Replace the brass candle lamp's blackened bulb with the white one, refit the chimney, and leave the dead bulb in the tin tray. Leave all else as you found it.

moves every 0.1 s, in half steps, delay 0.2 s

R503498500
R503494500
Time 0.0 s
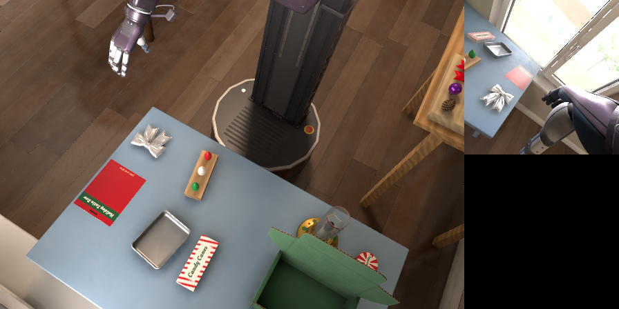C563 R449705423500600500443500418081t513490603i518589604m503590605r489590602l476588586e448658509

R503484500e501484502
R502468499e500468500
R502454499e500456500
R504446499e501456502
R503446500e500454503
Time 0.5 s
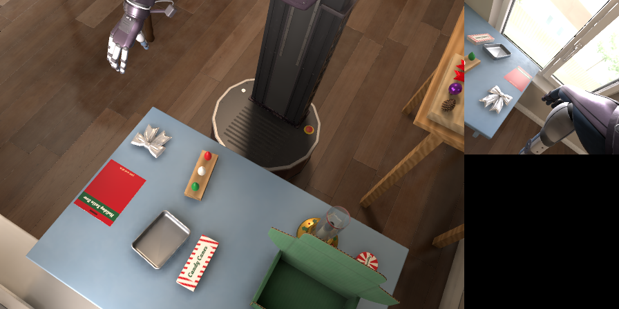C563 R449699423500600500443500418081t513490603i518589604m503590605r489590602l476588586e448653509

R503456500e501458502
R503456500e501458502
R503454500e500454500
R502458499e500456500
R502462499e501462502
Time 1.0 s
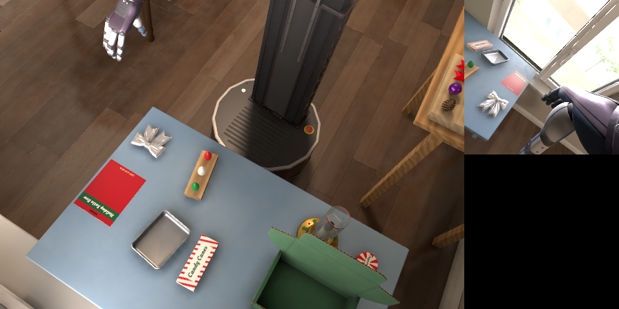C563 R449687423500600500443500418081t513490603i518589604m503590605r489590602l476588586e448641509

R503460500e501460502
R503460500e501456502
R503470500e500462503
hold
hold
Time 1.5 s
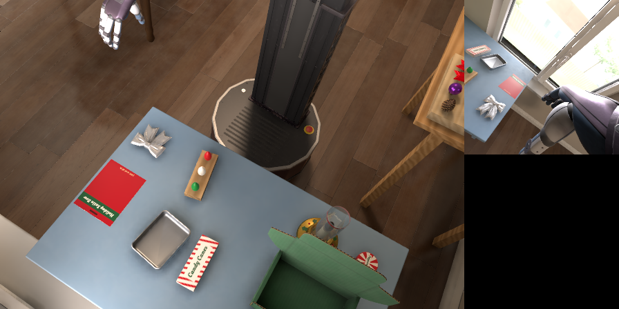C563 R449677423500600500443500418081t513490603i518589604m503590605r489590602l476588586e448631509

hold
B502501504
B508504514
B517508527
R503500490 B525512540
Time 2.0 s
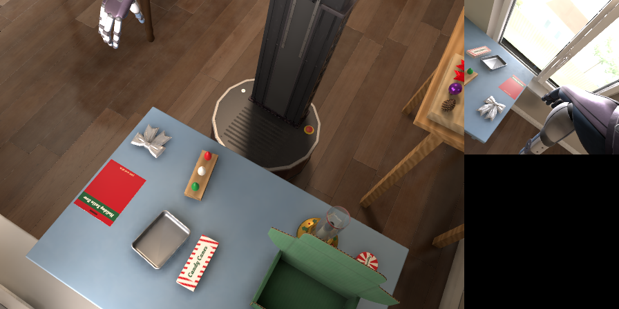C563 R450677421500600500444500417081t513490603i518589604m503590605r489590602l476588586e448631505

R500502487 B531516551
B537520561
B541522567
B543523573
B543524573
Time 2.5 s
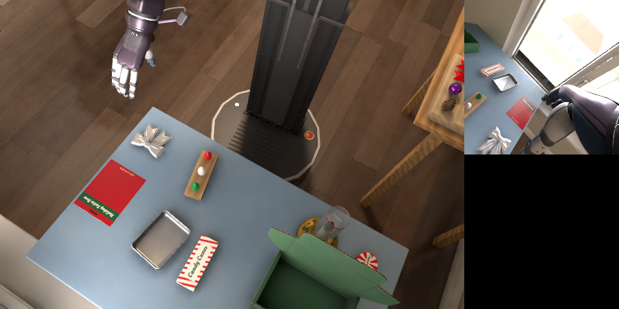C563 R469677372500600500465500406081t513490603i518589604m503590605r489590602l476588586e446631460

B543524572
B540521567
B536519561
B532517553
B525513542
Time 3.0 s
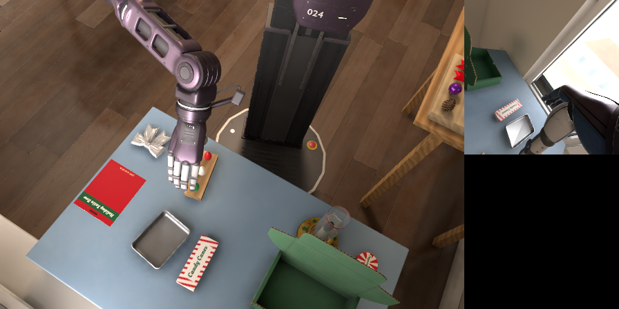C563 R500677328500600500488500401081t513490603i518589604m503590605r489590602l476588586e458631404

B517508529
B509504515
hold
hold
hold
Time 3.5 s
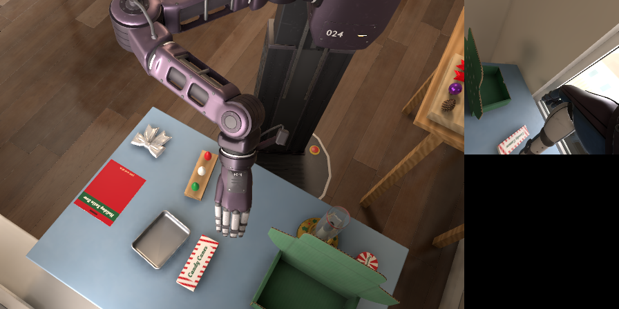C563 R515677313500600500498500400081t513490603i518589604m503590605r489590602l476588586e466631385

hold
hold
hold
hold
hold
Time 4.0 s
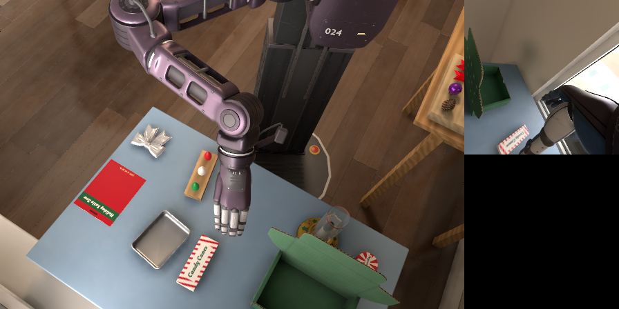C563 R515677314500600500497500400081t513490603i518589604m503590605r489590602l476588586e466631385

hold
Ri501500500r500493501l500499501
Rm501500500r500468497l501483506
Ri502500500m502500500r501447475l505456499
Rr502455458l506447476
Rr501477462l504465460
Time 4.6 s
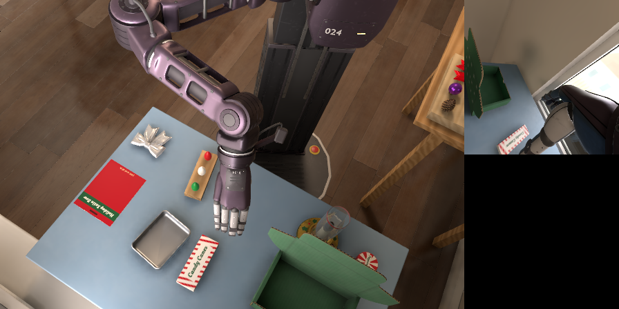C563 R514677314500600500497500400081t513490603i519589604m504590605r489568602l477577590e466631385

Rr501496479l501488468
Rr500499494l500500485
Rr500500498l501500498
R504500502r500500498l501500498
R510500503502502496500
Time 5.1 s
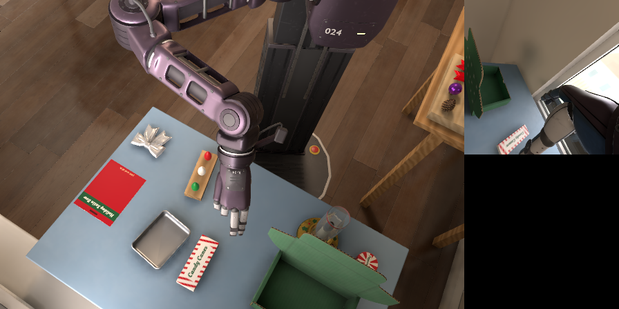C563 R514677314500600500497500400081t513489603i520589604m505590605r491533559l482532552e466631385

R518500507504502489500
R530500510507504480500r500500498
R541500514511508472500e500494497
R553498517515512464500e501488494
R562492523520514457500l500501499e501488494
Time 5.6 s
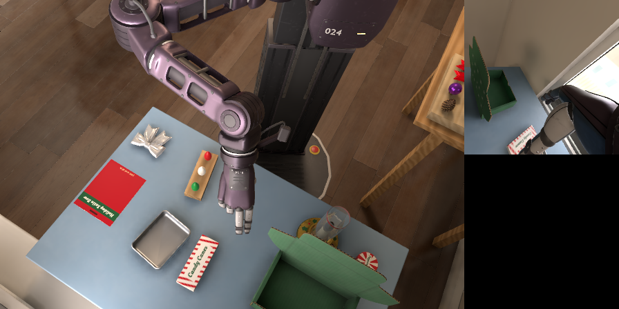C563 R520677316513599505494506400081t513489603i520589604m505590605r491533556l482532551e467631384

R572486526526518448500
R579480528531522442500
R586472531537528437500
R586460531545534433500
R587448529553540427500
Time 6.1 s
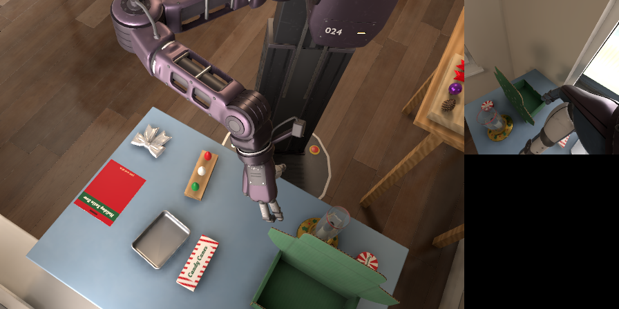C563 R539673322557580520486533407081t513489603i520589604m505590605r491533556l482533550e468630382

R584436522559544425500
R578428514569548425500
R568422504576552425500
R560420493585558426500
R546420481590560427500
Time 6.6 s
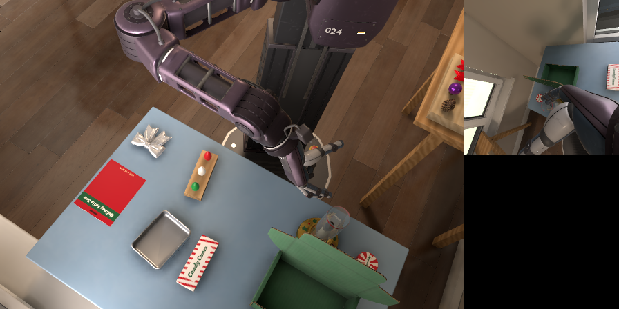C563 R562653326599510510496588452081t513489603i520589604m505590605r491533556l482533550e470633379

R533426468597564429500
R517436457603566430500
R504450449607566432500
R493466445608568434500
R483480445609570435500
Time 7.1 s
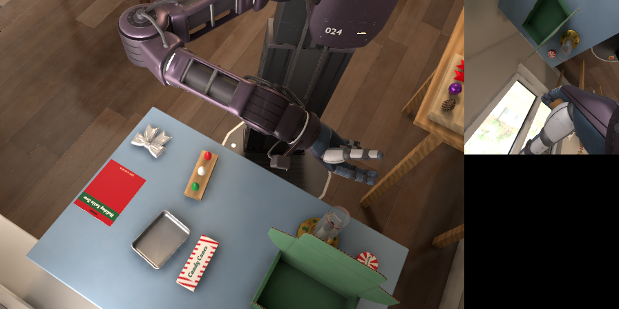C563 R567636315582472450541589518081t513489603i520589604m505590605r491533556l482533550e472631377

R474496449609570438500e517372502
R465512456607570439500e526362505
R455524461605576443500e520412507
R455536474602574446500e512460503
R451550485612582443500e510472503
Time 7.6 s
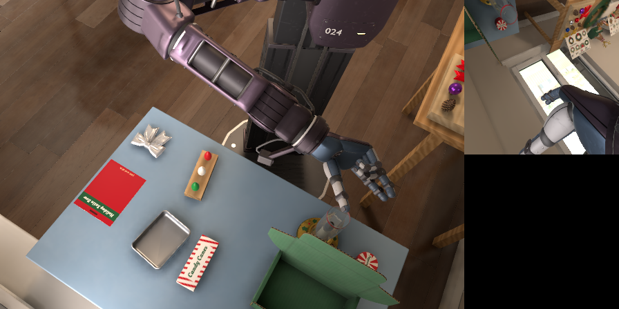C563 R559637302530510405591525532081t513489603i520589604m505590605r491533556l482533550e475608377

R445564497626592438500e512464503
R447568513624594442500e512466503
R458556527601582451500e511470504
R470540530575568463500e509474506
R474532532564562469500e509476506
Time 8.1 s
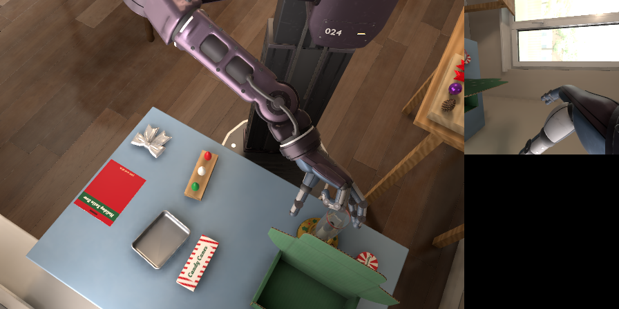C563 R546651302494578438592480467081t513489603i520589604m505590605r491533556l482533550e478601377

R478526534558556474500e509478506
R485522534549550478500e506480505
R490518533542544483500e505484504
R492514529535536486500e505486504
R494510525527530490500
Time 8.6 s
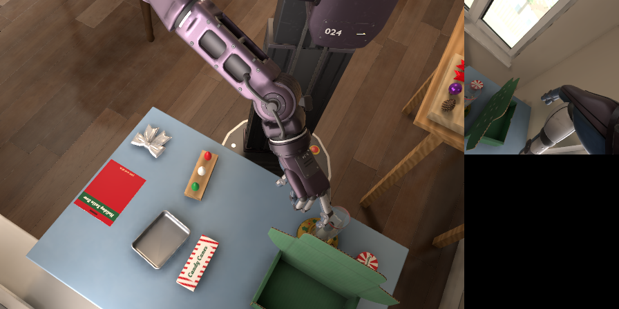C563 R540658312495599484561490421081t513489603i520589604m505590605r491533556l482533550e480596378

R496506518520522493500
R500502513512512496500
hold
R502500503501502502500
R503500500
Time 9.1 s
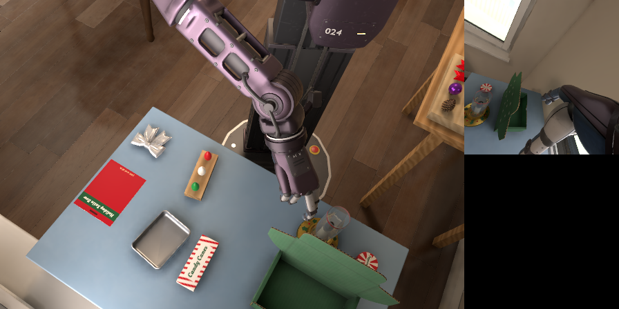C563 R539660316500600500547500412081t513489603i520589604m505590605r491533556l482533550e480595379

R503500500500500500500
hold
R506502501t500505501i500492501m500495500
R518510504500502500500e506508488
R535522506500506500500i500493501m500495500e509518476
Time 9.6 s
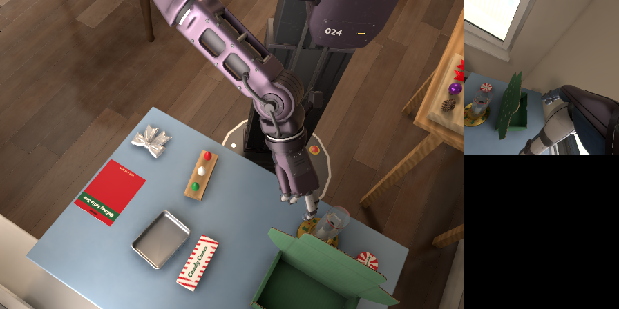C563 R539660316500600500546500411081t513491604i520587605m505589605r491533556l482533550e480595379

R550536507500512500500t500505500i500498500m500495500e515532461
R563546507500518500500t500503501m500499500e525546446
R574556509500526500500t500511501i500495500m500496500r500501498l500500499e543548435
R583564510500532500500t500503500i500499500m500499500r500500499l500499500
R588568511498534501500t500509500i500497500m500495500r500500499l500500499
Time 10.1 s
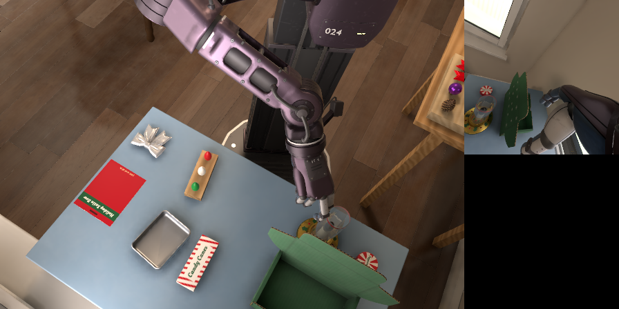C563 R552670318500600501535501406069t513499605i520579605m505582605r491534555l482533550e486603367

R587570512497534500500t500496499i500503500m500499500r500500501l500500501
R578574511499532498500
R567574509499530498500e595542451
R552572509500524500500e582538463
R535564506500516500500e555540476
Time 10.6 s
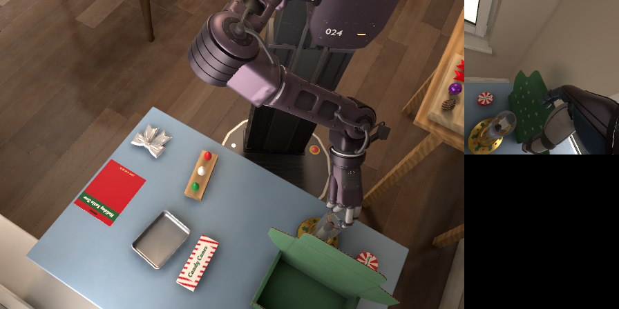C563 R573690320500600500505500400068t513499604i520580606m505580605r491534556l482533550e509614351

R518552504500510500500
R507536502
R502518503
R502506503
hold
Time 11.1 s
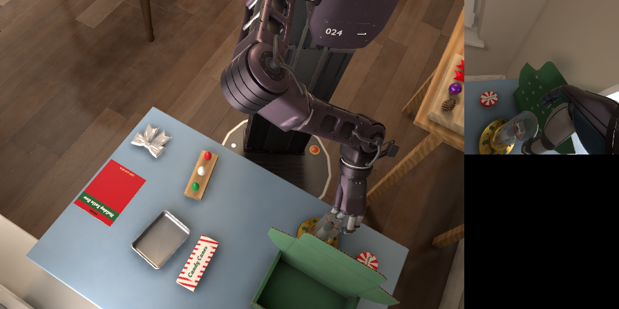C563 R576700320500600501498501400069t513499604i520580606m505580605r491534556l482533550e517622347

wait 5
R502498503
hold
hold
R503514500
R503528500
R501540502
R502542503e508528497
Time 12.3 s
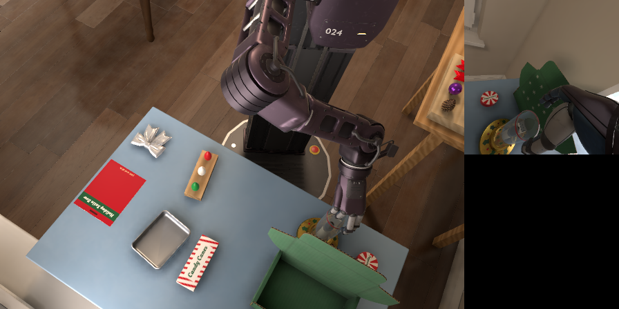C563 R576702320500600500499500400069t513499604i520580606m505580605r491534556l482533550e518624347

R502536503e511524494
R504526502
R502518503
R501512502t500506500i500496500m500495500
R501508502
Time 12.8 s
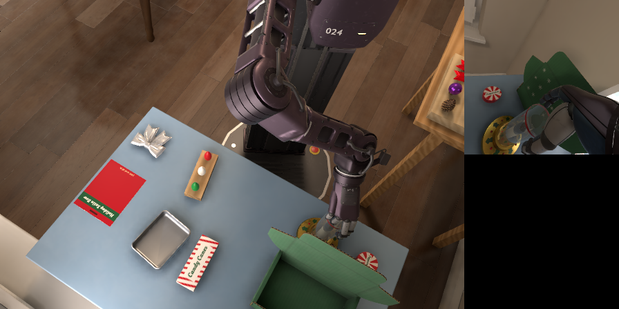C563 R576711320500600501499501400069t513499604i520580606m505580605r491534556l482533550e520630346

R501504502t500506500i500496500m500495500
R501502502t500505500i500496500m500495500
R501502502t500506500i500496500m500495500
R501502502i500496500m500495500
R501502502t500505500i500496500m500495500
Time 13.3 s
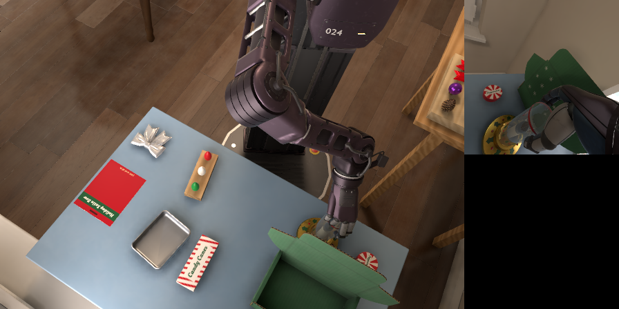C563 R576712320500600500499500400055t513506604i520574606m505573605r491534556l482533550e520631346

R502502503t500499500i500496500m501500500
R502502503i500496500m500501500
Rt500504500i500500499m500498500
Rt500511500i500498500m500495500r500500498l501500499
Rt501517499i500495500m500492499l501500498
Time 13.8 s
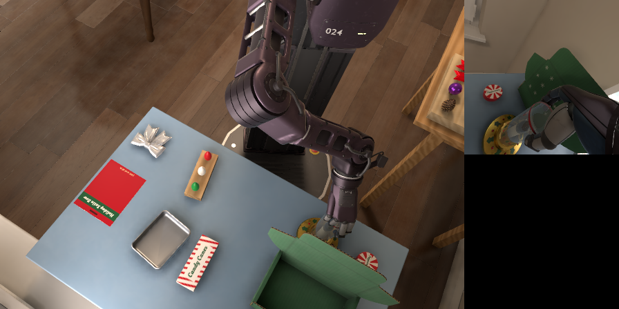C563 R576713320500600500499500400050t513508604i520571605m505571605r491534556l482533550e520632346

Rt501516498i499493500m500492498r500500497
Rt501515498i499492500m500490498l501500498
R503496500t501515498r500500498l501500498
R503488500r500500498
R501474502r500500498l500500498
R500458503
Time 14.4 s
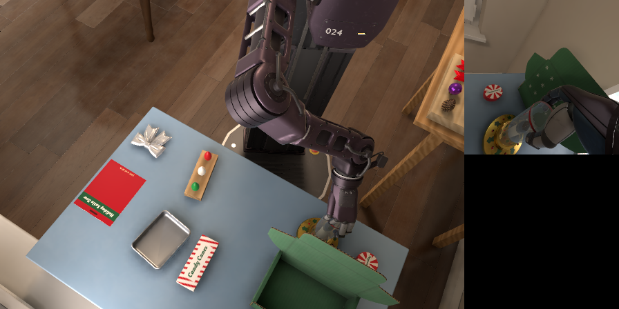C563 R576712320500600500499500400048t513510605i520570606m505571605r492534552l483533547e520631346

R501440502r500500498l500500498e497454502
R504424502e494442505
R504414502r500500498l500501498e489436508
R501410502500502500500e487436512
R500404503500498500500e483432518
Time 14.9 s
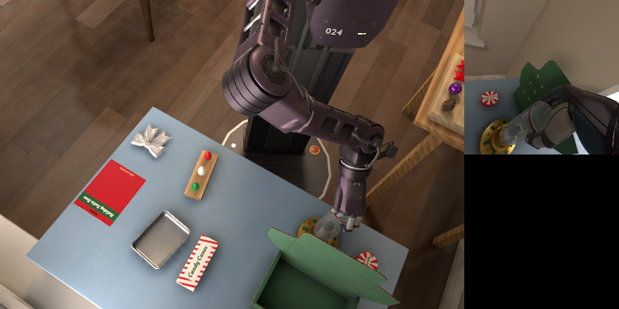C563 R576697320500600500499500400048t513510605i520570606m505571605r492533549l482533544e517620347

R498402507500494500500r500501499l500501499e477432522
R485420524500480500500
R461458552500460500500
R445498567500444500500
R442522569500436500500r500501499
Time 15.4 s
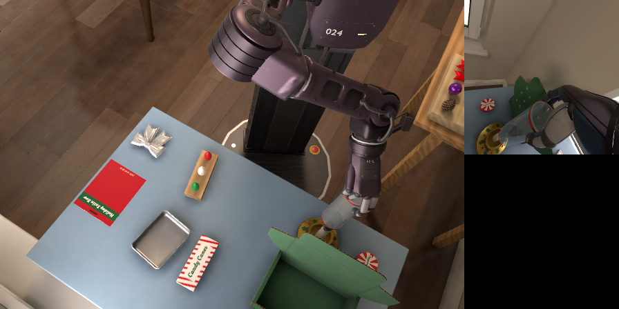C563 R573677325500600500512500401048t513510605i520570606m505571605r492534548l482535543e507606354

R448534564501436502500e411520547
R455542559501436502500
R459546556500436500500e419542551
R460554553500436500500e418562554
R461566547500436500500e435568549
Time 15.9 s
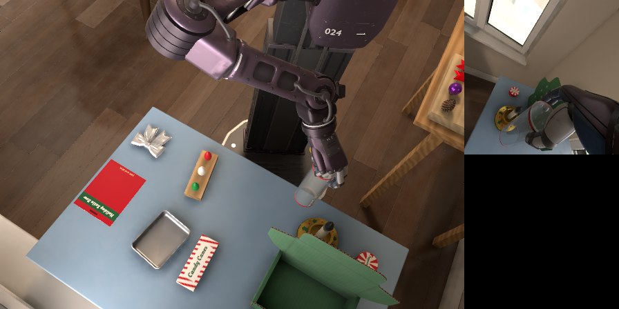C563 R560686340500600500563500422048t513510605i520570606m505571605r492535547l482535543e484612366

R467578540501440502500e456564535
R479584528500452500500e479562518
R492580516500468500500e494554502
R499566506500484500500
R501548502
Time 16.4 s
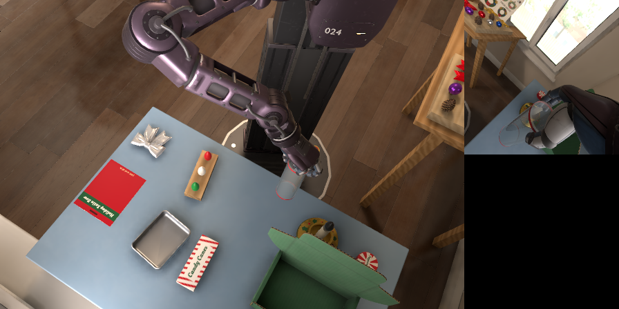C563 R552705349500600500591500458048t513510605i520570606m505571605r492535547l482535543e475629373

R501530502
R501514502
hold
hold
hold
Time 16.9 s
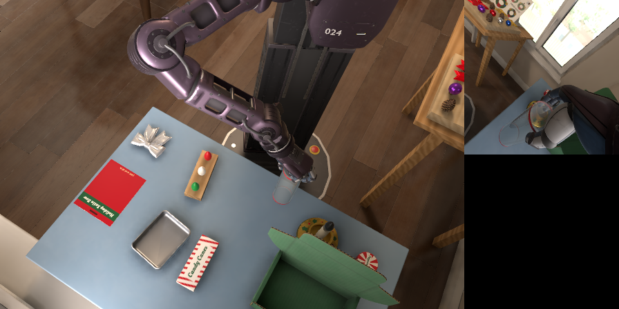C563 R552712349500600500592500460048t513510605i520570606m505571605r492535547l482535543e475634372

R503512500
R501524502
R501528502
R501524502
R503518500
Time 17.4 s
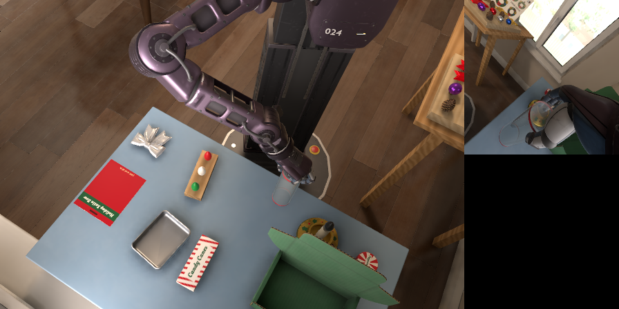C563 R552716349500600500592500460048t513510605i520570606m505571605r492535547l482535543e476637372

R503514500
R501510502
R501508502t500512499i499494500m500493499r500501500
Rt500504500i500498500m500498500
R501502502t500499500i500501500m500501500r500499500
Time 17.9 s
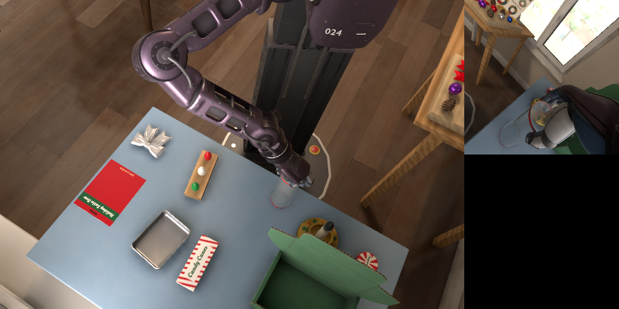C563 R552719349500600500592499460049t513509605i520571606m505571605r492536547l482535543e476639372

R501500502t500497500i500503500m500503500r500499500
Rt500495500i500505500m500505500
Rt500489500i500510500m500510500r500500503l500500502
Rt500491500i500507500m500508500r500499503l500499503
Rm500503500r500499506l500498505
Rt500499500l500499503
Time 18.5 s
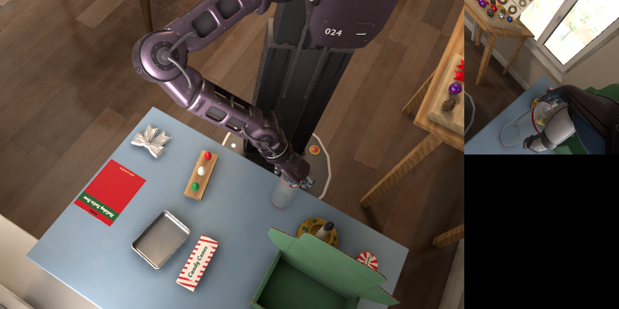C563 R552719349500600500592500460068t513500605i520580606m505581606r492535549l482534544e476640372

Rr500499503l500500503
R503488500r500500503l501500503
R501466502
R503448500500506500500t500511500i500490500m500489500
R506440498500520500500
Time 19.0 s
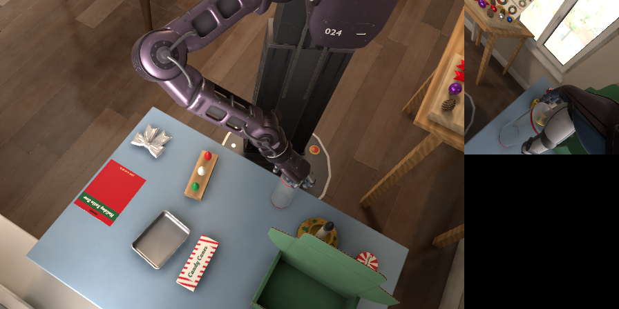C563 R552717349500600500591500460069t513498605i520580606m505580606r492533555l482533550e476638372

R513444490501536502500t500510500i500490500m500489500
R522454479500552500500t500502500i500497500e505512496
R527468470500562500500t500502500i500497500m500496500
R532480466500568500500t500502500i500496500
R532488469500570500500
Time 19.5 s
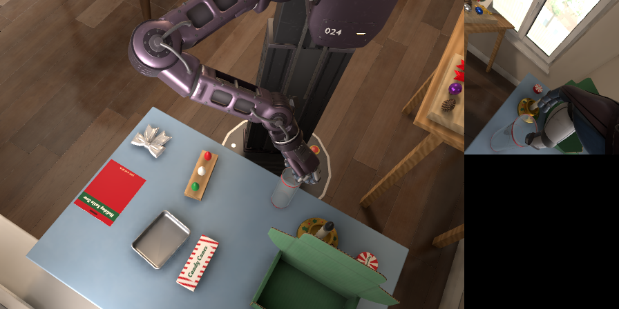C563 R556704344500600500568500427045t513509605i520568606m505566606r492534556l482533550e476638372

R532494469498568501500t500500499i500500499
R530496470498568501500t500505499i500497499m500497499r499500499l500500499e567520447
R530498470500568500500t500502500i500499500m500500499r499500500l500499500e580488437
R531500472500566500500t500504500i500497500m500498499l500500499e602428423
R528502471500568500500t500500501i500501500m500501500l500500501e627390422
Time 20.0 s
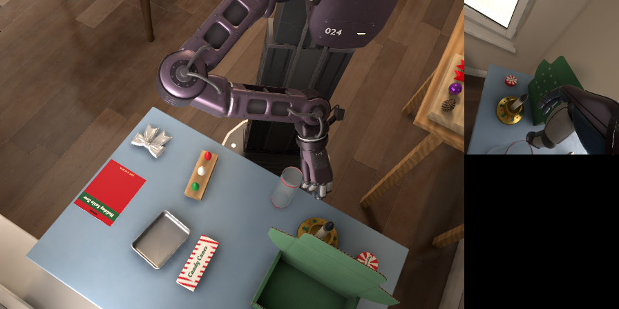C563 R563703336501600501515501401039t513513604i520565605m505564605r491534555l482533550e491643360

R524500469500568503500
R524500469500570503500t500499500e631414461
R526504471498568501500e628438476
R529506468498570501500e610460487
R530510470500568500500e602480496
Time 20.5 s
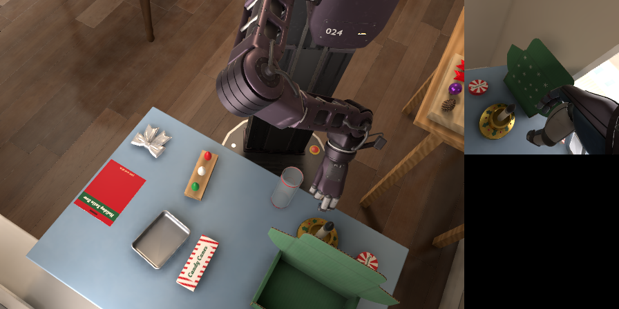C563 R569703329500600500463500407039t513513605i520565605m505565605r491534556l482533551e522621346

R530514470500566500500e592502499
R528522474500562500500e578516501
R524530479500554500500e567530502
R515534486500542500500e550534503
R508534494500528500500e531536502
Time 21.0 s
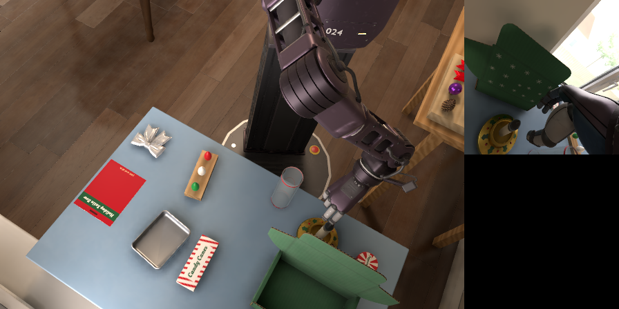C563 R576709321500600500417500444039t513513605i520566605m505565605r491534556l482533551e544622346

R502526499498516501500e518528501
Re506512501
R501504502500502500500
hold
hold
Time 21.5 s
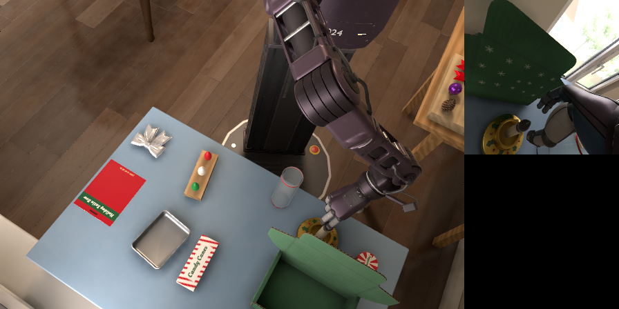C563 R576714320500600500411500454039t513513605i520566605m505565605r491534556l482533551e548627346

R500512500t500501500i500499500
R497528500t500507499i500497500m500498500r500500499l500500499
R497540500t500503500m500497500r501500500
R498542501t500509499i500496500m500496500r500500499e498544501
R501538502t500499500i499500500m500500501r500501500e497540502
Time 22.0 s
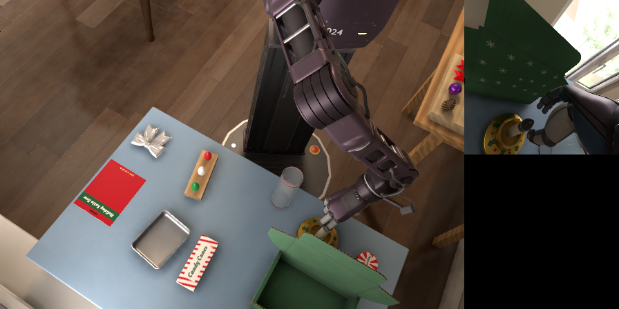C563 R576719320500600500411500454033t513517604i520563605m505563605r491534555l482533550e548631346

R500528503i500499500m500500501r500500501e497528502
R501520502r500500501e497520502
R501514502t500505500i500495500m500493499
R501510502t500510500i500490500m500494499
Ri500496500m500494499
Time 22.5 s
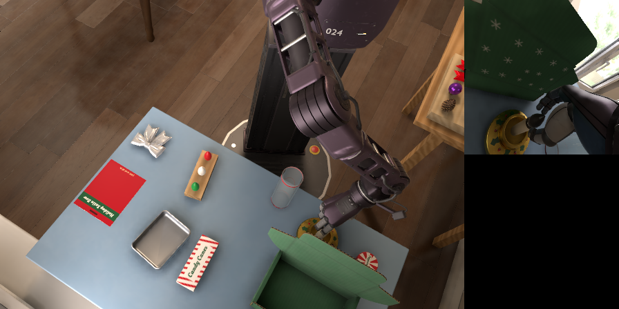C563 R576726320500600500411500454030t513518604i520561605m505561606r492534556l482533550e548639347

R501502502t500503500i500495500m500495500
R501502502t500497500i500497500
Rt500503499i500498500m500499500r500500499
Rt501513496i499495498m500497498r500500498l500500499
Rt502521493i499491496m500493496r500500497l501500498
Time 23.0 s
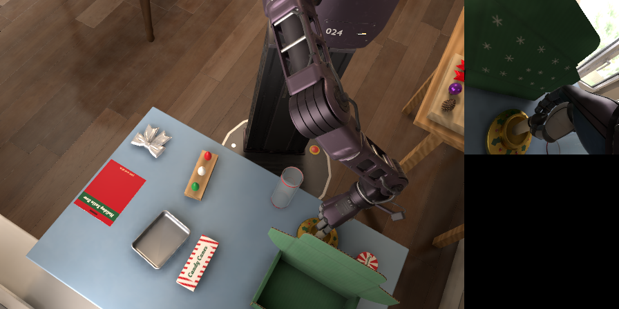C563 R576727320500600500411500454018t512523604i520554606m505554605r492534556l482533550e548640347

Rt502515495i499493497m500494497
Rt502514496i499492498m500493498r500500498l501501498
R498498501500486500500r500500498l501500498e490502497
R498498501500464500500r500500498l500500498e466504495
R498500501500434500500r500500498l500500498e445508494
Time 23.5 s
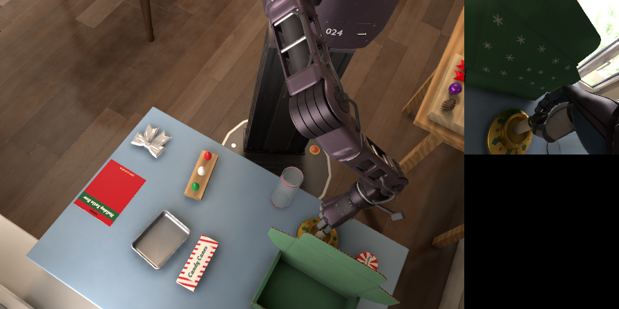C563 R576727320500600500413500451015t513526604i520553605m506554605r492534552l483533547e548640347

R500500500499406498500
R501500502499388498500t499517494i498493497r500500498l500500498e421488495
R501500502500380500500t497518493i498493497m500494497r500500498e397508503
R501500502500380500500t495519493i499491497m500493497l500501498e378526514
R501498502500380500500r500501498e380526523
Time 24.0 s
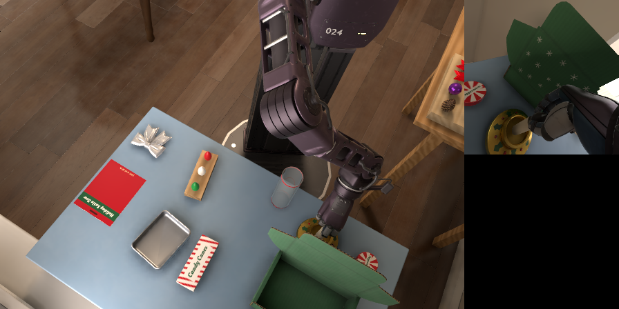C563 R576727320500600501484501401013t517527604i519552605m505552604r492533549l482533544e530640346

R500500500499380498500t496519492m500492496e402510523
R500500500499380498500t497519493i498492497l500501500e432488516
R500500500499380498500t498518494i498494498r500501499l500501500
R502500499499380498500t498517494m500492497
R502498496499394498500r499501500
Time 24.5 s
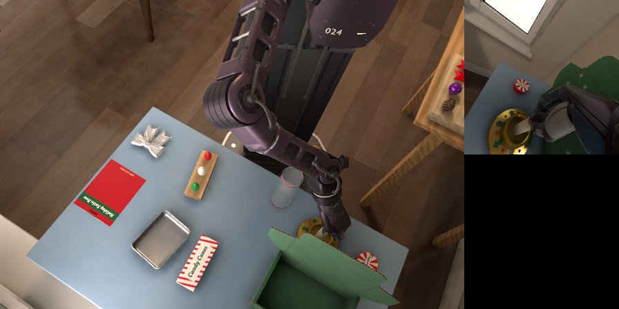C563 R576727321500600500577500437013t513527604i520551604m505554604r492535547l482535543e510639349

R502498496500414500500t499517494r499501500
R502498496501444502500t500509497i500497499m500496498r500501500
R500500497501474502500t500501500i500501500m499500500r501500500
R500500497500500500500t500498500i500502500m500502500
R502500499500516500500t499496500i500504500m500504500r500499500
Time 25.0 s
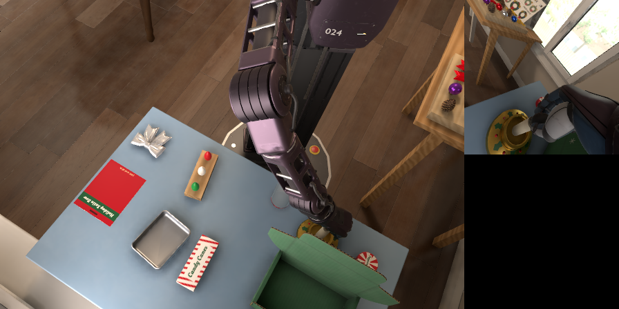C563 R576727320500600500599500485015t513526604i520552605m505554604r492536547l482535543e521630346

R503500498500540500500t499492500i500508500m500508500r500499501l500500501
R503500500500572500500t499492500i500509500l501497503
R504498502500598500500t500495500m500504500r500499505l500499503e454534512
R502498503500612500500i500502500l500499504e450568520
R501498502500616500500l500499503
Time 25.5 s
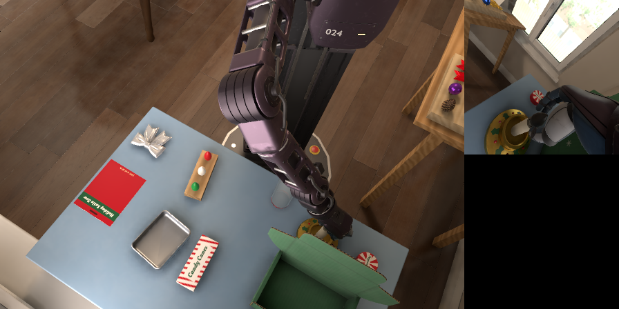C563 R576727320500600500576500435033t512517604i520562605m505562605r492534550l482534546e514634348

R497500502500618500500m500500501l500499503
R501500502498620501500i500500501r500500502e547558499
R504500502498620501500e573534490
R507500502498620501500l501500501e603500480
R505502504500618500500r500500502e632460476
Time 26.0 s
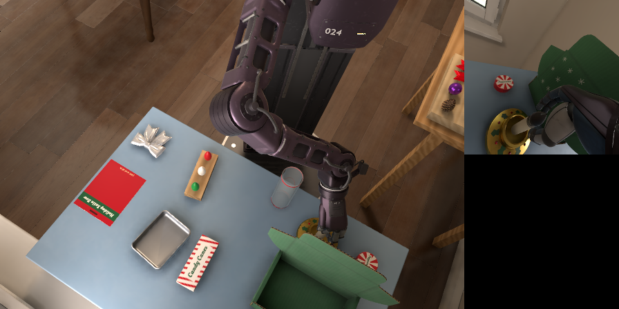C563 R576726320500600500493501400033t512516604i520562606m505562605r492534554l482533549e518649349

R503498500500616503500t500511501i500494500m500489500e640440482
R502496499500614503500e625450496
R504494499498588501500t500505500i500493500m500494500e586472505
R504496499498548501500t500502499i500497499m500499499
R502498499498516501500t501507498i499496499m500496498r499500499
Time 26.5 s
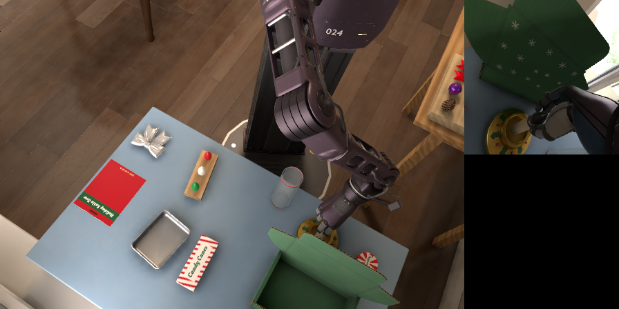C563 R576727320500600500413500450018t512524605i520556606m505554606r492534556l483533550e545640346

Rt502514496i499494498m500493497r500500497l500500498
Rt502516495i499494498m500493497
R503498500500500500500t502516494i499494498
Rt502516495i499494498m500493497r500500498l501500498
R500498500500496500500t502517494i499492498m500492497r500500498
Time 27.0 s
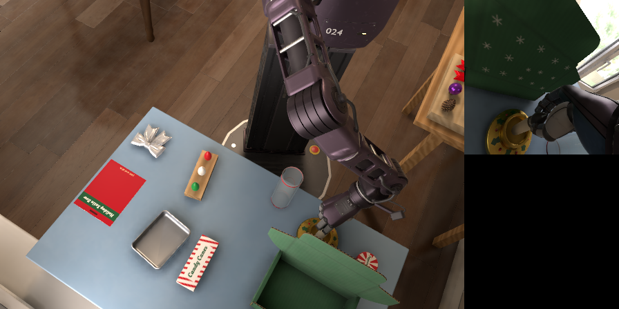C563 R576727320500600500412500453015t512526604i520554605m505553605r492534552l482533548e548640347

R500498500500476500500t503520493i499491497m499490496r500500498l501500498e485496496
R500498500500450500500t503521492r500500498l500500498e461502495
R500498500500420500500r499500498l500500498e440500493
R500498500500396500500t502519493m500492497r499500498
R501498502500384500500e410494497
R501498502500380500500t502518494i499493498r500501498l500501499e383516508
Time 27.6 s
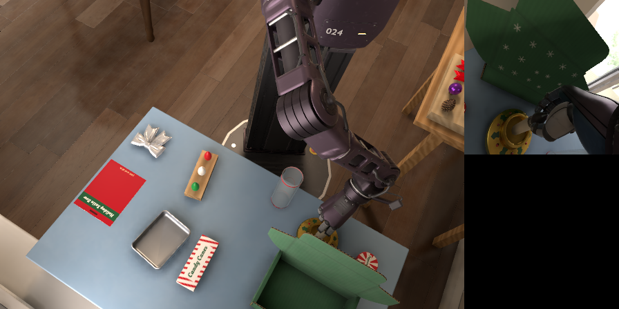C563 R576727320500600500446500416014t512526604i520553605m504552605r492533549l483533545e538639346

R501500502500380497500t502517494i499494498e370532520
R501498502500380497500m501493497e386522526
R501498502500378500500t502516495i499495499r500501499l500501499e416498521
R503500500500378500500t501515495
R504500502499380498500r500501499
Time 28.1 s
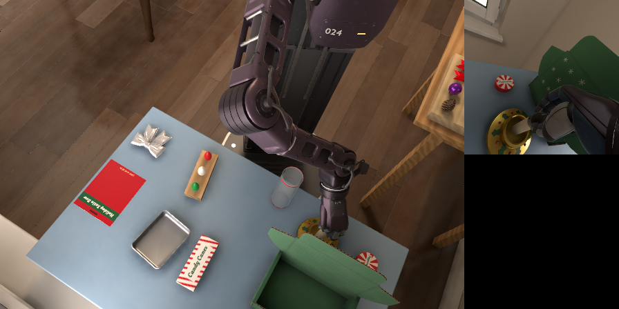C563 R576727320499600500545501411014t513526604i520554605m505552605r492534548l482534543e512642349

R504498502500386497500r500501500
R504496499500402497500
R503496500500428500500t501511497i499496499m500495498
R502498503501462502500t500504499i500499500m500499500
R502500503501490502500t499500500i500501500m500502500
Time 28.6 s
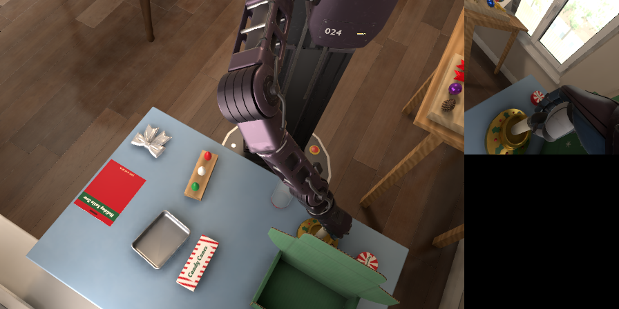C563 R576726320501600499597499475014t513526604i520553605m506552605r492535547l482535543e520630346

R501500502500510500500t499497500i500503500m500503500
R502498503500526500500t500496500i500505500m500505500
R504500502500556500500t500492500i500509500m500509500r500499503l500500502
R503500500500586500500i500506500l500499503e456522511
R501500502500608500500t500496500i499503500m500504500r500498504l500498505e449550516
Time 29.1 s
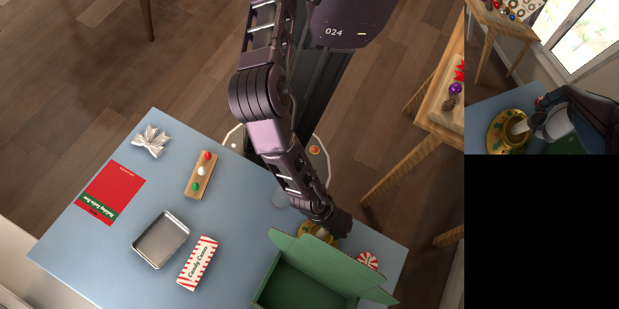C563 R576726320500600500594500467025t512521605i521559605m505558605r492535548l482535543e518631347

R501498502499616498500r500499505l500499503e456580521
R500500503500618500500l500500503
R500498503500620500500e523572508
R502500503500620500500r500500502l501500502e559548495
R504500502498620501500e585520486
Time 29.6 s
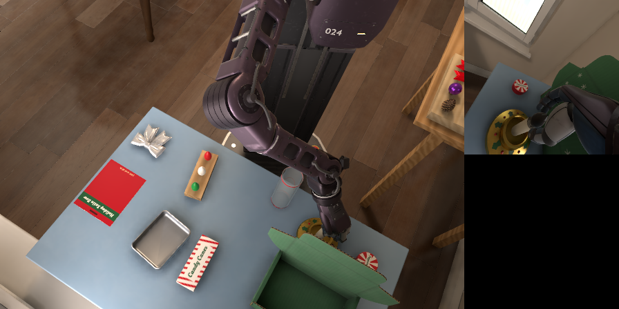C563 R576726320500600501535500406033t512517605i520562605m505562605r492534554l482533548e512647350

R504500502500620503500e618478476
R504500502500618503500t500506500i500495500m500494500e639448478
R504496499500616503500i500489500m500489500e637442489
R502494499498604501500i500492500m500495500e611460501
R503496500498568501500t500505500i500495500m500495500
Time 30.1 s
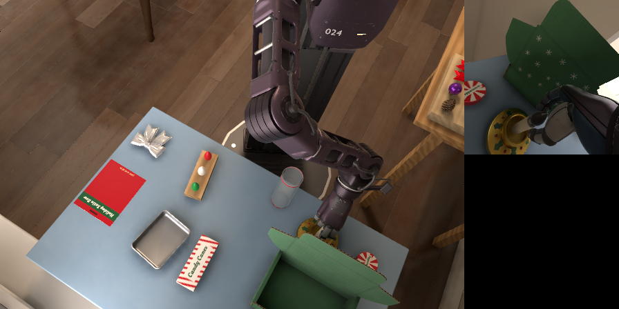C563 R576727320501600501437501422028t512519605i520560605m505559605r492533556l482533550e539642346

R503496500498530501500t500504500i500500499
Rt500504500e511498502
Rt501508498i499494499m500496498r500500499
R501500502500500500500t502516494i499490498m499492496r500500498l500500498
Rt503520492i499489497m499490495r500500497
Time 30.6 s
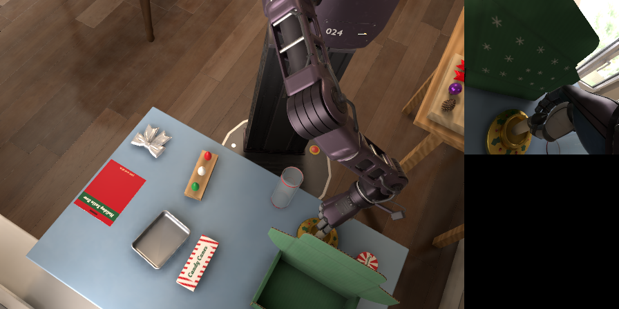C563 R576726320500600500412500453018t512523605i520555605m506554606r492533556l482533550e548639347

Rt502518494m499492496
R501500502500486500500i498489497m500491497r500500498l500500498
R501498502500464500500t502518494r500500498e469504496
R500500500500434500500i498490497r500500498l500500498e445508494
R500500500500406500500t502516495m500492497r500500498l500501498
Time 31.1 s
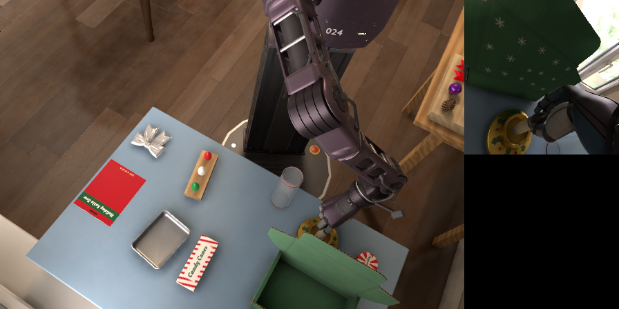C563 R576726320500600500417500444014t512525604i520553605m505552605r492533552l482533547e546639346

R501500502500388500500t502514496i498492497m500494497r500500498e424488495
R501500502500382500500t501512497i498493498m500495498r500500498l500501498e397510503
R502500503500380500500t501511497i499494498e375528514
R501500502500380500500t501511497m500496498r499501498l500501498e380528523
R501500502500380500500t501510497e401514525
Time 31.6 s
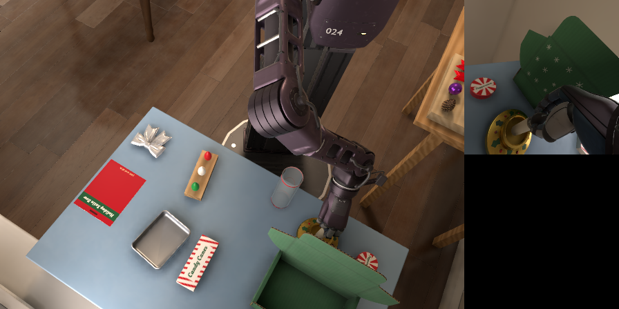C563 R576726320500600500505500400015t512524604i520552605m505552605r492533549l482535544e523641346

R501500502500380500500e430490517
R502502503500380497500t501511497r500501499
R504500502500380497500t502513496i498493498m500495498
R503498500500394497500t502515496i498492498m500494498r500501500
R502498499499416498500r500502500e562458483
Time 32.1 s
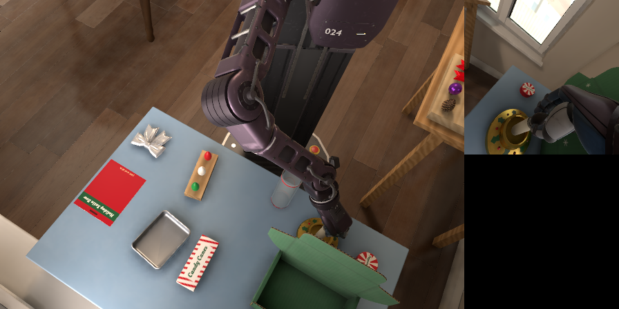C563 R576726320500600500584500446015t512524604i520552605m505552605r492535547l482535543e512635348

R500498500500444500500t501508498i499496499m500497499r500501500
Rt499501500i500501500m500501500r500499500
R500500500501500502500t499498500i500502500m500503500r500499500
R501500502501516502500t499496500i500504500m500504500
R501500502500540500500t500492500i500508500m500509500r500500502l500500501
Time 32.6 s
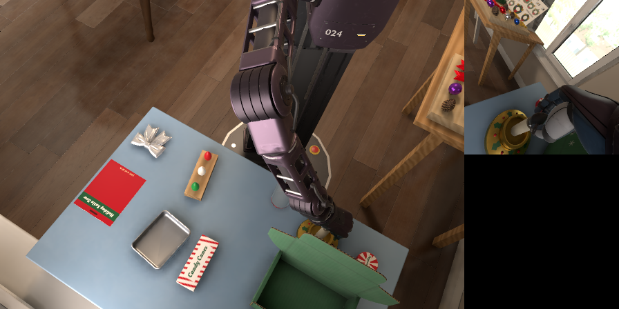C563 R576726320500600500599500485018t512523605i520554606m506553605r492535547l482535543e521630346

R503500500500572500500t501494500i500508500m500508500r500500503l501497503e457514510
R503498500500598500500i500505500r500499503l500499503
R504498502499612498500t501499500r500499505l501498503e452572519
R501500504500620500500l500500504
R498500504501620502500r500500504
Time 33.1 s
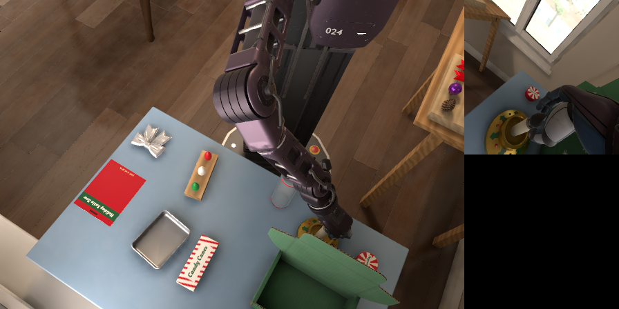C563 R576726320501600500562500421033t513516605i520562606m506562605r492534552l482533546e512636348

R501500502500620503500r500500502e544558499
R504500502498620501500r500500502l500500501e573536490
R504500502498620501500e601500481
R504500502500620503500l500500501e626458478
R503498500500618503500t500511500i500494500m500489500e638442484
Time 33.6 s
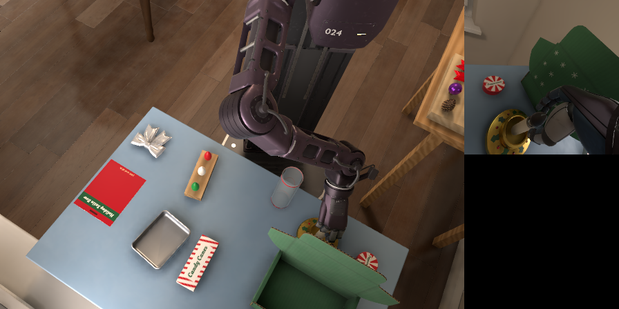C563 R576726320501600501463501407034t513516605i520562606m506562605r492534556l482533549e523648348

R503496500498612501500e625454496
R503496500498586501500t500505500i500493500m500494500e591474504
R503496500498548501500m500499500
Rt501509498i499495499m499495498r500500499l501500499
Rt502518494i499493497m499490496r500500497l500500498
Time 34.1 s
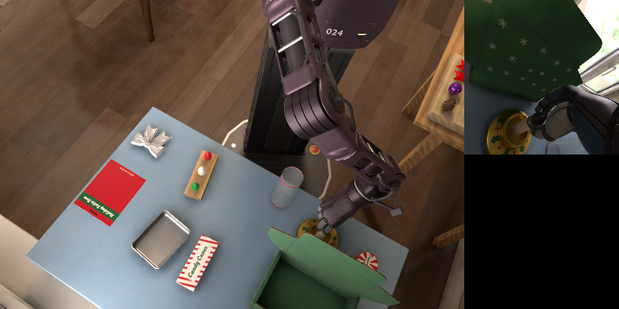C563 R576726320500600500412500452020t512523605i520555606m506555606r492534556l482533550e547639347

Rt503523491i498491496m499488494l501500498
Rt502520492i499492497m500490495l501500498
Rt502520492i499491497m500488495r500500498l501500498
R500498500500496500500t502522492i499489497r500500498l500500498
R500498500500476500500t502523492m499487495r500500498l500500498e480500497
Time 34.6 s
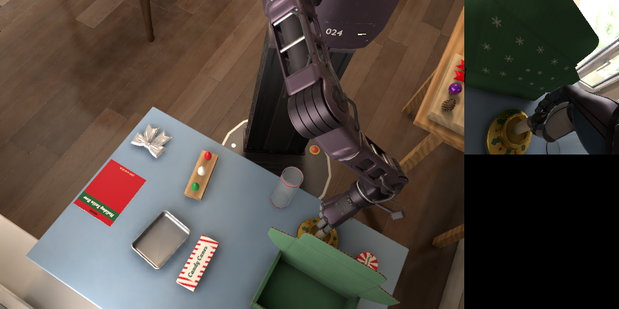C563 R576726320500600500412500453015t513525604i520553605m506553605r492534552l483533547e548640347

R500498500500450500500i498490497r500500498l500500498e461504495
R501498502500418500500t502521492i498492497m499489495r500500498e440500493
R501498502500396500500t502519494i499494498m499490496r500500498l500500498
R501500502500384500500t502516495i499495498m499491496r500501498l500501498e413494498
R501500502500382500500t501515496m500492497e386518508
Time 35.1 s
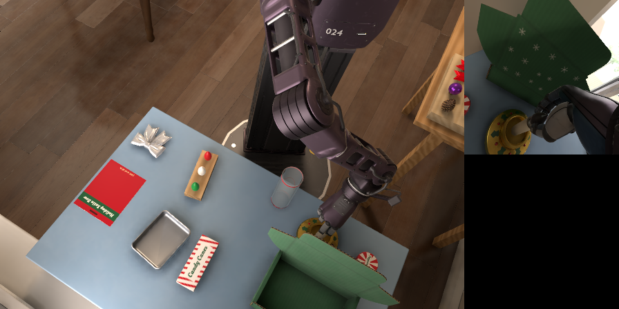C563 R576726320500600500446500416015t512525604i520552605m505553605r492533549l482533544e537639345

R501500502502380499500t501514496i499495499e374534520
R501498502500380500500i499495499r499501499l500501500e386524526
R501500502499380498500e416500521
R502500503499380498500t500514496m499493497e454476509
R504500502502380499500t499513496i499496499r500501499
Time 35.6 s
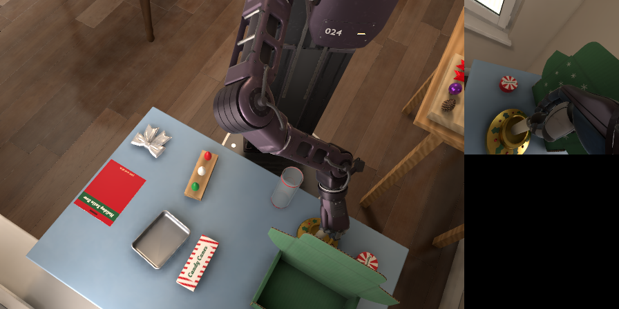C563 R576726320499600500545500411016t513524605i520553605m506553606r491535548l482535543e512642349

R503500500502384499500
R504496499500404497500e564446479
R503498500499428498500t500510497m500494498
R500500500501460502500t500504499i500499500m500499500e521496494
R500498500501488502500t500499500i500502500m500502500
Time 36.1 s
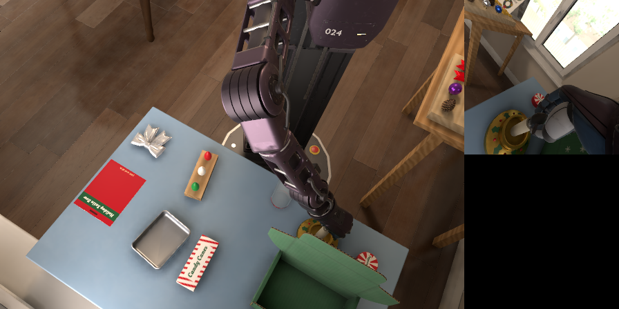C563 R576726320501600499598499479016t513524605i519552605m505552605r492536547l482535543e520630346

R501498502501510502500t500497500i500504500m500504500
R501500502500526500500t499495500i500505500m500505500
R503500500500558500500t499493500i500508500m500509500r500499504l500498502
R504500502500586500500t500495500i500506500m500506500r500499503l500499502
R502498503499606498500r500499506l500498505
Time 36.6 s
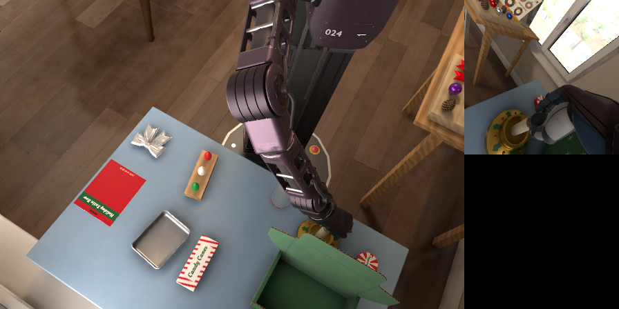C563 R576726320500600500591500459030t512518605i520560605m505561606r492535549l482534544e518630347

R501500504500616500500m501500500r500499504e457580520
R500500503500620500500r500500503l500500503
R500500503501620502500r500500502l501500501e525572506
R501500502498620501500r500500502l501500501e561548494
R504500502498620501500e589520485
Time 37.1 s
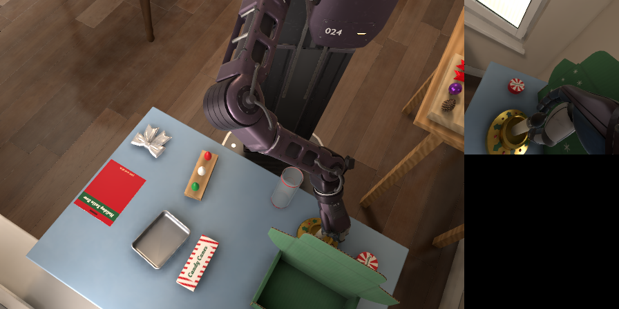C563 R576726320501600501525501403033t513516605i519562605m506562606r492534554l482533549e512646350

R505500504498620501500l500500501e614480479
R504500502500618503500t500506500i500494500m500494500e633448480
R502498499500614503500t500511500i500489500e633446490
R503496498498604501500t500505500i500495500m500494500e611464501
R504494499498568501500t500505500i500495500m500494500e569480505
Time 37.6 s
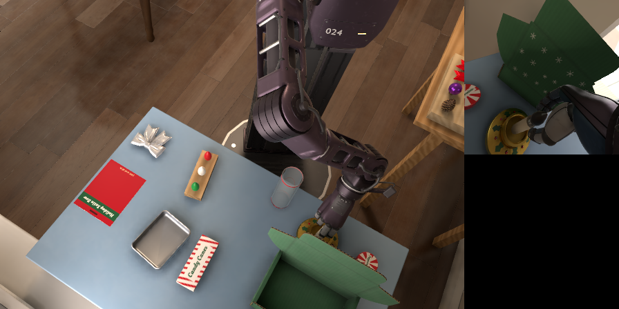C563 R576726320500600501424501435021t512522605i520555606m506557606r492534555l482533550e539641346

R503496500498530501500t501504499i500498499m500497499
Rt501514496i499492498m499493497r500500498l500500499
Rt502521492i499489496m499490495l501500498
Rt502521492r500500497
Rt502522492i498489497m500490496l501500498
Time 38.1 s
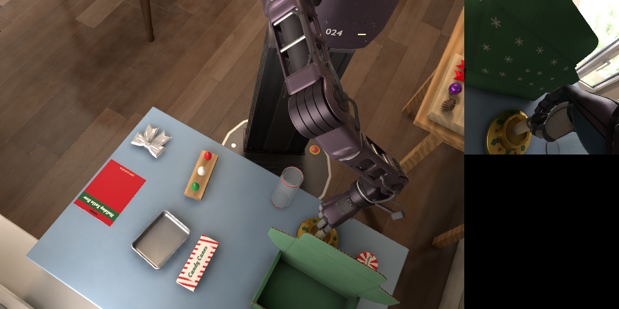C563 R576726320500600500411500453015t513526604i520553605m505553605r492534554l482533548e548639347

Rt502521492r500500498l500500498
R500498500500488500500t502520493r500500498l500500498
R501498502500464500500t502518493i499490496m499491496r500500498l500500498e472504496
R501498502500434500500t501517494i499491497m500492497r500500498e445508494
R500498500500406500500t501515495i499492497m500493497r500500498l500501498
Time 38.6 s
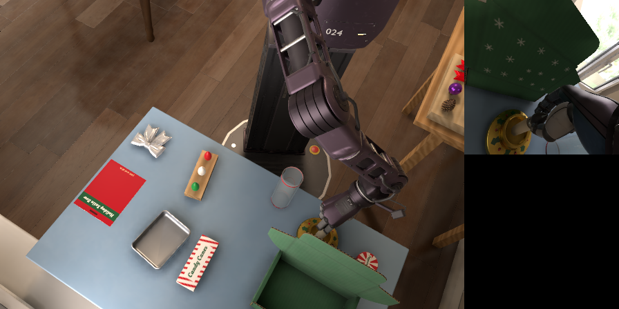C563 R576726320500600500417500444015t513525604i519552605m505553605r492534551l482533546e546639346

R501498502500388500500t501514496i499493498m500494498r500500498e421488495
R501500502500382500500t502514496r500501498e394506502
R501500502502380499500l500501499e375526514
R501498502502380499500e377526523
R501498502499380498500t502513496r500501499e402512523
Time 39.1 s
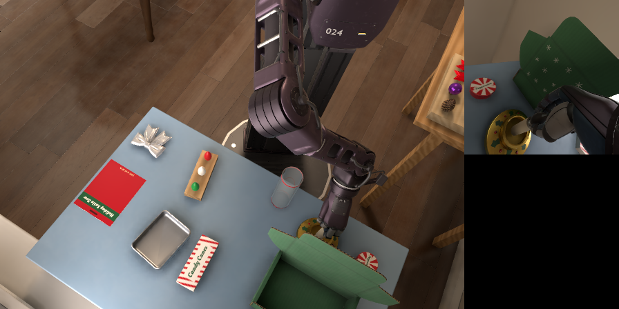C563 R576726320500600501495501400015t512525604i520552605m505553605r492535548l482534544e524640346

R501500502499380498500m500495498e430490517
R502500503500380500500
R504500502499380498500
R503498500500392497500
R503496500502414499500t502515496m500494498r499501500e562456483
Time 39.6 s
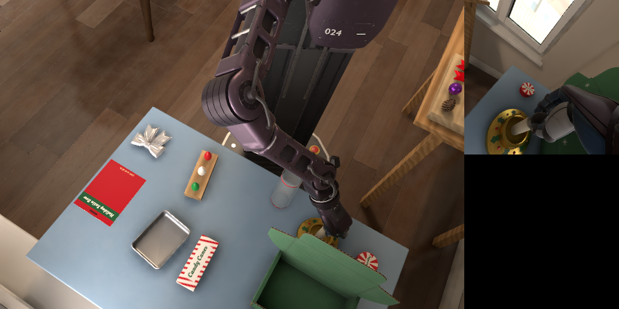C563 R576726320499600499584500445015t512525604i520552605m505553605r492536547l482535543e512635348

R501498502501444502500t501508498i499496499m500497499
R501498502501476502500t499501500i500501500m500501500r500499500
R501498502500500500500t500498500i500502500m500503500r501499500
R501498502500516500500t500496500i500504500m500504500
R501500502500540500500t500492500i500509500m500508500r500500501l500500501
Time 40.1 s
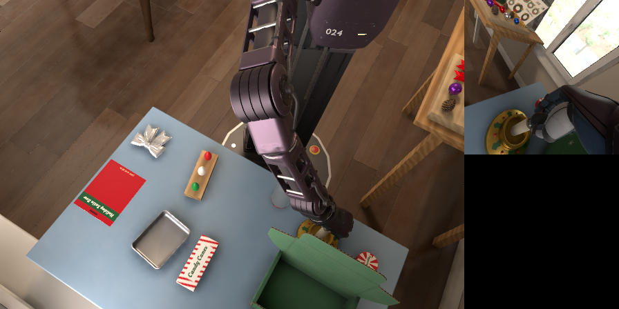C563 R576726320500600500599500485018t512523605i520554605m505554605r492535547l482535543e521629346

R503500500500572500500t500494500r500498503l500499503
R503500500500600500500i500505500r500499505e454534512
R502498503500614500500l501499504e453566518
R502498503500618500500r500500502l500499503
R498500501500618500500r499500502l500499503
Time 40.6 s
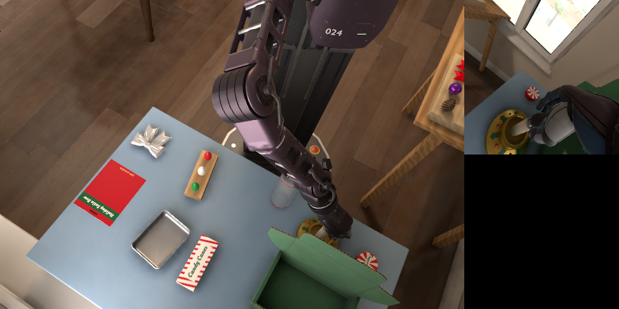C563 R576726320500600500569500428033t512517605i520562605m505562605r492534552l482534546e512636348

R501500502498618501500e544558499
R502500503498620501500r500500502e573534490
R504500502498620501500r500500502l501500501e601502481
R504500502498620501500e629462478
R503498500498618501500t500511500i500494500m500489500e638442484
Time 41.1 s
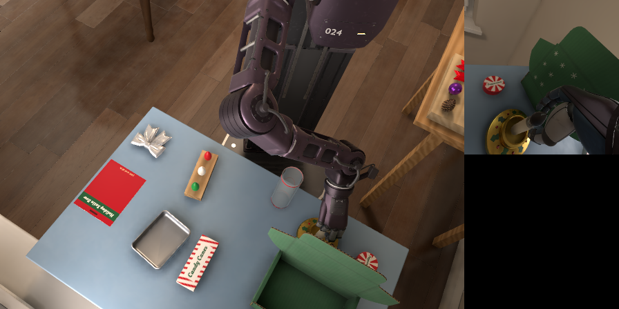C563 R576726320501600501474501404033t512516605i520562605m505562605r492534554l482533549e523648348

R503496498498614501500e623452497
R504496499498588501500t500505500i500494500m500494500e589474505
R503496500498548501500t501499500i500494500m500497500
R502496499500516500500t502506498i500498499m500497498
Rt502515496i499495498m500492497r500500498l500500498
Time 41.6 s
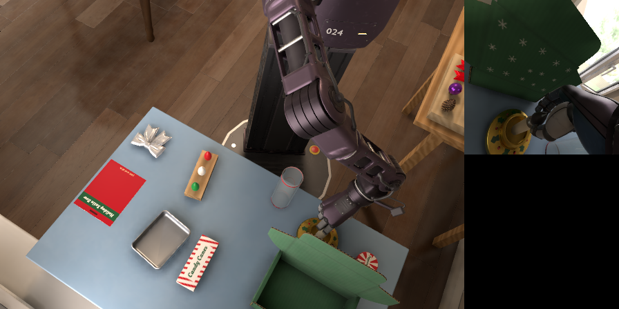C563 R576726320500600500412500453019t512522605i520554606m505554606r492534555l482533550e547639347

Rt502518495i499495498m500492497
Rt502517495i499494498r500500497
Rt502518494i499493498m500491496l501500498
R500498500498496501500t502520493r500500498
R500500500498476501500i499492498m499489496r500500498l501500498e486498498
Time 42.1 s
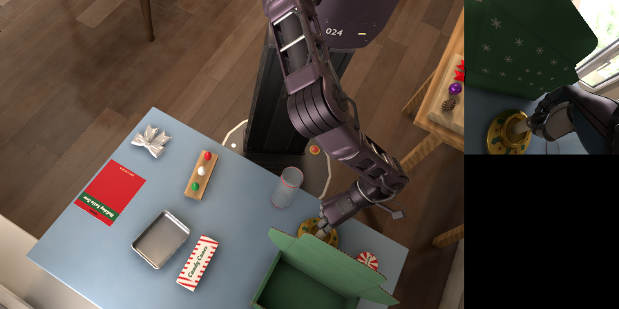C563 R576726320501600500412500453015t512525604i520553605m505553605r492534552l483533547e547639347

R500500500500450500500m499490496r500500498l500500498e464504495
R500498500500418500500t502518494i499493498r500500498e440502493
R500498500500396500500t501517494i499494498m500491496r500500498l500500498
R500500500500384500500t501516495i499495498m500492496r500501498l500501498e410494497
R503500500500380500500t501515496m500493497e383518508
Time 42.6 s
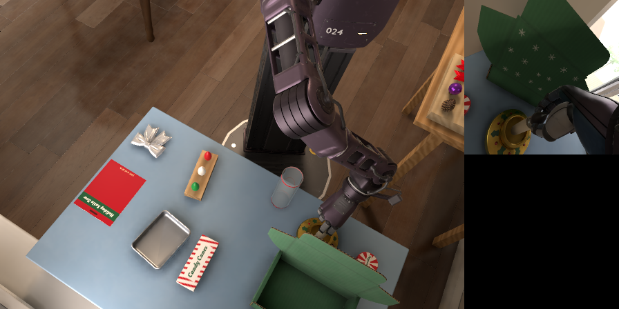C563 R576726320500600500446500416015t512525604i520553605m505552605r492533550l482533545e537638345

R503500500500380500500t501514496i499496499e370534520
R501498502500380500500r500501499l500501499e386526526
R501500502499380498500t501515495e416500521
R503500500499380498500e454474509
R504500502500378497500
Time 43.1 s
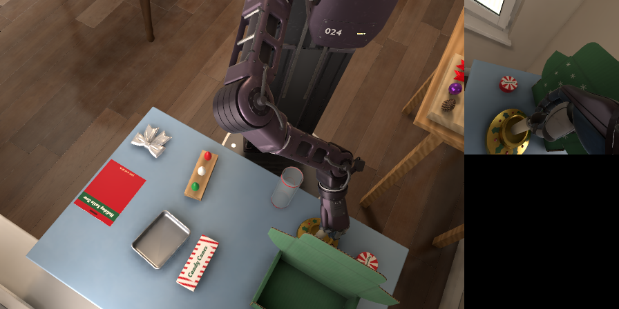C563 R576726320499600500545500411015t512525605i519553605m505552605r492535548l482534543e512641349

R506500501500382497500t501514496r499501499l500501500
R504496499499402498500e567442479
R503496500500428500500t501512497i500496499m500494498r500501500e548476487
R501498502501462502500t500505499i500499500m500499500r501500500l500499500
Rt499500500i500502500m500502500
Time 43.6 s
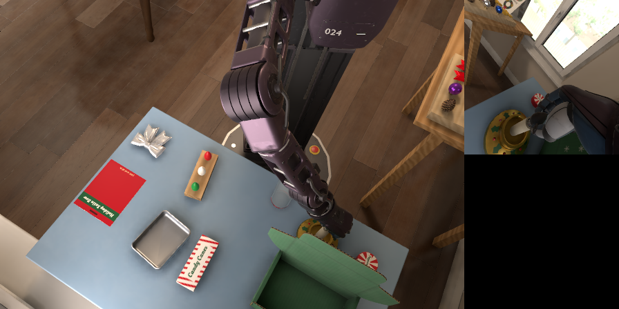C563 R576725320501600499598499480015t512524605i519553605m505551605r491536547l482535543e519629346

R502500503501510502500t499497500i500504500m500504500r500499500
R502500503500526500500t499495500i500505500m500505500
R504500502500556500500t500492499i500508500m500510499r499500503l500500502
R503500500500586500500t501494499i500505500m500507499r500499503l500499502
R504498502500606500500t501497500m501504500r500499506l501499505
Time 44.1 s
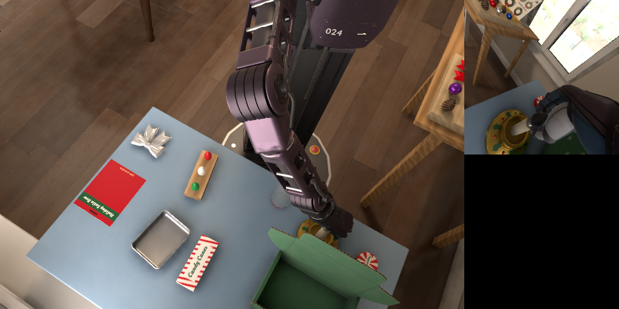C563 R576725320500600500591500459030t511518604i520561605m504560605r492535549l481534544e518630347

R501498502500616500500r500499505l500500503e459578519
R500498503500618500500l501500502
R498500504500620500500l500500501e522570506
R501500502498622501500t501500500r500500502l500500501e561548494
R504500502498620501500l500500501e591518484
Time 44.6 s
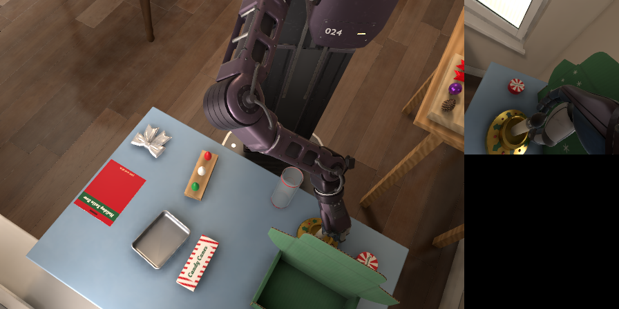C563 R576725320500600501525501403033t512516605i520562605m505562605r492534554l482533548e512645350

R505502504498620501500l500500501e619480478
R504500502498620501500t500506500i500495500m500494500l501499502e636450480
R502496499500616503500t500503499i500498500m500498499e631448491
R503494498500604503500t500510498i500496499m500495498r500500499l501500500e610462502
R504496499498566501500t500504500i500496500m500495500r500500499l500500501
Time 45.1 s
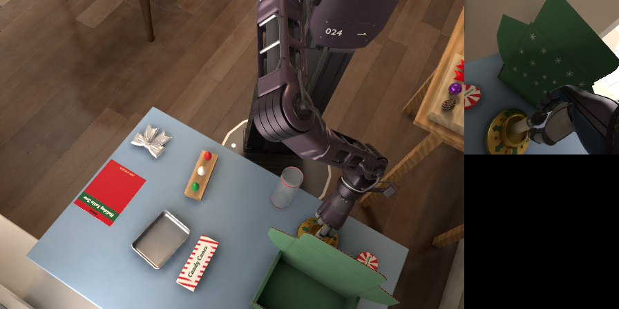C563 R576726320500600501423501436026t513520604i520559605m505559605r492534556l482533550e539641346

R503496500498530501500t500502501m500496501r500499500e531492504
Rt500501501m500497501r500500501
Rt500503500i500496500m500496500
Rt500505499i500498500m500497499r500500499l500500499
Rt501514495i499494498m499494497r500500498l500500498
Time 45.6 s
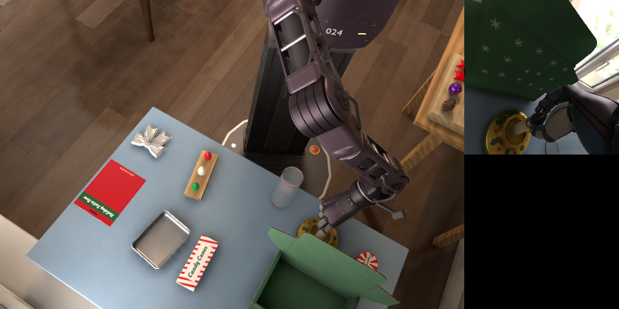C563 R576725320500600500411500453017t513524605i520554605m505554605r492534555l482533550e548638347

Rt502522492i499491497m499490495r500500497l501500498
R501500502500488500500l501500498e489502498
R500500500500464500500t502521492i499490497m500489496r500500498l501500498e469506496
R500500500500434500500t502521492i498489497r500500498e445506494
R500500500499406498500r500500498l500500498
R501500502500390500500t502521492i498491497r500500498l500500498e424488495
R501500502502382499500t502519493i499492497m500491496r500500498e397508503
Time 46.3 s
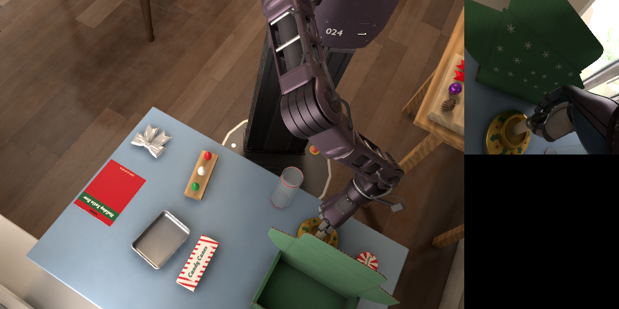C563 R576725320500600500438500422014t512526604i520552605m505552605r492533552l483533547e539638346

R501500502502382499500t502517494i499493497m500492496r500500498l500500498e375526514
R501500502499380498500t502515495i499494498m500493497r500500498e381526522
R501500502499380498500r500501498l500501498e401514525
R501500502500380500500e429492519
R504500502500380500500t501516495i499492498
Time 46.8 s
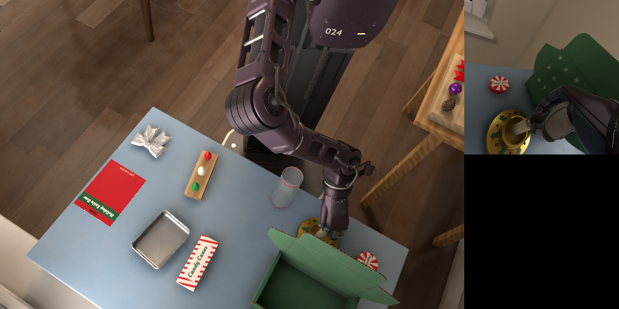C563 R576725320500600500536500407015t513526604i519553605m506553605r492534549l482533544e513641349

R504502502500382497500t501517494m499492496r499501499l500501499
R503498500500394497500t501518494m499491497
R503498500500418500500i499492497e562460483
R503498500501446502500t501510497i500495498m500495498
R501500502t500501500i500501500m501500500
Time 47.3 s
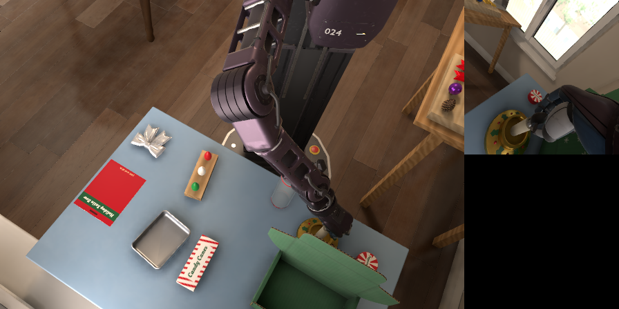C563 R576725320501600499595499468014t513525604i519553605m505552605r491535547l482534543e519629346

R501500502501498502500t500498500i500502501m500502500r501500500
R501500502500514500500t499496500i499504501m500504500
R501500502500536500500t499493500i500508500m500508500r500500501l500500501
R501500502500570500500t500493500m500509500r500498503l501498502
R504498502500598500500t500496500m500505500r500499505l500499504e456530511
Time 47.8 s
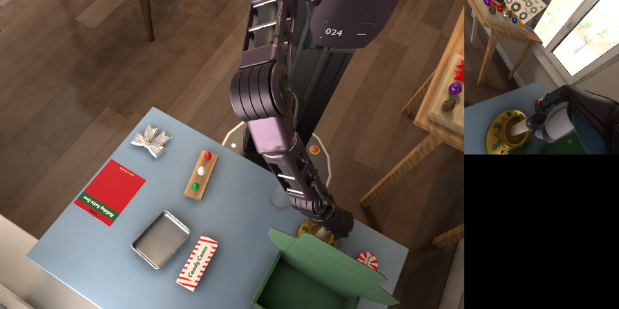C563 R576725320500600500597500475024t513521604i519558606m505557605r492535547l482535543e519629346

R502498503499612498500i500501500l500499503e450564517
R501498502497616500500r500500502
R498500501501620502500r500500502l500500503
R501500502501620502500e540560500
R504500502498620501500r499500503l501500503e568540491
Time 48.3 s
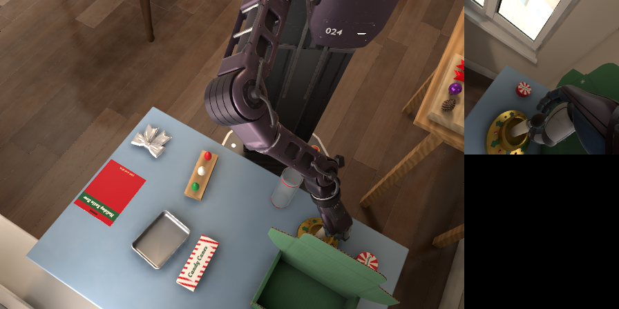C563 R576725320500600500537500407032t513517604i520562605m505562605r492533552l482533547e511643349

R504500502498620501500e595508483
R504500502498618501500e624466479
R503498500498618501500t500510500i500490500m500490500e638444484
R504496499498614504500t500506499i500498499m500498499e626452498
R504494499498592501500t500503500i500497500m500497500e594472505
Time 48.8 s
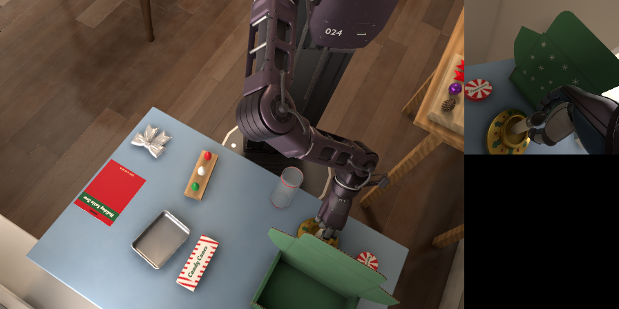C563 R576726320501600501447501415032t513517604i520561605m505562605r491533555l482533550e535642346

R503494500498552501500t500501500i500499500m500499500
R500498500500520500500t501510498i500493499m500493499r500501499l500500499
Rt502519494i499489497m500490496r500500497l500500498
Rt500501500i500500501m501500500r500500501l500499500
Rt501509498i499497500m500499500r501500500l500500499
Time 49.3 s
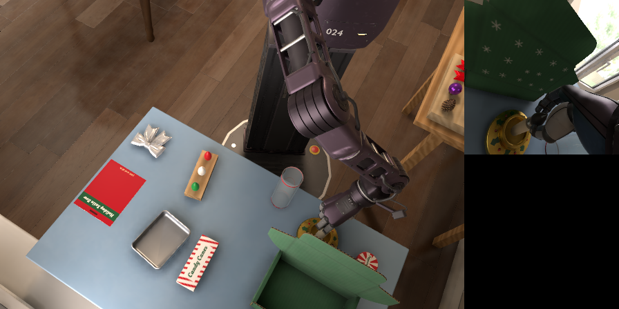C563 R576725320500600500411500454016t512525604i520554605m505553604r491534554l482533549e547639346

Rt502517494i499492497m500494498r500501498l500501498
R501500502500498500500t503522492i499489496m499491496r500500497l501500498
R500500500500478500500l501501498
R500498500500452500500t503522491i498489496m499490496r500500498l501501498e464502495
R500498500498420501500t503522492r500500498l500500498e442504493
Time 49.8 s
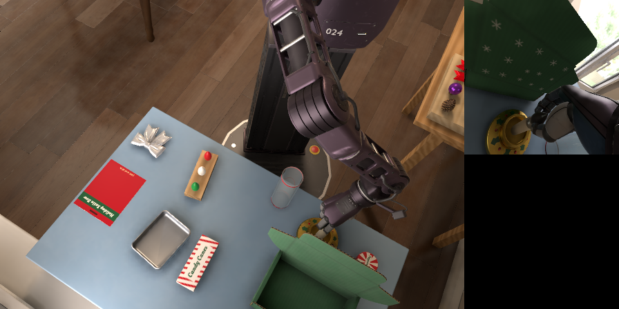C563 R576725320500600500414500449015t513526604i520553605m505553604r492534552l482533547e547638346

R500498500498398501500m500491497r500500498l500500498
R500498500500384500500r500500498l500500498e410494497
R500498500502380499500e382514506
R500498500502380499500t502520493i499490497m500492497r500501498e369532519
R501498502499380498500m500493497l500501499e384524525
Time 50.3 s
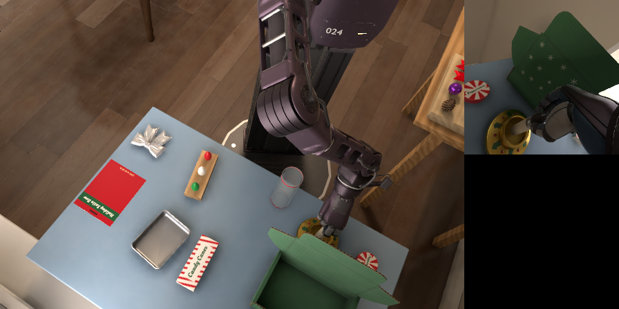C563 R576725320500600501482501402014t513526604i520553605m504552605r492534549l482534544e527639346

R501498502499378498500t502519493e411498522
R503498500499380498500t501518494i498491497r500501499e447476513
R504498502499380498500t501517494
R504496499499382498500m501494497
R503494498499408498500t502516494r499501499
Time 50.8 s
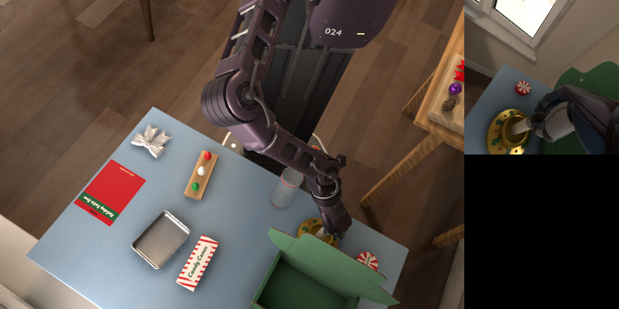C563 R576725320499600500576500435014t512526604i520554605m504552605r492535547l482535543e510636349

R503494498502434499500t503517494e553466487
R503496500502454499500t503521493i498489497m500492497e522494496
R501498502501474502500t503523492
R501496502i498489496m499491496
R501492502i498487496
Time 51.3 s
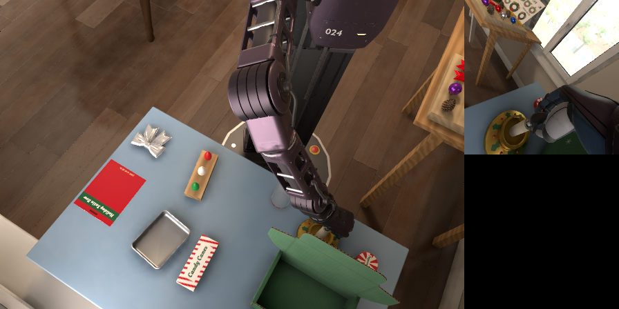C563 R576724320500600500599500486014t512526604i520554605m505553605r491536547l482535543e520628346

R502488503
R502484503
R501480502
R501478502
R501482502
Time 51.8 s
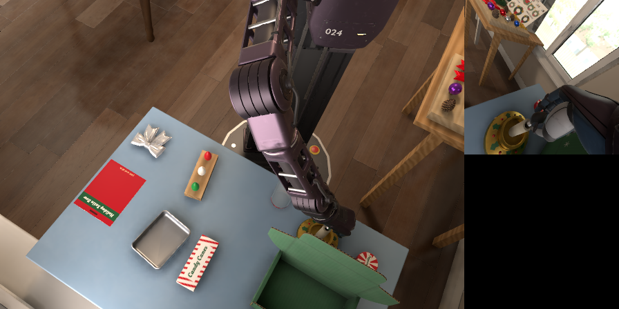C563 R576721320500600500599500486014t512526604i520554606m504553605r491536547l482535543e520625346

hold
R501496502
hold
hold
R503498500500536500500t502520492i498488495
R504498502500570500500t502518494i498489496m500492497
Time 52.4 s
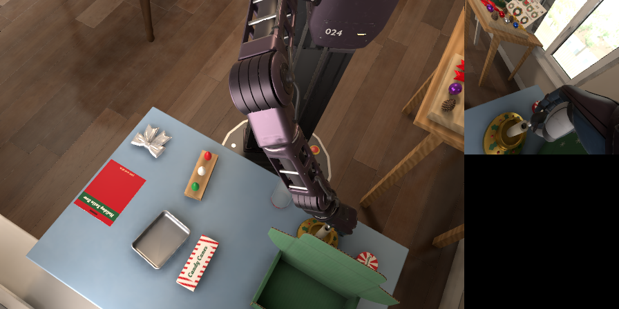C563 R576719320500600500599500484014t512526604i520554606m504553605r491536547l482535543e520623346

R502498503500588500500t502516494m500493497e469512506
R496496505498584501500t502515495i498490497e463524508
R480480513497554502500m501494498e448516514
R456468525494522505500t502514495i499491497e430498523
R427470533489500508500e408502537
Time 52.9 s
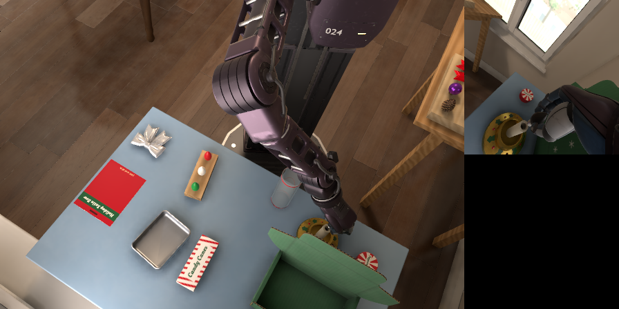C563 R574717321499600500573500431015t512526604i519554605m505553605r491536547l482535543e511626348

R406486538487496512500t501514496
R393504538486494515500t501514496
R390510533483494518500
R389516526480494517500
R388518522479494518500e385582617
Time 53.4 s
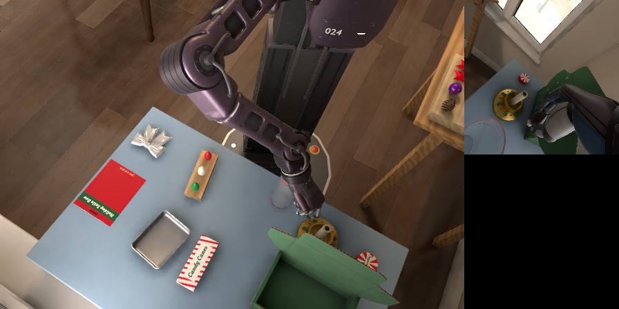C563 R550715329489599488574500433015t512525604i520553605m506553605r491536547l482535543e488627360

R388520514479494518500e396582624
R379522509478496521500
R388524502477494520500
R391526495477494520500t503514496i498492498m499495498
R389528489477494520500
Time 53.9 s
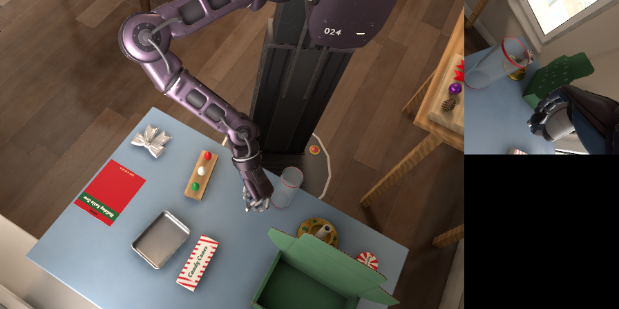C563 R518720331474591467578500437015t512525604i520553605m506553605r491536547l482535543e467639385

R388528484478496517500
R392530479478496517500
R395532474479494516500
R400536467481494514500
R404538465482496513500e506544515
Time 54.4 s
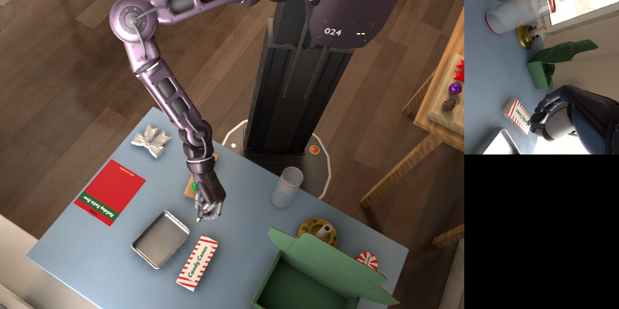C563 R490728325463578449581500441015t513526604i520554606m505553605r491536547l482535543e462644399

R418542467486498511500e512550506
R436544471489498508500e517546492
R463544481494498505500t501513496i499491497e519544488
R486536488e518532484
R499522496498500501500
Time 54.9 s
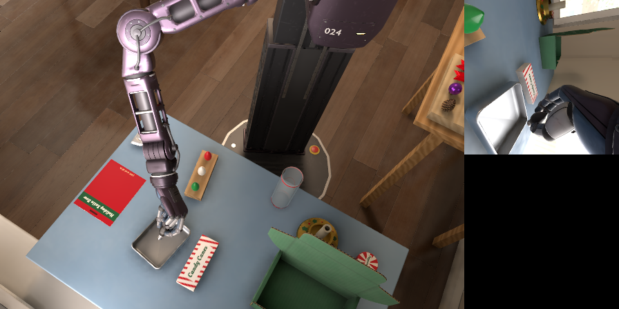C563 R473737318459570442582500443015t513526604i520554606m505553605r491536547l482535543e465655400

hold
R503500500498500501500
hold
hold
hold
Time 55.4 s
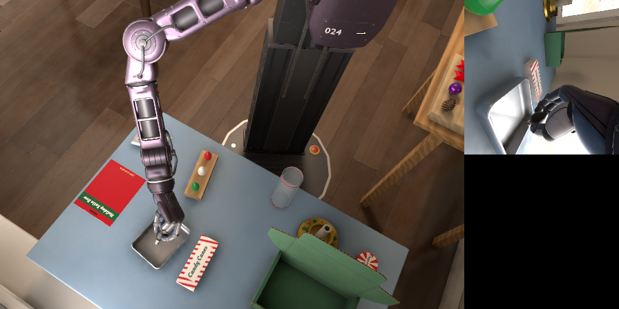C563 R472740318459570441582500443015t513526604i520554605m505553605r491536547l482535543e466658398

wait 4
R504510502t500513496
R504522502
R504530502
R503528500
R501522502
R501516502
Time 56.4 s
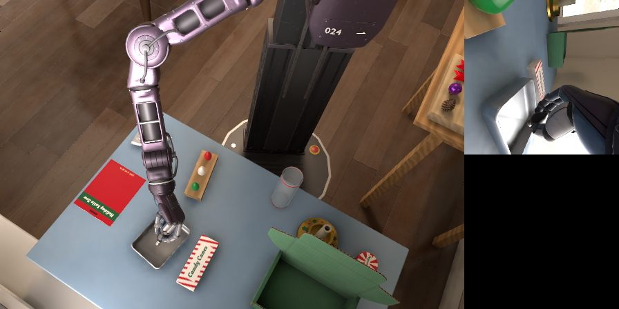C563 R473745318459570441582500443015t512526604i520554605m505553605r491536547l482535543e469661396

R501512502
R503510500t501510497i499493498m500496498
Rt500503499i500498499m500499499
R504498502t500499500i500501500m500501500
Rt500497500i500503500m500503500
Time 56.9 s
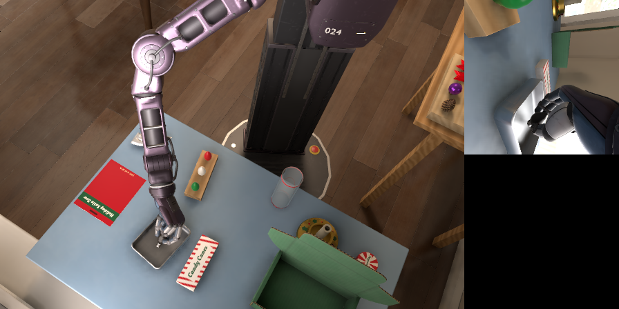C563 R472749318459570441582500443015t512525604i520554605m505553605r491536547l482535543e470663395

R501496502t500495500i500505500m500505500
Rt501488500i500512500m500513500r500499503l500500501
Rt501490500i500509500m500510500l500498505
Rt501494500r500498506l500499503
hold
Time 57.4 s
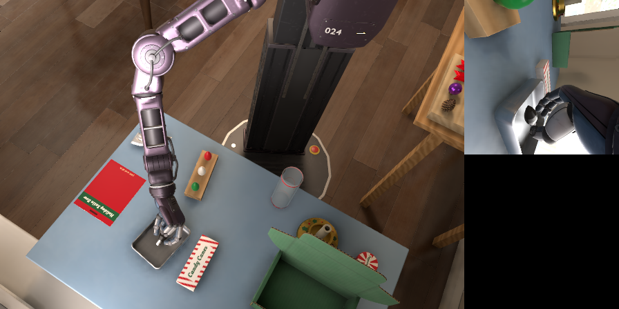C563 R472749318459570441582500443033t512517604i520563605m505562605r491535548l482535544e470663395

Rr500500503l501499502
Rr500500502l501499503
Rm501500501
Rr500500502
Rl500500501
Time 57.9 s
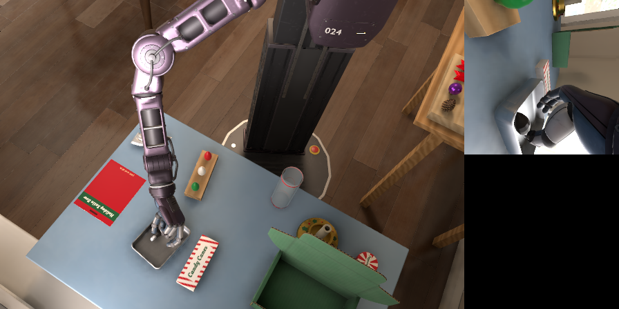C563 R472749318459570441582500443040t513513604i520566605m505566605r491534554l482533549e470663395

hold
hold
hold
hold
hold
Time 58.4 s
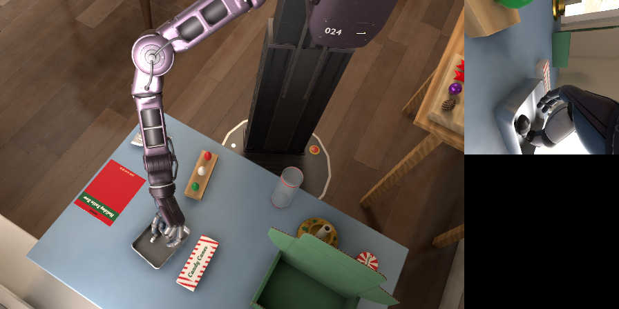C563 R472749318459570441582500443040t513513604i520566605m506566606r491534555l482533550e470663395

R503478500
R504456502i500499500m500499500
R506436511t500505500i499497500m500497499
R512430523t500503500i500496500m500497500
R528432547t500506499m500497499
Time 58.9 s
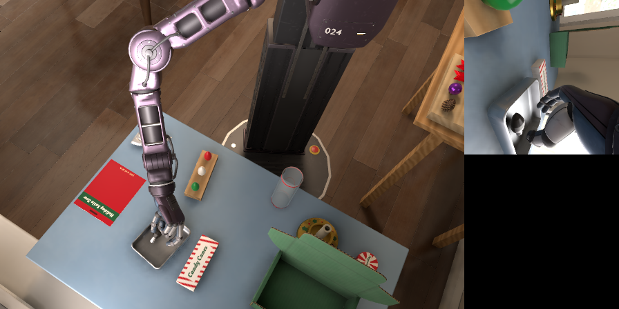C563 R473741318459570441582500443038t513514604i520565605m506565605r491534555l482533550e466658399

R541440571t499500500i500499500m499500500
R550454593503502498500m500499500
R553464597510504493500t500499500
R553472597521510484500
R552478596532514476500
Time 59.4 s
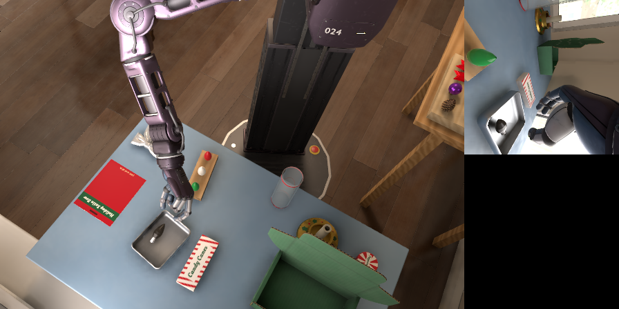C563 R481729334459571443581500442033t512517604i520562605m505562605r491534555l482533550e459645412

R549486595537518469500
R549498591539520465500
R539516575533516470500
R531532557524512479500
R517540532515506486500
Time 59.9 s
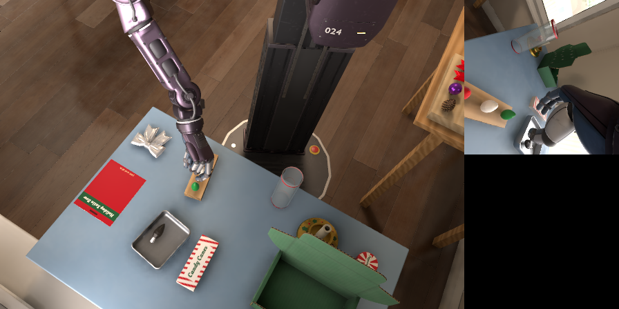C563 R494727360474592472572499430032t513517604i520562605m506562605r491534555l482533550e457636419

R507538512507504492500
R503524500
hold
hold
hold
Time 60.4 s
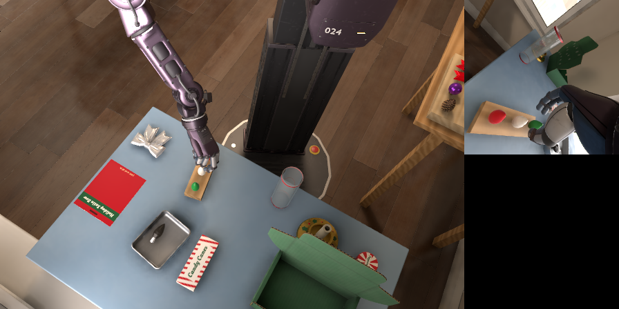C563 R496734365479596479569499428032t513517604i520562605m506562605r491534555l482533550e457640418

hold
R502500499
R500500497
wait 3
R502514499
R502530499
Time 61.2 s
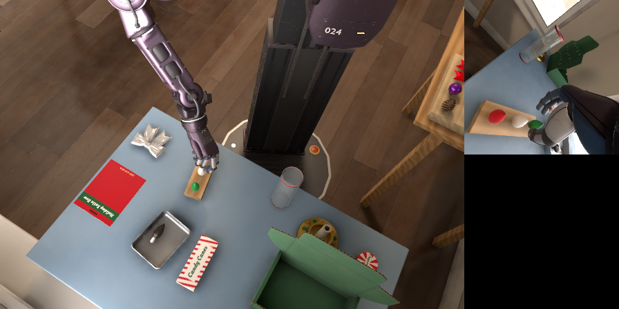C563 R496734364479596479569499428032t513517604i520562605m506562605r491534555l482533550e457640417

R502542499
R504542499e508528477
R503536500501500502500e507524480
R502526499
R501522502
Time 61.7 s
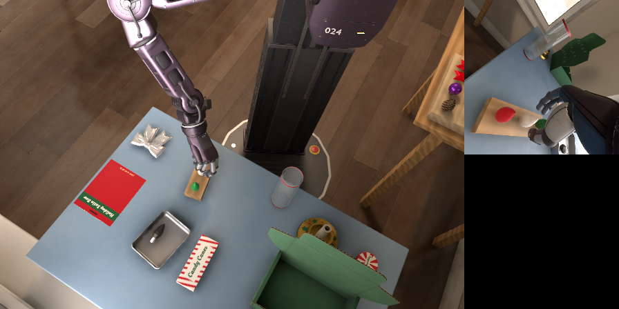C563 R496742364479596479569499428032t513517604i520562605m506562605r491534555l482533550e459646413

R503516500t500504500i500495500m500495500
hold
R502504499i500495500m500495500
Rt500503501i500495500m500495500
R502502499t500503501i500495500m500495500
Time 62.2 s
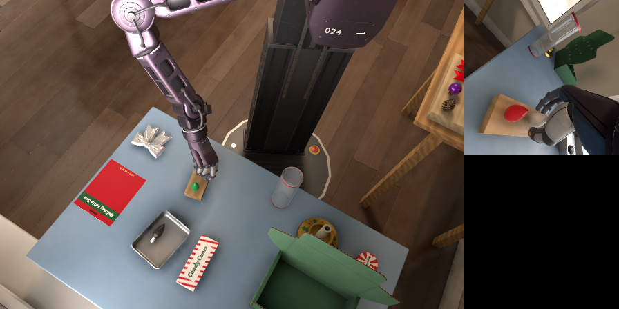C563 R496747364479595479569500428025t513520604i520558605m506558605r491534555l482533550e460649412

Rt500503500i500495500m500495500
Rt500505500i500494500m500495500
Rt500502500i500499500m500499500
Rt500508498i499497498m500498498r500500499
Rt501514496i499495498m499495497r500500497l501500498
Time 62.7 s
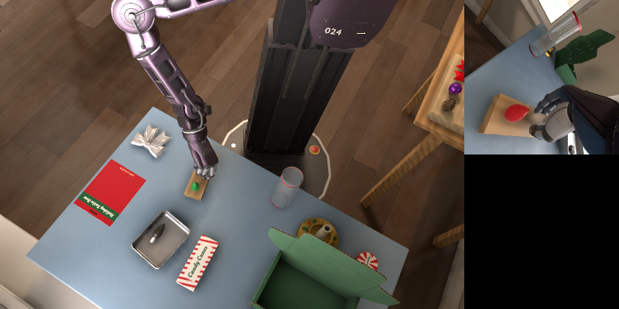C563 R496747364479596480569500428017t513522605i520552606m506552606r491534555l482533550e460649412

R503494500t501517495i499492498m499493497
R503482500
R502468499i498491497m500492497r500500498l501500498
R503458498t502515495i498491497r500500498
R511448484r500500498l501500498
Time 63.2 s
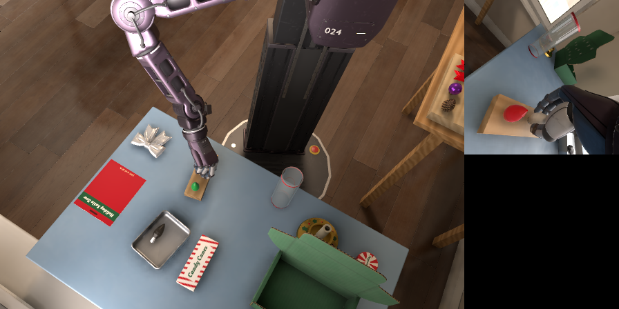C563 R496745364478595479569500428015t512524605i520552606m505552605r491534553l482533548e459647413

R524444465
R538442444m499493497r500500498l500500498
R555442431
R568444424
R577450422r500501498l500501499
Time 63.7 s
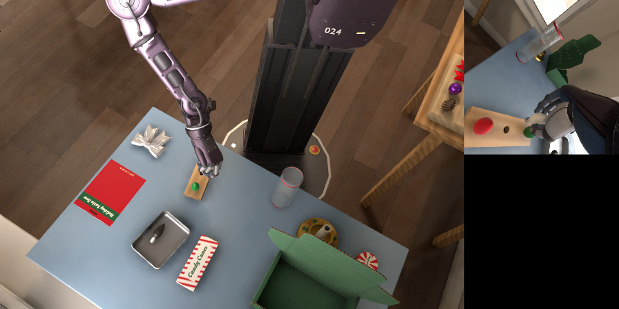C563 R503730354479595479569500428015t513524604i520552606m505551605r492534550l482533545e459642411

R583456425
R587458429e531512414
R592460433e539510408
R599464438e547510407
R602470446e555514411
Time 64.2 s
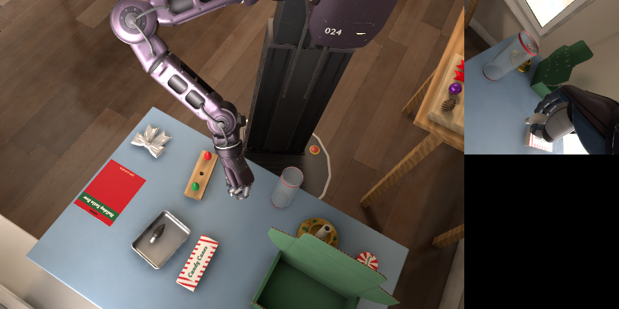C563 R523719336479596480569500428015t513524604i520552606m505551605r492535548l482534544e465645391

R605472451e564514412
R610476457e571514414
R614480464e580516420
R617486472e587520427
R616494480e591518434
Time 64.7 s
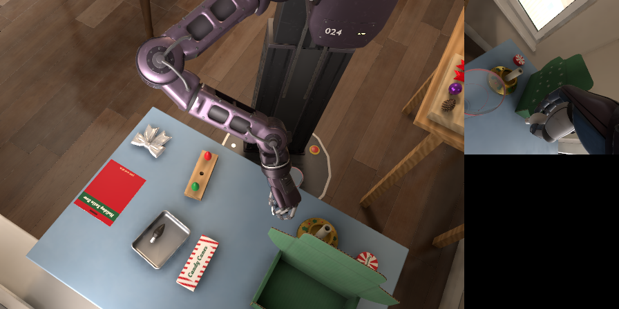C563 R547713324478596480569500428015t513524604i520552606m505551605r492535548l482534544e482649368

R609504488
R594514495t500515496r500501499l500501499
R568524501
R538532504
R517528502
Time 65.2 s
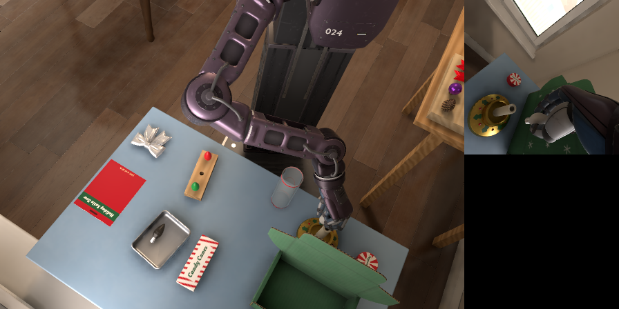C563 R574715320478596480569501428015t512524605i520552606m505551605r492535547l482534543e503655356

R507514502
hold
R501500502
hold
hold
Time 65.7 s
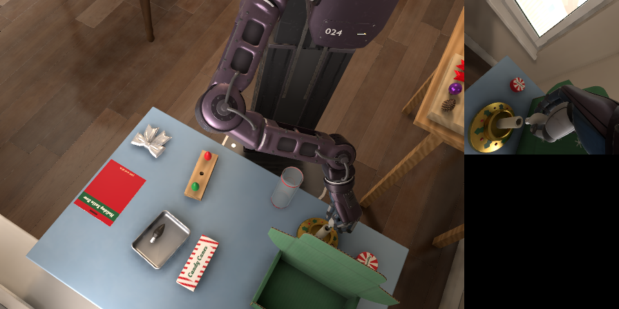C563 R576719320479596480569500428015t512524605i520552606m505551605r492535547l482535543e505658356

hold
hold
R501498504
hold
R502500503t501516495m501494498r500501500l500501500
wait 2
R503508500503502500500
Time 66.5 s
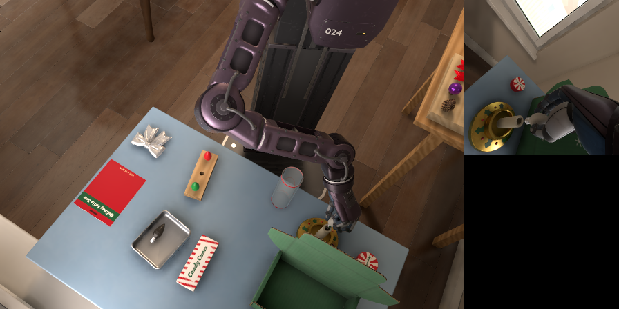C563 R576719320479596480569500428015t512524605i520552606m506552605r492536547l482535543e505658357

R503518500504502499500
R503522498504500499500
R503520500503500500500
R503516500
R501512502
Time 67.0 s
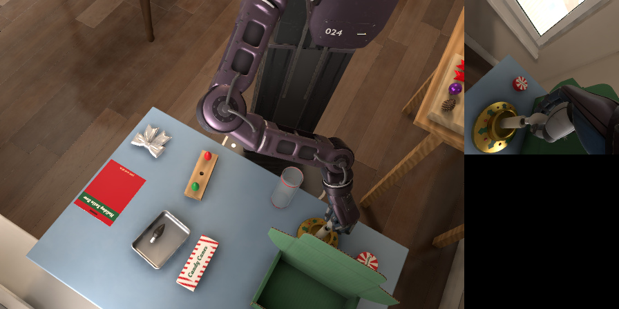C563 R576722320479596483569502427015t512524605i520552606m506552605r492536547l482536543e506660357

R501508502t502515495m499493497
R501508502
R503508500
R504508502500504500500
R504504502500520500500e514508499
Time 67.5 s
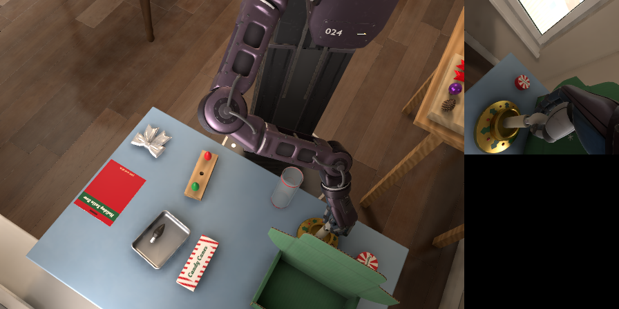C563 R576725320478596483569502427015t512524604i520552606m505552605r492536547l482536543e506661357

R503502500500540500500
R502502499500558500500
R502502499500566500500t504516496e548516491
R506502501500568500500e570458460
R506502501501570502500e593402437
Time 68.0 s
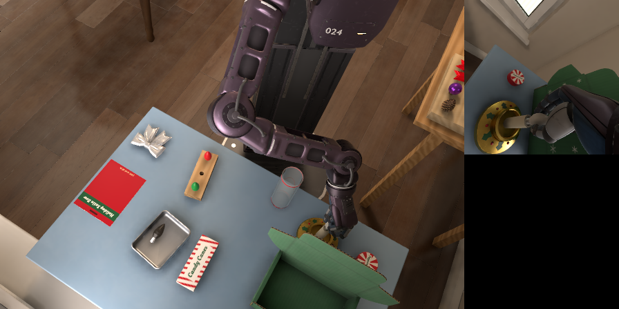C563 R576726320474596493534502406015t512524604i520552605m505552605r492536547l482536543e513665357

R502502499501570502500e606390445
R499500498501570502500e602410466
R499500498498572501500e598436484
R499500498498570501500e586458495
R500500500500564500500e571474501
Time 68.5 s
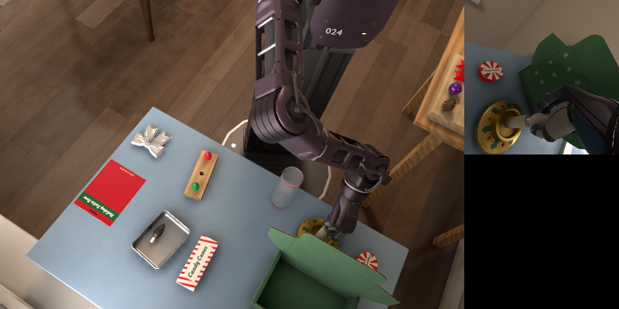C563 R576726320474596508480502402015t512524605i520552605m505552605r492536547l482536543e536644346

R500500500500556500500e554484505
R501500502500536500500
hold
hold
hold
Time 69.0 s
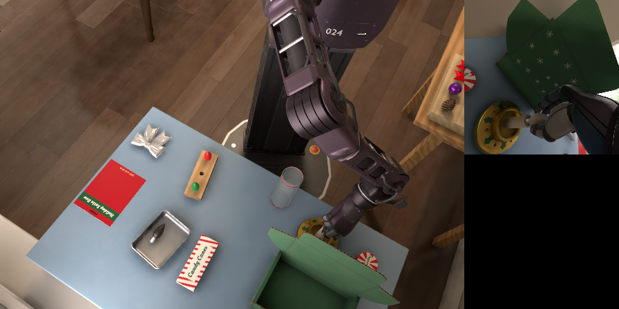C563 R576726320479596517445502416015t512524605i520552606m505552605r492536547l482536543e547640347

Rt502508498i499495499m500497499
Rt499500500i500499500m500499500
Rt500498500i500502500m500502500
Rt500496500i500504500m500504500
R501500502t501491499i500510499m500510499r500500501l500500501
Rt501493500m500509500r500500503l500498504
Rt500496500i500505500m500506500r500498505l500499503
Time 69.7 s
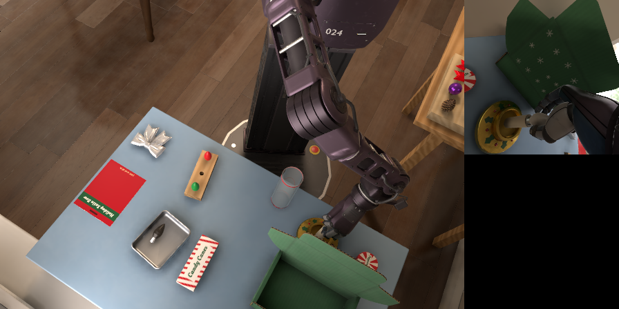C563 R576726320479596517445502416029t512518604i520559605m505559605r492536548l481535543e547640347

Rt500500501i500501500m500501500r500499503l501498504
R501498502500494500500t500501500r500498503l500500502
R501500502500484500500r500499503
R500498503495472494500r500499503l500500501e466498495
R498492504488464481500l501499502
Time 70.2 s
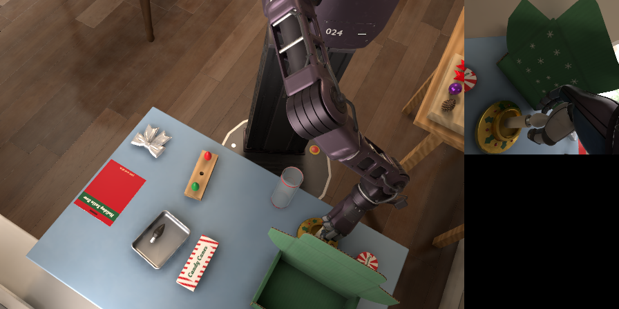C563 R576726320478596516449502414033t513516605i520562605m505562605r492534553l481534548e547640347

R495490506484460469500r500500501l501499502e417490493
R495488506485458464500e400494497
R498492507492454469500l500500501e399512506
R499494506497446482500e413516511
R500498503499428496500e419518516
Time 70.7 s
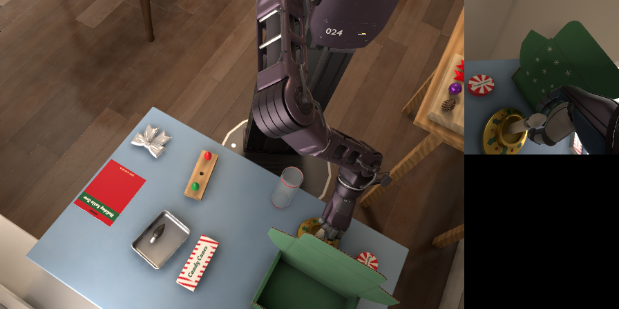C563 R576724320498600501483500402033t513516605i520562605m505562605r492534555l482533550e527639346

R501500502500404500500e419506519
R501502502500388500500e426492518
R500500500500382500500e453474511
R501500502500380500500
R504498499499380498500
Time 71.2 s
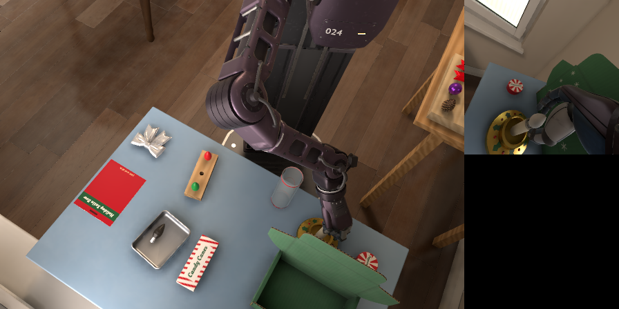C563 R576724320499600500568501427033t513516605i520562605m505562605r492534555l482533550e510639349

R505496496499396496500t500511500i500490500m500490500e570436480
R499494496502426499500t500507499i500497500m500498500e547468489
R496498501502448503500t500504500i500497500m500497500
R497500502500464503500t500502500i500499500m500499500
R501500502500480500500t501510498i499494499m500494499r500500499l500500499e503510498
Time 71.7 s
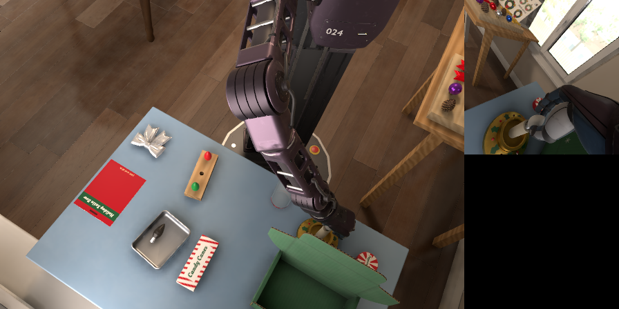C563 R576723320500600500599500486022t513523604i520557605m505558605r492534555l482533550e520628346

R503500500t502518494i499490497m500490497r500500498l500500498
Rt502523491i499488496m499489495r500500497l501500498
Ri499490497m499490496l501500498
Rr500500498l501500498
Rr500500498l500500498
R503498500498506501500r500500498l500500498
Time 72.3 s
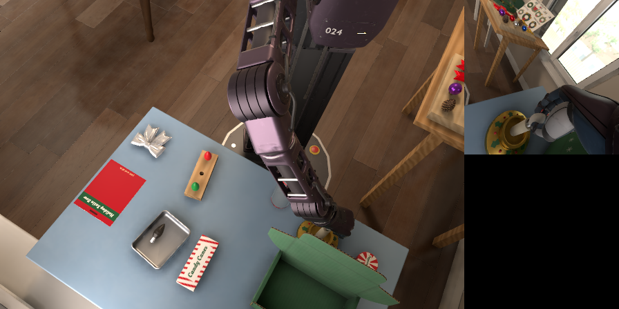C563 R576724320500600500600500495013t514527604i520552605m505554605r492534552l483533547e520629346

R504500499498534501500t501519492r500500498l500500498
R504500499500568500500
R504500499500598500500t501518493i499492497m500491496r500501498l500501498
R504500499500612500500i499493498m500492497
R504500499500618500500i499494498e466558511
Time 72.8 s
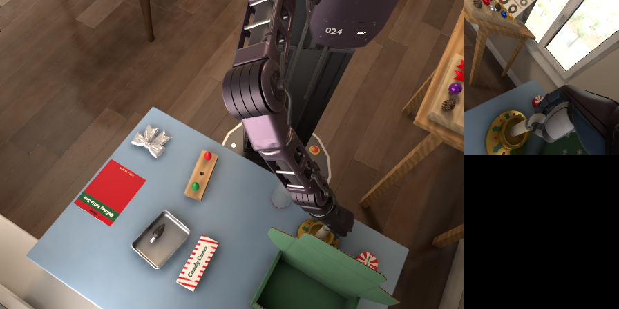C563 R576724320500600500590500456013t513526604i520551604m505553604r492534549l482533545e517628347

R502502499500620500500t501518494r499501499l500501499e471588514
R498502501501620502500
R498502501501620502500t502517494i499496499m500493497e544560499
R500504500500620503500t502516495r500501499e572542493
R501504502501620502500t502514495e605498483
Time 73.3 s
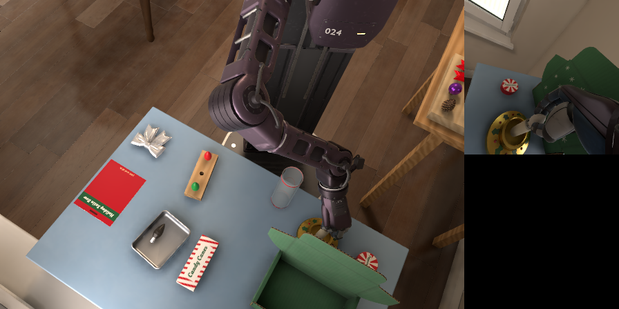C563 R576724320501600500499500400013t512527604i520551605m505553605r491535548l482535543e516644348

R500504503501622502500i499496499m500493497e631458481
R498504501500618503500t502513496e636446490
R500504503500608503500e612464503
R500502503500594503500t501511497i499496499m499494498e587484509
R500502503498556501500t500504499i500499499m500498499
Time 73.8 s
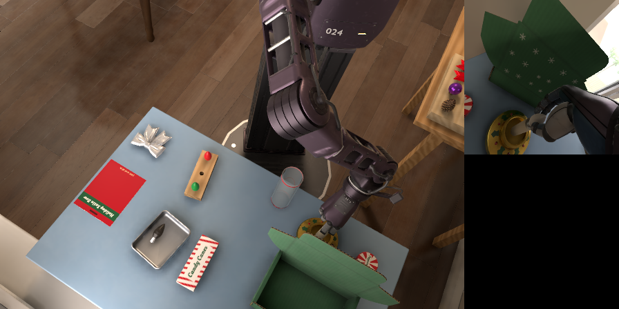C563 R576724320500600500416500446013t513527604i520551605m506554605r492536547l482535543e544638346

Rt500499500i500501500m500501500
R498504504501494502500t500497500i500503500m500503500
R498502504501478502500t500495500i500505500m500505500e486498498
R500502503501456502500t500492500i500510500m500508500r500500503l500500502e466500495
R500500503500436500500t500492500m500505500r500499503l500499503e450506493
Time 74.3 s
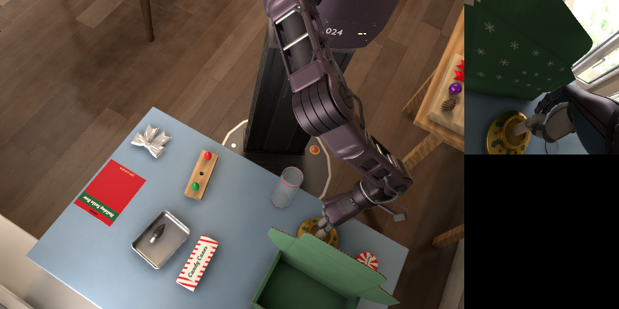C563 R576724320500600500411500454020t513523604i520554605m505557605r492536547l482535543e548637347

R501498502500412500500t500495500r500498506l501498505
R501498502502394499500i500501500r500500503l500499503e425486494
R501498504502384499500r500500503l500500503e402502499
R501500504502384499500r500500502l500500501e377526510
R500500503499382498500l500500501e377532520
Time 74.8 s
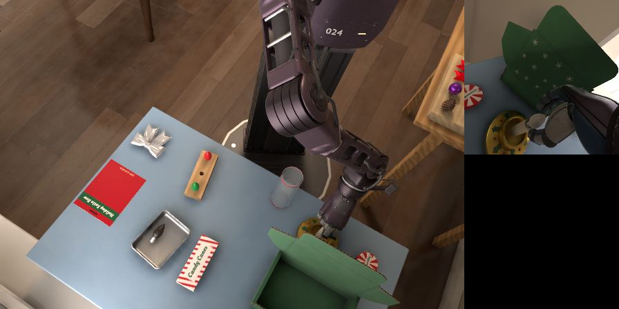C563 R576724320500600501469501405033t512516604i520562605m505562605r492535553l482533548e532637345

R498498501499382498500r500500502l500500501e391520525
R498498501499382498500e420496520
R501498502499380498500r500500501
R503500500500380497500
R505498496500386497500t500505501i500495501m500495501l501499501
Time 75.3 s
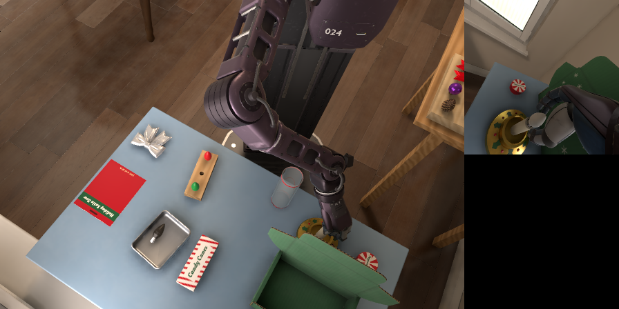C563 R576724321499600500566500425033t512516604i520562605m505562605r492534555l482533549e510637349

R504494495499408498500t500503500i500498500m500499500e562450483
R500494497500432500500t501509499i499496500m500496499r500500499l500500499e541480491
R495498504502450503500t500505500i500495500m500495500r500499500l500501500e519502496
R497500502501470502500i500496500m500496500l500500501
R501500502500488500500t500497501i500495500m500496501r500500501l500500501
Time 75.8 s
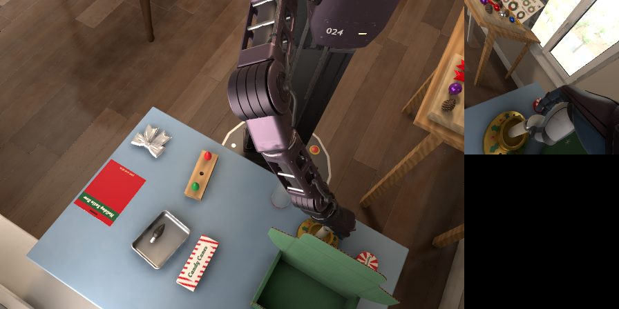C563 R576724320500600500599500490022t513523604i520557605m505557605r492534555l482533549e520628346

Rt500503499i500498499m500498499
Rt501513496i499494498m500494498r500501498l500500498
Rt502522493i498490497m499491496r500500497
R501498502t502522492i498490497m499491496l501500498
Ri499490497m499490496r500500498l501501498
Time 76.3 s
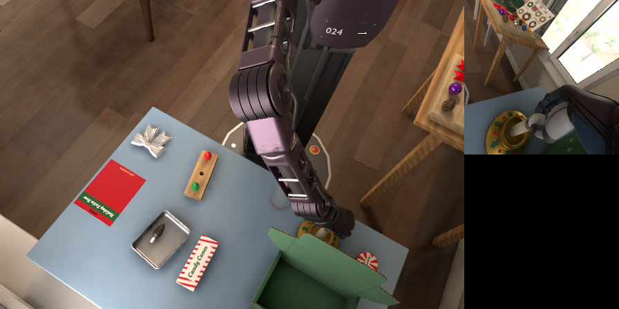C563 R576724320500600500600500495015t513525604i520552604m505553604r492534554l482533549e521629346

R503498500500524500500i499489496r500500498
R503500500500558500500t503521492r500500498l500500498
R504500502500590500500t502520492r500500498l500500498
R504500502500608500500t502519493i498491497m500492497r500500498
R506500501500616500500r500500498l500500498e467546510
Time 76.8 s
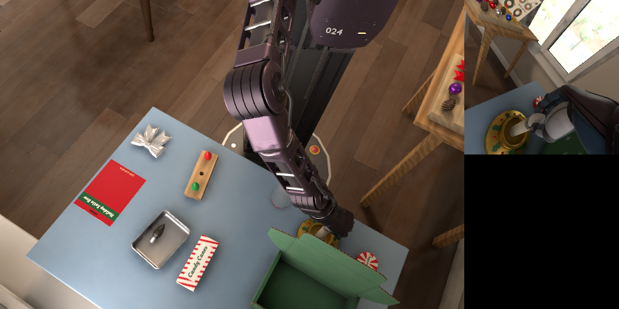C563 R576724320501600500592499461013t513526604i520552605m504552604r492534551l482534546e517629347

R504500502500620500500t502518494i498492498m500493497r500500498e471582514
R501502502501618502500t502518494i499493498l500501498
R501502502501620502500t503516495m501494498r500501498e536564501
R503502500500620500500t502515495e565546493
R504504502500620500500t502514496i498493498m500495498l500501499e590516487
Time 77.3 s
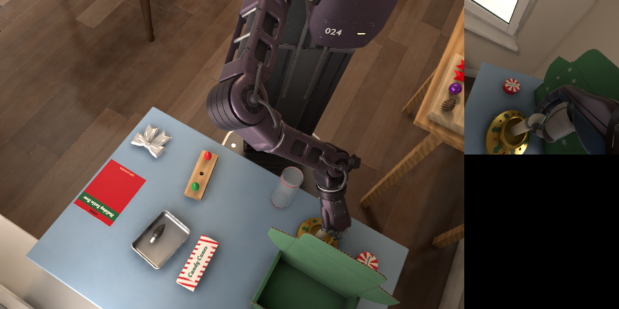C563 R576724320500600500505500400014t512525604i520552605m505552605r492534548l482535543e515644349

R502504503500620500500t502513496i498494498r499501499e626466480
R502504503501620502500e639444485
R503502500500612503500r499501500e624456499
R501502502498600501500r500501500e596480508
R501502502500568500500t500506499i500497499m500497499e562490509
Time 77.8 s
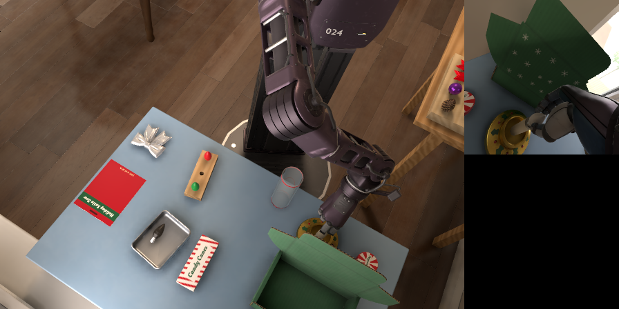C563 R576724320500600500423500436014t513526604i520553605m505552605r491535547l482535543e542639346

R501502502500530500500t500499500i500501500m500501500r500499500
R501502502500498500500t500497500i500503500m500503500r500499500
R501502502500482500500t500496500i500505500m500505500e486504498
R501500502500462500500t500492500i500508500m500508500r500500501l500499501e466506495
R501500502500442500500t500494500r500499505l501498503e455506494
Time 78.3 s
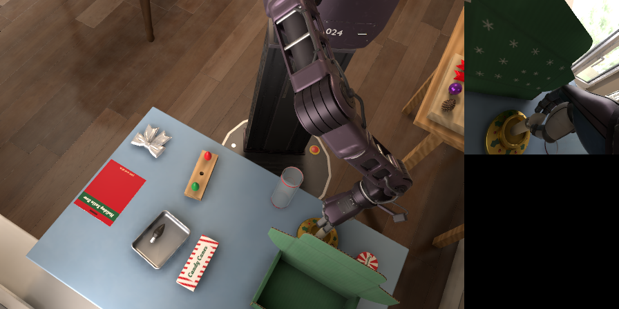C563 R576725320500600500410500456020t513523604i520556605m505555605r491535547l482535543e549637347

R500500500500418500500r500499504l500499503e440498493
R501500502500398500500l501498503
R502498503500386497500r500501503l500499504e408494497
R502498503502382499500e382516506
R500498503500382500500r500501503e373532518
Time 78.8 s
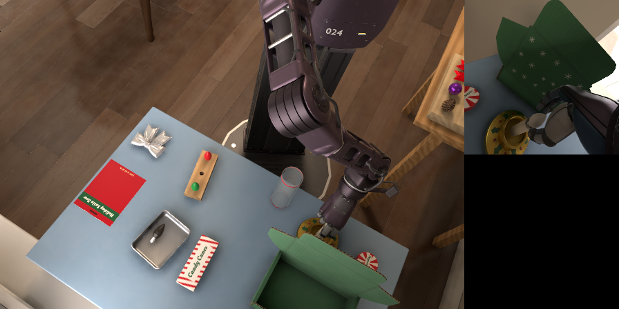C563 R576725320500600500463500407032t513517604i520562605m505561605r492534552l482533547e534637345

R498498501499382498500r500500502l500500502e385522524
R500500500499380498500e411502522
R501500502500380497500r500499501e447478513
R503498500500380497500
R503496498499382498500t500502500i500498500m501499500
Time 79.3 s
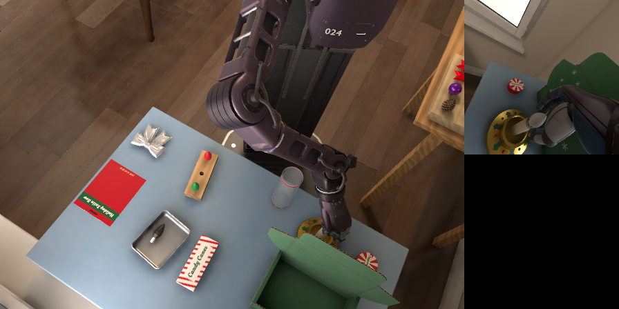C563 R576725321499600500561501421032t513517604i520562605m505561605r492534555l482533550e510639349

R504494495499398498500t500508500i500491500m501492500e566440481
R500494497502422499500t500507500i500497500m500498500l501500499
R495500504502442503500t500504500i500495500m500496500l501500500
R498498501501466502500t500497500i500495500m500496500e510506497
R501500502500486500500i500495500m500496500
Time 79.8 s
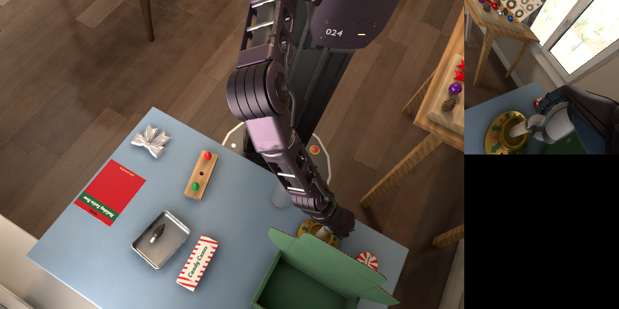C563 R576724320500600500599500489022t513523604i520557605m505557605r492534555l482533550e520628346

Rm500496500
Rt500509499i499497499l500500499
Rt501519496i499493498m500495498r500500498l500500498
Rt502525492i498489496m499492496
Rt502517494i499492497m499494497r500500497l501500498
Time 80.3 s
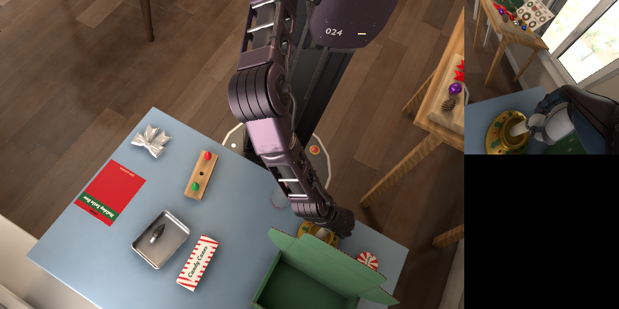C563 R576724320500600500600500495014t513525604i520552605m505552605r492534555l482533549e520630346

R503500500500522500500t502517494i498490496m499491496l501500498
R503500500500554500500t502516495r500500498
R503500500500586500500r500500498l500500498
R503500500500606500500t502518494i499490497r500500498l500500498
R503500500500616500500t501518494i499491497m500493497r500500498e467548510
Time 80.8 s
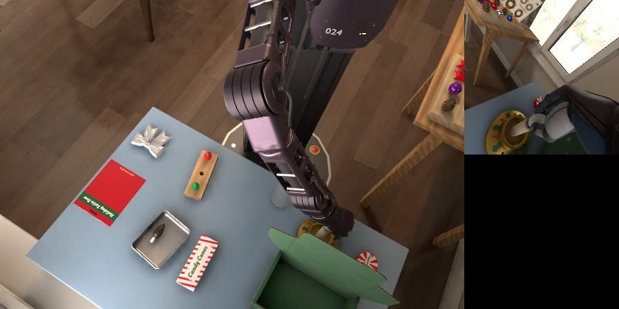C563 R576724320501600500593499463013t513526604i519551605m504551604r492534551l483533546e517629347

R503502500500618500500t501517494r500500498l500501498e466584515
R501502502501620502500t501516495i499494498m501495498r500501498
R500502503501618502500t502514495
R501504502500620500500t502513496i499494498m500495498r500501499l500501499e562552496
R501504502500620500500t502512496r500501499e590518487
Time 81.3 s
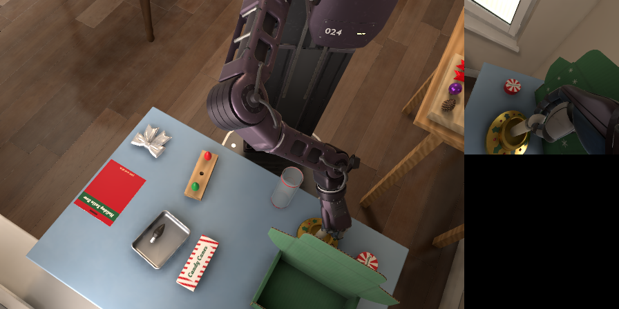C563 R576724320500600500506500400013t512526604i520550605m505552605r492534548l482534544e514644349

R502504503500618503500t501511497i498494498e624466479
R502504503500618503500m500495498l500501499e641444484
R501504502500614503500r499501499e626452498
R501502502500602500500e600474507
R501502502500570500500t500505498i500497499m500498499e562490509
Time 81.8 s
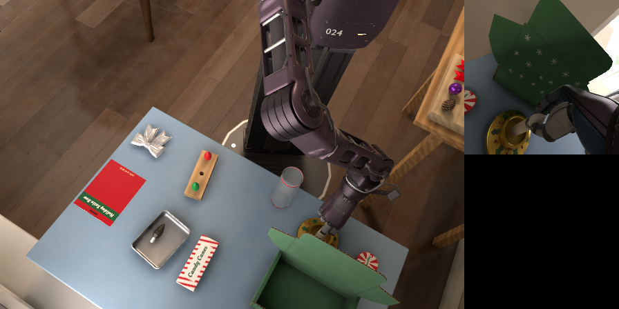C563 R576724320500600500425500434013t513526604i520551605m505552604r492535547l482535543e542639346

R501502502500532500500t500499500i500501500m500501500r501499501l500499501
R500502503500502500500t500498500i500502500m500503500
R502502503500484500500t500496500i500505500m500505500e492502499
R501502502500464500500t500492500i500509500m500508500r500500502l500500501e479504496
R501502502500444500500i500510500m500507501r500498503l500500501e458506494
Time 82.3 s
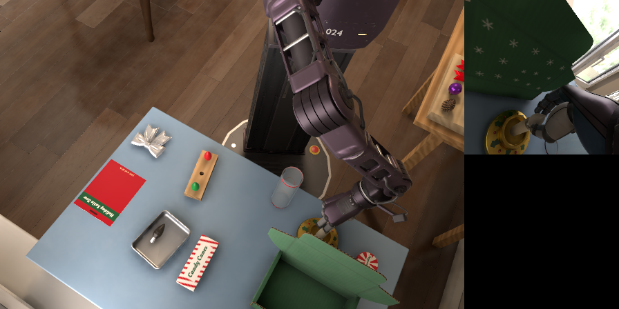C563 R576725320500600500411500454020t513523604i520555605m505556604r492535548l482534543e549638347

R500500500500422500500i500506500r499499505l501499504e440502493
R500498500499400498500i500502500l500499503
R502498503500386497500e415494497
R502498503502380499500r500500502l500500501e391514505
R501500504500382500500l500500501e375532517
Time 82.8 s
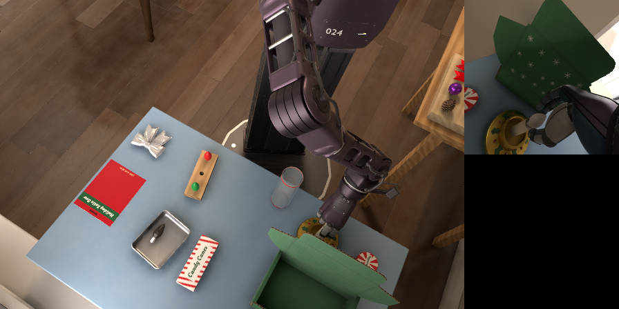C563 R576725320500600500461500408033t513516604i520563605m505562605r491534553l482533547e534637345

R498498501499382498500r500500502e381528525
R500498500499380498500l500500501e407504523
R500498500499378498500l501500501e441482515
R503500500499380498500l501500501
R504498499500382497500m500499500l501499502
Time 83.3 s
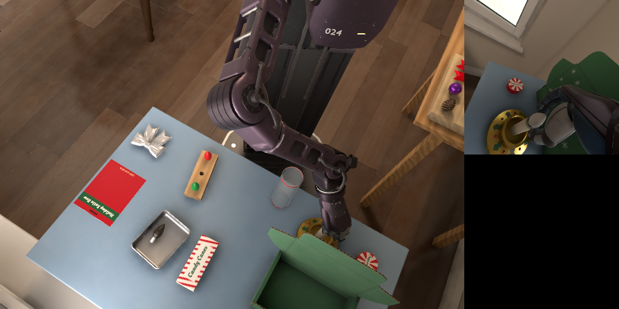C563 R576725320499600500560501420033t513516604i520562605m505562605r491534555l482533548e510639349

R505494496500396497500t500511500i500489500m500495500e569436478
R502494496500418500500
R495500504502440503500t500507500i500495500m500495500e528496494
R497498502501466502500t500496500i500497500m500495500
R500500500500486500500t500498500i499500500m500497500
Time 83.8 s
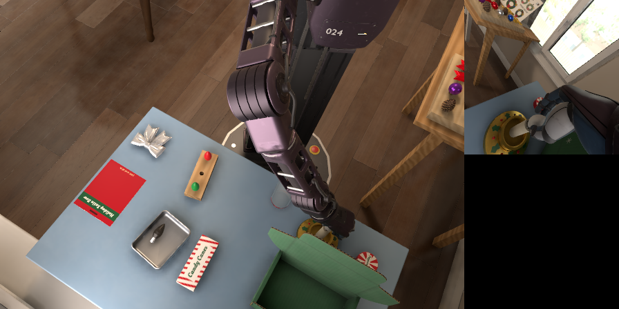C563 R576724320500600500599500489019t513523605i520553605m505557605r492534556l482532550e521629346

Rt500506499i499496499m500498499r500500499l500500499
R503498500500500500500t501517495i499493497m500495497r500500498l500500498
Rt502524492i499489496m500491496r500500497
Ri498489496l501500498
R503498500m499491497r500500498l501501498
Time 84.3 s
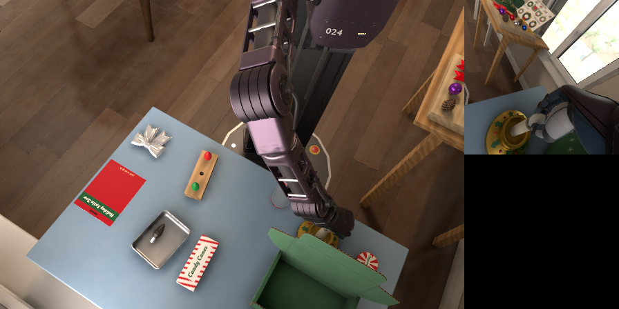C563 R576724320500600500600500495013t513527604i520551604m505553604r492534554l482532548e521629346

Rt502516494i498491497m499493497r500500498
R503500500500510500500t502513496i499492498m500494498r500500498l500500498
R503500500500540500500t502514495r500500498l500500498
R503500500500574500500r500500498
R503500500500600500500t501515495r500500498l500500498e471504504
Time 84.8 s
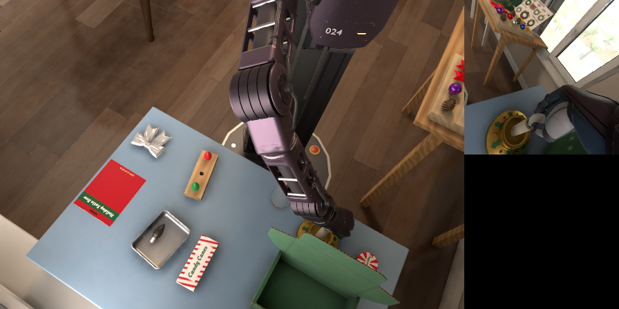C563 R576724320500600500599500484012t513526604i520551605m505552604r492533551l482533546e520629346

R503500500500614500500t501514496m499496498r500501498l500501498e464534509
R506500501497618500500t501512496i499493498e461574515
R501502502500618503500i499495498m500497498r500501499e476590515
R500502500501618502500t502512497i499496499m500498499r500501499l500501499
R501502502501620502500t502511497e553556497
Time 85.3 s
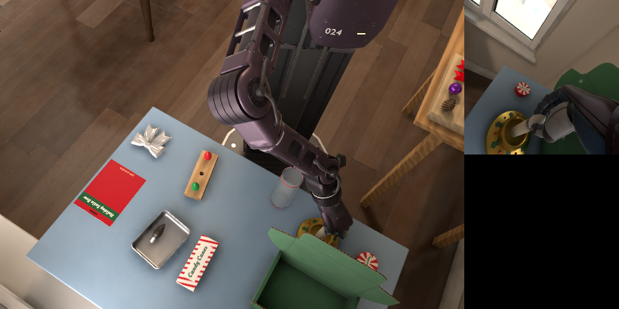C563 R576724320500600500535500406013t512526604i520550605m505552604r492534548l482534543e512640349

R501502502498620501500t502512497i499494498m500496499e578532491
R501504502500620503500t502511497r500501499e611486481
R501504502500620503500t502510497e638450481
R501504502500616503500e638444491
R501502502498606501500e612466503
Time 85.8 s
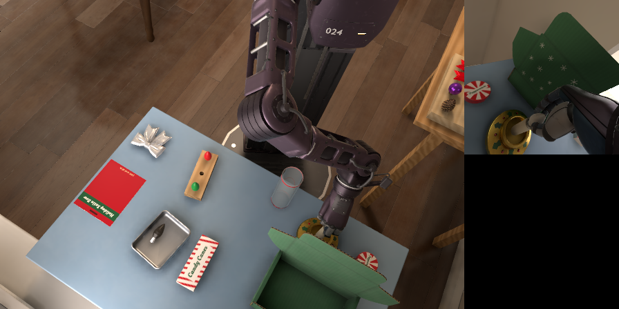C563 R576725320501600501445501416013t513526604i520551605m505553605r492536547l482535542e533643346

R501502502500584500500t500506498i499496499m500498499e579486508
R501502502500548500500t500501500i500499500m500499500
R501502502500514500500t500499500i500502500m500502500
R501502502500490500500t500497500i500504500m500504500
R501502502500472500500t500494500i500508500m500507500r500500501l500500501e480502497
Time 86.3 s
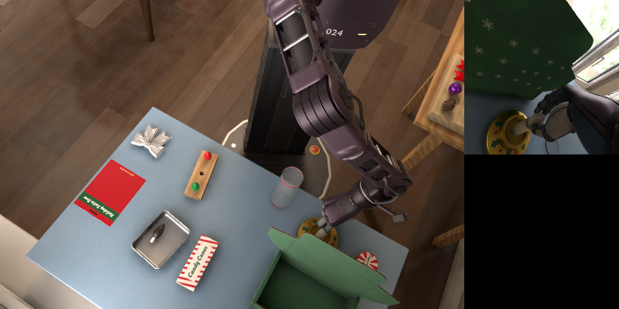C563 R576725320500600500408500461015t513525604i520552605m505553605r492536547l482535542e549638347

R501502502500452500500t500491500i500510500m500508500r500499503l501498502e464506495
R500500500500432500500t500494500i500507500l500499503e442506493
R500500500500408500500r500499505l501498504
R501498502500390500500l500499505e428488494
R501498504500382500500e396504501
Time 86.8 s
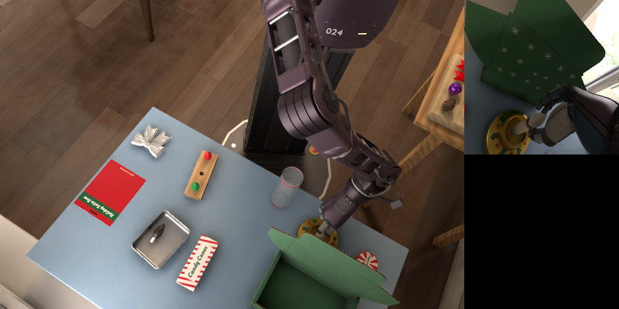C563 R576725320500600500436500423033t513517604i520562605m505562605r492535550l482533545e540638346

R501498504502380499500r500500502e374526512
R498500501502380499500l500500501e376526521
R500500500499382498500r500500502e400512523
R500500500499382498500l500500501e429496519
R503498500499380498500
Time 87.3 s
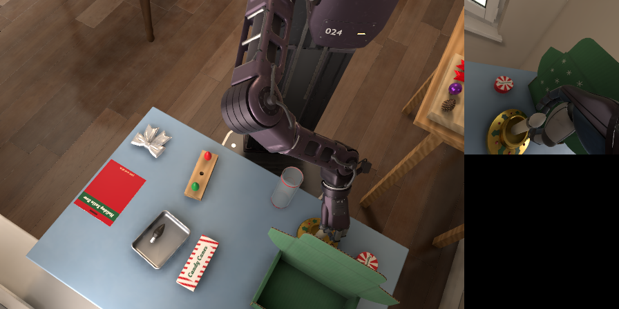C563 R576725320499600500543501410033t513517604i520562605m505562605r492534555l482532549e514641348

R503498500500380497500
R503496498500386497500t500508500i500492500m500493500
R502494496499404498500t500503500i499498500m500499500r500499500e567454482
R500494497500428500500t500504501i500495500m500496501e534490492
R497498502502458503500t500499500i500494500m500496501
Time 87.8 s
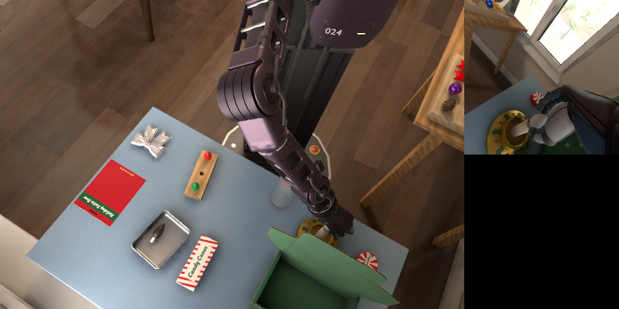C563 R577725320501600499597499476025t513520604i520558605m505559605r492534555l482532550e519629346

R496500501501482502500i500495500
Ri500495500m500494500
Rt500509498i499497499m500497498l500500499
Rt501519495i499493497m500493496r500500498l501500498
Rt502525492i498490496m499491495
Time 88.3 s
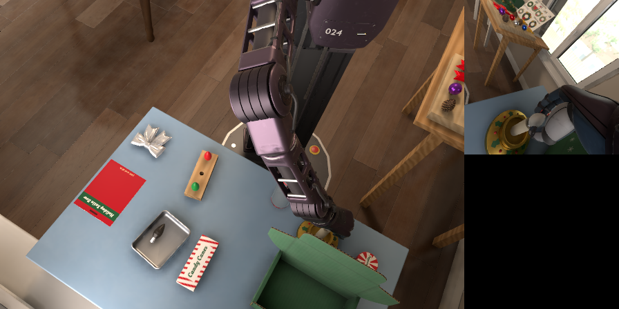C563 R576725320500600500600500495019t513521604i520553606m505554606r492533555l482532550e521630346

Rt502520493r500500497l501501498
R504498502500522500500t502520493i498490497m500491497l501500498
R504500502500554500500i498489496m500490496r500500498
R504500502500586500500r500500498l500500498
R503500500500606500500t502519493i499491497m500492497r500500498l500500498e472512506
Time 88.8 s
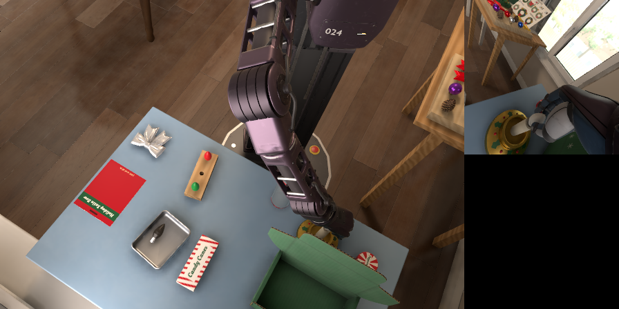C563 R576725320500600500598500479012t513526604i520551605m505552604r492533552l483533547e519629346

R504500499500616500500t502518493i499492497m500493497r500500498e466550511
R504502499500620500500t502516494r500500498l500500498e465586516
R500502503501620502500i499494498m500495498
R501502502501620502500t503515495i499495499r499501499l500501499
R503502500498620501500i499494498r499501499e562550496
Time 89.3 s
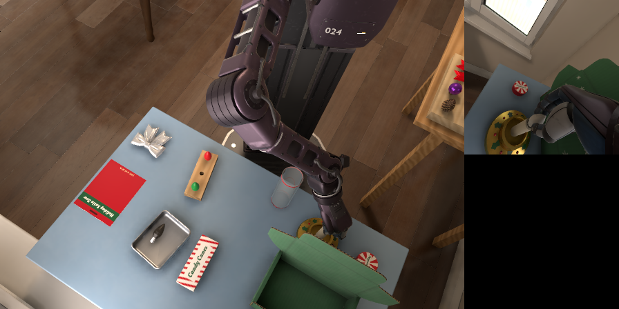C563 R576725320500600500527500404013t513526604i520551605m505552605r492533549l482533544e512642349

R501504502500620500500t502514496e592516486
R504504502500618500500t502513496r500501499l500501499e622466478
R503504500500618503500i498494498e638442484
R503502500500612503500r500501499e628450496
R501502502500602503500l500501500e603472507
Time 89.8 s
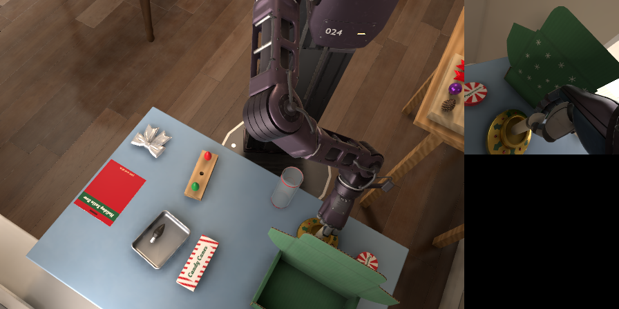C563 R576725320500600500431500427013t513526604i520551605m505552604r492535548l482534543e536642346

R501502502500572500500t501506498i500497499m500497499e569488508
Rt499500500i501500500m500501500l500499500
R501502502500502500500t500498500i500502500m500502500l500499500
R501502502500484500500t500496500i500504500m500504500e489504498
R501502502500464500500t500492500i500509500m500508500r500499502l500500501e469506496
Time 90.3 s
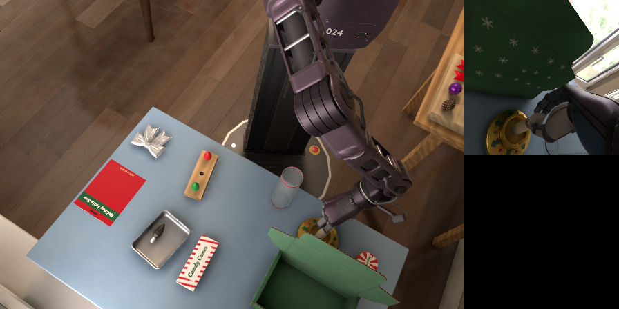C563 R576725320500600500408500460016t513525604i521552605m505554605r492535547l482534543e550638347

R500500500500444500500t500492500i500510500m500508500r500499505l501499502e455506494
R500500500500420500500t500495500i499506500l501499505e440500493
R501500502500400500500t500498501m500502501
R502498503500386497500r500500502e412494496
R502498503502382499500r500500502l500500502e386516506
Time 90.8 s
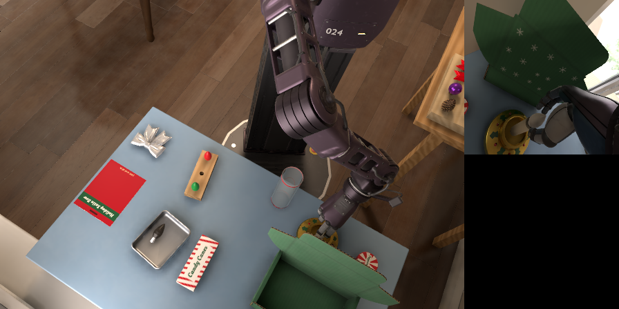C563 R576726320499600500443500418033t513517604i520562605m505562605r492534552l482533547e539638345

R501498502499380498500e370532518
R498498501499382498500r500500502e385524524
R498498501499382498500l500500501e411502522
R501498502499382498500e442478513
R503498500499380498500r500500501
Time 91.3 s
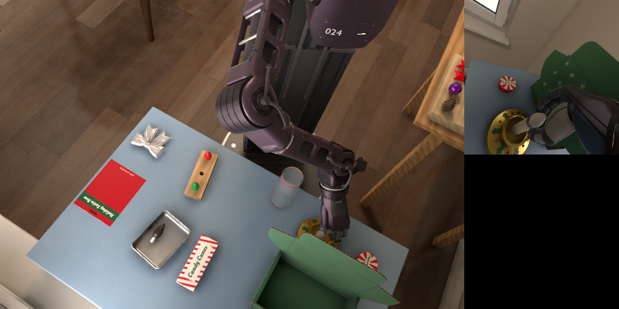C563 R576725320499600500542501409033t513517605i520562605m505562606r492534555l482533549e512641349

R504498499500380497500t500502500m500498500
R504494495500392497500t500506500i500489501m500489500e567436479
R502494496500410500500m500494500
R495498504502438503500t500506500i500495500m500494500
R497498502501470502500t500505499i500497499m500497499
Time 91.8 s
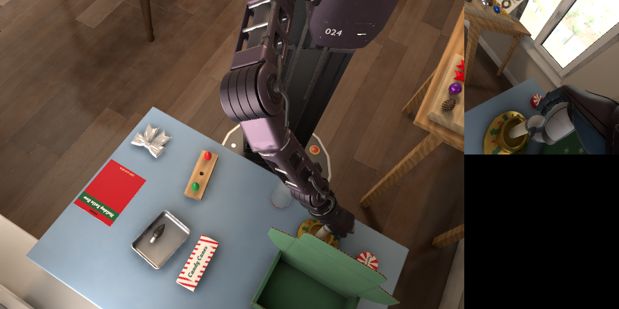C563 R576725320501600499598499482021t513521605i520555606m505555606r492534555l482533550e520629346

Rt500503499m500499499
Rt500507498i500494499m500496498r500500499e490510500
R503500500500500500500t501514496i499490498m499492497r500500497l500500498
Rt501519494i498489497m499490496l501500498
Rt501515495i498492497m500493497
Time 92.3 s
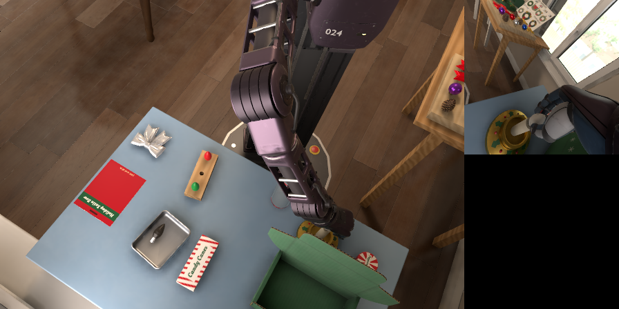C563 R576725320500600500600500495014t513525604i520551605m505553605r492534554l482533549e521630346

R500500500500508500500t500513496i499493498m500493498r500500498l501501498
R502500499500538500500t500511497m500494498r500500498
R503500500500572500500t500509497i499494498r500500498l500500498
R503500500500598500500t500510497r500500498l500500498
R503500500500612500500t501510497m500495498r500500498
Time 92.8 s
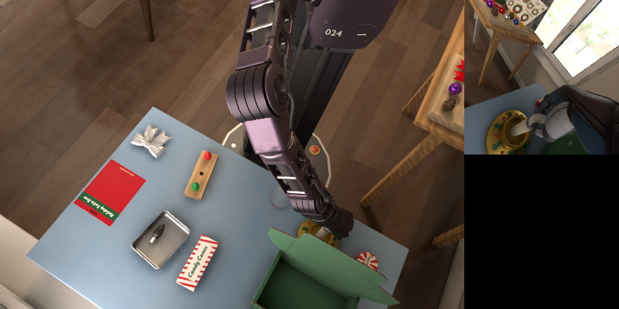C563 R576725320500600500596500471014t513525604i520550605m505552605r492534551l483534546e518629347

R503500500498616501500r500500498l500500498e461566515
R500502500498618501500i499496499m500496499r500501498
R498502501501620502500m500497499l500501499
R500502503500620503500m500496498l500501499e549558498
R500504503500620503500i499495498r499501499e572542493
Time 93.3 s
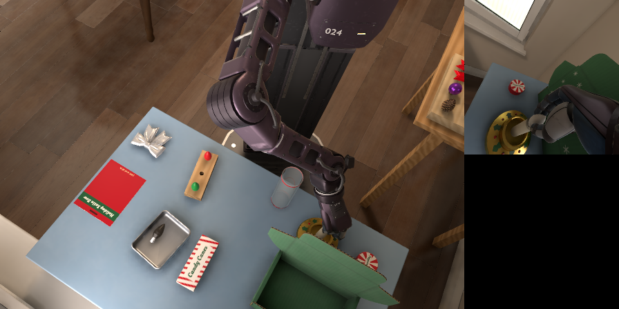C563 R576725320501600501527500404014t513525604i520550605m505552605r492535548l482534544e513643349

R502504503498618501500t501509498i499494498l500501499e604498485
R502504503498620501500e634456482
R501502502500618503500t500510497i499493498m499494498r500501499e640444490
R501502502500606503500e612462503
R501502502498588501500t500507498i499495499m500496499e584482509
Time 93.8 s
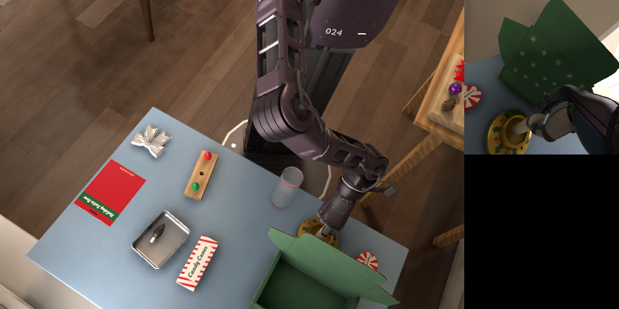C563 R576725320500600500424500435014t513525604i521550605m505553605r491536547l482535543e539641346

R501502502500550500500t500502500i499499500m501499500
R500502503500516500500t500499500i500502500m501502500r500499501
R500502503500490500500t500497500i500504500m500504500
R501502502500474500500t500495500i500507500m500506500e488502497
R503500500500454500500t500491500i500511499m500507500r500498502l500498502e464506495
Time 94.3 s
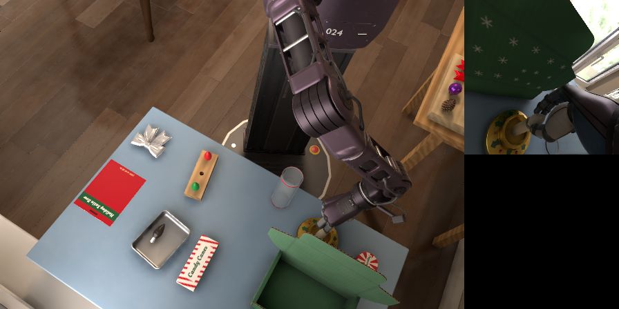C563 R576725320500600500409500459018t513523604i521553606m506555605r492535547l482535543e549638347

R501500502500434500500t500494500i499508499r500499505l501498505e445508494
R501500502500408500500t500497500i499504500l500499503
R501498502499392498500r500500503l500500502e425486494
R501498502502384499500r500500502l500500501e397502500
R501498502502382499500e380522510
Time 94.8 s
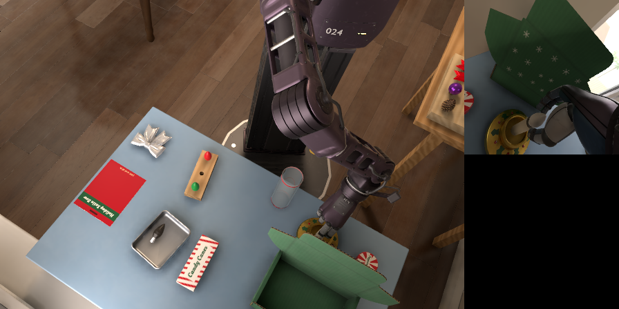C563 R576726320500600500452500412033t513516604i520562605m506562605r492534552l482534546e537638345

R500498500499382498500r500500502l500500501e380526520
R498498501499380498500l500500501e395516524
R500500503499380498500r500500502l500500501e424498519
R503498500499382498500l500500501
R504498499499382498500l500500501
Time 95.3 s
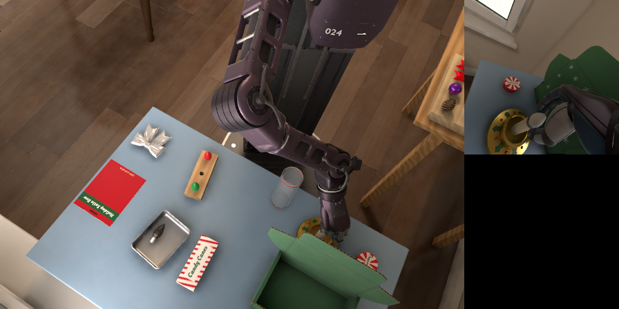C563 R576726320499600500551501414033t513516604i520562605m506562605r492534555l482533548e511641349

R505496496500386497500t500507500i500492500m499493500l501499502
R502494496500404497500t500503500i500498500m499499500e562452483
R499494498500424500500t500504500i500495500m500496500e540486490
R495500504502454503500t499499500i500494500m500495500
R498500501501480502500i500494500m500495500
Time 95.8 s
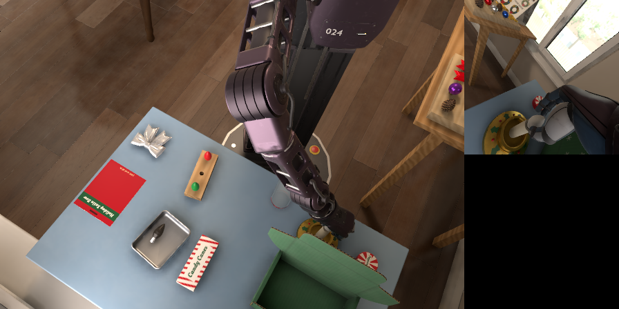C563 R576725320501600499599499486026t513520604i520558606m505559605r492534556l482532550e520629346

Rm500495500
R503498500t501510498i499496498m500497498r500500499l500500499
Rt502519495i499492497m500494497r500500497l500500498
Rt502524492i499489496m500492496l501500498
Rt501517495i499491497m500494497l501500498
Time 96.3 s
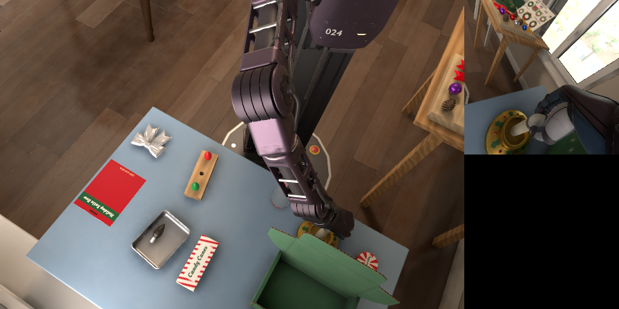C563 R576725320500600500600500495015t513524604i520552605m505552604r492534555l482533549e522630346

R501500502500518500500t502517494i498489496m499491496r500500498l501500498e487500502
R502500503500552500500t502518494r500500498
R503500500500584500500t502519493m499490496r500500498l500500498
R503502500500606500500t502520493i498488496r500500498l500500498e466516508
R503502500500616500500t503521492i498489496r500500498e460552513
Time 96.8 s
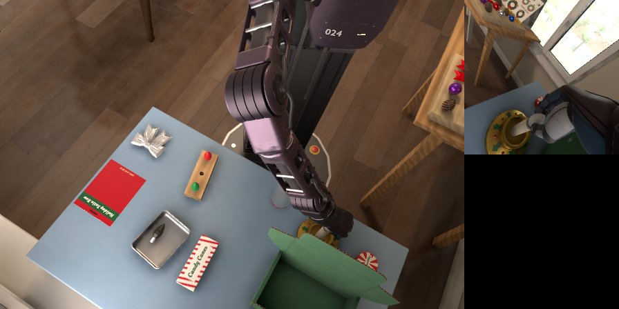C563 R576725320501600500593499464014t512525604i520551605m504552604r492534551l483533546e517630347

R503504500500618500500t503520493r500500498l500501498e462588519
R501504502501618502500t503520493i499491497m500493497r500501498
R500506503501618502500t503518494
R502506503501620502500t503517494i499492497l500501499e568548494
R502508503500620500500t503515495m501494497r500501499e592516486
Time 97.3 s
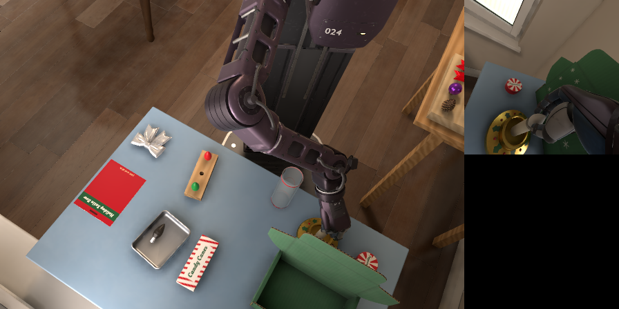C563 R576725320500600500518500402013t512525604i520551605m504551604r492534548l482534544e513646350

R502510503500618500500t504514496m501494498e622472478
R501508502501618502500i498493498l500501500e635448483
R501508502500614503500t507514496m500491497r499501499e629454495
R500508503500604503500i498493498m499490496e603472507
R500506503500576500500t508514496e572490509
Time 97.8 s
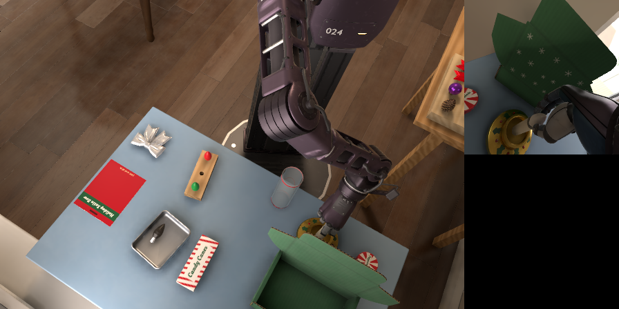C563 R576726320500600500426500433013t509526603i521550605m506553605r492535547l482535543e541641346

R499506506502540499500
Rt512513496i498497499m499490496
Rt511513496i498498499m499491496
Rt503510497
Rt499508498m500490496
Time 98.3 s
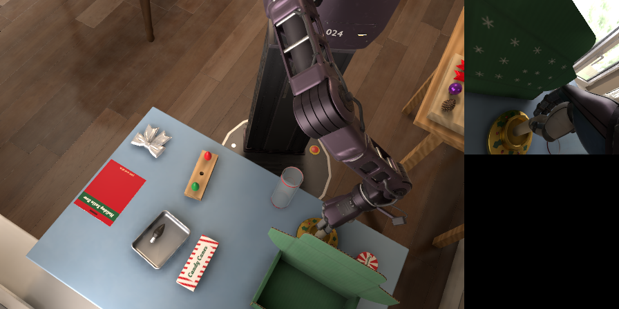C563 R576726319500600500408500462008t517529603i520546604m505553605r491536547l482535543e550639347

Rt497508497i499497499m500488495
Rt496508497
Rt497505498i499498499m500492497
Rt500501500i500499500m500498500
R503504508t500498500i500502500m500502500
Rt500496500i500504500m500504500
R503498508t499492501i501509501m500506500r500500501l500500501
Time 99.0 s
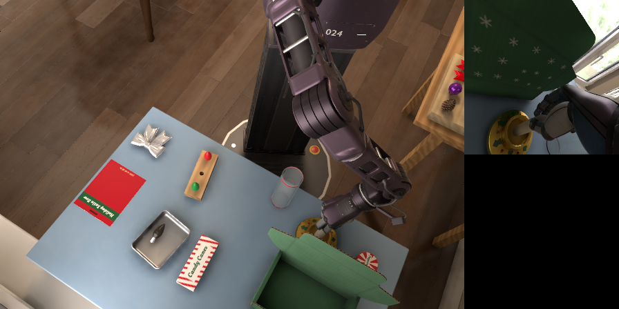C563 R576726319500600500407500462009t519530603i520548604m505555605r491536547l482535543e550639347

R502482506t497486501i501517501m500512500r500500503l500498502e506480498
R501462504500498500500t496489501i499516501r500499503l500499502e500460497
R501444502500492500500t496481501i498522500m500517500r500498505l501499504e496448495
R500436503500482500500t497481501i499517500m500514500r500499504
R494434509500464500500i500511500r500499504l500500503e464436495
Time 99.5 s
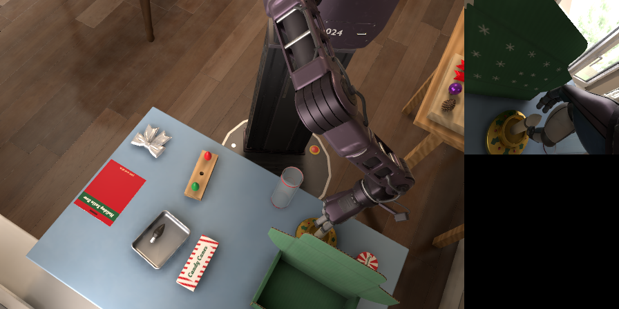C563 R576719320500600500408500460043t515514604i520569605m505570605r491535551l482534546e549632346

R488434514500448500500e446440495
R484442519500440500500r500500502l500500501e444440499
R484448522500436500500e452430506
R484454525500436500500e449440509
R484458525501436502500l500500501e440452510
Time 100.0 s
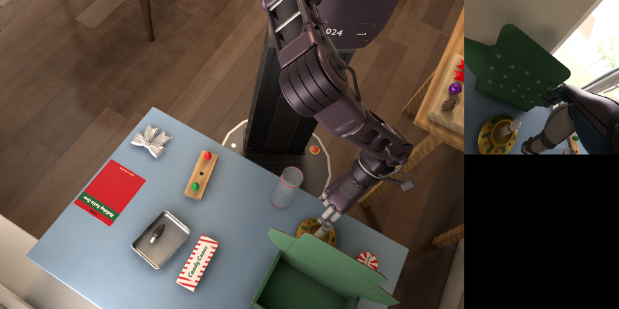C563 R573704324500600499434500425069t513499605i520580605m505580605r491534555l482534549e538616346

R481462524501436502500e434456512
R481466524500438500500e422472513
R480468527502438499500l501499500e413480518
R480470527502436499500e410484523
R479472528500436500500l501499500e399498529
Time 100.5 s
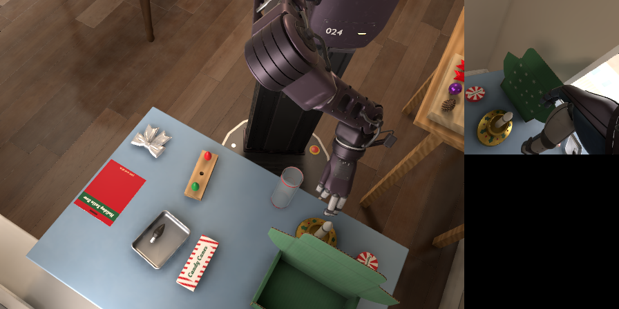C563 R568695330500600500484500401069t513499605i520580605m505580605r491534555l482533550e521607349

R479474528500436500500e388518534
R477478530500436500500e384530542
R476482531500436500500e387534550
R474486532500436500500e398536557
R475492534500436500500e409534559
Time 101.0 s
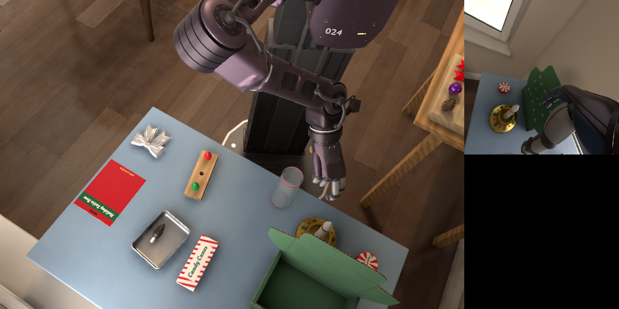C563 R561688338500600500545500411069t513499605i520580605m505580605r491534555l482533550e494610359

R474502535500436500500e423532558
R475510534500436500500e437530553
R476524531501434502500e456530541
R480536527501436502500e474526525
R486548521500436500500e487524510
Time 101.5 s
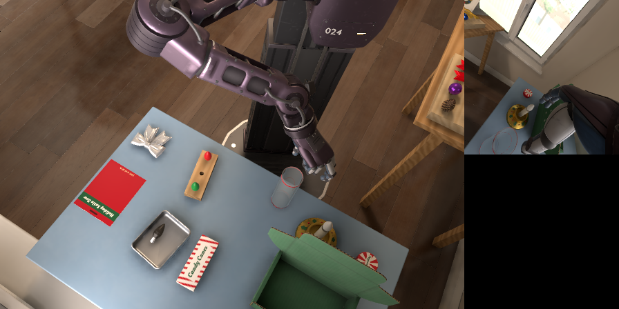C563 R555690345500600500582500443069t513499605i520580605m505580605r491534555l482533550e476618372

R490552513500438500500e500532497
R493552508500446500500e504542492
R498550507500454500500
R501544504500468500500
R502536503498478501500
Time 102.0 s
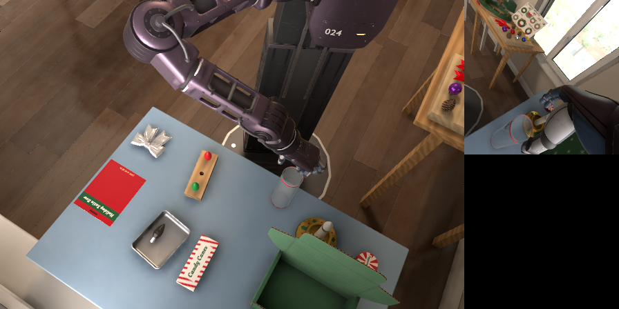C563 R552702348500600500599500488069t513499605i520580605m505580605r491534555l482533550e475627372

R502518503
hold
R501500502500500500500
hold
hold
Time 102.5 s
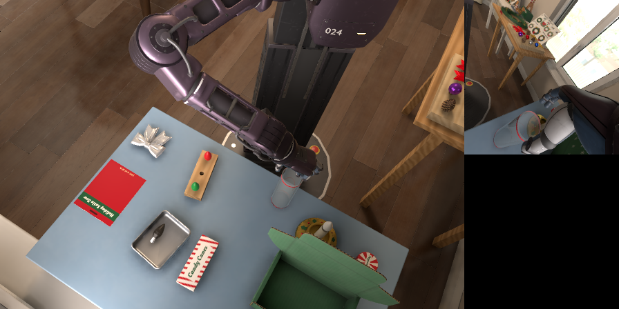C563 R552707349500600500600500498069t513499605i520580605m505580605r491534555l482533550e477630370

R503514500
R503530498
R503540498
R503542498
R502534499e503530500
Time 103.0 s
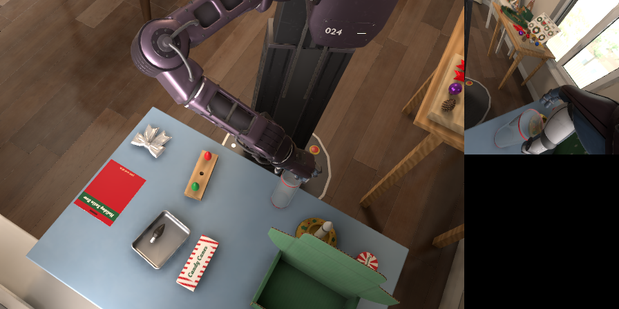C563 R552712348500600500600500498069t513499605i520580605m505580605r491534555l482533550e478633369

R503524500e498526504
R501516502e498518504
R501512502t500504500i500494500m501495500
R503508500
R504506502t500504500i500494500m500495500
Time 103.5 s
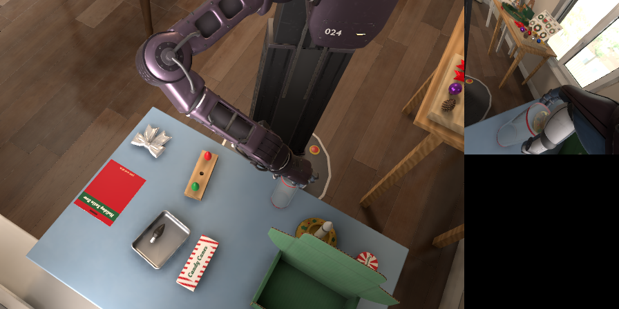C563 R552718348500600500600500498067t513499605i520579605m505579605r491534555l482533550e479638369

Rt499504500i500494500m500495500
R501502502t499504500i500494500m500495500
R501502502t500504500i500494500m500495500
R501504502t500503500i500495500m500495500
Rt500500499i500500501m500495500
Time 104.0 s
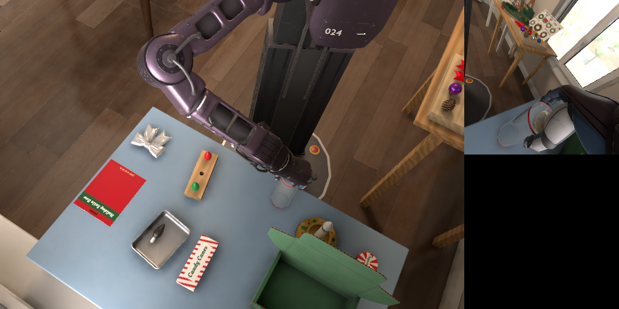C563 R552719348500600500600500498052t512506605i520569605m505571605r491534555l482533550e479639369

Rt500499500i500501500m500498500
R501502502t500506500i500497500
Rt501513500i499494499m500497499r500500498l500500498
Rt501517499i499492499m500494499
Rt501515499r500500497l501500498
Rt501516499i499490499m500492499l501500498
R503492500r500500498
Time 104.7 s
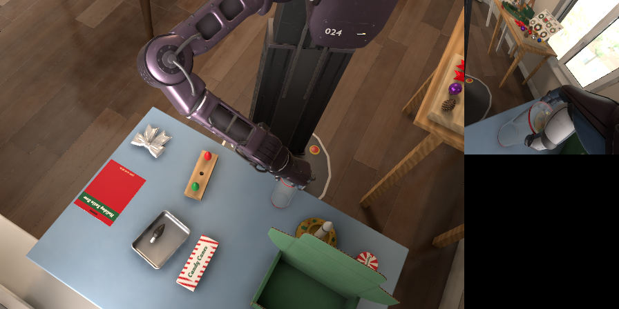C563 R552720348500600500600500498048t512508605i520568605m505568605r491534553l482533548e479639369

R503480500r500500498l500500498
R503462500i499491499r500500498l500500498
R503444500
R506424495t501516498r500500498l500501498
R515410486e496452501
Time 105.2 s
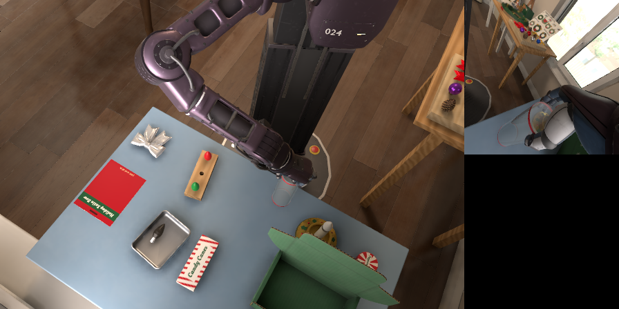C563 R552711348500600500600500498048t513507605i520567605m505568605r492533550l482533545e477636370

R526406475
R538406461r500501498l500501499
R547410449
R553418440
R557426437e550468460
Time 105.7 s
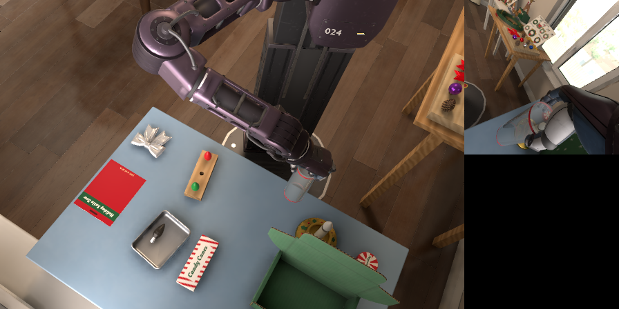C563 R559690340500600500600500498048t513507604i520567605m505568605r492534548l482534543e480625367

R559434435e559470458
R557450437e558482461
R553470440r500501500l500501500e556494465
R540496457e547502472
R522518479
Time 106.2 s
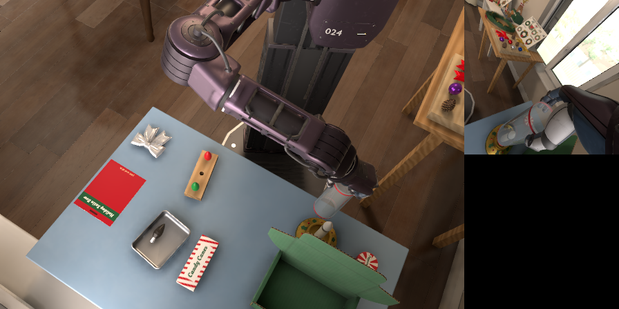C563 R574676322500600501600500498048t513507604i520567605m505568605r492535548l482535543e495619356

R510524493
Rr500501499
hold
hold
hold
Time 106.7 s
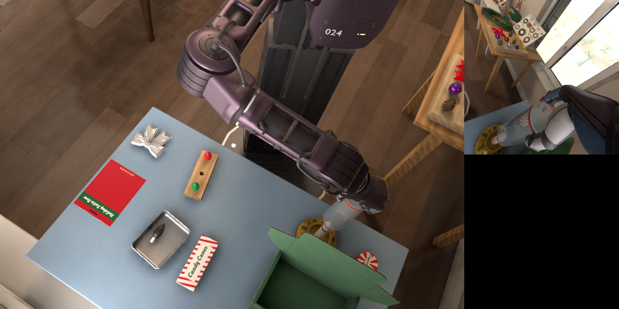C563 R575679320500600500600500498048t513507604i520567605m505568605r492536547l482535543e499621354

hold
R501514502
R500532500
R502554499
R502566499
R503574500
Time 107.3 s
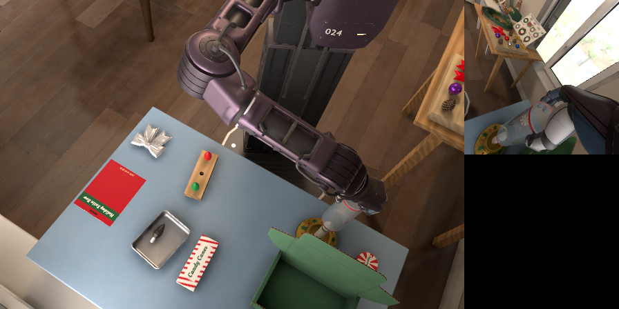C563 R575684320500600500600500498048t513507604i520567605m505568605r492536547l482535543e499625353

R501576502e508542497
R502576503e512542496
R501568502e509536498
R502554503
R502538503
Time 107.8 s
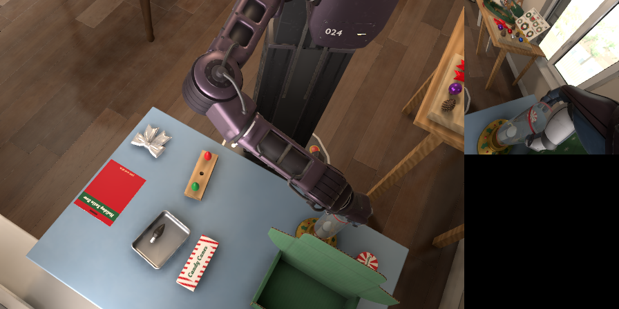C563 R575704320500600500600500498048t513507604i520567605m505568605r492536547l482535543e502636352

R501524502
R501516502
R501512502
R501512502
R501512502
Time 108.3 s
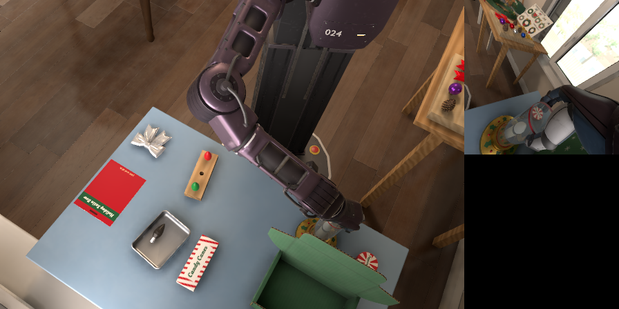C563 R575711320500600500600500498048t513507604i520567605m505568605r492536547l482535543e503641352

R502512503
hold
R503502500
hold
hold
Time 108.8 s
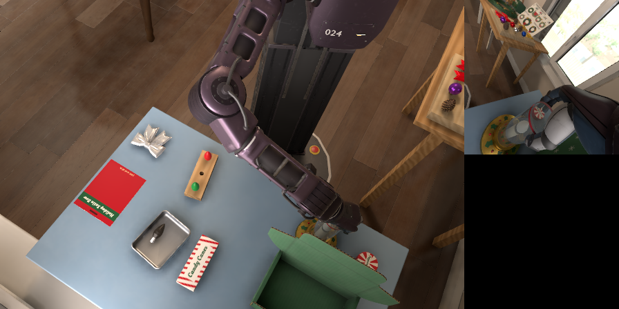C563 R575713320500600500600500498048t513507604i520567605m505568605r492536547l482535543e503642352

hold
Rt500508500i500496500m500496500
R501500502t499500500i500499500m500499500
R501498502t500498500i500502500m500502500
Rt500496500i500504500m500504500
R501496502t500491500i500512500m500512500r500500501l500500501
R502494503i500511500m500511500r500497503l501498504
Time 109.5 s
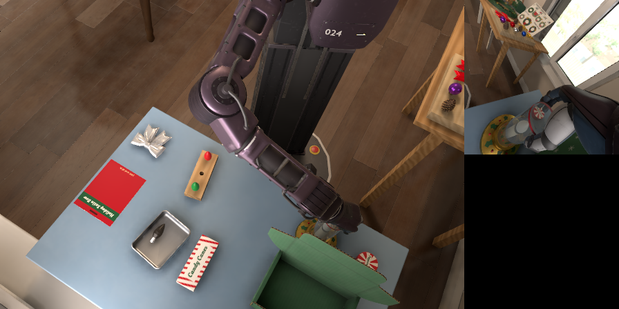C563 R575713320500600500600500498051t512505604i520569605m505569605r492536547l482535543e503642352

R502482503t500496500r500498505l500499503
R502468503m500502500r500499503l500498504
R502450503r500500502l500499503e494466499
R502436506t500495500i500506500m500507500r500500502l501499503e488454501
R501426522t500492499i500509499m500510500e478446507
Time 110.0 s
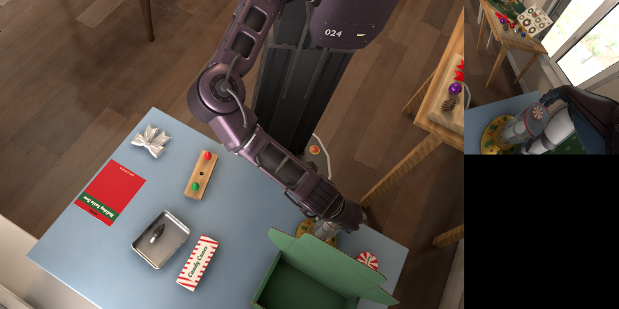C563 R575707320500600500600500498070t512498604i520580605m505580605r492534551l482533548e502638352

R501424542r500500502
R501430552r500500502l500500501
R501444552m500501500
R503458540r500500502e486462511
R503470528e489472508
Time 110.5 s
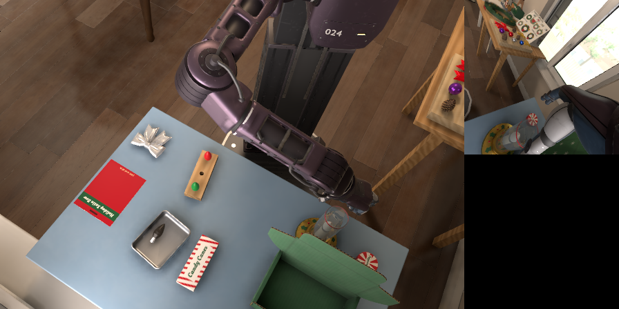C563 R575690329500600499600500498081t512490603i520589604m506590605r492534554l482533550e496625355

R502484516e494486505
Re497496502
hold
hold
hold
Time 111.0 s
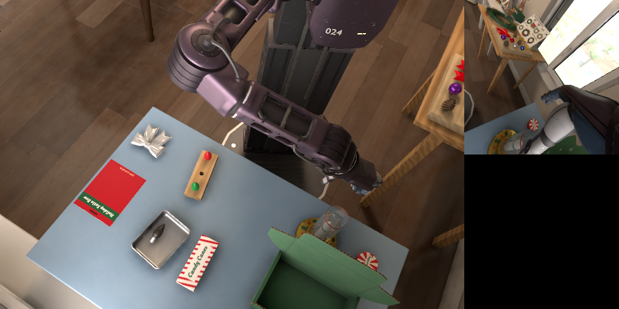C563 R575686332500600500600500498081t512490603i520589604m506590605r492534556l482533550e495621356

hold
hold
R504500502
hold
hold
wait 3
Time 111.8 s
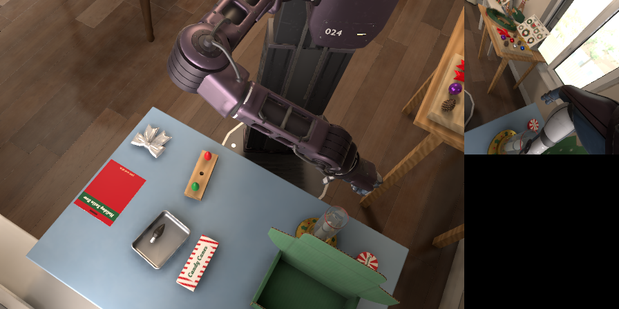C563 R575686332500600500600500498081t512490603i520589604m506590605r492534556l482533550e495621356

hold
hold
hold
hold
hold
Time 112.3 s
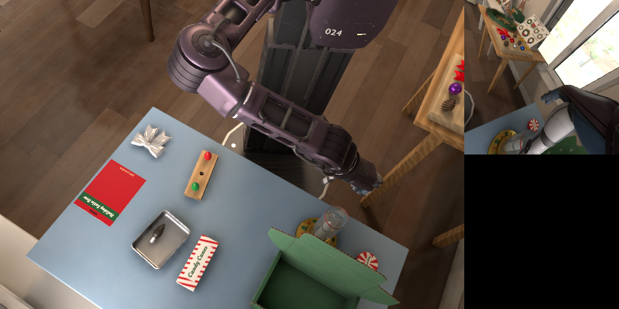C563 R575686332500600500600500498081t512490603i520589604m506590605r492534556l482533550e495621356

done
